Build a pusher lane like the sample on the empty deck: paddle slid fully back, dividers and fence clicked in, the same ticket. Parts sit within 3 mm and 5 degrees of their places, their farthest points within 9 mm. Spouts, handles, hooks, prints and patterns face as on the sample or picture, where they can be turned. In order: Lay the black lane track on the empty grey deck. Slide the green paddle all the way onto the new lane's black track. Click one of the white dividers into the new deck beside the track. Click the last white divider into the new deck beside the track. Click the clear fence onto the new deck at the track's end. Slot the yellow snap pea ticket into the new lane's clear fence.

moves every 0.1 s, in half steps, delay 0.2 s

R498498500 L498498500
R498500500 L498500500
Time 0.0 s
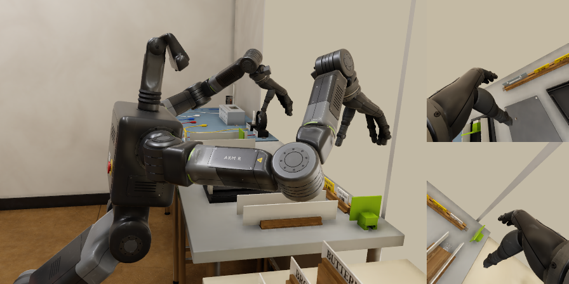C515 R596568492500600500596500530096t515488623i521606624m504606625r487607622l472604602e543569431 L561572607500600500404500470096t515512623i521394624m504394625r487393622l472396602e483561643

Re496496498 Le496496500
R498500500e492488494 L498500500e492488500
Re486480490 Le486480500
Re486480490 Le486480500
Re484478491 Le486478498
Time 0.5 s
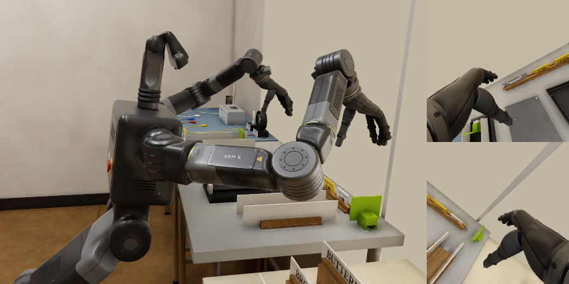C515 R596568492500600500595500530096t515488623i521606624m504606625r487607622l472604602e542568431 L561572607500600500405500470096t515512623i521394624m504394625r487393622l472396602e483560644

R498500500e486480490 Le486480500
Re488480492 L498498500e488480500
R498498500e492486494 L498498500e492486500
hold
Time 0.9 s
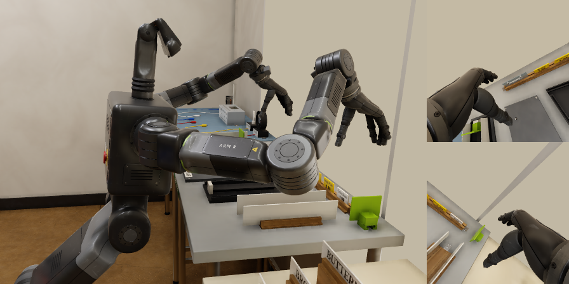C515 R596568492500600500595500530096t515488623i521606624m504606625r487607622l472604602e539563429 L561572607500600500405500470096t515512623i521394624m504394625r487393622l472396602e480556644

hold
hold
hold
hold
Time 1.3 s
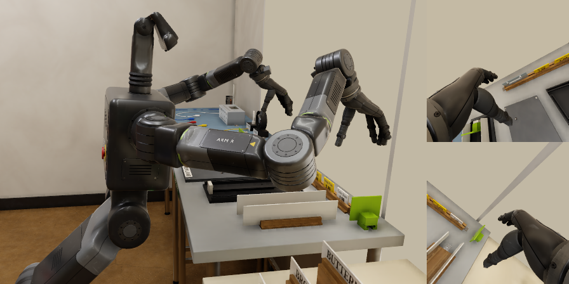C515 R596568492500600500596500530096t515488623i521606624m504606625r487607622l472604602e538562428 L561572607500600500404500470096t515512623i521394624m504394625r487393622l472396602e479554644

hold
B498503501
B492513504
B483526508
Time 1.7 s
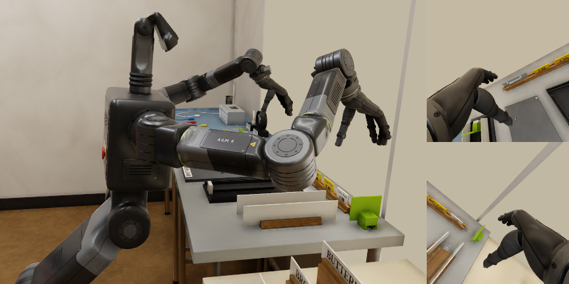C515 R596568492500600500596500530096t515488623i521606624m504606625r487607622l472604602e538562428 L561572607500600500405500470096t515512623i521394624m504394625r487393622l472396602e479554644

B475536511
B472540512
B475537511
B482527508
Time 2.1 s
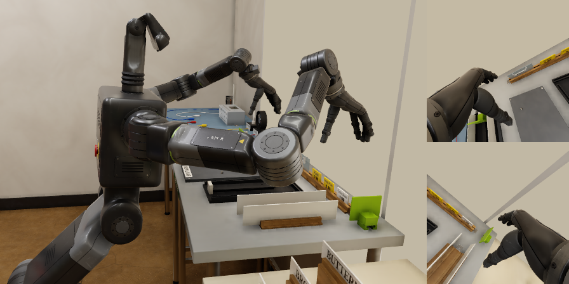C515 R586568504500600500595500532096t515488623i521606624m504606625r487607622l472604602e532561437 L548572618500600500405500468096t515512623i521394624m504394625r487393622l472396602e467554652

B492512503
hold
hold
hold
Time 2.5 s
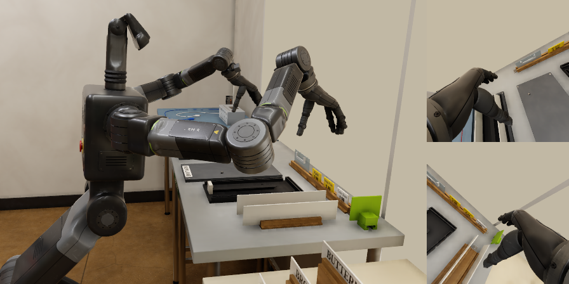C515 R576567515500600499594500534096t515488623i521606624m504606625r487607622l472604602e522562448 L536572628500600499406500466096t515512623i521394624m504394625r487393622l472396602e454554660

hold
hold
hold
hold
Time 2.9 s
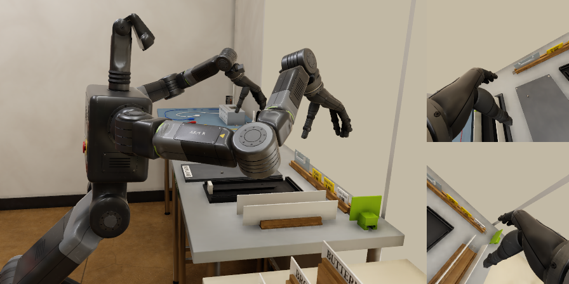C515 R578568513500600500594500534096t515488623i521606624m504606625r487607622l472604602e523562447 L538572626500600500406500466096t515512623i521394624m504394625r487393622l472396602e454554660

hold
hold
hold
hold
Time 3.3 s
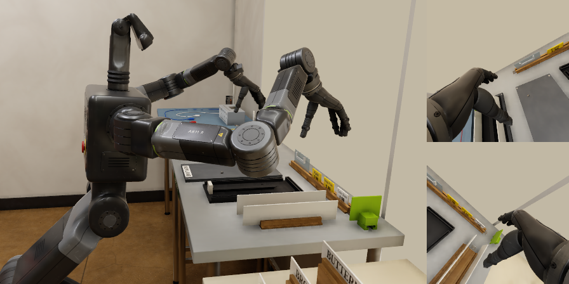C515 R578568513500600500594500534096t515488623i521606624m504606625r487607622l472604602e523562447 L538572627500600500406500466096t515512623i521394624m504394625r487393622l472396602e454554660

R500500496500506500500 L496504490500494500500t500495501i500505501m500506500r500506500l500504502
R504504490502512500500 L497510478500488500500t500489501i500511501m500511500r500511500l500508504
R509510482504522500500 L496524454500476500500t500489501i500512501m500512500r500512500l500508504
R513516474506532500500 L496534438500466500500t500488500i500512500m500512500r500512500
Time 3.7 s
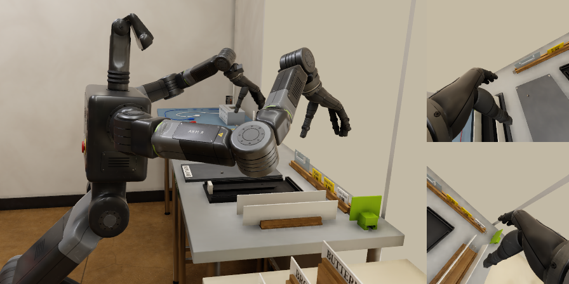C515 R578568513500600500595500532096t515488623i521606624m504606625r487607622l472604602e523562447 L537572626500600500407500464096t515509624i521398625m504397625r488396622l472398603e454554660

R517518469506538500500 L495542422500460500500t500488500i500511500m500512500r500512500l501506503
R519520465506542500500 L495544420500456500500t500488500i500511500m500512500r500512500l501510503e562502452
R519520465506542500500 L495544418500456500500t500487500i500511500m500512500r500512500l500514502e562488446
R517522467506542498500 L495542418500456500500t500496500i500501500m500501500r500505500l500509501e558468440
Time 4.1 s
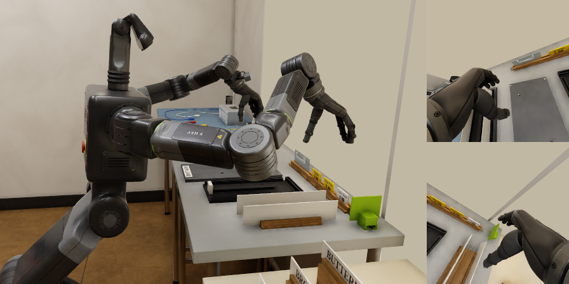C515 R581571508500600504599500512096t515488623i521606624m504606625r487607622l472604602e522563445 L537579614500600500416500445066t515494624i521413626m504413625r488412622l472406607e461555655

R517520469506542498500 L493542418500456500500t501480497i500509499m500504499r500505500l500507500e556460434
R515518469504542498500 L493542420500456500500t500499500i500504500m500504500r500503500l500501500e556458426
R515520467504544498500 L493546422500454500500t500498500i500505500m500505500r500504500l500504500e555466420
R517520469504542496500 L495544422500454500500t500501501i500501500m500500501e553468412
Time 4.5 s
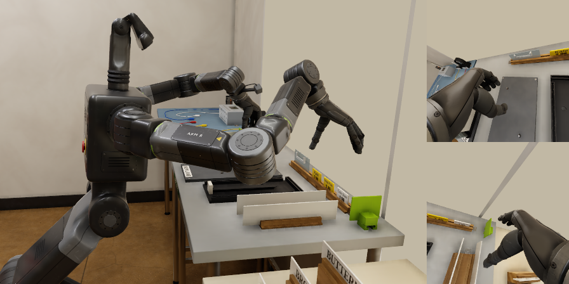C515 R585576502502600508599499484096t515488623i521606624m504606625r487607622l472604602e521564444 L537588598500600500436500423043t516479624i521422625m504420625r488421622l473419609e473550644

R517520469506542496500 L495544422500456500500t501481496i500510498m500503499e549470406
R517520469506542496500 L493542420500456500500t500501500i500501500m500502500e545476402
R515520467504542496500 L493544422500456500500i500498501e541488401
R515520469504542496500 L495542422500456500500i500495501e539512403
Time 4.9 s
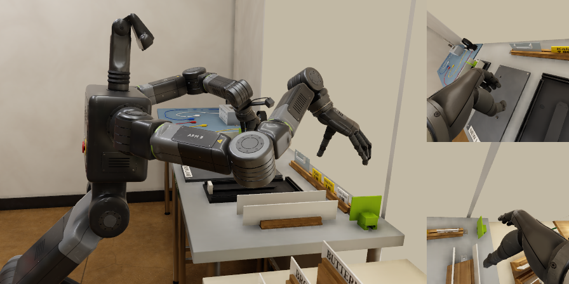C515 R589580496507599510590498457096t515488623i521606624m504606625r487607622l472604602e521566444 L536597583500600500461500408030t516472623i521429624m504424625r488424622l473422609e483544628

R515518471504542496500e502492504 L495544420500456498500e537528403
R517520471504542494500e502484502 L493546420500456500500
R517516469502542494500e502480502 L493544424500456500500
R515518469502542494500e504484506 L494544430500458500500
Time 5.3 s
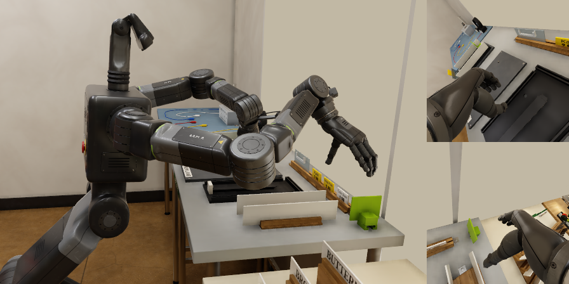C515 R593585490512599510575498433096t515488623i521606624m504606625r487607622l472604602e521567445 L535606568500600501489501401041t515482624i521425625m504425625r488424622l473422609e490545610

R515520471502542494500e506486510 L494542446498468498500
R515518471502542494500e506484512 L497536466498478498500
R515518471502542494500e506482514 L498522486
R515520471502542494500e506480514 L498510496500496500500
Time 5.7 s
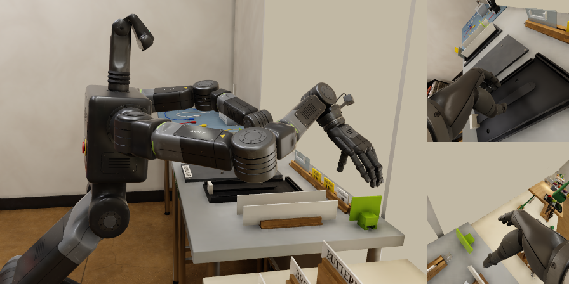C515 R597589484519598507553496415096t515488623i521606624m504606625r487607622l472604602e522564446 L535614555500600500514500401041t515482624i521425625m504425625r488424622l473422609e494553593

R517520471500542494500e509486520
R515520471500538494500e511492522
R513514478500532494500e509494520 L498496502
R507510484500524496500e507494516
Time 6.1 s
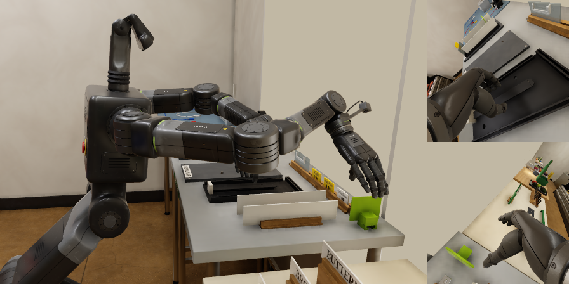C515 R600593478524597502528496404096t515488623i521606624m504606625r487607622l472604602e523560449 L535617554500600500518500402041t515482624i521425625m504425625r488424622l473422609e494556591

R504504492500514498500
hold
hold
hold
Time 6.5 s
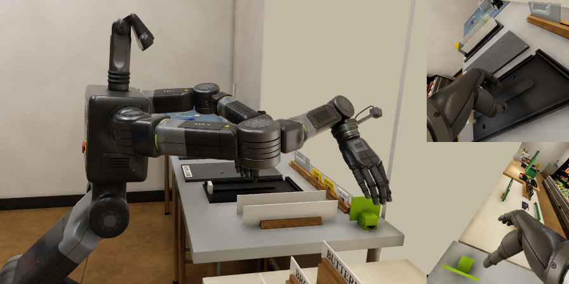C515 R603595474526597499513495401096t515488623i521606624m504606625r487607622l472604602e525559452 L535617554500600500517500402041t515482624i521425625m504425625r488424622l473422609e494556591

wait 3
R494494502 L496496502
L494496502
hold
L496496502
R498496502
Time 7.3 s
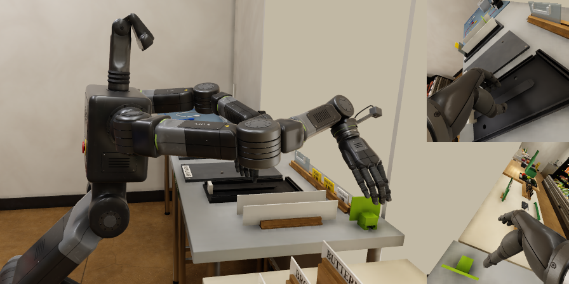C515 R602595475526597499514495401096t515488623i521606624m504606625r487607622l472604602e525559452 L535616554500600500517500402041t515482624i521425625m504425625r488424622l473422609e494556591

hold
L496502502
L496510502
L496522502
L496534500e502532496
L496540500e500540500
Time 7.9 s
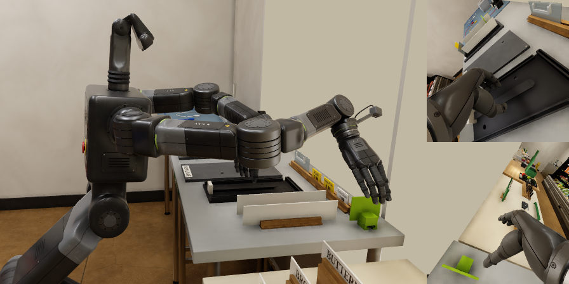C515 R602595475526597499514495401096t515488623i521606624m504606625r487607622l472604602e525559452 L534617554500600500517500402041t515482624i521425625m504425625r488424622l473422609e494556591

L496536500498502500500
L496524502
hold
hold
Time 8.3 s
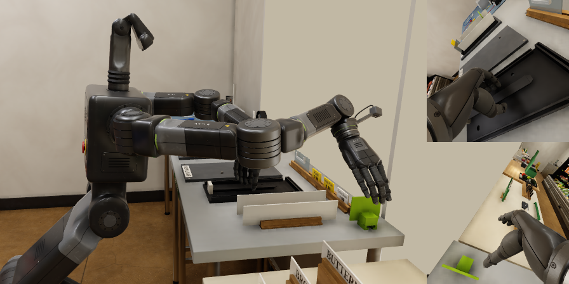C515 R602595475526597499514495401096t515488623i521606624m504606625r487607622l472604602e525559452 L534624554500600500517500401041t515482624i521425625m504425625r488424622l473422609e495562592

Li500499500
Lt500495500i500504500m500504500r500505500l500504500
Li500505500m500505500l500505500
Lt500495500m500505500r500505500l500505500
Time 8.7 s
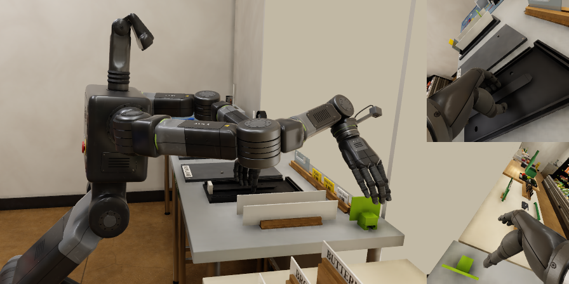C515 R602595475526597499514495401096t515488623i521606624m504606625r487607622l472604602e525559452 L534625554500600500516500401041t515482624i521425625m504425625r488424622l473422609e495563592

Lt500496500i500505500m500505500r500505500l500505500
Lt500497500i500505500m500505500r500505500l500505500
Lt500497500i500505500m500505500r500505500l500505500
Lt500496500i500506500m500505500r500505500l500505500
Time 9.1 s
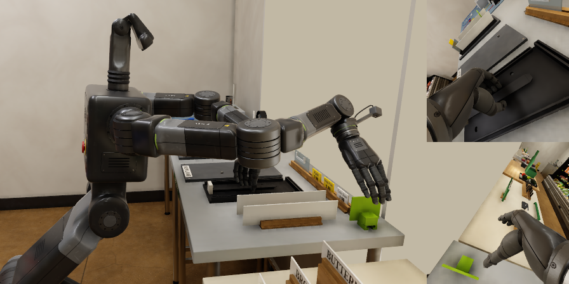C515 R602595475526597499514495401096t515488623i521606624m504606625r487607622l472604602e525559452 L534625555500600500517500401030t515476624i521429625m504431625r488431622l472429609e495563592

Li500506500m500505500r500505500l500505500
Lt500496500i500506500m500505500r500505500l500505500
Lt500501500i500507500m500500499r500501500l500505500
Li500507500l500505500
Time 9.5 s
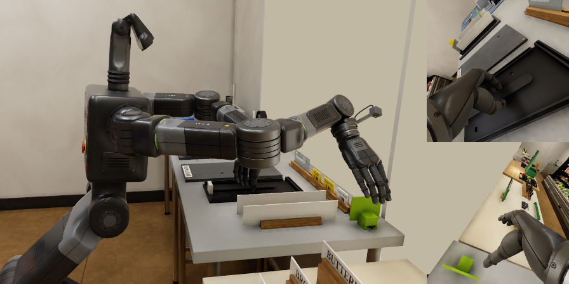C515 R602595475526597499514495401096t515488623i521606624m504606625r487607622l472604602e525559452 L534625555500600500517500401022t515473624i521435626m504437626r488437622l472435609e495563592

Li500507500m500499500l500505500
Lt500495499i500504499r500501500
Lt501484496i499507497m500503499r500502499
Lt502474492i499511495m500506497r500503499
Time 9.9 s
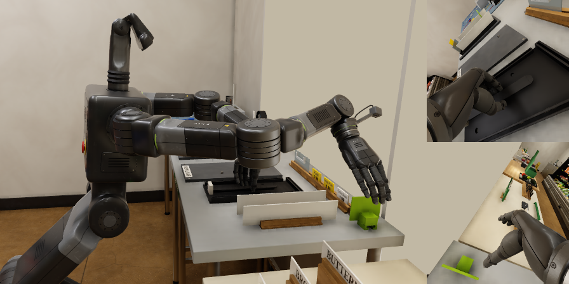C515 R602595475526597499514495401096t515488623i521606624m504606625r487607622l472604602e525559452 L534625555500600500517500401023t515476625i521440627m504436625r488437622l472441609e495563592

Lt502471490i499514494m500507497r500503499
Lt502473491m500505498
L498492502i499515494
L498482502
L498464502r501504499
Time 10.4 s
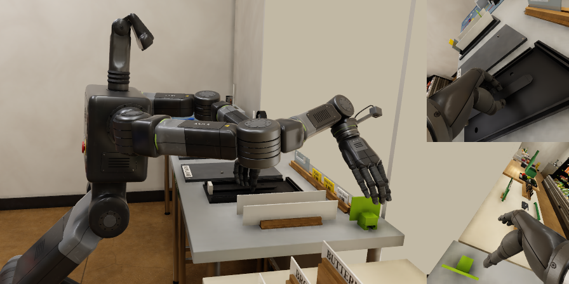C515 R602595475526597499514495401096t515488623i521606624m504606625r487607622l472604602e525559452 L534625554500600500516500401018t515473624i521439626m504438624r487438621l472442609e495563592

L496452500e500464496
L496448500e498456496
L496458500e498464494
L498474502e500484494
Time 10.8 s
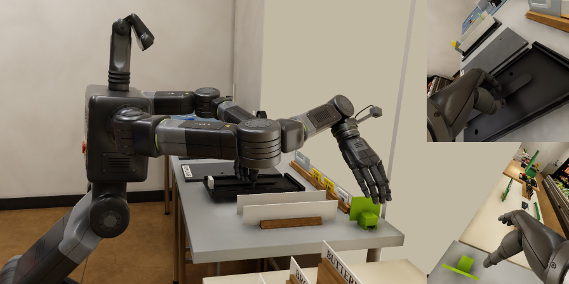C515 R602595475526597499514495401096t515488623i521606624m504606625r487607622l472604602e525559452 L534620554500600500517500401018t516472624i520438626m504438624r488439621l472442609e494560592

L498488502e500496496
Le500498496
hold
hold
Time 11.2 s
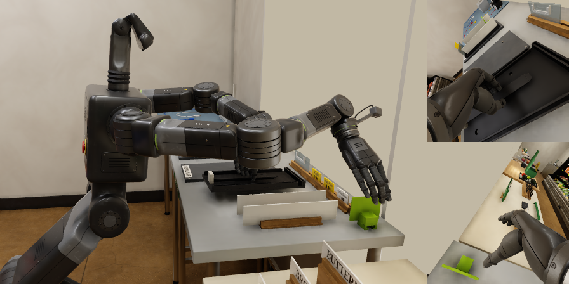C515 R602595475526597499514495401096t515488623i521606624m504606625r487607622l472604602e525559452 L534616554500600500516500401018t516472624i520438626m504438624r488439621l472442609e494555592

L496496504500506500500
L494496508500512500500
L495496516500524500500
L493494520500534500500e497498536
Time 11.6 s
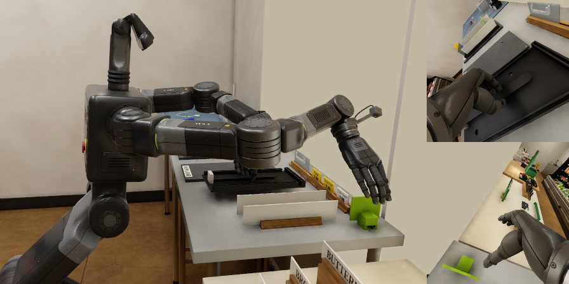C515 R602595475526597499514495401096t515488623i521606624m504606625r487607622l472604602e525559452 L534616555499600500514500401018t516472624i520438626m504438624r488439621l472442609e494555592

L491494524500540498500e496502548
L491494524500544498500e496502546
L491496526500544500500e492492548
R496496500 L491494526500544500500t500475491i501517494r500503499e490482546
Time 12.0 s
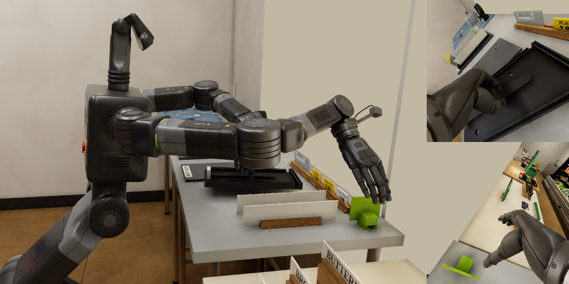C515 R602595475526597499514495401096t515488623i521606624m504606625r487607622l472604602e525559452 L533616558500600500493500400018t516472624i520438626m504438624r488439621l472442609e494554599

L491496526500544500500e487470542
L491494524500544500500e485472545
L491494526500544500500e484476547
L491494526500544500500e482484551
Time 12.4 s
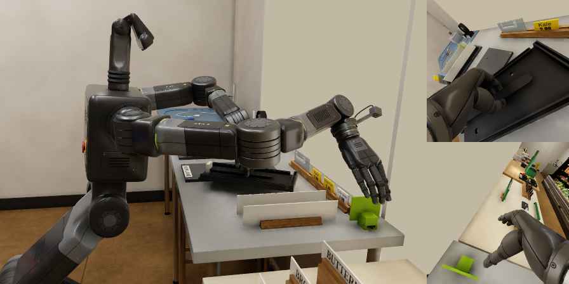C515 R602595475526597499514495401096t515488623i521606624m504606625r487607622l472604602e525559452 L532616563500600500464500407018t515472624i522439626m504438624r488439622l472442609e492551608

L491496526500544500500e480486551
L491496526500544500500e478492553
L491496526500544500500e476500557
L491494526500544500500e474504557
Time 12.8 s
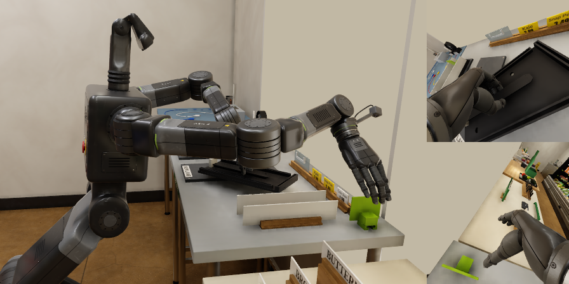C515 R602595475526597499514495401096t515488623i521606624m504606625r487607622l472604602e525559452 L531615568500600500438500421018t515472624i523439626m504438624r488439622l472442609e488548618

L491494524498544500500e470502559
L491494524498544500500e466496559
L491496526500544498500e464498557
L491496526500544498500e462496555
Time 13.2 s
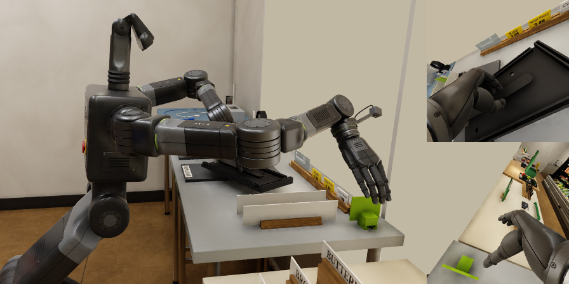C515 R602595475526597499514495401096t515488623i521606624m504606625r487607622l472604602e525559452 L529615572499600500418499442018t515472624i523439626m504438624r488438622l472442609e483548629

L491494526500544500500
L491494526500544500500t502475491i498516494
L493494526500544500500
L491496526498544500500
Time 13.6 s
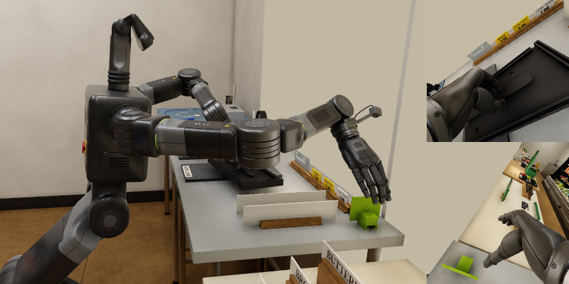C515 R602595475526597499514495401096t515488623i521606624m504606625r487607622l472604602e525559451 L528615577500600500405500469018t515472624i523439626m504438624r488438622l472442609e476547640

L491496526498544500500e452502548
L491494526498544500500e451500544
L491494524500544498500e453498540
L491494524500544498500e457504533
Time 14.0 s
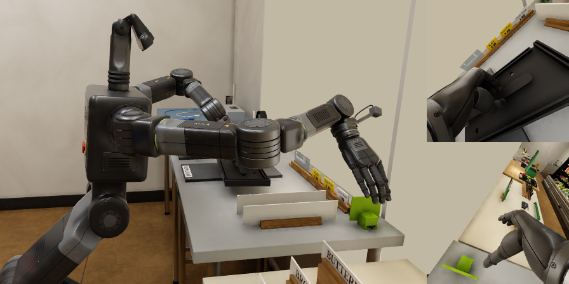C515 R602595475526597499514495401096t515488623i521606624m504606625r487607622l472604602e525559451 L527615582500600500400500498018t516472624i522439626m504438624r488439622l472442609e467548649

L491496526500544500500e459500529
L493494526500544500500
L491496526500544500500
L491496526500544500500
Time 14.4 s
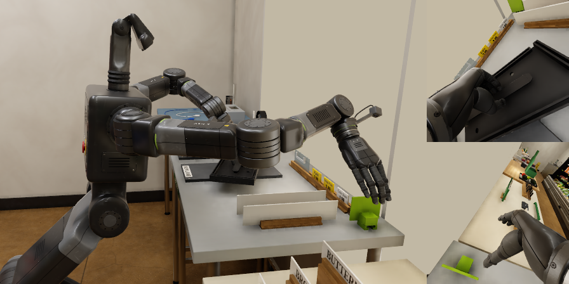C515 R602595475526597499514495401096t515488623i521606624m504606625r487607622l472604602e525559451 L526615587500600500404500526018t516472624i522439626m504438624r488439622l472442609e459548656

L493494526500544500500
L493494524498546500500
L491494524498546498500t501475492m501506498r500505498
L491496526500546498500
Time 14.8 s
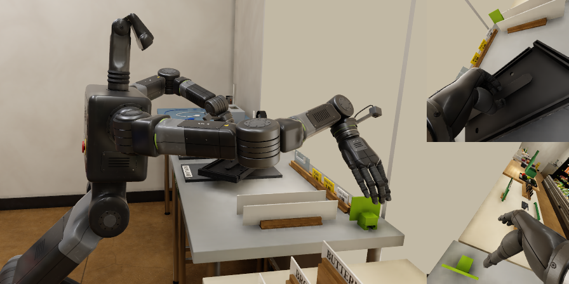C515 R602595475526597499514495401096t515488623i521606624m504606625r487607622l472604602e525559451 L525614592500600500415500553018t516472624i522439626m504438624r488439622l472442609e452548660

L491496526500546498500
L491496526500546500500
L491496524500544500500
L491496524500546500500e504520500
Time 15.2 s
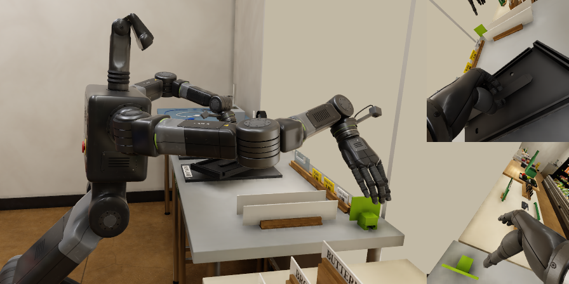C515 R602595475526597499514495401096t515488623i521606624m504606625r487607622l472604602e525559451 L523614596500600499434501575018t516472624i522439626m505439625r487439621l472442609e448552663

L491498524500546500500e508518498
L491500524500546500500e512516496
L491504522500544500500
L493506520500542500500
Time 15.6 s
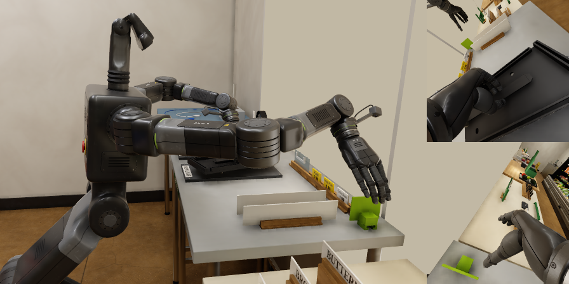C515 R602595475526597499514495401096t515488623i521606624m504606625r487607622l472604602e525559451 L522614601500600499459501591018t516472624i522439626m505439625r487439621l472442609e448557664

L494508514500534500500
L496512508500524500500
L496508504
L496504502502504500500
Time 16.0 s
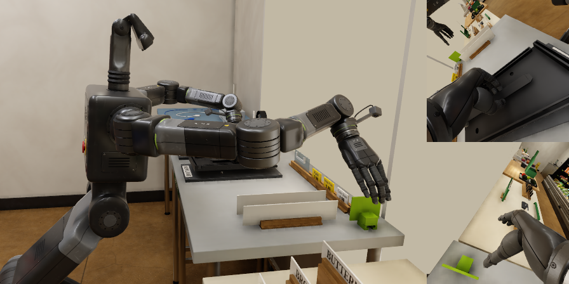C515 R602595475526597499514495401096t515488623i521606624m504606625r487607622l472604602e525559451 L521616605500600499483501599018t516472624i522439626m505439625r487439621l472442609e451560662

hold
L498496500
hold
hold
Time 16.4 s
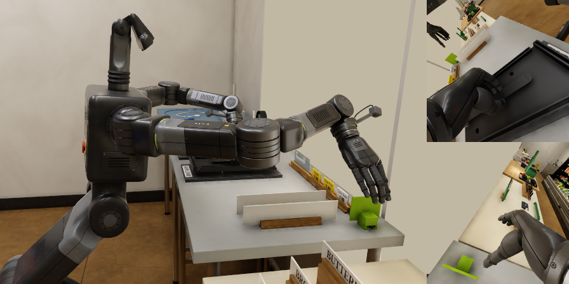C515 R602595475526597499514495401096t515488623i521606624m504606625r487607622l472604602e525559451 L521618605500600500487500599018t516472624i522439626m505439625r487439621l472442609e452561662

hold
hold
L498496498
hold
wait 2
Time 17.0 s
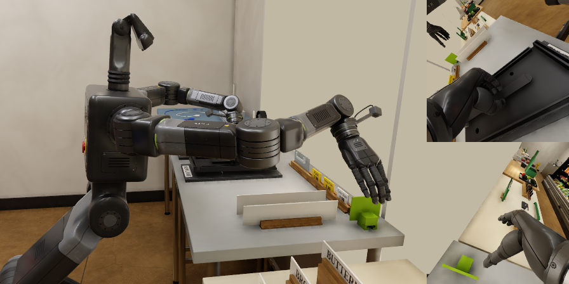C515 R602595475526597499514495401096t515488623i521606624m504606625r487607622l472604602e525559451 L521618605500600500486500599018t516472624i522439626m505439625r487439621l472442609e452561662

L502502500500500498500
L504506498502498496500
L502506498
L498502500
L498504500
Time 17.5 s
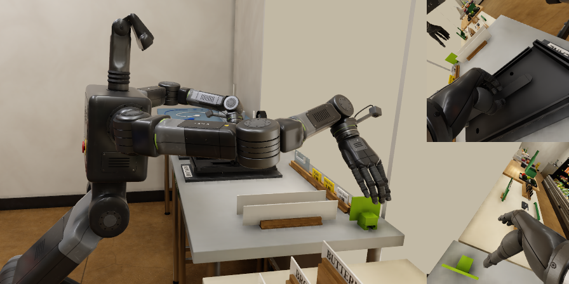C515 R602595475526597499514495401096t515488623i521606624m504606625r487607622l472604602e525559451 L522619605501600500486500599018t516472624i522439626m505439625r487439621l472442609e452562662

L498508500
L498510500
L498510500
hold
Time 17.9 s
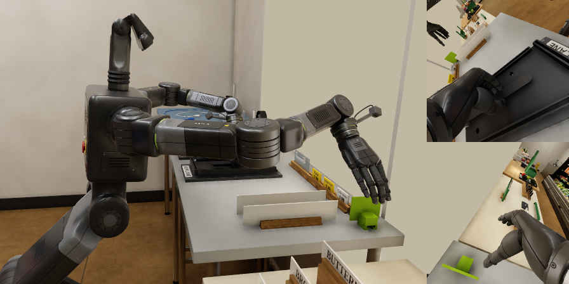C515 R602595475526597499514495401096t515488623i521606624m504606625r487607622l472604602e525559451 L522620604501600501486500599018t516472624i522439626m505439625r487439621l472442609e452562662

L498500500
hold
hold
L498498500t501487497i499508498m500503499r500502499
Lt500499500i500501500m500501500r500501500
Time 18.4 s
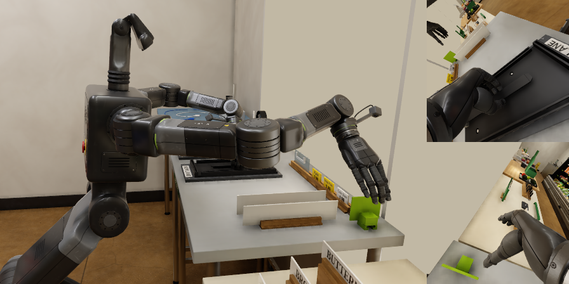C515 R602595475526597499514495401096t515488623i521606624m504606625r487607622l472604602e525559451 L522622604501600501486500599020t516473625i522439626m505438625r487439621l472442609e452563662

Lt500501500i500499500m500499500r500499500l500499500
Lt500501500i500498500m500498500r500498500l500498500
Lt500501500i500498500m500497500r500497500l500497500
Lt500502500i500497500m500497500r500497500l500496500
Lt499507499i500490499m500491500r500490500l499488500
Lt499505499l499486500
Lt499502499i499494499l500490500
Lt500499500i499498500m499498500l501495500
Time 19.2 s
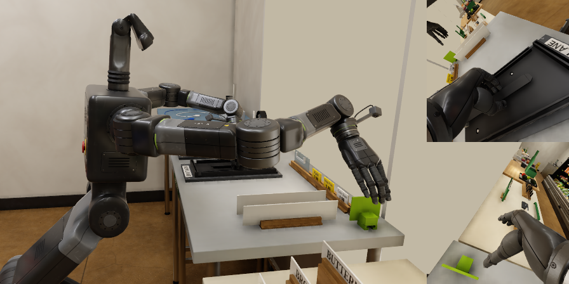C515 R602595475526597499514495401096t515488623i521606624m504606625r487607622l472604602e525559451 L522622604501600501486500599028t516477625i522434626m505434625r487434621l472436609e452563662

Ll501498500
hold
Ri501500500r500492501l500499501
Ri502500500m501500500r500462496l502480507
Rm502500500r502437471l505448498
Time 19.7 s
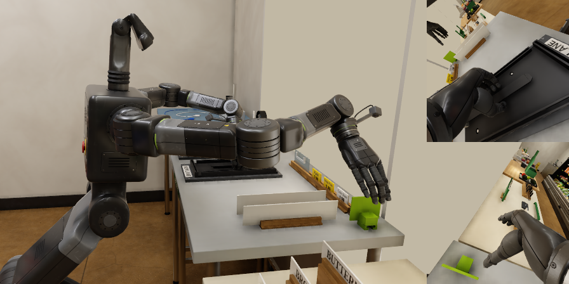C515 R602595475526597499514495401096t515488623i521606624m504606625r487607622l472604602e525559451 L522622604501600501486500599036t515479624i521427625m504428625r487428621l472425609e452563662

Ri502500500m502500500r502446450l507437471
Rr502472451l505457452
Rr501495472l502486460
Rl500500481
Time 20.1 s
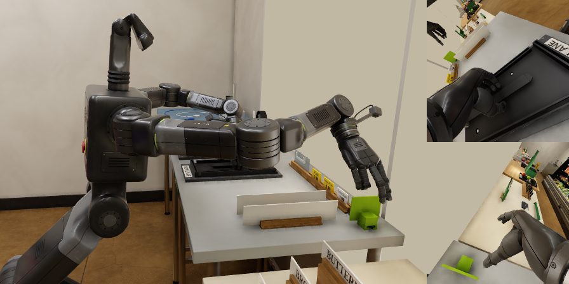C515 R602595475526597499514495401096t515488623i523605624m506606625r489541585l478543590e525559451 L522622604501600501486500599036t515479624i521427625m504428625r487428621l472425609e452563662

Rr500501497
R500498506t500505501i500492501m500494500r500500498l501500498 L496490502
R503502518t500511501i500486501m500489500 L492480506500498500500
R509506540t500511501i500486501m500488500 L481468523500490500500e470480515
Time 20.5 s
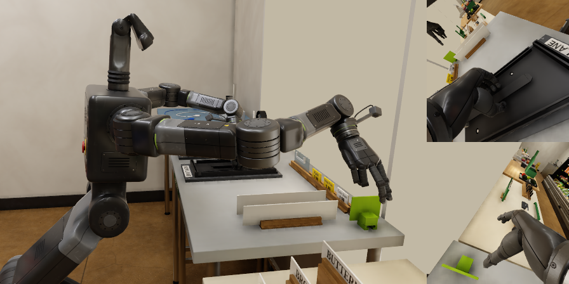C515 R602595475526597499514495401096t515488623i524605624m506606625r490541567l478539560e525559451 L522622604501600501486500599036t515479624i521427625m504428625r487428621l472425609e452563662

R516512565t500513500i500489500m500488500 L462460547500480500500e441478528
R521518585t500512500i500489500m500488500 L440454572500472500500e405476539
R523522597498498498500t500513500i500489500m500488500 L427456587498466500500e385484540
R521524585t500513500i500489500m500488500 L421456593498464500500e379488532
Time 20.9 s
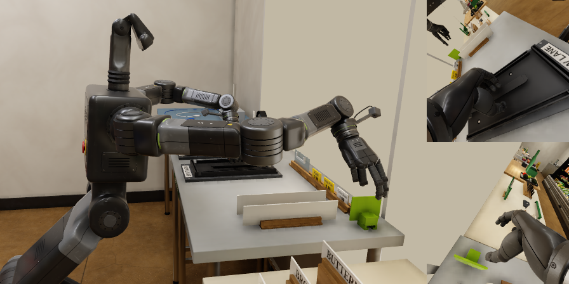C515 R605597483526597499514496401073t515502624i524588626m506592625r490540566l479539560e527559457 L517616610501600501477499597036t515479624i521427625m504428625r487428621l472425609e447560664

R514528560t500512500i500488500m500488500 L421458593500464502500
R507522530t500510500i500488500m500488500 L421456593500464502500
R502514508t500509500i500488500m500488500 L423458589500464502500
R500504500t500509500i500494500m500493500 L423458591500464500500
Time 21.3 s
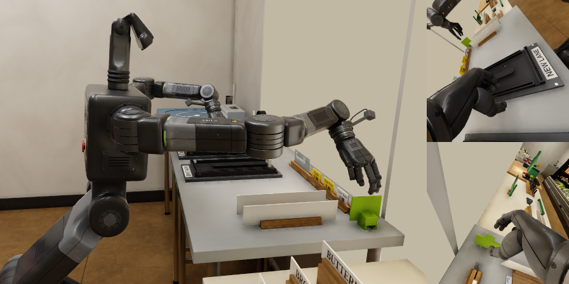C515 R609602498526596498514494401043t515517624i524574626m506576625r490540566l479539559e531561473 L503608628501600501455500590036t515479624i521427625m504428625r487428621l472425609e423558671

Rt500508500i500496500m500495500 L423458591500464500500
Rt500503500m500496500 L423458593500464502500
Rt500499500m500499500 L423456593500466502500
Rt500506499i499496499m500496499r500500499l500500499 L425458591500466502500
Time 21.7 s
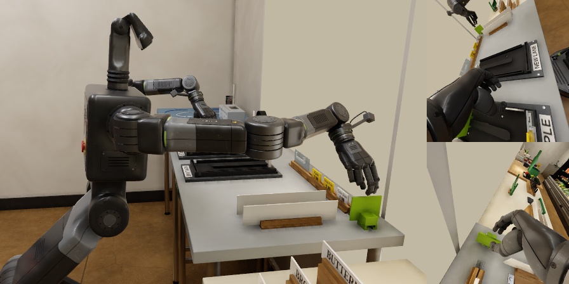C515 R609603498526596498514495401024t515527624i524565626m506567625r490540566l479539559e531562475 L488601645501600500435501576036t515479624i521427625m504428625r487428621l472425609e401560671

Rt500502500i500500499m500499500r501500500l500501500 L423458591500464502500e427520476
Ri500501500r501500500l500500501 L425458589500464500500e437522478
Rr500500501l500500501 L427458587502466500500e447520480
Rr499500500 L436464574502470502500e461514483
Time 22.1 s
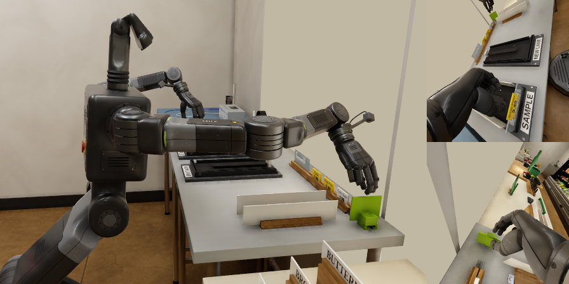C515 R609604499526596498514495401018t515530624i523563625m506564625r490540566l479539559e531562475 L474593663500600500419500559036t515479624i521427625m504428625r487428621l472425609e384563667

L450472558500478502500e474508489
L469482533500486502500e486506494
L485488517e494502498
Le498502500
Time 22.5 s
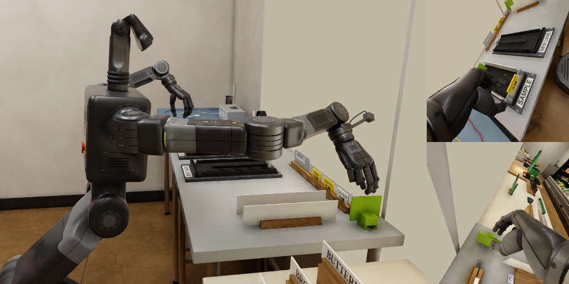C515 R609603499527596498514495401020t515529624i524565626m506564625r490540566l479539560e531562475 L463587677500600499410500543036t515479624i521427625m504428625r487428621l472425609e376566664

hold
hold
hold
hold
hold
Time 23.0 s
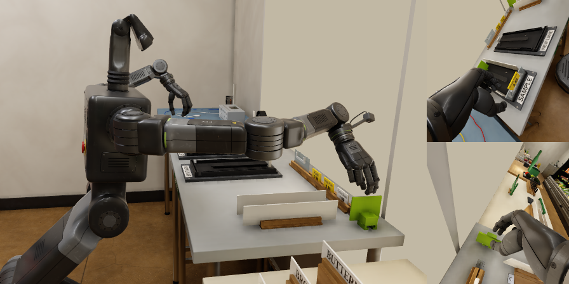C515 R609603499526596498514494401020t515529624i524565626m506564625r490540566l478539560e531562475 L462587678500600500409500542036t515479624i521427625m504428625r487428621l472425609e376566663

R500500496
R500500494 L500496494
hold
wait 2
R500508496
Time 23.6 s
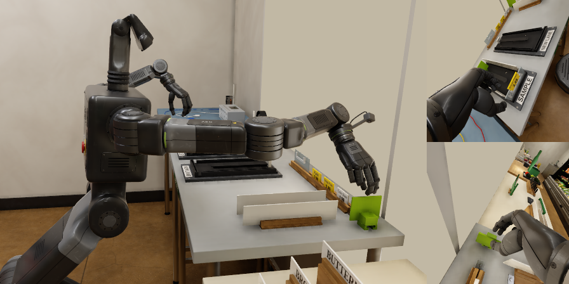C515 R609604498527596499514495401020t515529624i524565626m506564625r490540566l478539560e531562474 L462586678499600500409499542036t515479624i521427625m504428625r487428621l472425609e376566663

R502520496502502500500
R502536494
R502542494t500503500i500496500m500497500
R500540496t500505500i500494500m500495500
R498530496t500505500i500494500m500495500
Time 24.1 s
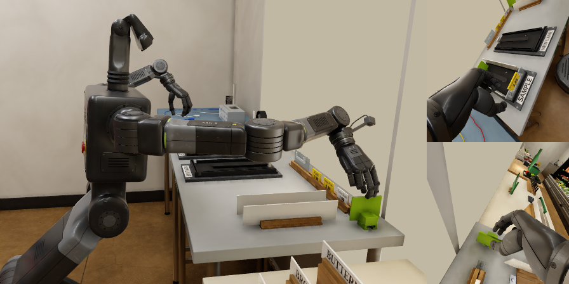C515 R609607498526596499514495401020t515529624i524565626m506564625r490540566l478539560e531564474 L462586678499600500409500542036t515479624i521427625m504428625r487428621l472425609e376566663

R498516498t500505500i500494500m500495500
Rt500505500i500494500m500495500
Rt500505500i500494500m500495500
Rt500505500i500494500m500495500
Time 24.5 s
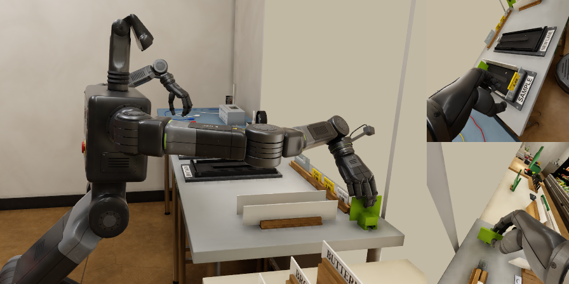C515 R609614498526596499513495401009t515534624i524558626m506559626r490540566l478539560e531567474 L462586678499600500409500542036t515479624i521427625m504428625r487428621l472425609e376566663

Rt500501499i500498499m500499499
Rt502519492i497490495m500492495r500500498l500500498
Rt505536481i495482490m499484490r500500497l501500497
R500498498t508546470i494478486m498478486
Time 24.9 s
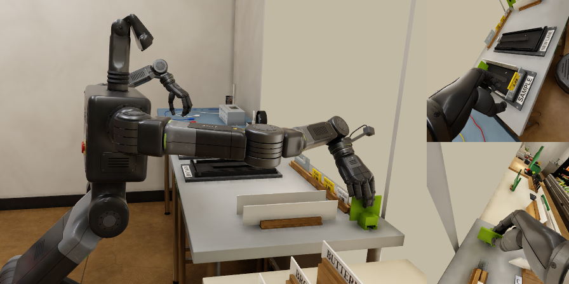C515 R609614498527596499513495401002t515537625i525554627m506554626r490540566l478539560e531567474 L462586678500600500409500542036t515479624i521427625m504428625r487428621l472425609e376566663

R500494498t508544472i495477487r500500497l501501497
R498488498i495476487r500500497
R498476498t507542473l501500498
R498466496i494476487r500500497l500500498
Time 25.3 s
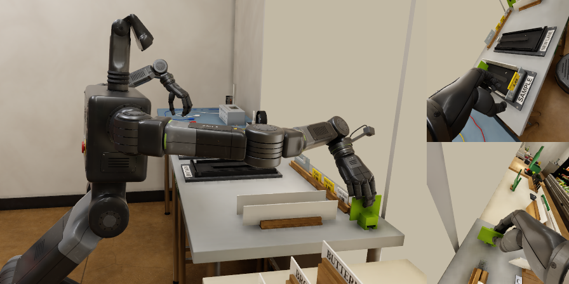C515 R609614498526596499513495401000t515540623i523553625m506554625r490540563l479539557e531567474 L462586678499600500409500542036t515479624i521427625m504428625r487428621l472425609e376566663

R500464496
R500468496r500501497l500500498
R500480498
Rm498478486r500501498l500501498
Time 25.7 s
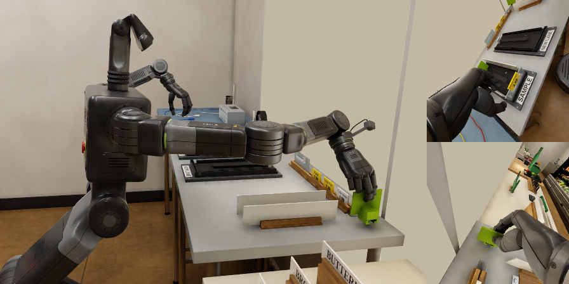C515 R609609498527596499513495401000t515540623i524553625m506554625r490540560l479540554e531565474 L462586678499600500409500542036t515479624i521427625m504428625r487428621l472425609e376566663

R498496498
hold
Rr500501499l500501499
hold
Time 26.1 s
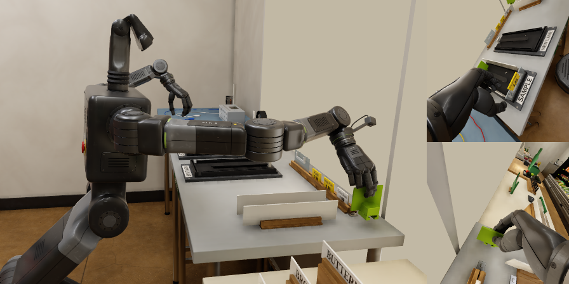C515 R609606498526596499514495401000t515540623i524553625m506554625r490541557l478541552e531564474 L462586678499600500409500542036t515479624i521427625m504428625r487428621l472425609e376566663

hold
R500486496r500502499
R498470498
R484444509500492500500
R467430523500484502500
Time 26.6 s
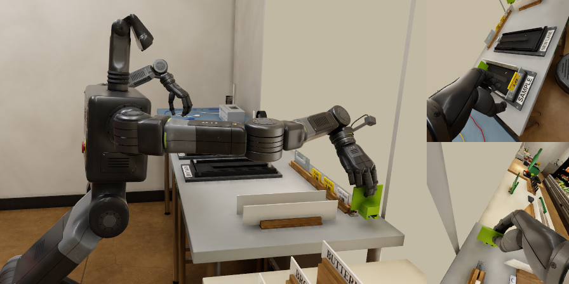C515 R609605497526596499513495401000t515540623i524553625m506554625r490543556l478542551e531563474 L462586678499600500409500542036t515479624i521427625m504428625r487428621l472425609e376566663

R441434544500474500500e493456466
R420456561498470500500e489446466
R404480573498466500500e487440470
R402494573498466502500e487444480
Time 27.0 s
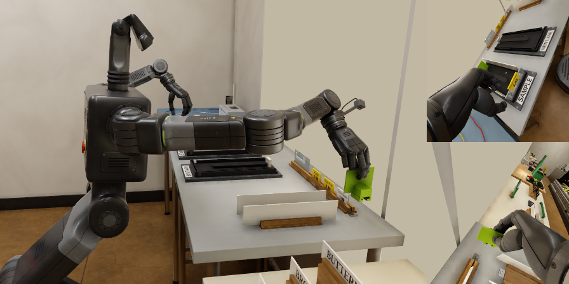C515 R602594504527596502525495403000t515540623i524553625m506554625r490543556l478542551e531557471 L462586678500600500409500542036t515479624i521427625m504428625r487428621l472425609e376566663

R402502573500466502500e488440492
R402504575500466502500e488440504 Le500502500
R403506577500466502500e490450514
R403506577500466502500e493456526
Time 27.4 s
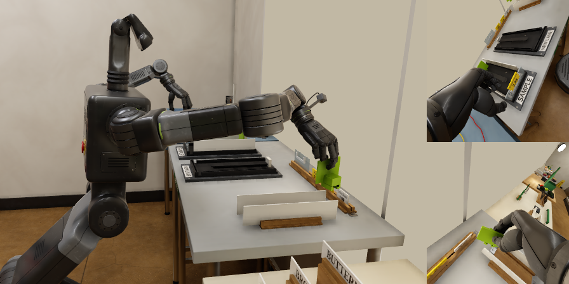C515 R584592518526596506546494411000t515540623i524553625m506554625r490543556l478542551e528547466 L462586678499600500409500542036t515479624i521427625m504428625r487428621l472425609e376566663

R403506577500464500500e495464530
R403502577498464500500e497470536
R402504575498464500500e499478542
R403504577500466500500e494466556
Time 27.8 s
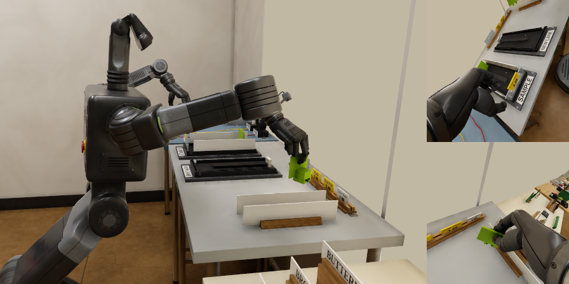C515 R566594534524596511565493424000t515540623i524553625m506554625r490543556l478542551e526537470 L462586678500600500409500542036t515479624i521427625m504428625r487428621l472425609e376566663

R404504575500466500500e492466558 L500498498
R404504575500466500500e494476562
R404504575500466502500e496488564
R404502575500466500500
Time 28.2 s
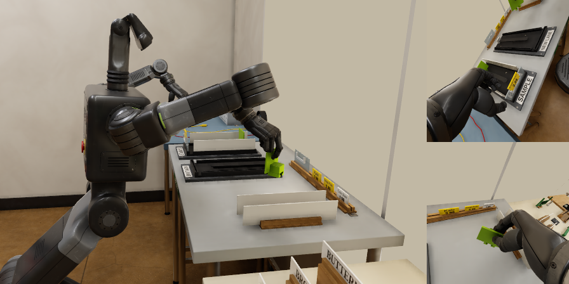C515 R547595549522596516580492441000t515540623i524553625m506554625r490543556l478542551e526532480 L462587678499600500409499542036t515479624i521427625m504428625r487428621l472425609e376566663

R403504577498464500500
R405504577498464500500
R405504577500466500500
R404504575500466500500
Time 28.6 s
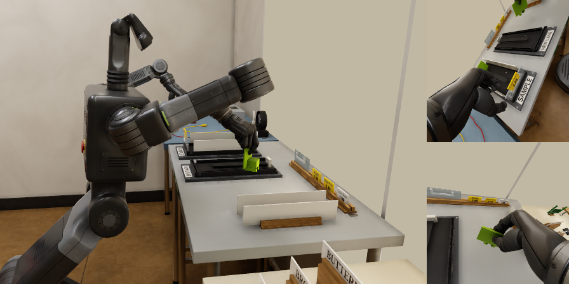C515 R529596564518597519591491460000t515540623i524553625m506554625r490543556l478542551e524530493 L462586678500600500409500542036t515479624i521427625m504428625r487428621l472425609e376566663

R404504575500466500500
R404504575500466500500
R405504577502466500500e479532585
R406506575502466498500e479546585
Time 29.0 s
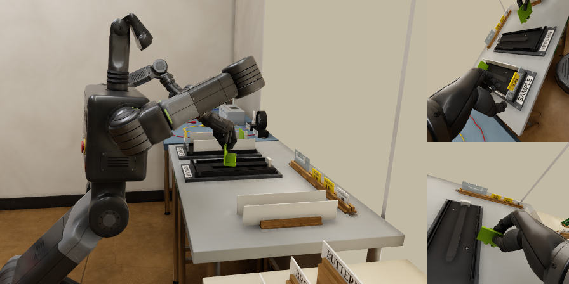C515 R510597579513597522598491482000t515540623i524553625m506554625r490543556l478542551e521529509 L462586678500600500409500542036t515479624i521427625m504428625r487428621l472425609e376566663

R412516571500466500500e477546579
R422526563500468500500e468530571
R447536542500478500500e484538551
R473538521502486500500e497552530
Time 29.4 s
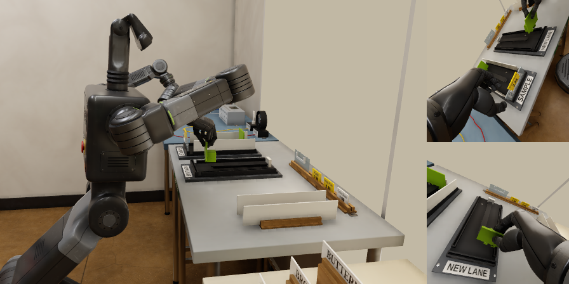C515 R492599593509597524599490504000t515540623i524553625m506554625r490543556l478542551e516535524 L462586678500600500409500542036t515479624i521427625m504428625r487428621l472425609e376566663

R492526504502494500500e508550512
R500512498e508536504
Re502520504
hold
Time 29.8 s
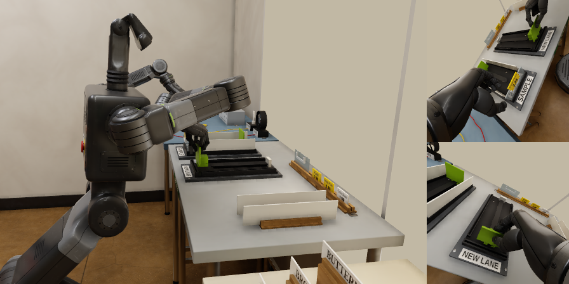C515 R487605598507597525599490513000t515540623i524553625m506554625r490543556l478542551e515544531 L462586678500600500409500542036t515479624i521427625m504428625r487428621l472425609e376566663

hold
hold
R500498498
R502502500
R506510504500502498500e498516508
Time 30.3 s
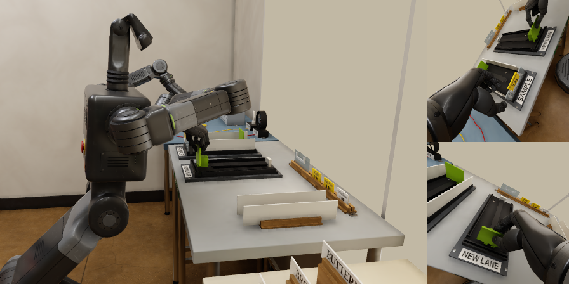C515 R487606598507596525599490513000t515540623i524553625m506554625r490543556l478542551e516546531 L461586678500600500409500542036t515479624i521427625m504428625r487428621l472425609e376566663

R512516506500504498500e500528508
R516516505e504534504
R522510503e508526496
R528504503
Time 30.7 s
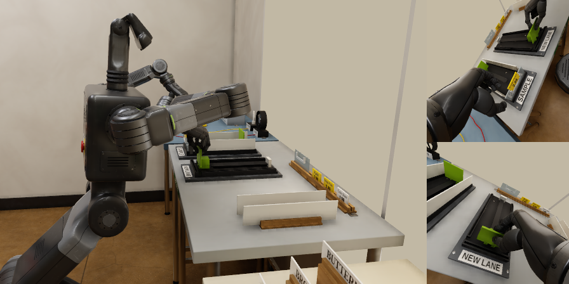C515 R488608599508596525599489511000t515540623i524553625m506554625r490543556l478542551e516548532 L461586678500600500409500542036t515479624i521427625m504428625r487428621l472425609e376566663

R536498505e513512484
R542498507t507541474i494475486e515526481
R558498508e521526471
R576500511e521516467
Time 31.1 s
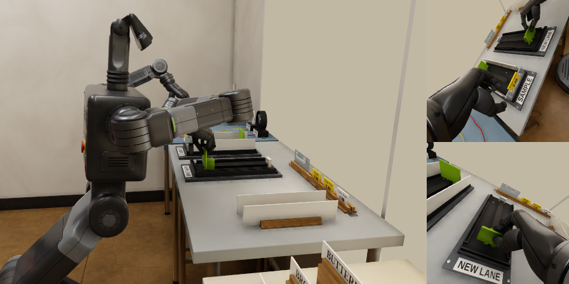C515 R494609600508596525599489511000t515540623i524553625m506554625r490543556l478542551e518552529 L462586678500600500409500542036t515479624i521427625m504428625r487428621l472425609e376566663

R590498513e525520459
R597498515e523530461
R601498515e517514467
R601498515e513496472
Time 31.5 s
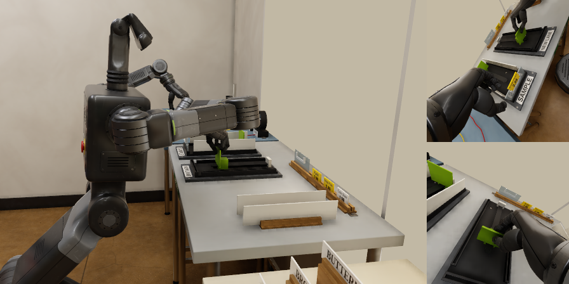C515 R508609603508597525599489511000t515540623i523553625m506554625r490543556l478542551e522556523 L462586678500600500409500542036t515479624i521427625m504428625r487428621l472425609e376566663

R599498515
R597498515
R593498515
R582498511
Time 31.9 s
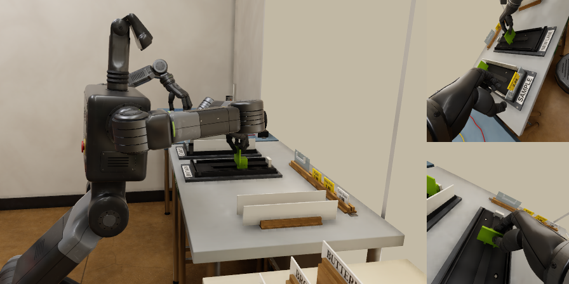C515 R527609606508597525599489511000t515540623i523553625m506554625r490543556l478542551e525558517 L462587678500600500409500542036t515479624i521427625m504428625r487428621l472425609e376566663

R564498508
R542498505
R528498503
R520498501
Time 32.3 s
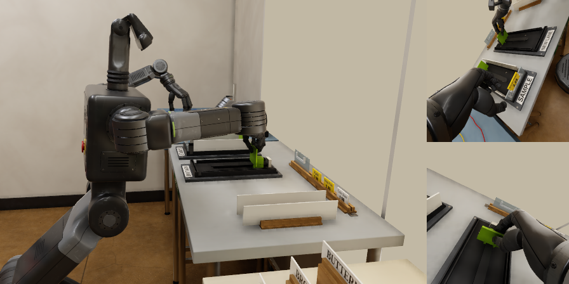C515 R542609608508597525599489511000t515540623i523553625m506554625r490543556l478542551e526558515 L462587678500600500409500542036t515479624i521427625m504428625r487428621l472425609e376566663

R516498501
hold
hold
R502498498
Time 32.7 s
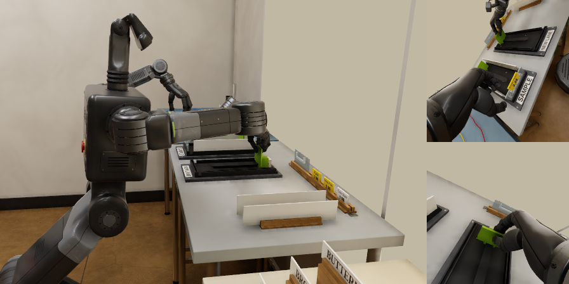C515 R546609609508596525599489511000t515540623i523553625m506554625r490543556l478542551e526558515 L462586678500600500409500542036t515479624i521427625m504428625r487428621l472425609e376566663

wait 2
Rt503523490i497487494m499488494
R500498498t500501500i500499500m500499500
Rt500499500i500501500m500501500
Rt500499500i501502500m501502500
Rt500499499i500502499m500502499
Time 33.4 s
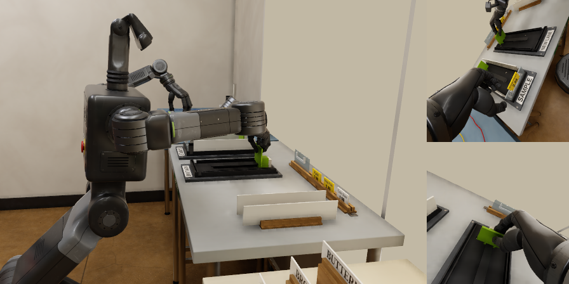C515 R546609609508596525599489511000t514539624i522554626m505554625r490543556l478542551e526558515 L462586678500600500409500542036t515479624i521427625m504428625r487428621l472425609e376566663

Rt500499500i500503500m500503500
R498488498t501496500i500505500m500505500r500498504l501498502
R498474498t501495500l501497503
R498446498t501497500r500498507l500499504
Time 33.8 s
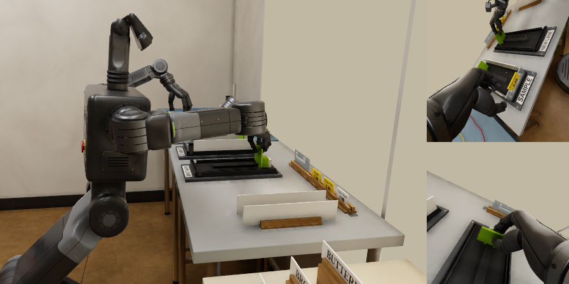C515 R546609609508596525599489511005t514536624i523556625m506557625r490543556l478542551e526558515 L462586678500600500409500542036t515479624i521427625m504428625r487428621l472425609e376566663

R500426498r500500504l500499503
R500410498r500500504
R500412498l501500502
R498432498r500500502l501500502
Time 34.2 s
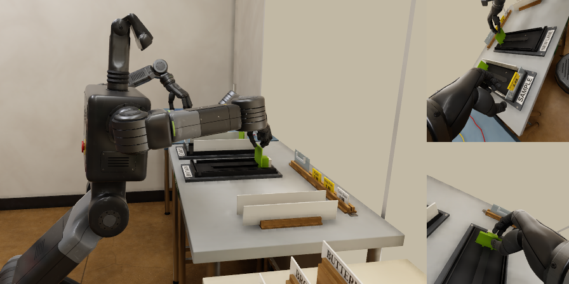C515 R546601609508596525599489511013t515532624i523560625m506561625r490541562l478539555e526554515 L462587678499600500409500542036t515479624i521427625m504428625r487428621l472425609e376566663

R500454496r500500502
Rl500500502
R500490496r500499501l500500502
hold
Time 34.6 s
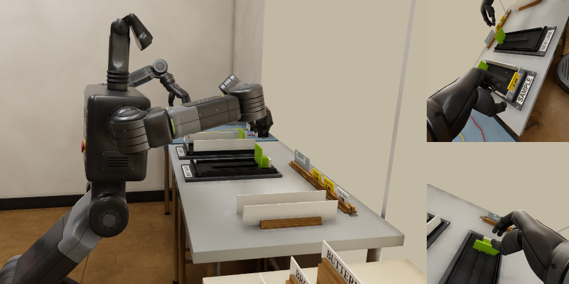C515 R546588609508596525599489511013t515533624i523560625m506561625r490541565l479539557e525547515 L462587678500600500409500542036t515479624i521427625m504428625r487428621l472425609e376566663

hold
B500503502
B502512508
R498498500 B504524517
B506536525
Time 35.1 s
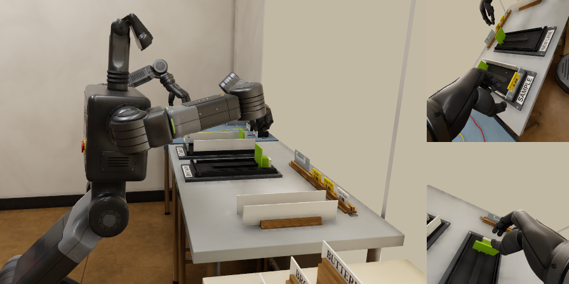C515 R546587609508596525599489511013t515533624i523560625m506561625r490540566l479539559e525546515 L461586678499600500409499542036t515479624i521427625m504428625r487428621l472425609e375566663

B507545530
B508551534
B508551535
B507548533
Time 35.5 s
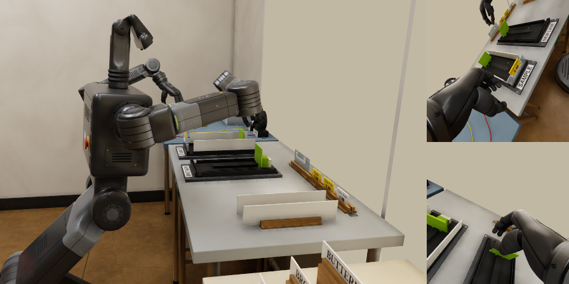C515 R538587630506596526598489517013t515533624i523560625m506561625r490540566l479539559e523546535 L450586693499600500407499536036t515479624i521427625m504428625r487428621l472425609e365566673

B506542529
B505532522
B503519514
hold
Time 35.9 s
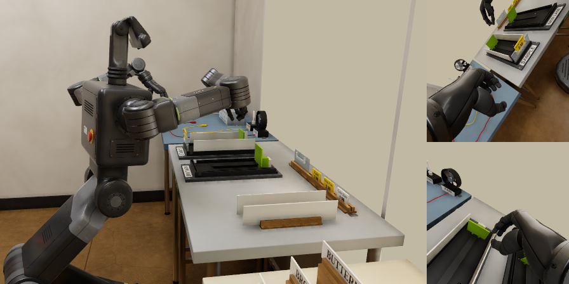C515 R524587662504597526596489527013t515533624i523560625m506561625r490540566l479539559e518546564 L430587716500600500404500527036t515479624i521427625m504428625r487428621l472425609e347566687

hold
hold
hold
hold
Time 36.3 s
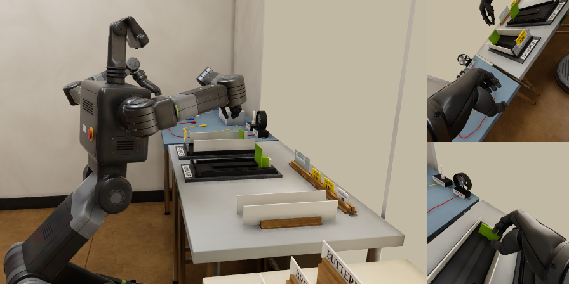C515 R520587668503596526595489529013t515533624i523560625m506561625r490540566l479539559e517546571 L425586720500600500403500525036t515479624i521427625m504428625r487428621l472425609e343566690

hold
hold
hold
R503498482500504500500t500498500i500503500m501502500
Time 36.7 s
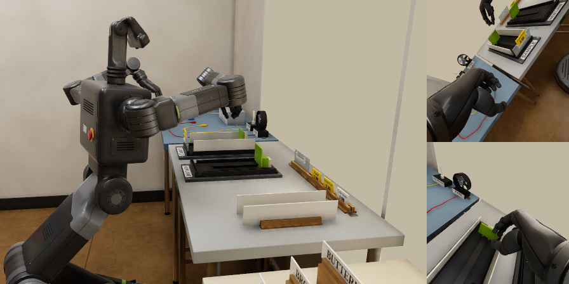C515 R520587669503596526595489529013t515533624i523560625m506561625r490540566l479539559e517546572 L425587721500600500403500525036t515479624i521427625m504428625r487428621l472425609e343566690

R505502468500510500500t500497500i500504500m501503500
R512506440498518500500
R517508413496526498500m500502500
R522508391494534498500
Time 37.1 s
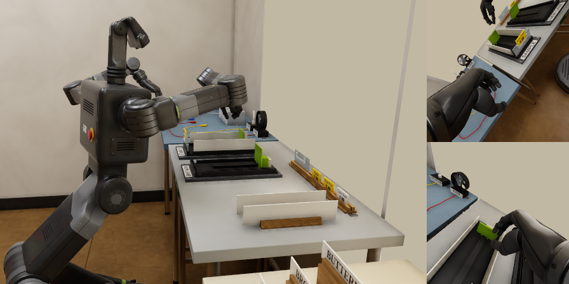C515 R521587666504596526596489526016t515531624i523562625m506562625r490540566l479539559e517546570 L425586720499600500403500525036t515479624i521427625m504428625r487428621l472425609e343566690

R524510381494538500500
R526512375494540500500
R526514375494540500500e520488439
R526514377494538500500e512460438
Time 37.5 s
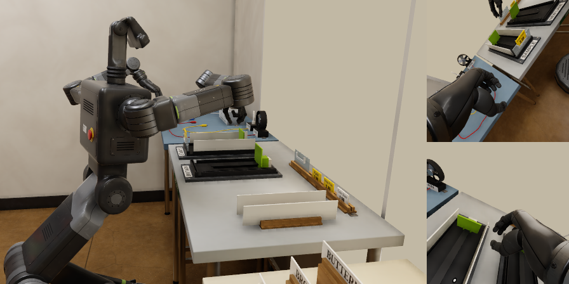C515 R525589648510597522599488507019t515530624i523564625m507564625r490540566l479539559e522545560 L425586720500600500403500525036t515479624i521427625m504428625r487428621l472425609e343566690

R526512375492538502500e500436434
R526510375492540502500e492428436
R526512375492540502500e490436436
R526512375494540502500e488446436
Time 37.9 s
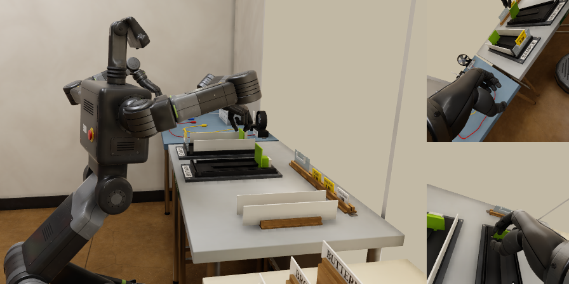C515 R530592625514598516598488483019t515530624i523564625m506564625r490540566l479539559e525539547 L425587720500600500403500525036t515479624i521427625m504428625r487428621l472425609e343566690

R528512375494540502500e494468434 L500498498
R528514377494540504500e494476432
R528514377494540504500e492480432
R528512377494540504500e493490424
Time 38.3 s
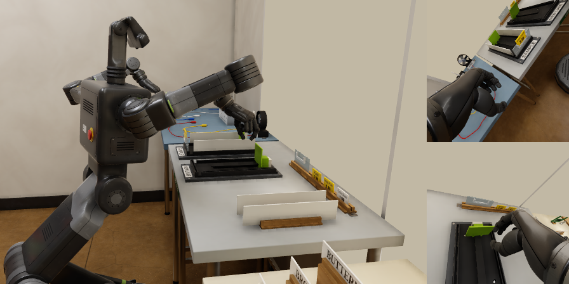C515 R535595601516598508590488459019t515530624i523564625m506564625r490540566l479539559e523529534 L425587720500600500403500525036t515479624i521427625m504428625r487428621l472425609e343566690

R528512375494540504500e495504420
R528512377494540504500
R528514377494540504500
R528514377496538504500
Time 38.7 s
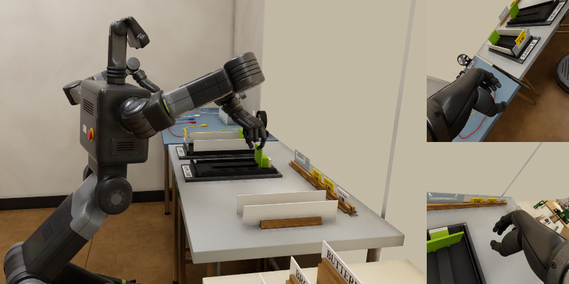C515 R540597578515599501577489437019t515530624i523564625m506564625r490540566l479539559e522528520 L424587720500600500403500525036t515479624i521427625m504428625r487428621l472425609e343566690

R530514375496538504500
R528514377496538504500
R530514377496540504500e475528419
R528514377496540504500e471530419
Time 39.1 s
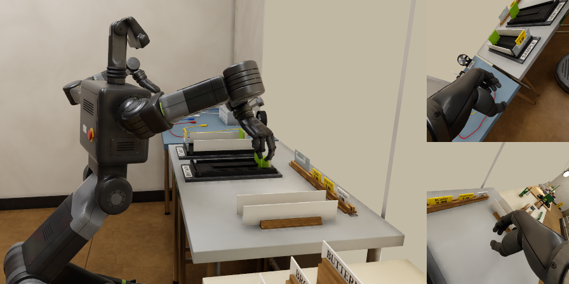C515 R545600554512599495559489420019t515530624i523564625m506564625r490540566l479539559e520532503 L425586720500600500403500525036t515479624i521427625m504428625r487428621l472425609e343566690

R530512377496540504500e469540419
R528514379498538504500
R526518389498534504500
R519522415498528504500
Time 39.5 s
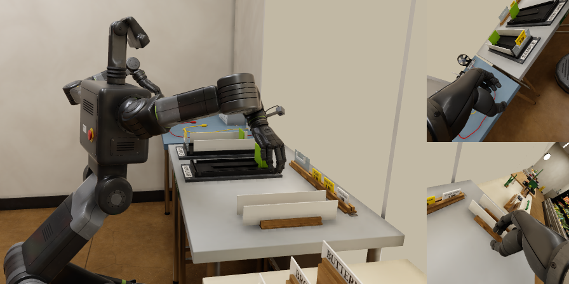C515 R550603531507599491537489408020t515530624i523564625m506564625r490540566l479539559e515539487 L424586720500600500403500525036t515479624i521427625m504428625r487428621l472425609e343566690

R512524448498518502500
R507518476498510500500
hold
hold
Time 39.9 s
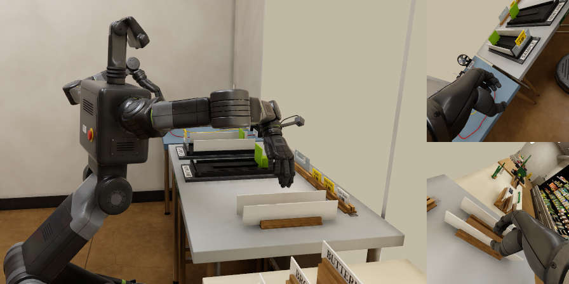C515 R554607514502599490519489402020t515530624i523564625m506564625r490540566l479539559e511546478 L424586720500600500403500525036t515479624i521427625m504428625r487428621l472425609e343566690

hold
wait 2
R502500502
hold
R502500502
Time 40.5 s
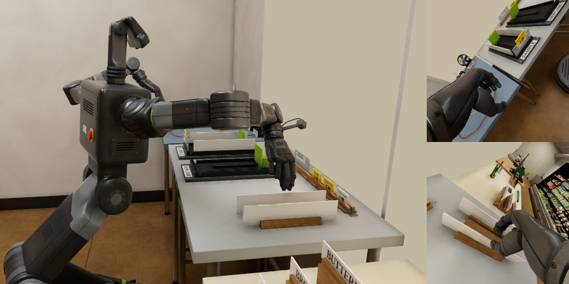C515 R554608513502599489517489402020t515530624i523564625m506564625r490540566l479539559e511546477 L424586720500600500403500525036t515479624i521427625m504428625r487428621l472425609e343566690

hold
hold
R498510500500500502500
R494522500
R494538500
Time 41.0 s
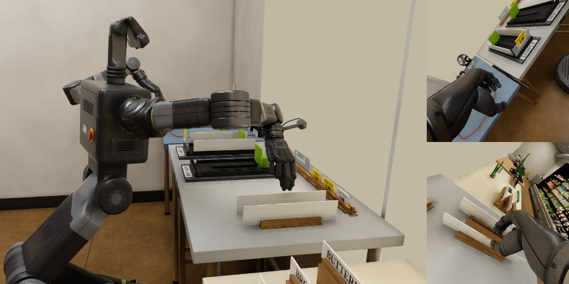C515 R554608513502599489517489402020t515530624i523564625m506564625r490540566l479539559e511546478 L424586720500600500403500525036t515479624i521427625m504428625r487428621l472425609e343566690

R496546500t500502500i500497500m500498500
R498544500t500504500i500495500m500495500
R500534500
R502518500i500495500m500495500
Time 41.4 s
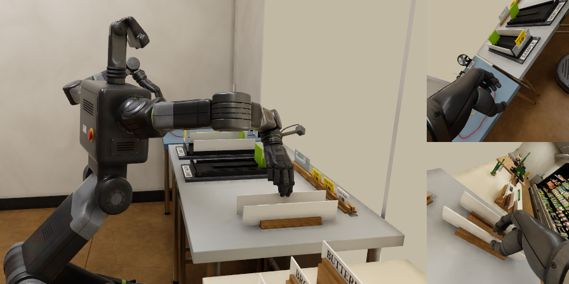C515 R553614513501599489517489402019t515530624i523564625m506564625r490540566l479539559e512548478 L424586720500600500403500525036t515479624i521427625m504428625r487428621l472425609e343566690

Rt500503500i500495500m500495500
Ri500495500m500495500
Rt500503501i500494500m500495500
Rt499503501i500494500m500495500
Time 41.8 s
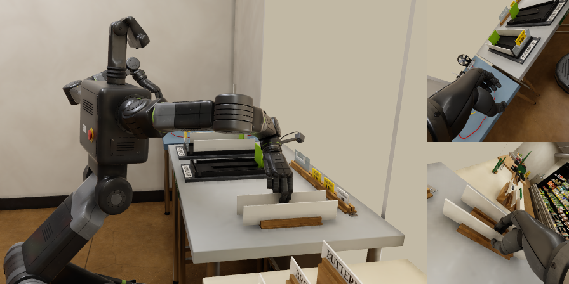C515 R553619513502599489517489402009t515534624i523557626m507558625r490540566l479539559e513549479 L425586720500600500403500525036t515479624i521427625m504428625r487428621l472425609e343566690

Rt499504500m500496500
R500500500t500508497i499495498m499497498
R500500500t503527488i497487493m499489493r500500498l500501498
R500496500t506541475i494479488m498481487r500500497
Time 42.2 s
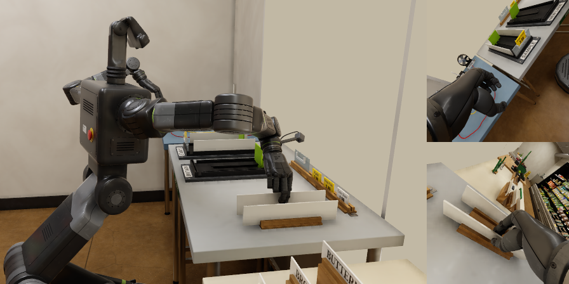C515 R553619513502599489517489402002t515536625i524552626m507553626r490540566l479539559e513549479 L424586720500600500403500525036t515479624i521427625m504428625r487428621l472425609e343566690

R500488500t507544471i493476486m498479486l501500497
R500476500t507544472i492476487r500500497l501501498
R500468500r500500497l501501498e494486496
R500466500l500500498
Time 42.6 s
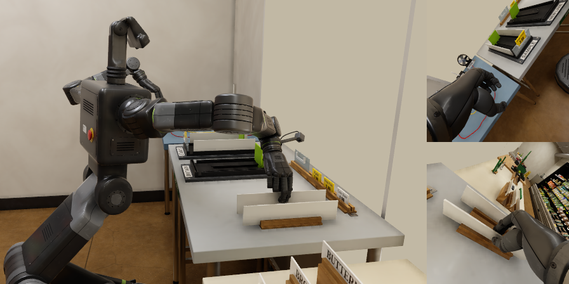C515 R553618513502599489517489402000t515539623i524552625m506552624r490540563l479540557e513549479 L425586720500600500403500525036t515479624i521427625m504428625r487428621l472425609e343566690

R500470500i493475486r500500497l500500498
R500482500
R500490500r499501497l500500498
hold
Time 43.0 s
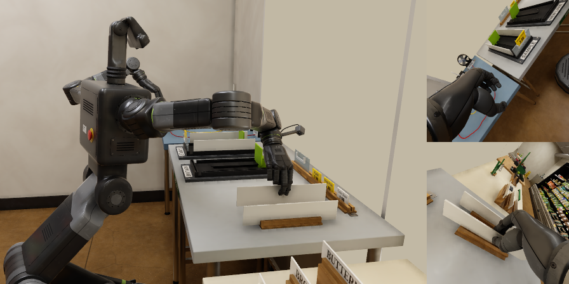C515 R553612514502599489517489402000t515540623i524552626m506552624r491540560l479540554e512547478 L424586720500600500403500525036t515479624i521427625m504428625r487428621l472425609e343566690

R502498500t508542472l500501498
hold
Rr500501499
hold
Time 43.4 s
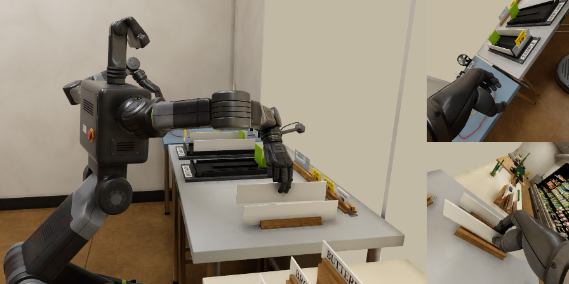C515 R553611514502599489517489402000t515540623i524552626m506552624r490541557l478541552e511547478 L425586720500600500403500525036t515479624i521427625m504428625r487428621l472425609e343566690

R500492500
R500480500t507542473r500501499l500501499
R495466516
R487454544
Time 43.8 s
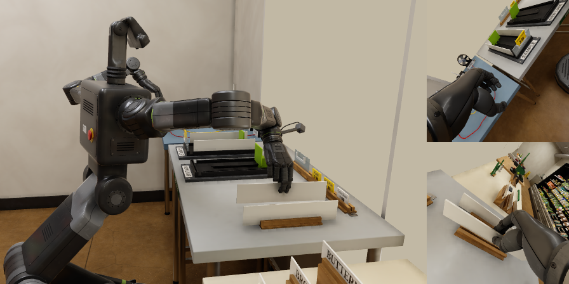C515 R553611514502599489518489402000t515540623i524552626m506552624r490542557l478541552e511547478 L425586720500600500403500525036t515479624i521427625m504428625r487428621l472425609e343566690

R479452575502500500500e524456551
R471462599e532448573
R466472611
R464478617
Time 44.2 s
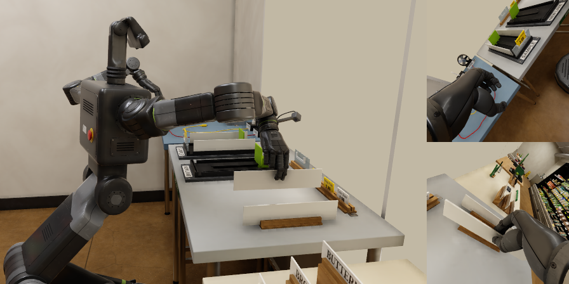C515 R550603523502599490518490402000t515540623i524552626m506552624r490542556l478542551e513542483 L424586720500600500403500525036t515479624i521427625m504428625r487428621l472425609e343566690

R464482617e530456607
R464482617502500500500e520450611
R464480617e510448616
R464478617i493474485r500501500e500448618
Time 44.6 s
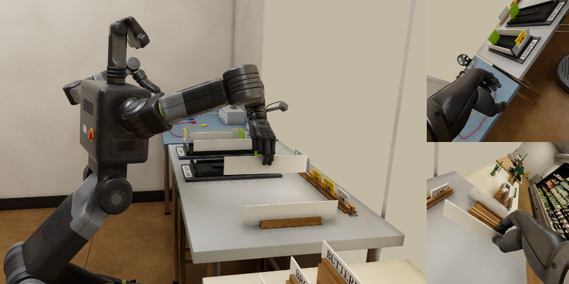C515 R543599545502599489518489402000t515540623i524552626m506552624r490542556l478542551e520534501 L425587720499600500403499525036t515479624i521427625m504428625r487428621l472425609e343566690

R464480617502500500500e494458618
R464480615e490470614
R464480615502498500500e478468615
R466480613e472474613
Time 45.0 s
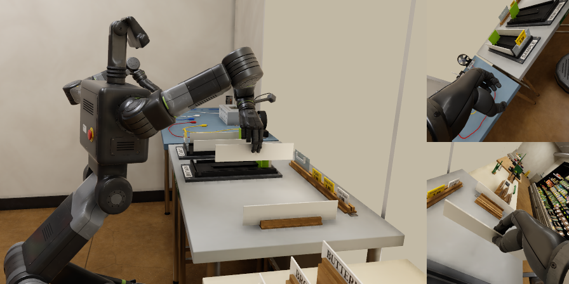C515 R537595568502599490517490402000t515540623i524552626m506552624r490543556l478542551e521524523 L424587721499600500403499525036t515479624i521427625m504428625r487428621l472425609e343566690

R466480613504498500500e470484609
R464482615
R464486613
R464494613
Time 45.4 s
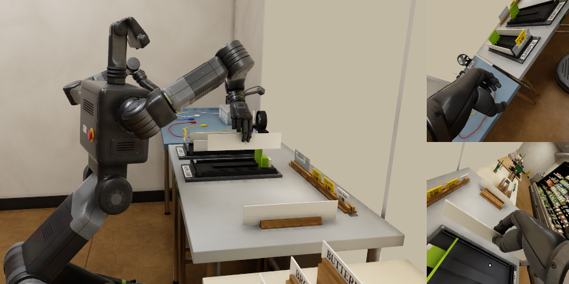C515 R530592590503600491518491402000t515540623i524552626m506552624r490543556l478542551e516520545 L425587721499600500403500525036t515479624i521427625m504428625r487428621l472425609e343566690

R466510611
R468534607502500498500e475562599 L500498498
R473562585e489580578
R484586553e508594552
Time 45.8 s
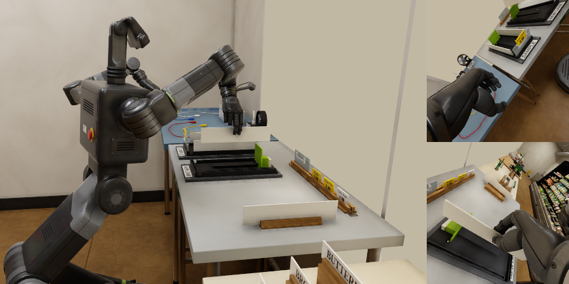C515 R523592612502600491518491402000t515540623i524552626m506552624r490543556l478542551e511524565 L425587721500600500403500525036t515479624i521427625m504428625r487428621l472425609e343566690

R493588520e515584528
R498572504e516566507
R500544498e510542504
R500520498
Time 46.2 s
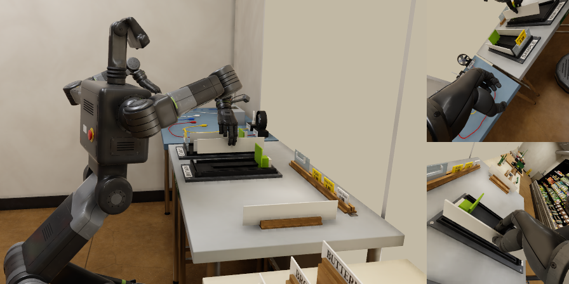C515 R520607622503600491518491402000t515540623i524552626m506552624r490543556l478542551e511540577 L425587721500600500403500525036t515479624i521427625m504428625r487428621l472425609e343566690

hold
hold
hold
R500498496i493473484
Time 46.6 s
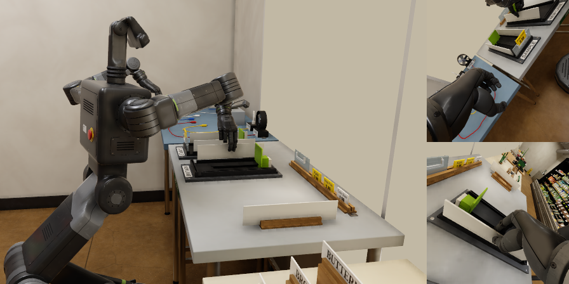C515 R520611622503600492518491402000t515540623i524552626m506552624r490543556l478542551e512546577 L425587721499600500403500525036t515479624i521427625m504428625r487428621l472425609e343566690

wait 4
R498496496
hold
hold
hold
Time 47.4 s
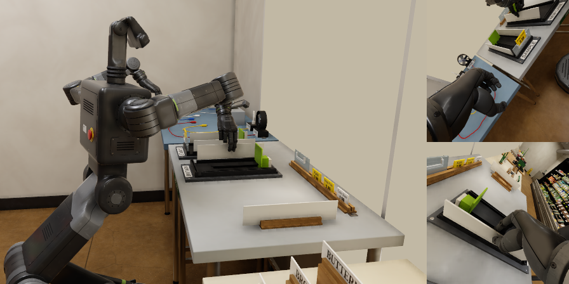C515 R520611622503600492518491402000t515540623i523552626m506552624r490543556l478542551e512545577 L425587721500600500403500525036t515479624i521427625m504428625r487428621l472425609e343566690

R502500498
R504502500
R504504500
R502506498
hold
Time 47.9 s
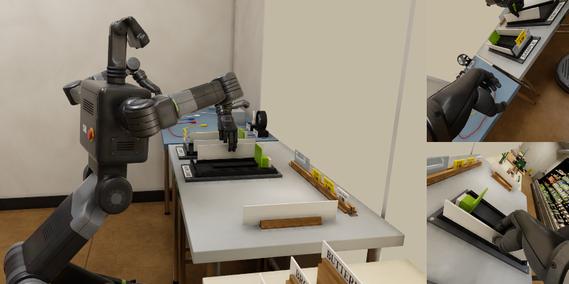C515 R520612622503600492518492402000t515540623i523552626m506552624r490543556l478542551e512546577 L425587721500600500403500525036t515479624i521427625m504428625r487428621l472425609e343566690

R500502492t508541474
R502500490
R502500490
R500504496
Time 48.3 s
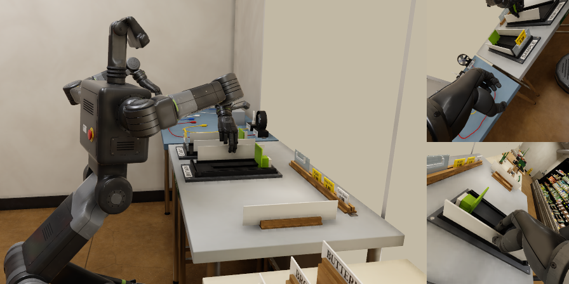C515 R520613622503600492518491402000t515540623i523552626m506552624r490543556l478542551e513546577 L425587721500600500403500525036t515479624i521427625m504428625r487428621l472425609e343566690

R498508502
R498510504
hold
hold
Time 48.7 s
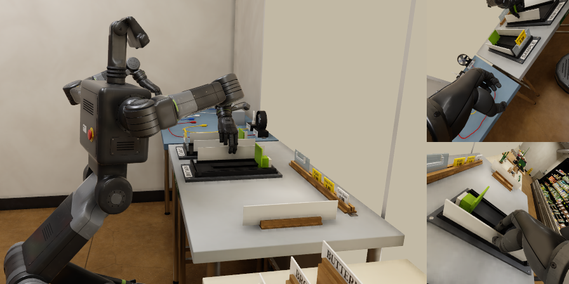C515 R521614622503600492518491402000t515540623i523552626m506552624r490543556l478542551e513547577 L425587721500600500403500525036t515479624i521427625m504428625r487428621l472425609e343566690

hold
R500506498e502514502
R500514498e504522502
R500520496i493472483e504524502
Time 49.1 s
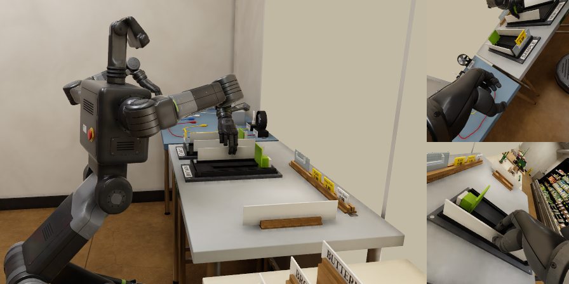C515 R521615622503600492518491402000t515540623i523552626m506552624r490543556l478542551e513547577 L425587721500600500403500525036t515479624i521427625m504428625r487428621l472425609e343566690

R498524498e502524504
R500524498
R500520498t507542473i494476487
R500510498
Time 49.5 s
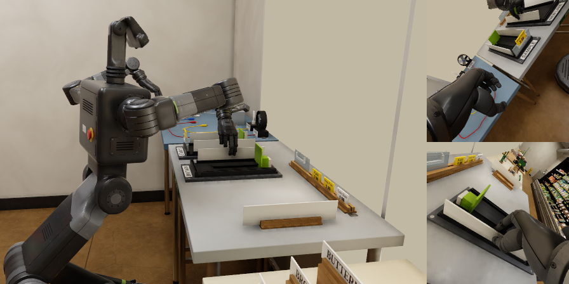C515 R521616622504600492518491402000t515540623i523552625m506552624r490543556l478542551e513550577 L424586720500600500403500525036t515479624i521427625m504428625r487428621l472425609e343566690

R500500498e496492502
R500496498e494488504
R500492498e494488504
hold
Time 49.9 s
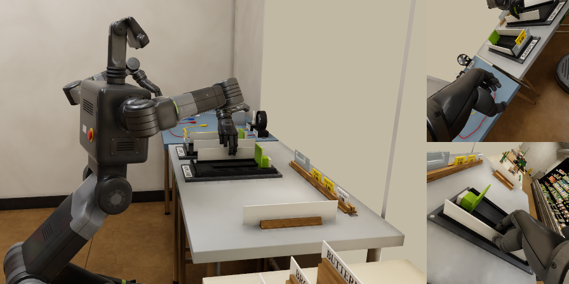C515 R521615622503600492518491402000t515540623i523552626m506552624r490543556l478542551e514550577 L424587721500600500403500525036t515479624i521427625m504428625r487428621l472425609e343566690

hold
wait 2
R500498496t503524489i497487494m499488494
R500502496t501500500i500499500m500499500
Rt500499500i500501500m501501500
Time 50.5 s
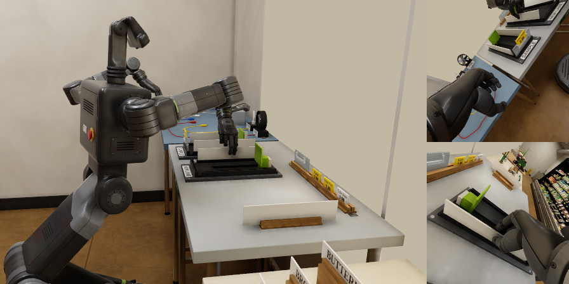C515 R521615622503600492518491402000t515540623i523552626m506552624r490543556l478542551e513549577 L425587721500600500403500525036t515479624i521427625m504428625r487428621l472425609e343566690

Rt500499500i499502500m501502500
Rt500499499i500502499m501502499
R500500498i500503500m500503500
Rt500495500i500507500m501506500r500498504l500498503
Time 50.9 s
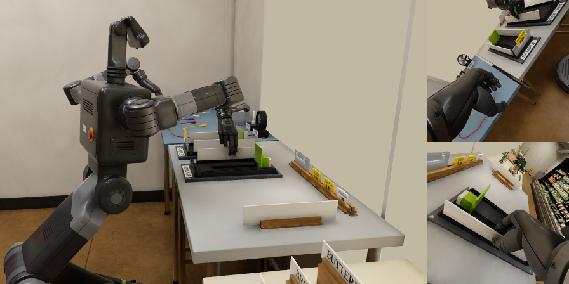C515 R521615622503600492518491402002t515537624i524554626m506554625r490543556l478542551e513549577 L425587721500600500403500525036t515479624i521427625m504428625r487428621l472425609e343566690

Rr500499503l500499503
R498492498t500494501i500507500m500507501r500497504l500499504
R498480498i500505500r500499505l501497504
R502460490l501498504e496464492
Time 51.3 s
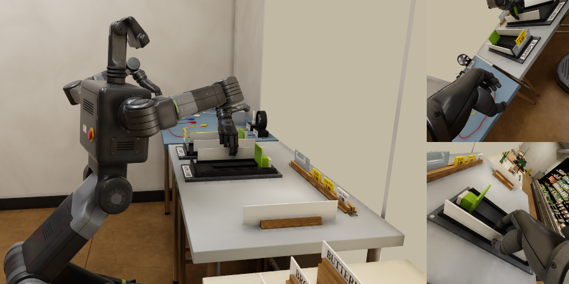C515 R521616622503600492518491402011t515533624i523559626m506559625r490542559l478541553e513549577 L425587721500600500403500525036t515479624i521427625m504428625r487428621l472425609e343566690

R507438474m500502500r500500504l501499504e499442480
R514432447e505422456
R523442417r500500502e516420427
R530464395502500502500l500500501e529438405
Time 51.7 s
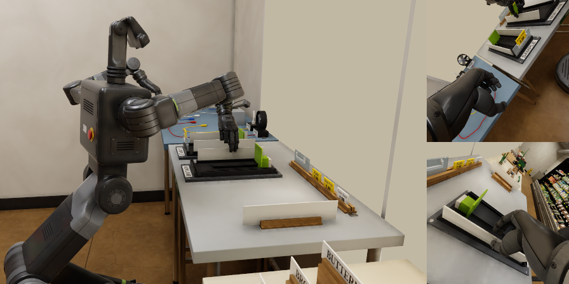C515 R521609621503600492518492402019t515530624i523564626m506564626r490540564l479539558e513543575 L425587721500600500403500525036t515479624i521427625m504428625r487428621l472425609e343566690

R534482383r500500501e532454395
R534496381e523456397
R532502381e515462401
R532500383500502502500e514474395
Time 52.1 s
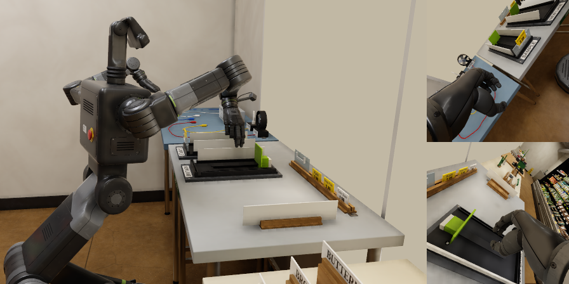C515 R526601603503600493518493402020t515529624i523564626m506564625r490540565l479539559e518531559 L425586720500600500403500525036t515479624i521427625m504428625r487428621l472425609e343566690

R532502383502502502500e514488391
R534502383e510494388
R534504383e504498390
R534502383500500500500e498504388
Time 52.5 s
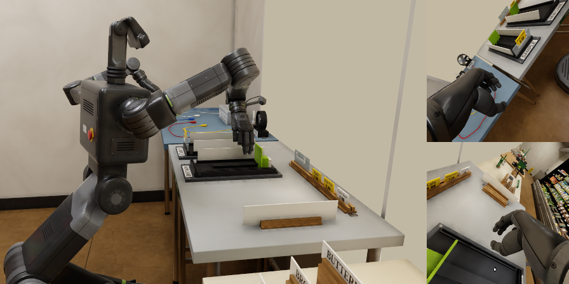C515 R532602581502600494518494402020t515529624i523564626m506564625r490540566l479539560e521525538 L424587721500600500403500525036t515479624i521427625m504428625r487428621l472425609e343566690

R534502383500500500500e496518382
R532504381
R534502381502500500500
R534504381
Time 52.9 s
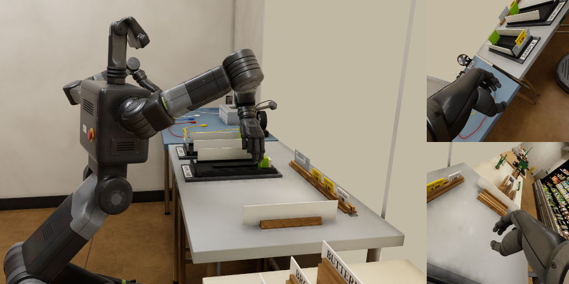C515 R539603559502600495518495402020t515529624i523564626m506564625r490540566l479539560e521526516 L425587720500600500403500525036t515479624i521427625m504428625r487428621l472425609e343566690

R534504383
R534504383500500502500e461534399
R534504385e457550397
R534504383e453566400
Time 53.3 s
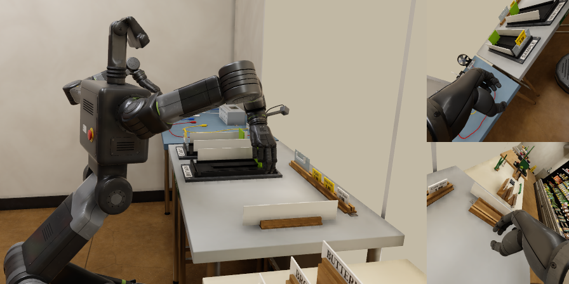C515 R545603536502600497518496402020t515529624i523564626m506565625r490540566l479539560e516532493 L424587720500600500403500525036t515479624i521427625m504428625r487428621l472425609e343566690

R534504383502502500500e451586406
R534504385e449594416
R532506389e450584432
R527510407e460564451
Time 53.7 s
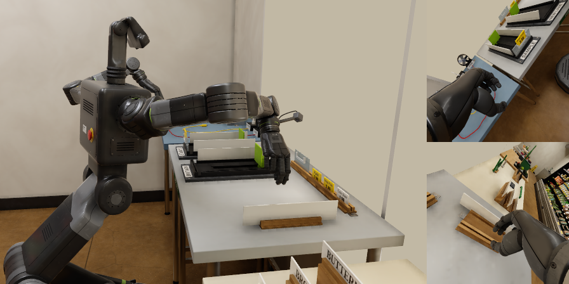C515 R551604515500600498518498402020t515529624i523564626m506565625r490540566l479539560e508544475 L424587720500600500403500525036t515479624i521427625m504428625r487428621l472425609e343566690

R520516437
R511516468
R506512488
hold
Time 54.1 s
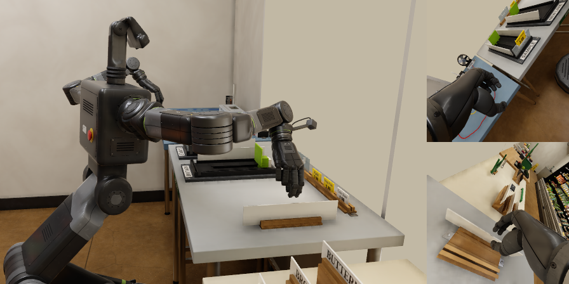C515 R556606497500600499517499402020t515529624i523564626m506565625r490540566l479539560e500557464 L424586720500600500403500525036t515479624i521427625m504428625r487428621l472425609e343566690

R502500500500500500500
hold
hold
hold
hold
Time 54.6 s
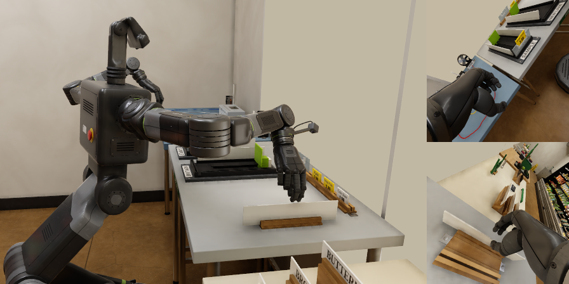C515 R557608495500600498517498402020t515529624i523564626m506565625r490540566l479539560e499558464 L424586720500600500403500525036t515479624i521427625m504428625r487428621l472425609e343566690

R502500502
R502500504
hold
R502500502
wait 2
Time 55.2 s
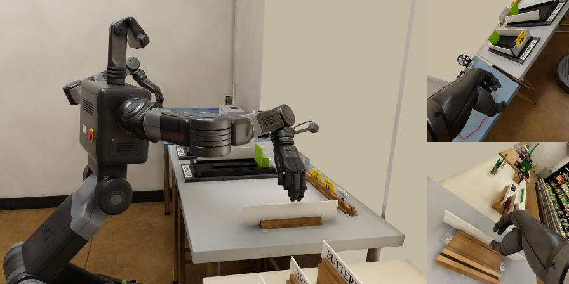C515 R557608495500600498517498402020t515529624i523564626m506565625r490540566l479539560e499558464 L424586720500600500403500525036t515479624i521427625m504428625r487428621l472425609e343566690

hold
R498510500
R496522500
R496538500
R498544500t500503500i500496500m500497500
R500542500t500505500i500494500m500495500
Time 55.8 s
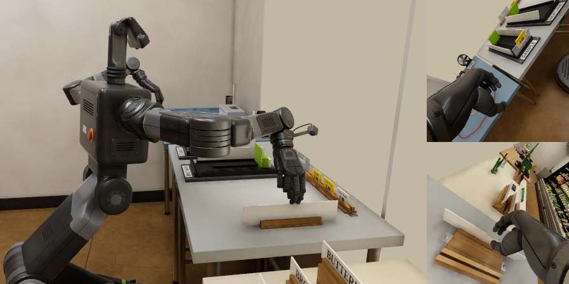C515 R557611495500600498517498402020t515529624i523564626m506565625r490540566l479539560e499559464 L424586720500600500403500525036t515479624i521427625m504428625r487428621l472425609e343566690

R500532500i500494500m500495500
R500518500t500504500i500494500m500495500
R502508500t500504500i500494500m500495500
Rt500504500i500494500m500495500
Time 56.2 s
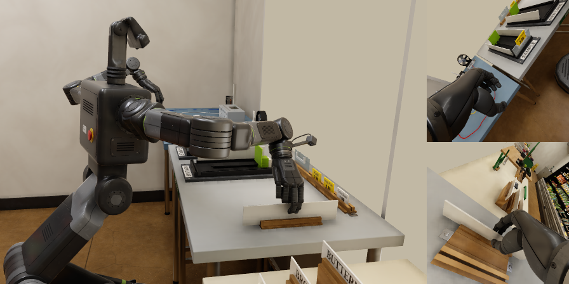C515 R556618495500600498517498402011t515534624i523559626m506560626r490540566l479539560e499559464 L424586720500600500403500525036t515479624i521427625m504428625r487428621l472425609e343566690

Rt500504500i500494499m500494499
R500498500t500504500m500494499
Rt501509497i499494498m500496498
Rt504528487i496486494m499489493r500500498l500501498
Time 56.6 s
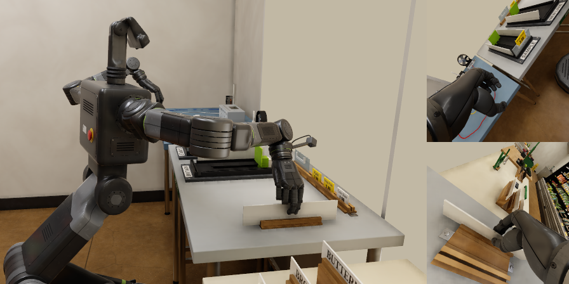C515 R556619495500600498517498402002t515537625i524553626m506554625r490540566l479539560e499559464 L424586720500600500403500525036t515479624i521427625m504428625r487428621l472425609e343566690

Rt507542474i494479488m498482487r500500497l501500497
R502494500t507544471i494476486m498480486
R502488500i494475486m498479486r500500497l501501497
R502476500t507542472r500500497l501500498
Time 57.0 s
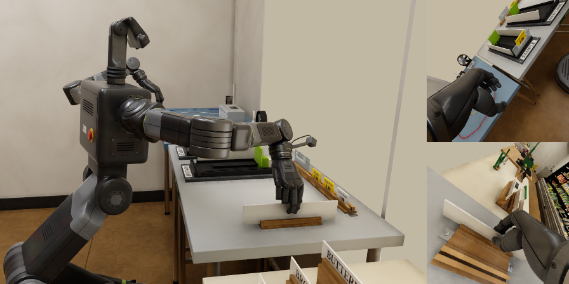C515 R556619495500600498517498402000t515540624i523552625m506553624r490540563l479539557e499559464 L424586720500600500403500525036t515479624i521427625m504428625r487428621l472425609e343566690

R500468500l500500498
R500466502i493474486r500500497l500500498
R500470500
R500482500t507542473r500501497l500501498
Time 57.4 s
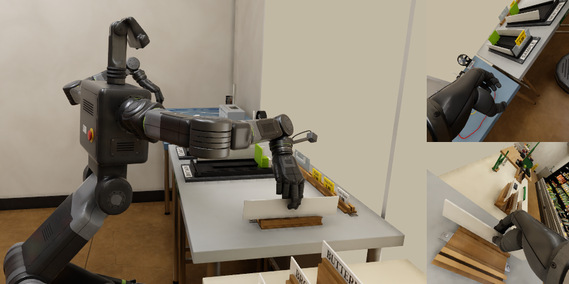C515 R556614495501600498517498402000t515541623i524553626m507553624r491540560l479539555e499559464 L424586720500600500403500525036t515479624i521427625m504428625r487428621l472425609e343566690

R500490500
hold
Rr499501499l500501498
hold
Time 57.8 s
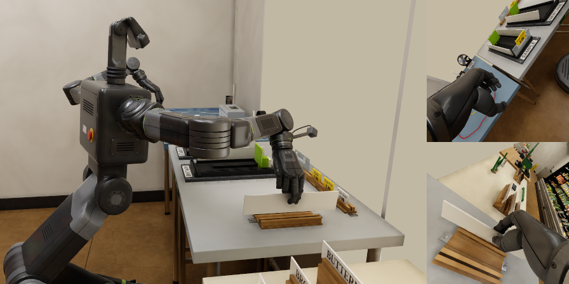C515 R556611495500600498517498402000t515540623i524552626m507553624r491541558l479540553e499559464 L424586720500600500403500525036t515479624i521427625m504428625r487428621l472425609e343566690

hold
R498498512r500501499
R493498528
R482496559
R473496583498500500500
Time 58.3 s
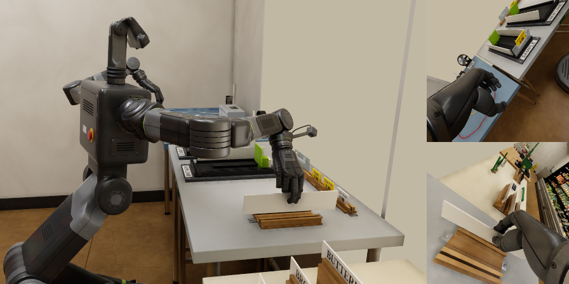C515 R556611496500600498517498402000t515540623i524552626m507553624r490542556l478541551e499559464 L424586720500600500403500525036t515479624i521427625m504428625r487428621l472425609e343566690

R465494603496502498500
R464494615
R462494621496500498500
R462496619496500500500
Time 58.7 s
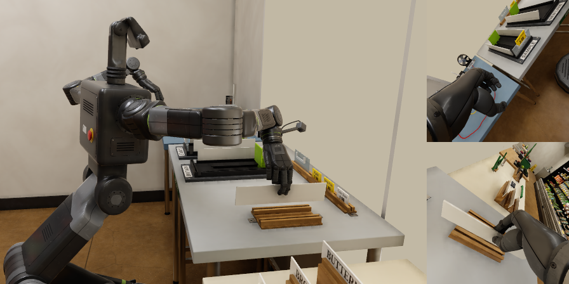C515 R551610512502600497517496401000t515540623i524552626m507553624r490542556l478541551e506554470 L424586720500600500403500525036t515479624i521427625m504428625r487428621l472425609e343566690

R462496619e558454606
R462494617498502500500e550448614
R462492619e540440625
R462494617498500498500e530446629
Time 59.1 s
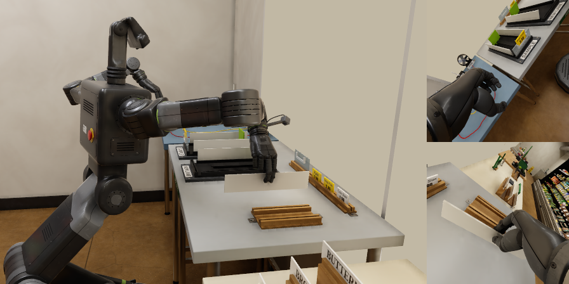C515 R543610535502600494517494402000t515540623i524552626m507553624r490542556l478541551e518547488 L425586720499600500403499525036t515479624i521427625m504428625r487428621l472425609e343566690

R462494617498500498500e521452633
R460494617496500500500e511460638
R460494617498502500500e503472636
R462494615498500500500e491474634
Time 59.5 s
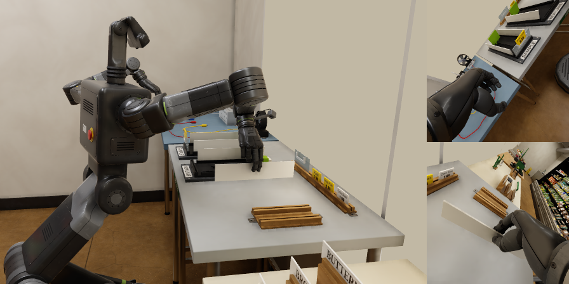C515 R536609558504600492516491402000t515540623i524552626m507553624r490542556l478541551e525536512 L424587721499600500403499525036t515479624i521427625m504428625r487428621l472425609e343566690

R464496613498500498500e482478627
R465500603e478488617
R473512577
R484520547500500500500
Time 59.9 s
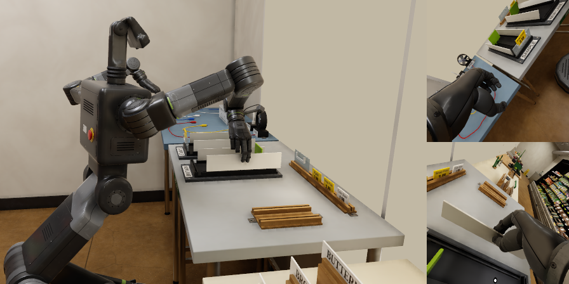C515 R529608580504599489515488402000t515540623i524552626m507553624r490542556l478541551e524531538 L425587721499600500403499525036t515479624i521427625m504428625r487428621l472425609e343566690

R495518518
hold
hold
hold
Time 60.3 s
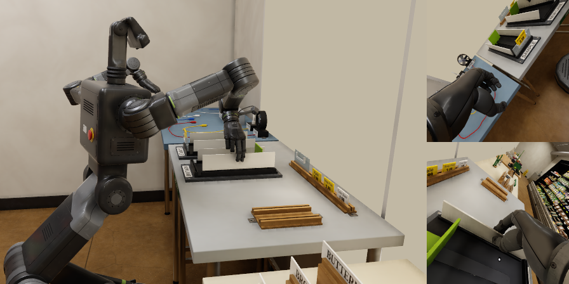C515 R526611589505599488515488402000t515540623i524552626m507553624r490542556l478541551e522533551 L425587721499600500403500525036t515479624i521427625m504428625r487428621l472425609e343566690

hold
hold
R500498496
R500498494
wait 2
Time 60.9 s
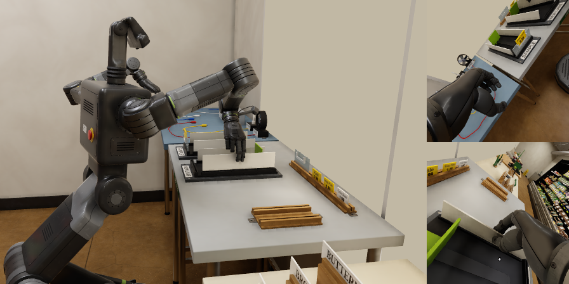C515 R526611589505599488515488402000t515540623i524552626m507553624r490542556l478541551e522533551 L425587721500600500403500525036t515479624i521427625m504428625r487428621l472425609e343566690

hold
R500498500500502500500
R502500500
R502504500
R502506498
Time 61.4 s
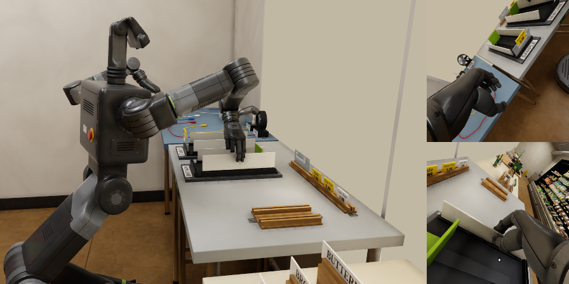C515 R526611588505599488515488402000t515540623i524552626m507553624r490542556l478541551e522533551 L425587721500600500403500525036t515479624i521427625m504428625r487428621l472425609e343566690

R500506496
R500502492
R502500490
R502500492500502500500
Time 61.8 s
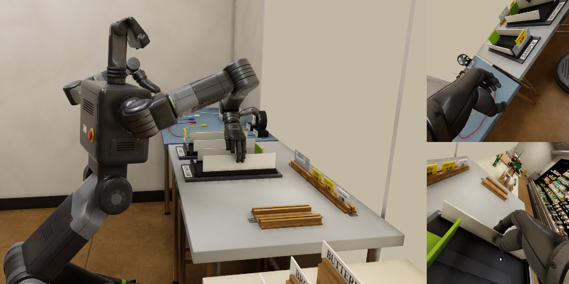C515 R526613588504599488515488402000t515540623i524552626m507553624r490542556l478541551e522534551 L425587721500600500403500525036t515479624i521427625m504428625r487428621l472425609e343566690

R502506498
R500510502
R498508502
hold
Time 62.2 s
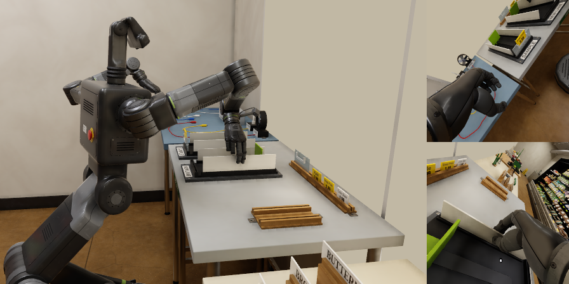C515 R526613588504599488514488402000t515540623i524552626m507553625r490542556l478541551e522534550 L425587721500600500403500525036t515479624i521427625m504428625r487428621l472425609e343566690

hold
R500508498
R500516498
R500522498
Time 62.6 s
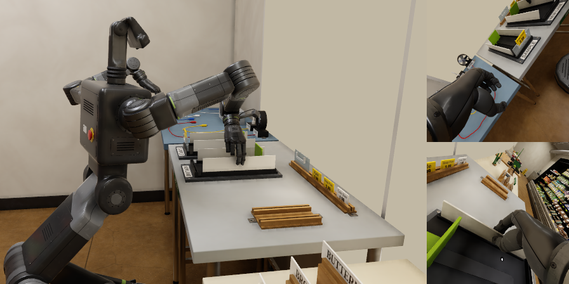C515 R526614588504599488514488402000t515540623i524552626m507553625r490542556l478541551e522535551 L425587721500600500403500525036t515479624i521427625m504428625r487428621l472425609e343566690

R500522498
R500524498
R500520498
R500510498
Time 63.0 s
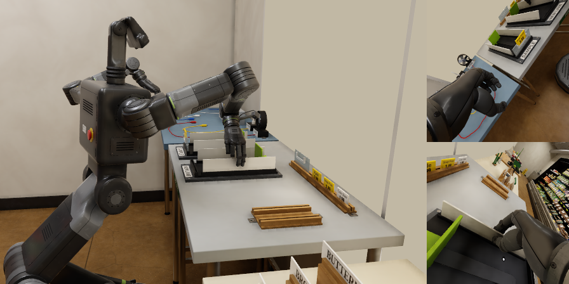C515 R526616588505599488514487402000t515541623i524552626m507553624r490542556l478541551e523536552 L424587720500600500403500525036t515479624i521427625m504428625r487428621l472425609e343566690

R500500498
R500494498
R500492498
R500492498
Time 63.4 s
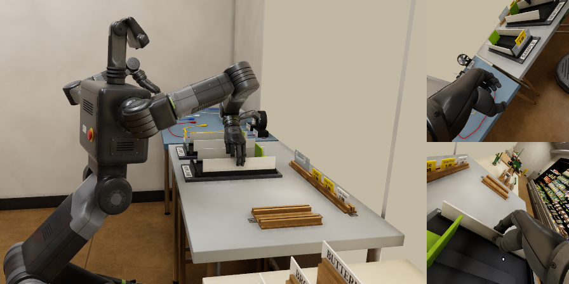C515 R526616588505599488514488402000t515540623i524552626m507553624r490542556l478541551e523536552 L424587720499600500403500525036t515479624i521427625m504428625r487428621l472425609e343566690

hold
Rt507542472i493476487r500501500
hold
hold
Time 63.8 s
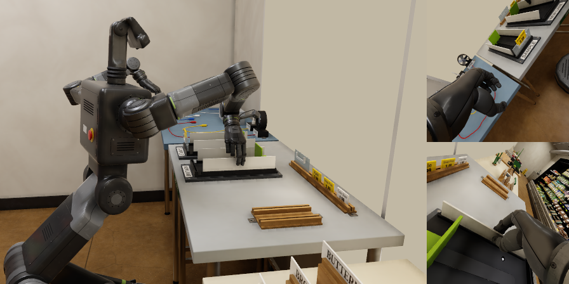C515 R526615588504599488514488402000t515540623i524552626m507553625r490542556l478541551e523535551 L425587721500600500403500525036t515479624i521427625m504428625r487428621l472425609e343566690

R500500496t503524489i497487494m499489494
R500502496t501500500i501500500m500499500r500499500
Rt500499500i500501500m500501500
Rt499499500i499502500m499502500
Rt500499499i499502499m499502499
Ri500503500m500503500
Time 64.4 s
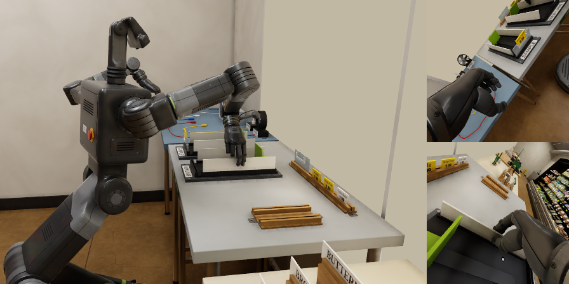C515 R526615588504599488514488402001t515538624i525553626m507554625r490542556l478541551e523536551 L425587721500600500403500525036t515479624i521427625m504428625r487428621l472425609e343566690

Rt500495500i499507500m500505500r500500503l500500502
Rr500499504l500499503
R500492498t500493501i499507500m500506500r500499503l501498506
R500480498t500496501i500505500m499505501r500499506
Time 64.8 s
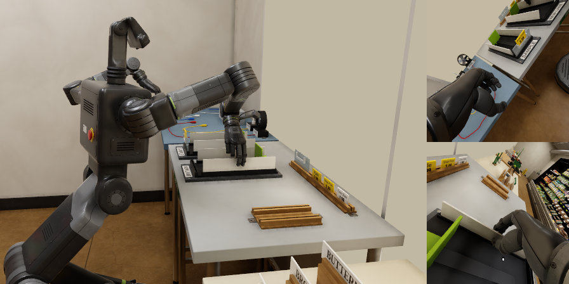C515 R526615588504599488514488402006t515536623i524557626m507557625r490542557l478541551e523536551 L425587721500600500403500525036t515479624i521427625m504428625r487428621l472425609e343566690

R508462498502494500500l500500503
R524446493502482502500t500499500m500502500r500499504l500500503
R544442493502470502500r500500502l500500502
R564450496500460502500r500500502e493468472
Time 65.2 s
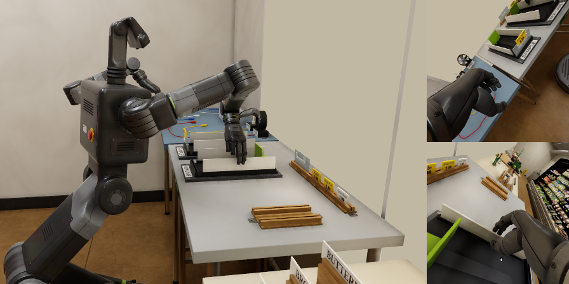C515 R527612588504599488515488402019t515530625i524564626m506564626r490541563l479539557e522534550 L425587721500600500403500525036t515479624i521427625m504428625r487428621l472425609e343566690

R576462501500456500500l500500501
R582472507500456500500
R582482511502456500500
R584488513502456500500
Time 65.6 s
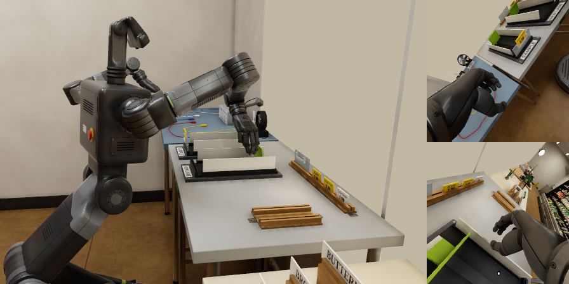C515 R537603588505599490537489408020t515529624i524565626m507564625r490540566l479539559e521528545 L425586720500600500403500525036t515479624i521427625m504428625r487428621l472425609e343566690

R581492515502456500500
R579496517500456500500
R575498519500454500500
R571498522502456500500
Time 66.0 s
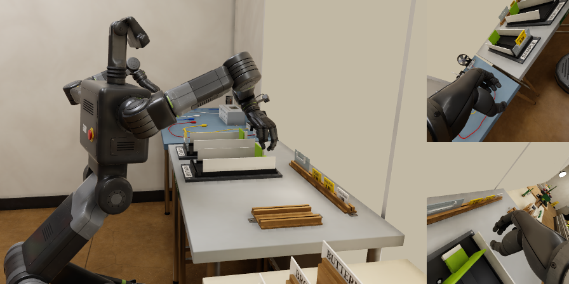C515 R553600591507599493562490422020t515529624i524565626m507564625r490540566l478539559e522528541 L425587721500600500403500525036t515479624i521427625m504428625r487428621l472425609e343566690

R567498524502456502500
R565500526502456502500
R561500528500454502500
R557498528502456500500
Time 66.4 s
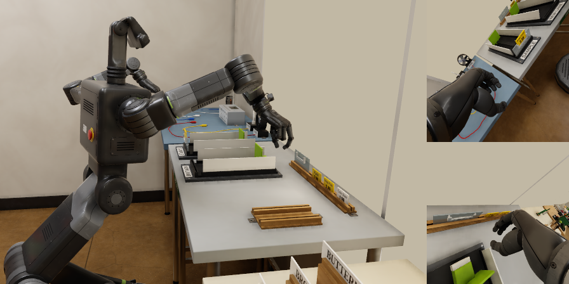C515 R567600595508600495582491443020t515529624i524565626m507564625r490540566l478539559e523530539 L425587721500600500403500525036t515479624i521427625m504428625r487428621l472425609e343566690

R553498528502456500500
R551498528502456500500
R547500528500456502500e504512496
R543500529502456502500e504510498
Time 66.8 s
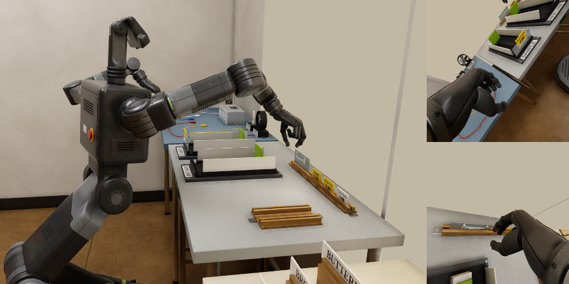C515 R578600601508600497595492469020t515529624i524565626m507564625r490540566l478539559e525533537 L425587721500600500403500525036t515479624i521427625m504428625r487428621l472425609e343566690

R537508529502456502500e506516498
R533516527500456500500e508524496
R523526519500462500500
R510530512500472500500
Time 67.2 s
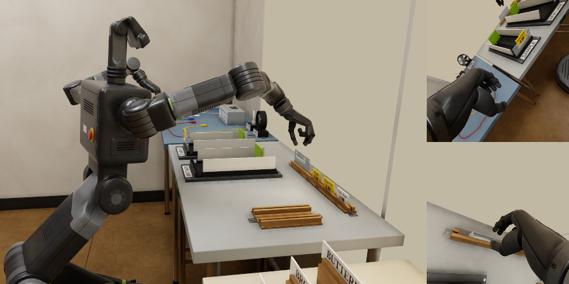C515 R587600607507600500600493497020t515529624i524565626m507564625r490540566l478539559e526535537 L425587721500600500403500525036t515479624i521427625m504428625r487428621l472425609e343566690

R500526504502484500500
R498516500
hold
hold
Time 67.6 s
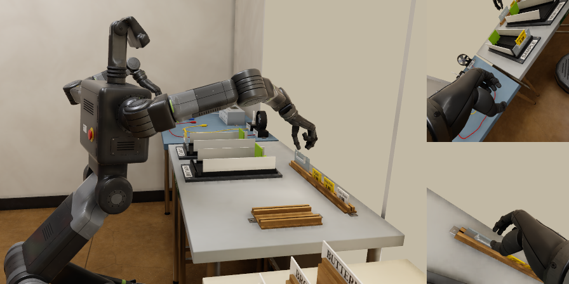C515 R590606610506600500598494517020t515529624i524565626m507564625r490540566l478539559e527540536 L425587721499600500403499525036t515479624i521427625m504428625r487428621l472425609e343566690

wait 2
R498504496
R498512496500502500500
R498524494
R500532496t500502500i500496500m500498500
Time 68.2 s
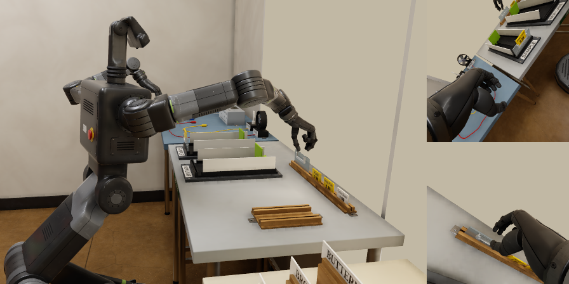C515 R590607610507600501598493518020t515529624i524565626m507564625r490540566l478539559e527540536 L425587721499600500403500525036t515479624i521427625m504428625r487428621l472425609e343566690

R500530496t500505500i500494500m500495500
R500522498i500494500
R500508498502500500500t500504500i500494500m500495500
Rt500504500i500494500m500495500
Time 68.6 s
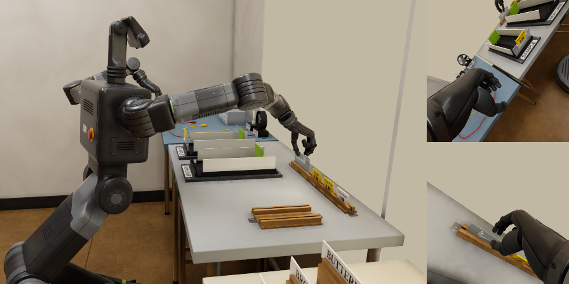C515 R589612609507600501598493517016t515531624i524562626m507563625r490540566l478539559e528543536 L425587721499600500403500525036t515479624i521427625m504428625r487428621l472425609e343566690

Rt500504500i500494500m500495500
Rt500504500i500494499m500495500
Rt500504500m500495500
Rt500508497i498495498m499497498
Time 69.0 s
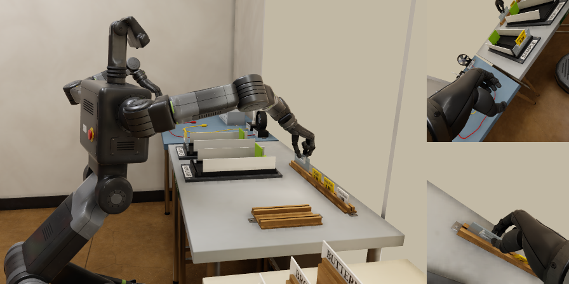C515 R590613609507600501598493517004t515536624i524554626m507556625r490540566l478539559e528544536 L425587721500600500403500525036t515479624i521427625m504428625r487428621l472425609e343566690

Rt503526488i496487494m499490493r500500498l501500498
Rt506540476i494479489m498482488r500500497
R498490498t507544472i493476487m498480487l501500497
R500480498i493475487r500500497
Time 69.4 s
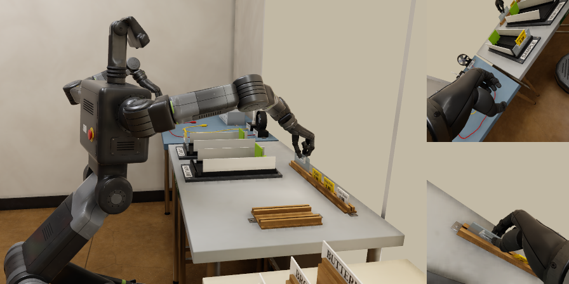C515 R590613609507600501598493517000t515538624i524552626m506553624r490540566l479539559e528544536 L425587721499600500403500525036t515479624i521427625m504428625r487428621l472425609e343566690

R500466498r500500497l500500498
R500462498l500500498
R498468498r500500497l500500498
hold
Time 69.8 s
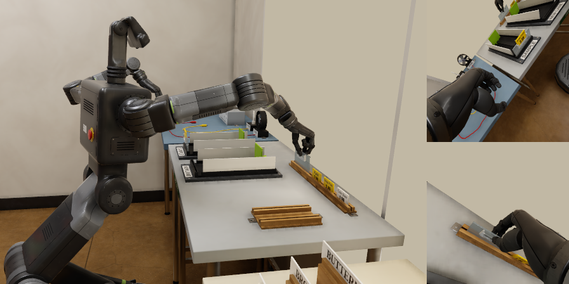C515 R590611609507600501598493517000t515540623i524552626m506552624r491540562l479540556e528542536 L425587721499600500403500525036t515479624i521427625m504428625r487428621l472425609e343566690

R500494496r499500497l500501498
hold
hold
R500486498r500501498l500501498
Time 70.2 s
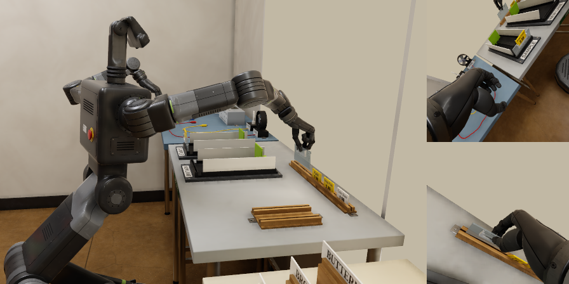C515 R589607609507600501598493517000t515540623i524552626m506553624r490540559l479540554e527541535 L425587721500600500403500525036t515479624i521427625m504428625r487428621l472425609e343566690

R498468498
R496440498
R488418496i493475486r500502499
R464408493
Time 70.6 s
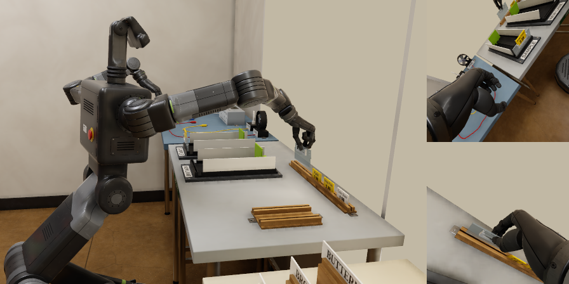C515 R590605609507600501598493517000t515540623i524552626m506553624r490541557l478541551e527540535 L425587721499600500403499525036t515479624i521427625m504428625r487428621l472425609e343566690

R434414490
R408436487500502502500e477444461
R389458486e477450461
R381482484e479460463
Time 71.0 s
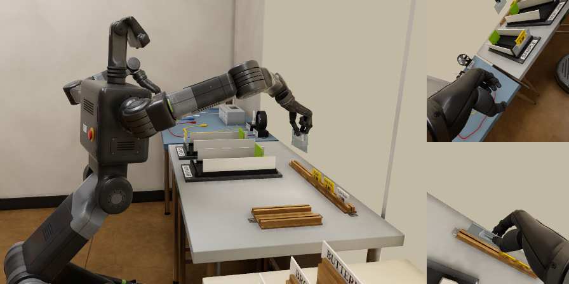C515 R584589609507600501598493517000t514540623i523552626m506553624r490543556l478541551e525532531 L425587721499600500403500525036t515479624i521427625m504428625r487428621l472425609e343566690

R379494484e483470469
R379504482502500502500e483472475
R377508484
R377510482
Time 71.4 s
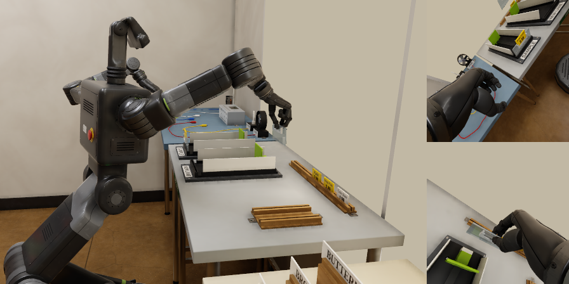C515 R562584606506600502598493516000t514540623i523552626m506553624r490543556l478541551e521524524 L424587721500600500403500525036t515479624i521427625m504428625r487428621l472425609e343566690

R375510484500502502500
R377510484
R377510486e483470521
R377510486500500502500e479468529
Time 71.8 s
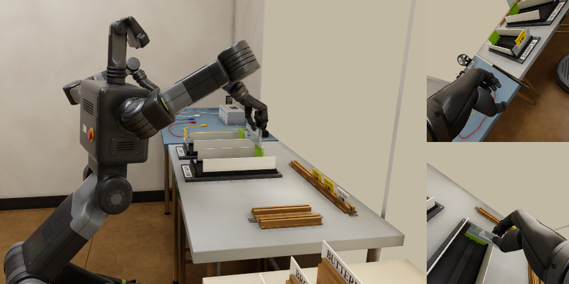C515 R539586604506600503598493516000t514540623i523552626m506553624r490543556l478541551e518519521 L425587720500600500403500525036t515479624i521427625m504428625r487428621l472425609e343566690

R377510484e477466539
R377512484500500502500e476468547
R379512484e474468559
R381522486m498481488e470472573
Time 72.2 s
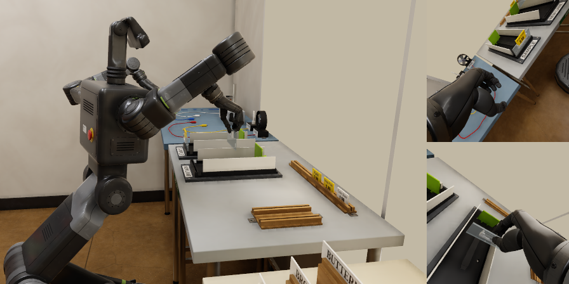C515 R516588601506600503599493515000t514540623i523552626m506553624r490543556l478541551e514514526 L424587721499600500403500525036t515479624i521427625m504428625r487428621l472425609e343566690

R385532486502500502500e467476587
R404554489e473492599
R428568490e479510603
R458570493e491522588
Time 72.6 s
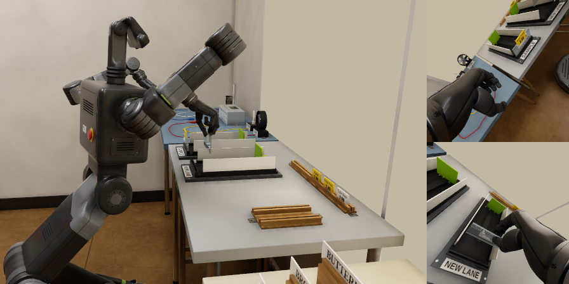C515 R493591599506600504599493515000t514540623i523552626m507553624r490543556l478541551e509508539 L424587720500600500403500525036t515479624i521427625m504428625r487428621l472425609e343566690

R484554497
R498530498500502502500
R502514498
hold
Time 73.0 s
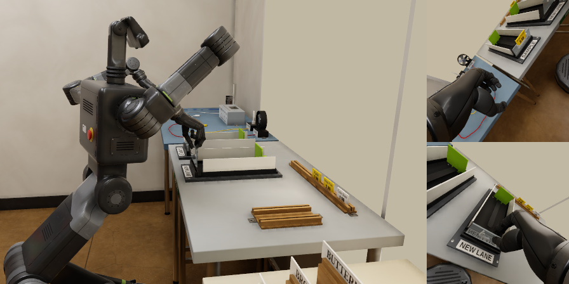C515 R483603598506600504599494515000t514540623i523552626m507553624r490543556l478541551e506510555 L424587721500600500403500525036t515479624i521427625m504428625r487428621l472425609e343566690

hold
hold
hold
R502498500
R502500504
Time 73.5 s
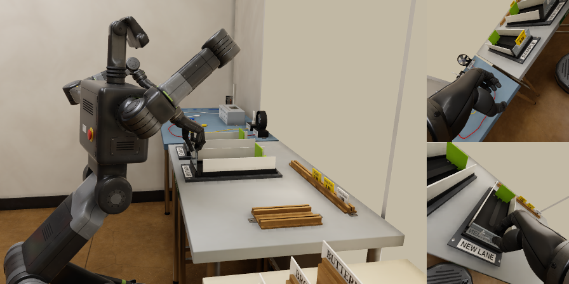C515 R483605598505600504599494514000t514540623i523552626m507553624r490543556l478541551e506512556 L424587720500600500403500525036t515479624i521427625m504428625r487428621l472425609e343566690

R502502504502502500500
R502504500
R502506498
R502508498t508542472i493474485m498481489
R502512498
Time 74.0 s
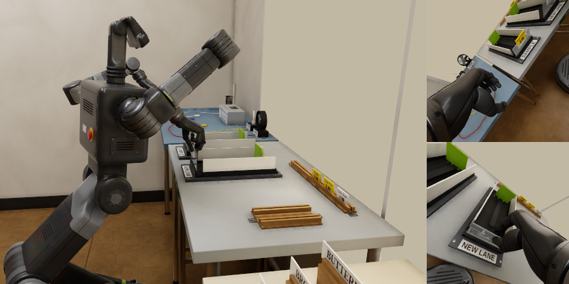C515 R483606598505600505599494513000t514540623i523552626m507553624r490543556l478541551e507512557 L424587720500600500403500525036t515479624i521427625m504428625r487428621l472425609e343566690

R502512498
hold
hold
hold
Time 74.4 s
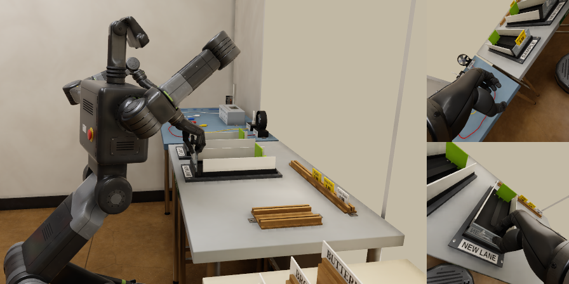C515 R483608598505600505599494513000t514540623i524552626m505553625r490543556l478541551e507513559 L424587720500600500403500525036t515479624i521427625m504428625r487428621l472425609e343566690

R500510498
R500520498
R500526498
R502524498
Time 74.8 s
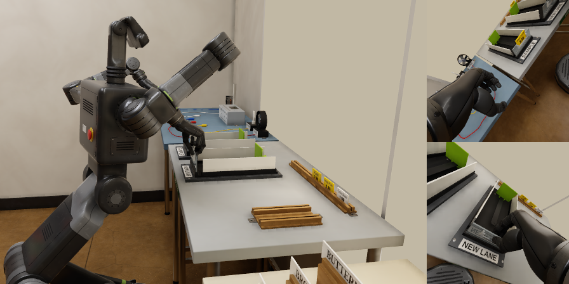C515 R483610598505600505599494513000t514540623i524552626m505553624r490543556l478541551e507514559 L424586720500600500403500525036t515479624i521427625m504428625r487428621l472425609e343566690

R502524498498500502500i493476487m499479487
hold
R502512498
R502500498
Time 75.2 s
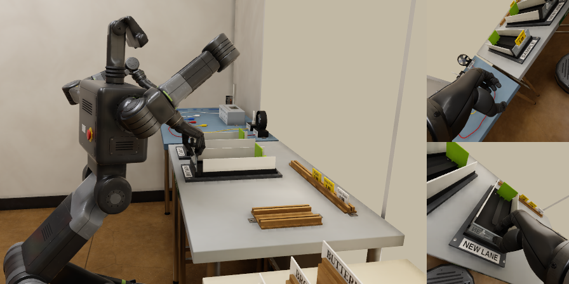C515 R483610598506600505599493513000t514541623i524552626m506553624r490543556l478541551e507515561 L424586720500600500403500525036t515479624i521427625m504428625r487428621l472425609e343566690

R502496498
R502492498
hold
hold
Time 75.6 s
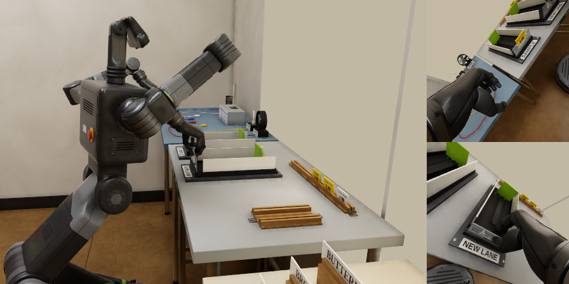C515 R483610598505600504599495513000t515540623i524552626m506553624r490543556l478541551e507515560 L425587721500600500403500525036t515479624i521427625m504428625r487428621l472425609e343566690

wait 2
R502500500t503524489i496487494m499489494
R502502500t501500500i500499500m500499500
R500502498t500499500i500501500m500501500
Rt500499500i500502500m501502500
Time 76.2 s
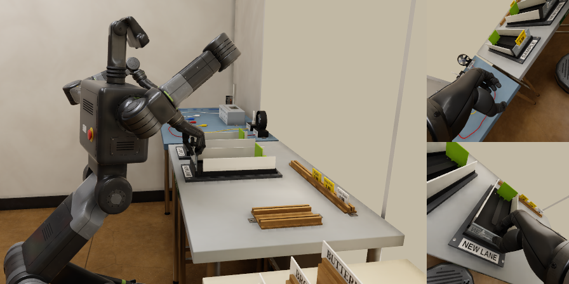C515 R483610598505600504599494513000t515540623i524552626m506553625r490543556l478541551e507515560 L424586720500600500403500525036t515479624i521427625m504428625r487428621l472425609e343566690

Rt500500499i500502499m500502499
Rt500499499i500503499m500503499
Rt500495500i500508499m500506500r500500503l500500502
Ri500507500r500499504l500499503
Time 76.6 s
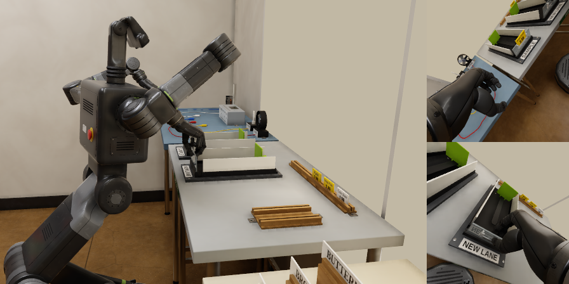C515 R483610598505600504599494513003t515537624i524554626m506555625r490543556l478541551e507515560 L424587720500600500403500525036t515479624i521427625m504428625r487428621l472425609e343566690

R502492498t500493501i500508500m500507501r500497505l501497504
R504482498r500498506l501498505
R520470491t501497501r500500504l500500503
R547462482r500500504l500500503e513476422
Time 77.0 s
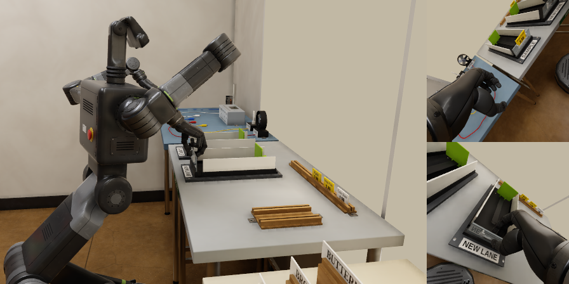C515 R483610598505600504599494513015t514532624i524562625m506561625r490541560l478540554e507515560 L424587720500600500403500525036t515479624i521427625m504428625r487428621l472425609e343566690

R579466469
R603480460500498500500
R613494456r500500501l501500502
R619500456498498498500
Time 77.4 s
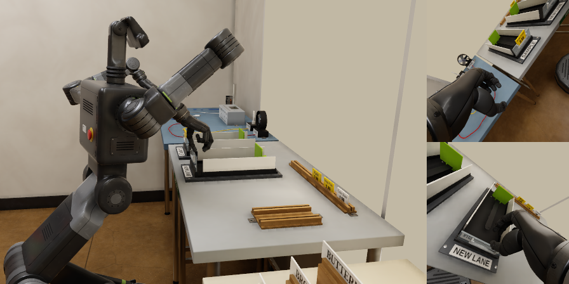C515 R491604596505600504599494513021t515529625i524564625m506564625r490540565l478539558e510511547 L424587721500600500403500525036t515479624i521427625m504428625r487428621l472425609e343566690

R617500458
R615500458e522558377
R617502456e522582377
R616504452500498498500e514594383
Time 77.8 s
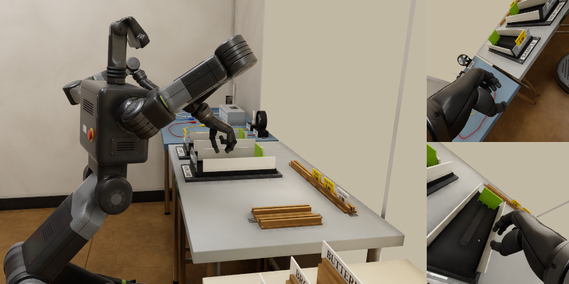C515 R512603588505600504599495515021t515529625i524564625m506564625r490540566l479539560e517517521 L425586720500600500403500525036t515479624i521427625m504428625r487428621l472425609e343566690

R616502452498498498500e503582400
R614502452e493568420
R615500454e490558434
R614502452
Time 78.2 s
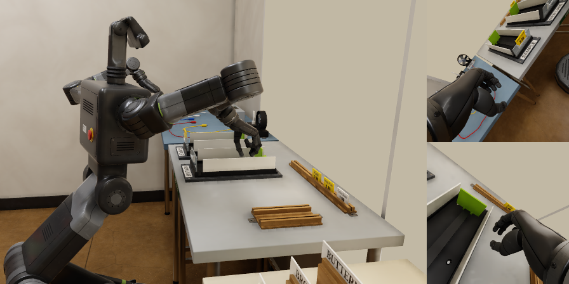C515 R534604579505600503599494516021t515529625i524565625m506564625r490540566l479539560e519533499 L425586720500600500403500525036t515479624i521427625m504428625r487428621l472425609e343566690

R614502452500498498500
R614502452
R616500452498498496500
R614500452
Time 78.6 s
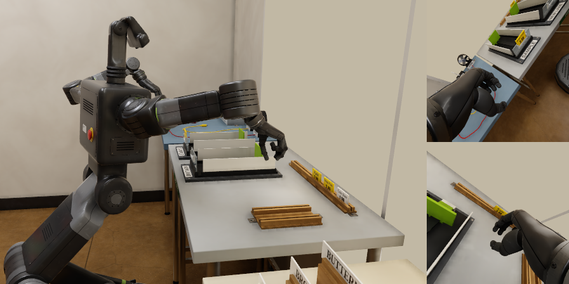C515 R556604571505600502599494516021t515529625i524565625m506564625r490540566l479539560e517542488 L424586720500600500403500525036t515479624i521427625m504428625r487428621l472425609e343566690

R612500452e504522498
R614500450
R610508452
R605516456500498498500
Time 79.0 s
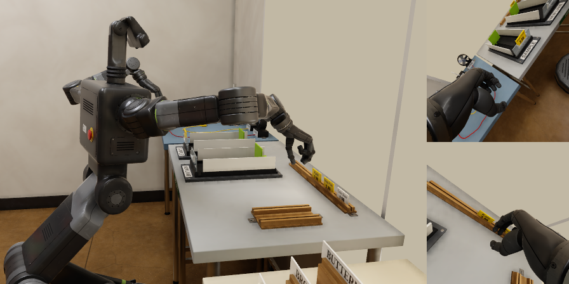C515 R578604561507600501598493517021t515529625i524565625m506564625r490540566l479539560e516546485 L424587720500600500403500525036t515479624i521427625m504428625r487428621l472425609e343566690

R581526465
R549534478
R520532491500500498500
R504520498
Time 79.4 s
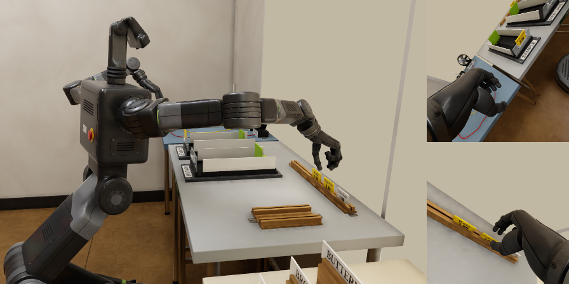C515 R597607553507600501598493518021t515529625i524565625m506564625r490540566l479539560e519549488 L425586720500600500403500525036t515479624i521427625m504428625r487428621l472425609e343566690

hold
hold
hold
hold
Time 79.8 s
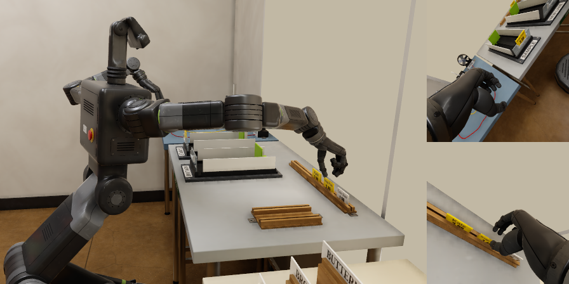C515 R600612552507600501598493518021t515529625i524565625m506564625r490540566l479539560e520550489 L425586720500600500403500525036t515479624i521427625m504428625r487428621l472425609e343566690

R500500500
hold
R500500502
hold
R500498500
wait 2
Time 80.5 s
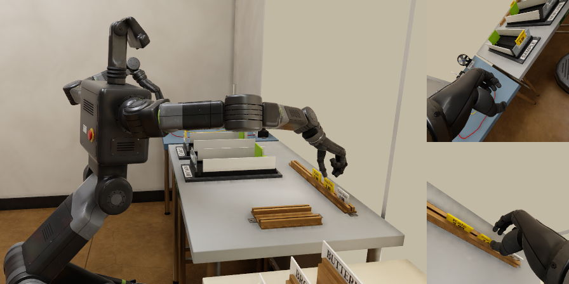C515 R600612552507600501598492518021t515529625i524565625m506564625r490540566l479539560e520550490 L425586720500600500403500525036t515479624i521427625m504428625r487428621l472425609e343566690

R498504498
R498514496
R498526496500502500500
R498534496t500504500i500498500m500498500
R498530496t500506500i500496500m500495500
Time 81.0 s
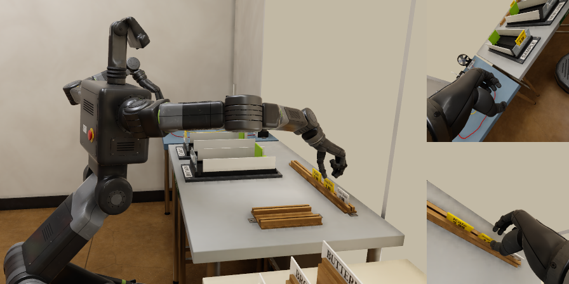C515 R600614552508600501598492518021t515529625i524565625m506564625r490540566l479539560e520551489 L425587720500600500403500525036t515479624i521427625m504428625r487428621l472425609e343566690

R498524498
Rt500505500i500496500m500495500
R500504500t500505500i500496500m500495500
Rt500505500i500496500m500495500
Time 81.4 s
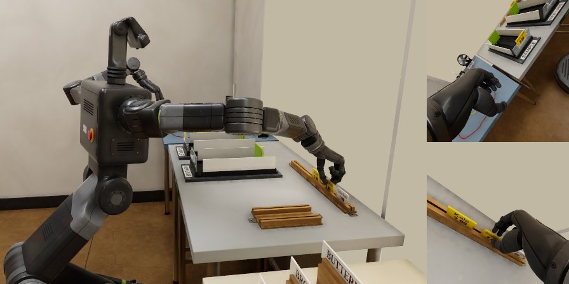C515 R599619551507600501598493517011t515534625i524561625m506560625r490540566l479539560e520553490 L425586720500600500403500525036t515479624i521427625m504428625r487428621l472425609e343566690

Rt500505500i500496500m500495500
Rt500505500i500496500m500495500
Rt500500499i499496501m501500500
Ri499495500
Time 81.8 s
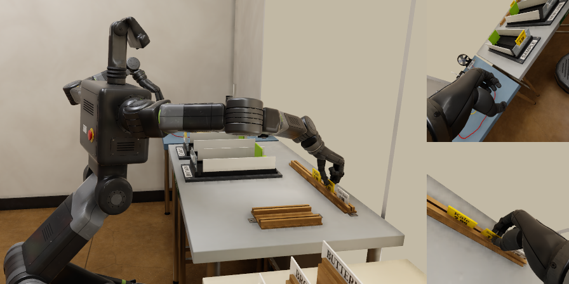C515 R600619552508600501598492517002t515539625i524556625m506555626r490540566l479539560e520553490 L425586720500600500403500525036t515479624i521427625m504428625r487428621l472425609e343566690

R500498498t501512496i499496498m500494497l500500499
R500490498t503531487i497488494m498485493r500500498l500500498
R500480498t506545473i495482489m498479487r500500497l500500497
R500468500t507546470i495478488m498476485
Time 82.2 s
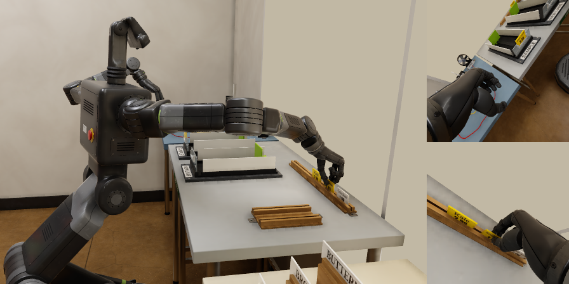C515 R600619551507600501598492517000t515539624i524554626m507554625r490540566l479539559e520553490 L425587720500600500403500525036t515479624i521427625m504428625r487428621l472425609e343566690

R500462500m500476484r500500497l501500497
R500470500r500500497
Ri495477488l501501498
Rr500500497l500500498
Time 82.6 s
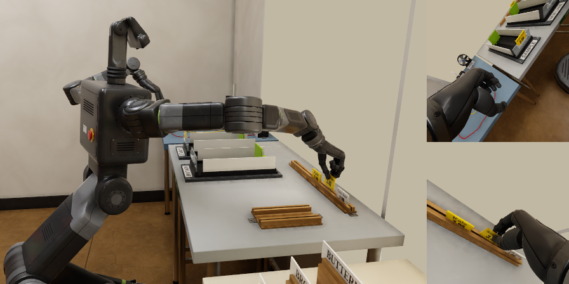C515 R600614551508600501598492517000t515542624i523554625m506554625r490540562l479539556e520552489 L425586720500600500403500525036t515479624i521427625m504428625r487428621l472425609e343566690

hold
Rr500501497l500500498
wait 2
R494488500t506543471r499501498l500501499e498490498
R486476504e492486494
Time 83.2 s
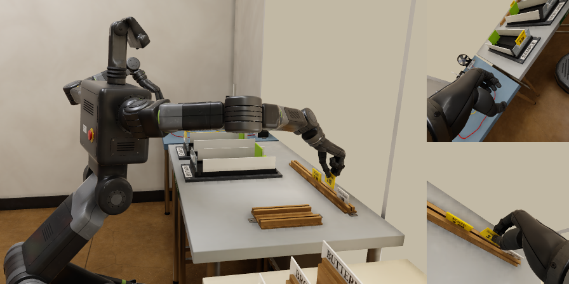C515 R600613551508600501598492517000t515542624i523555625m506554625r491541558l479540553e520551489 L425586720500600500403500525036t515479624i521427625m504428625r487428621l472425609e343566690

R458468515e490486486
R429474526r500502499l500501499e485492478
R403474537e483492475
R393478540498498498500e485490480
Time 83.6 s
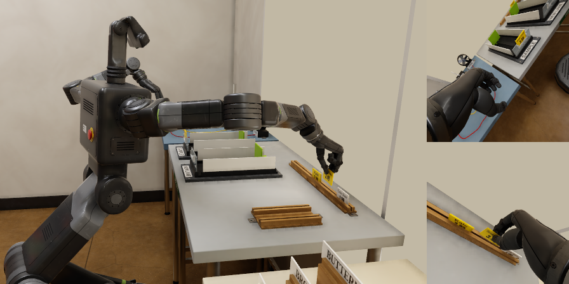C515 R597610553508600501598492517000t515543624i523555625m506554625r490542556l479541552e519549488 L425587720499600500403499525036t515479624i521427625m504428625r487428621l472425609e343566690

R387480542e490488488
R385484542e494486496
R383482544
R385482544
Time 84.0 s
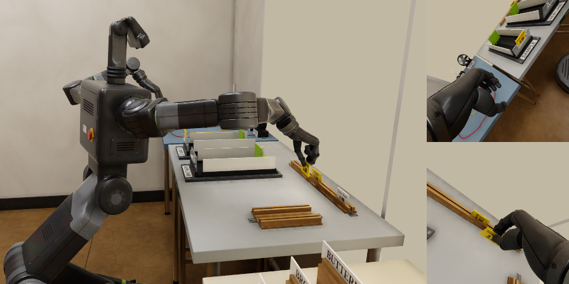C515 R577605560509600500598491518000t515543624i523555625m506554625r490543556l478541551e516548484 L424587720499600500403500525036t515479624i521427625m504428625r487428621l472425609e343566690

R385482546498498500500
R387482546
R385482546
R385482544500498500500e518462557
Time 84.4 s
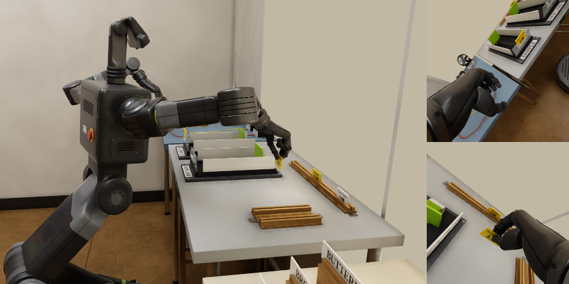C515 R556602568509600500598491518000t515543624i523555625m506554625r490543556l478541551e516545486 L424586720500600500403500525036t515479624i521427625m504428625r487428621l472425609e343566690

R385482544t506543472m497475483e518454569
R385482544498498500500e519448585
R387482544e515448602
R385482544498498500500e510446614
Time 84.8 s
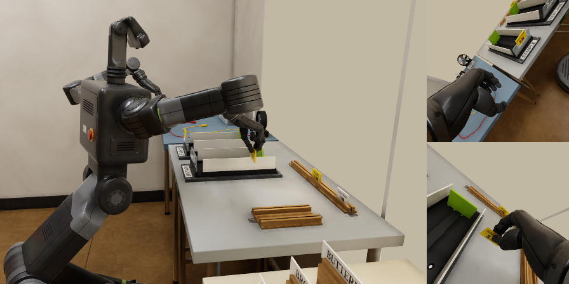C515 R534598577511599500598490519000t515543624i523555625m506554625r490543556l478541551e520538496 L424586720500600500403500525036t515479624i521427625m504428625r487428621l472425609e343566690

R385482544e502446624
R385482544e491446634
R387482544498498500500e479446639
R387484542t505542472e461446641
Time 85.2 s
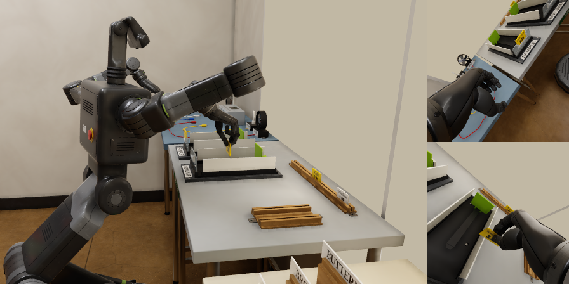C515 R512595586511599499597489520000t515542624i523555625m506554625r490543556l478541551e522528516 L424587721499600500403499525036t515479624i521427625m504428625r487428621l472425609e343566690

R391494540e439438636
R403508537500500500500e432448626
R433524526e449476600
R464534511e478504565
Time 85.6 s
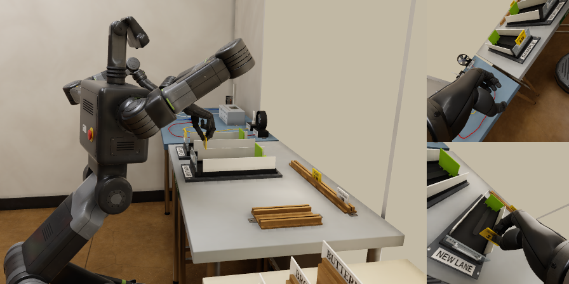C515 R490593594512599498597488521000t515542624i523555625m506554625r490543556l478541551e515517543 L424587721499600500403499525036t515479624i521427625m504428625r487428621l472425609e343566690

R492526502
hold
hold
hold
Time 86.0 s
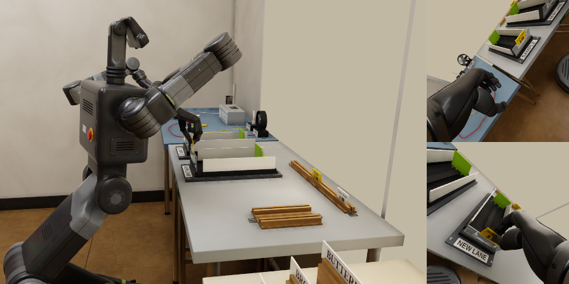C515 R481598598513599498597488521000t515542624i523555625m506554625r490543556l478541551e508514557 L424587721500600500403500525036t515479624i521427625m504428625r487428621l472425609e343566690

hold
R498500500502498500500t505542473i495477487
R498502502
R498504500502498500500
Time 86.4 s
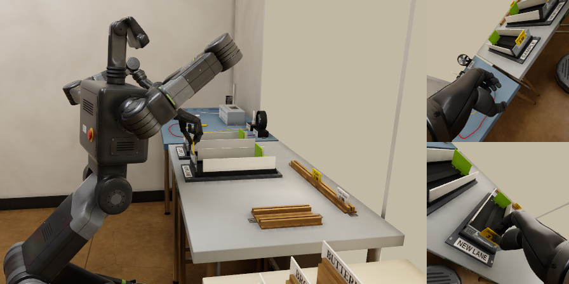C515 R481598598512599498597488521000t515542624i523555625m506554625r490543556l478541551e509515557 L424586720500600500403500525036t515479624i521427625m504428625r487428621l472425609e343566690

R500504500
R502506498
R504506498
R504508498
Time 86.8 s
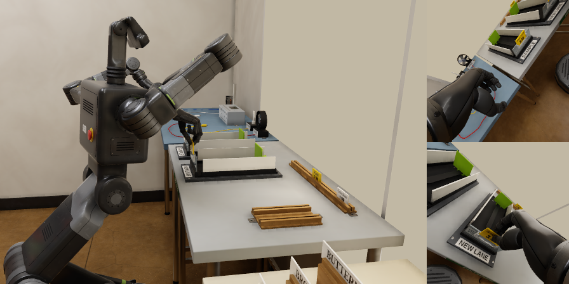C515 R481599598513599499597488522000t515542624i524554625m507554625r490543556l478541551e508515558 L424587720500600500403500525036t515479624i521427625m504428625r487428621l472425609e343566690

R504508500
R504510500
R504514498t505542474i494478488m497474482
R502520498
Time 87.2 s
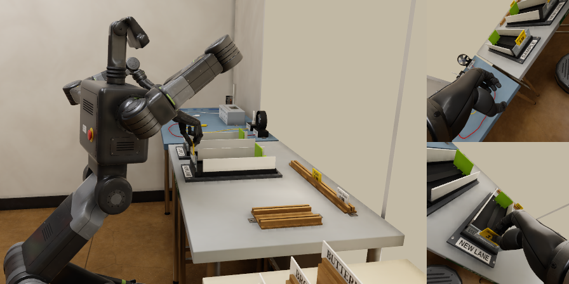C515 R481600598512599499597488522000t515542624i524554625m507554625r490543556l478541551e509516559 L424587720500600500403500525036t515479624i521427625m504428625r487428621l472425609e343566690

R500524500
R500524502
R500522504
Rt508545470i494479489m498477485
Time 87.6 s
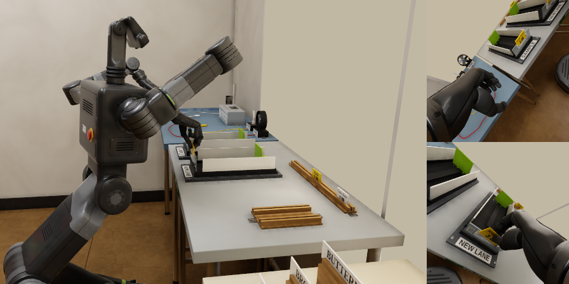C515 R481602598513599500597487522000t515542624i524554625m506554626r490543556l478541551e509517560 L424586720500600500403500525036t515479624i521427625m504428625r487428621l472425609e343566690

R500518504
R500518504
hold
hold
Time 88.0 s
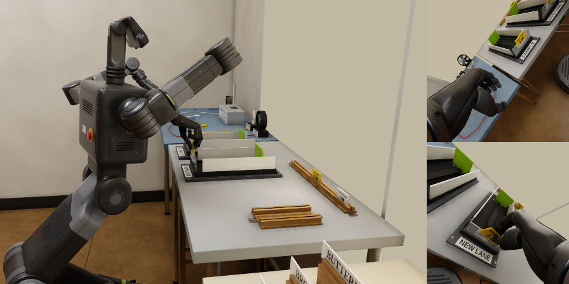C515 R481603597513599500597487521000t514543624i524554625m506554626r490543556l478541551e509518561 L424586720500600500403500525036t515479624i521427625m504428625r487428621l472425609e343566690

R500512504
R500504504
R500494504
R500484504
R500478502
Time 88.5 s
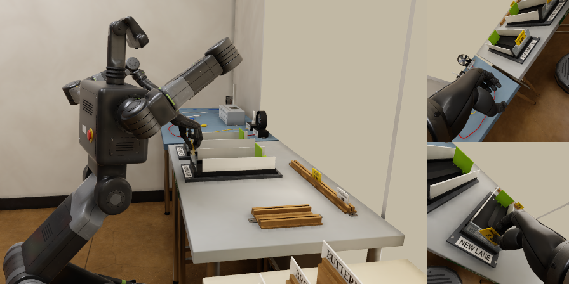C515 R481603597513599500597487522000t514543624i524554625m506554626r490543556l478541551e509518561 L424587720500600500403500525036t515479624i521427625m504428625r487428621l472425609e343566690

R502476500
R502482496
hold
R502496498
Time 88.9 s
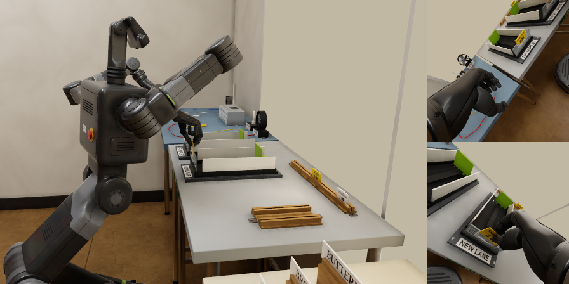C515 R481600598512599499597488522000t515543624i524555625m506554626r490543556l478541551e509516558 L424587721500600500403500524036t515479624i521427625m504428625r487428621l472425609e343566690

hold
hold
hold
hold
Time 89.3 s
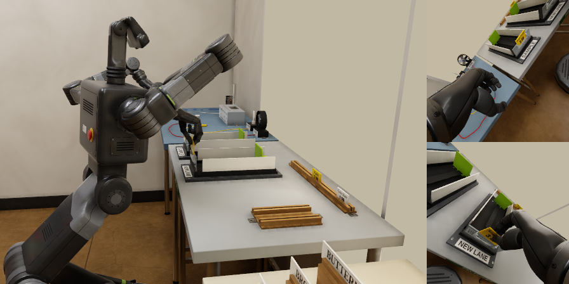C515 R481598598512599499597488522000t515543624i524555625m506554626r490543556l478541551e509515557 L424586720500600500403500525036t515479624i521427625m504428625r487428621l472425609e343566690

hold
R502500496
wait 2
R502500498
hold
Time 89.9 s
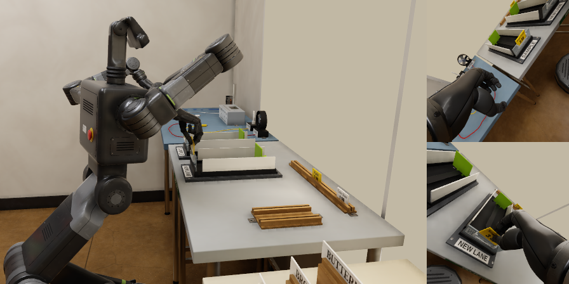C515 R481598598512599499597488522000t515543624i524555625m506554626r490543556l478541551e509515557 L424586720500600500403500525036t515479624i521427625m504428625r487428621l472425609e343566690

hold
R502500500498500498500
R500500500494502498500
R500502502486504496500
R500504504482504497500
R500504504484504497500
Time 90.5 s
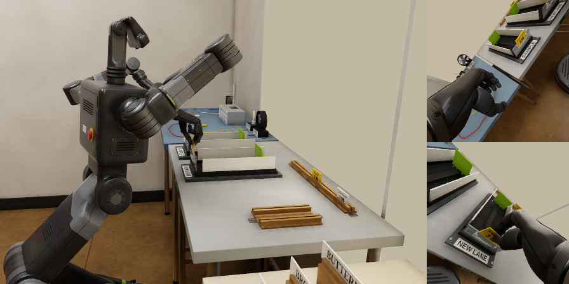C515 R481599598513599497597488522000t515543624i524555625m506554626r490543556l478541551e509515558 L424586720500600500403500525036t515479624i521427625m504428625r487428621l472425609e343566690

R498504504488504496500
R500502500492502498500
hold
R502498498498500500500
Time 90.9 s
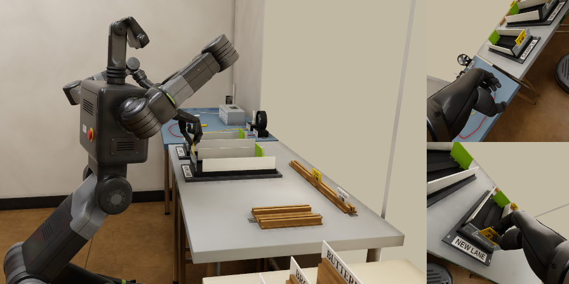C515 R481599599516598486597487520000t515543624i524555625m506554626r490543556l478541551e506516563 L424587721500600500403500525036t515479624i521427625m504428625r487428621l472425609e343566690

hold
Rt506544470i494477488
hold
hold
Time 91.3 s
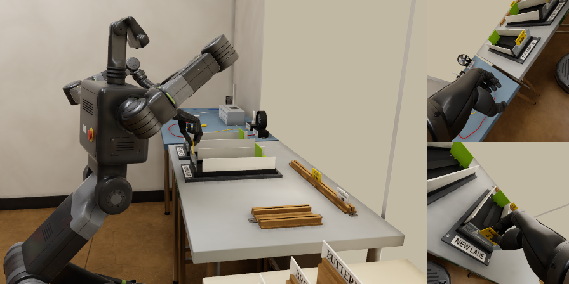C515 R481599598516598485597488521000t515543624i524555625m506554626r490543556l478541551e506516564 L424586720500600500403500525036t515479624i521427625m504428625r487428621l472425609e343566690

R502502498
R502504498
R502506498
R502506498
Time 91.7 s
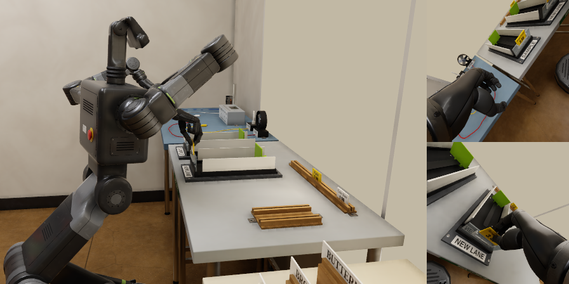C515 R481600599516598485597488521000t515543624i524555625m506554626r490543556l478541551e506516564 L424587720500600500403500525036t515479624i521427625m504428625r487428621l472425609e343566690

R502506500
R502508500498500498500
R502510500496500498500
R500512500494500498500
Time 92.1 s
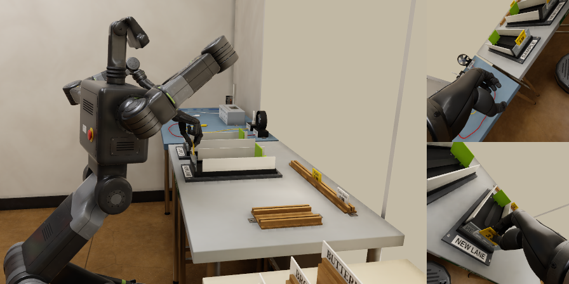C515 R481601599516598485597488521000t515543624i524555625m506554626r490543556l478541551e506517565 L424587720500600500403500525036t515479624i521427625m504428625r487428621l472425609e343566690

R500514500
R500516500
R502516498e494504512
R502512498
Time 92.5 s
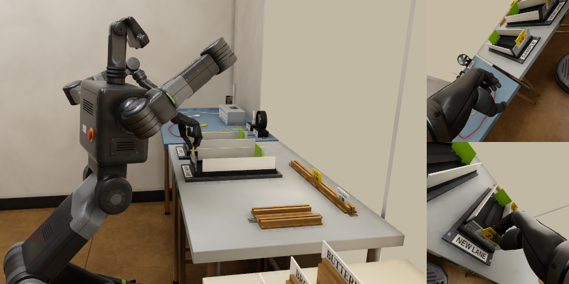C515 R481603599517597482597487521000t515543624i524555625m506554626r490543556l478541551e505518568 L424587721500600500403500525036t515479624i521427625m504428625r487428621l472425609e343566690

Re498508508
R500504498e510516506
Re508516506
hold
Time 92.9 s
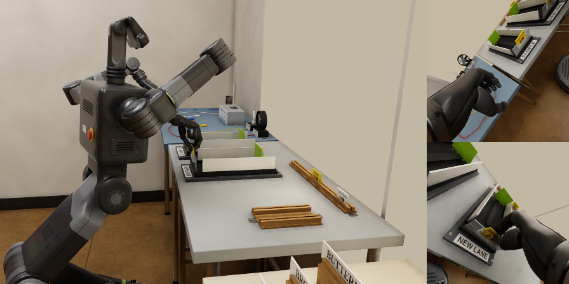C515 R481605599517597482597487521000t514543624i524555625m506554626r490543556l478541551e505519569 L424586720500600500403500525036t515479624i521427625m504428625r487428621l472425609e343566690

hold
hold
R502502498t502524489i497488495m499487494
Rt499500500i500499500m500499500
Rt500499500i500501500m500501500
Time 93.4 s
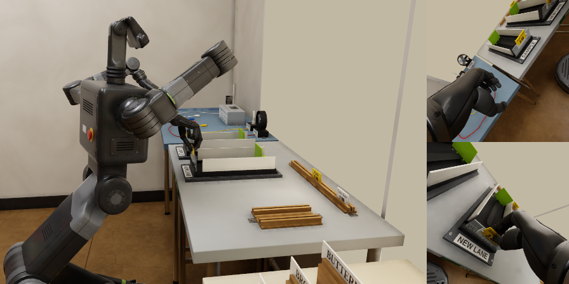C515 R481605599517597482597487521000t514543624i524555625m506554626r490543556l478541551e506520569 L424587720500600500403500525036t515479624i521427625m504428625r487428621l472425609e343566690

Rt501499500i501502500m501501500
Rt501499499m500502499
R502498498t500498499i500503499m500502499
R500486498t500490500i500508500m500508499r500498504l500500502
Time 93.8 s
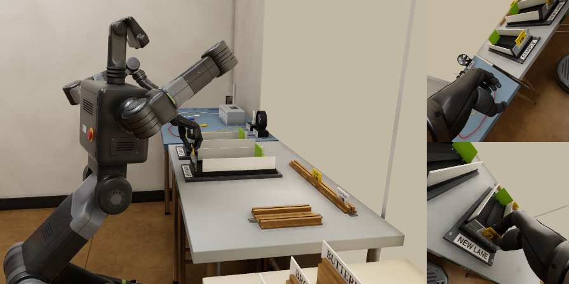C515 R481605599517597482597487521001t514540624i524557625m505556626r490543556l478541551e506520569 L424587720500600500403500525036t515479624i521427625m504428625r487428621l472425609e343566690

R500468498t500484500i500513500m501513499l500499503
R502440498m501511500r500498507l501498506e477444465
R502414498t501492500i500505500e472428447
R500396500l500500503e472426435
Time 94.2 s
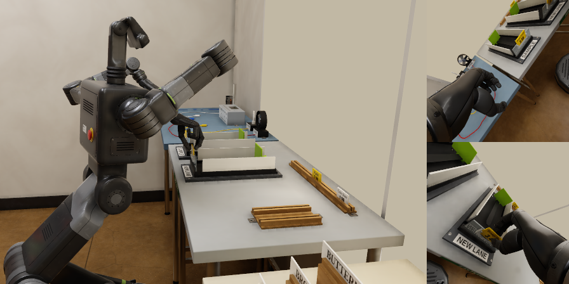C515 R481603599517597482597487521017t514532624i524564625m506563625r490541559l478541553e506519568 L424587721500600500403500525036t515479624i521427625m504428625r487428621l472425609e343566690

R498392500r500500502l500500502e466430429
R500410498r500500502l500500502e466442439
R502434498r500500502e477462459
R502466498
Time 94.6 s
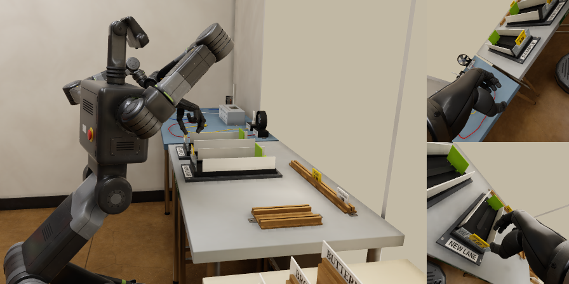C515 R481586599517597482597487521031t515524624i524570625m506570625r490541563l478540557e501506556 L424587720500600500403500525036t515479624i521427625m504428625r487428621l472425609e343566690

hold
R502498500
hold
hold
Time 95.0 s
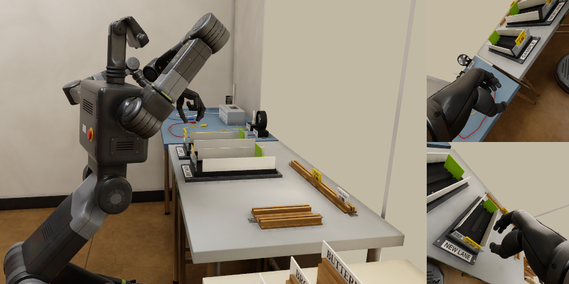C515 R481577599517597482597487521031t515524624i524569625m506570625r490541565l478539559e498501550 L424586720500600500403500525036t515479624i521427625m504428625r487428621l472425609e343566690

hold
hold
hold
hold
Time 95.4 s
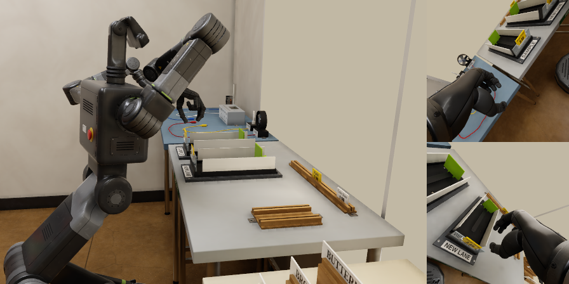C515 R481577599517597482597487521031t515524624i524569625m506570625r490541565l478539559e498501550 L424587720500600500403500525036t515479624i521427625m504428625r487428621l472425609e343566690

hold
hold
hold
hold
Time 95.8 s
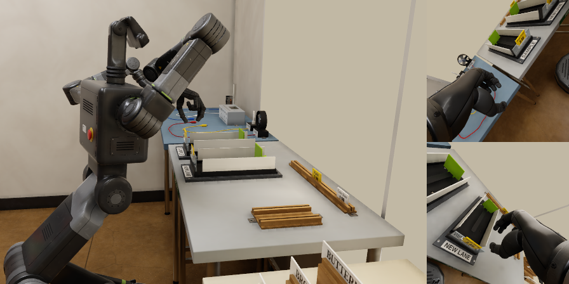C515 R481577599517597482597487521031t515524624i524569625m506570625r490541565l478539559e498501550 L424587720500600500403500525036t515479624i521427625m504428625r487428621l472425609e343566690

done
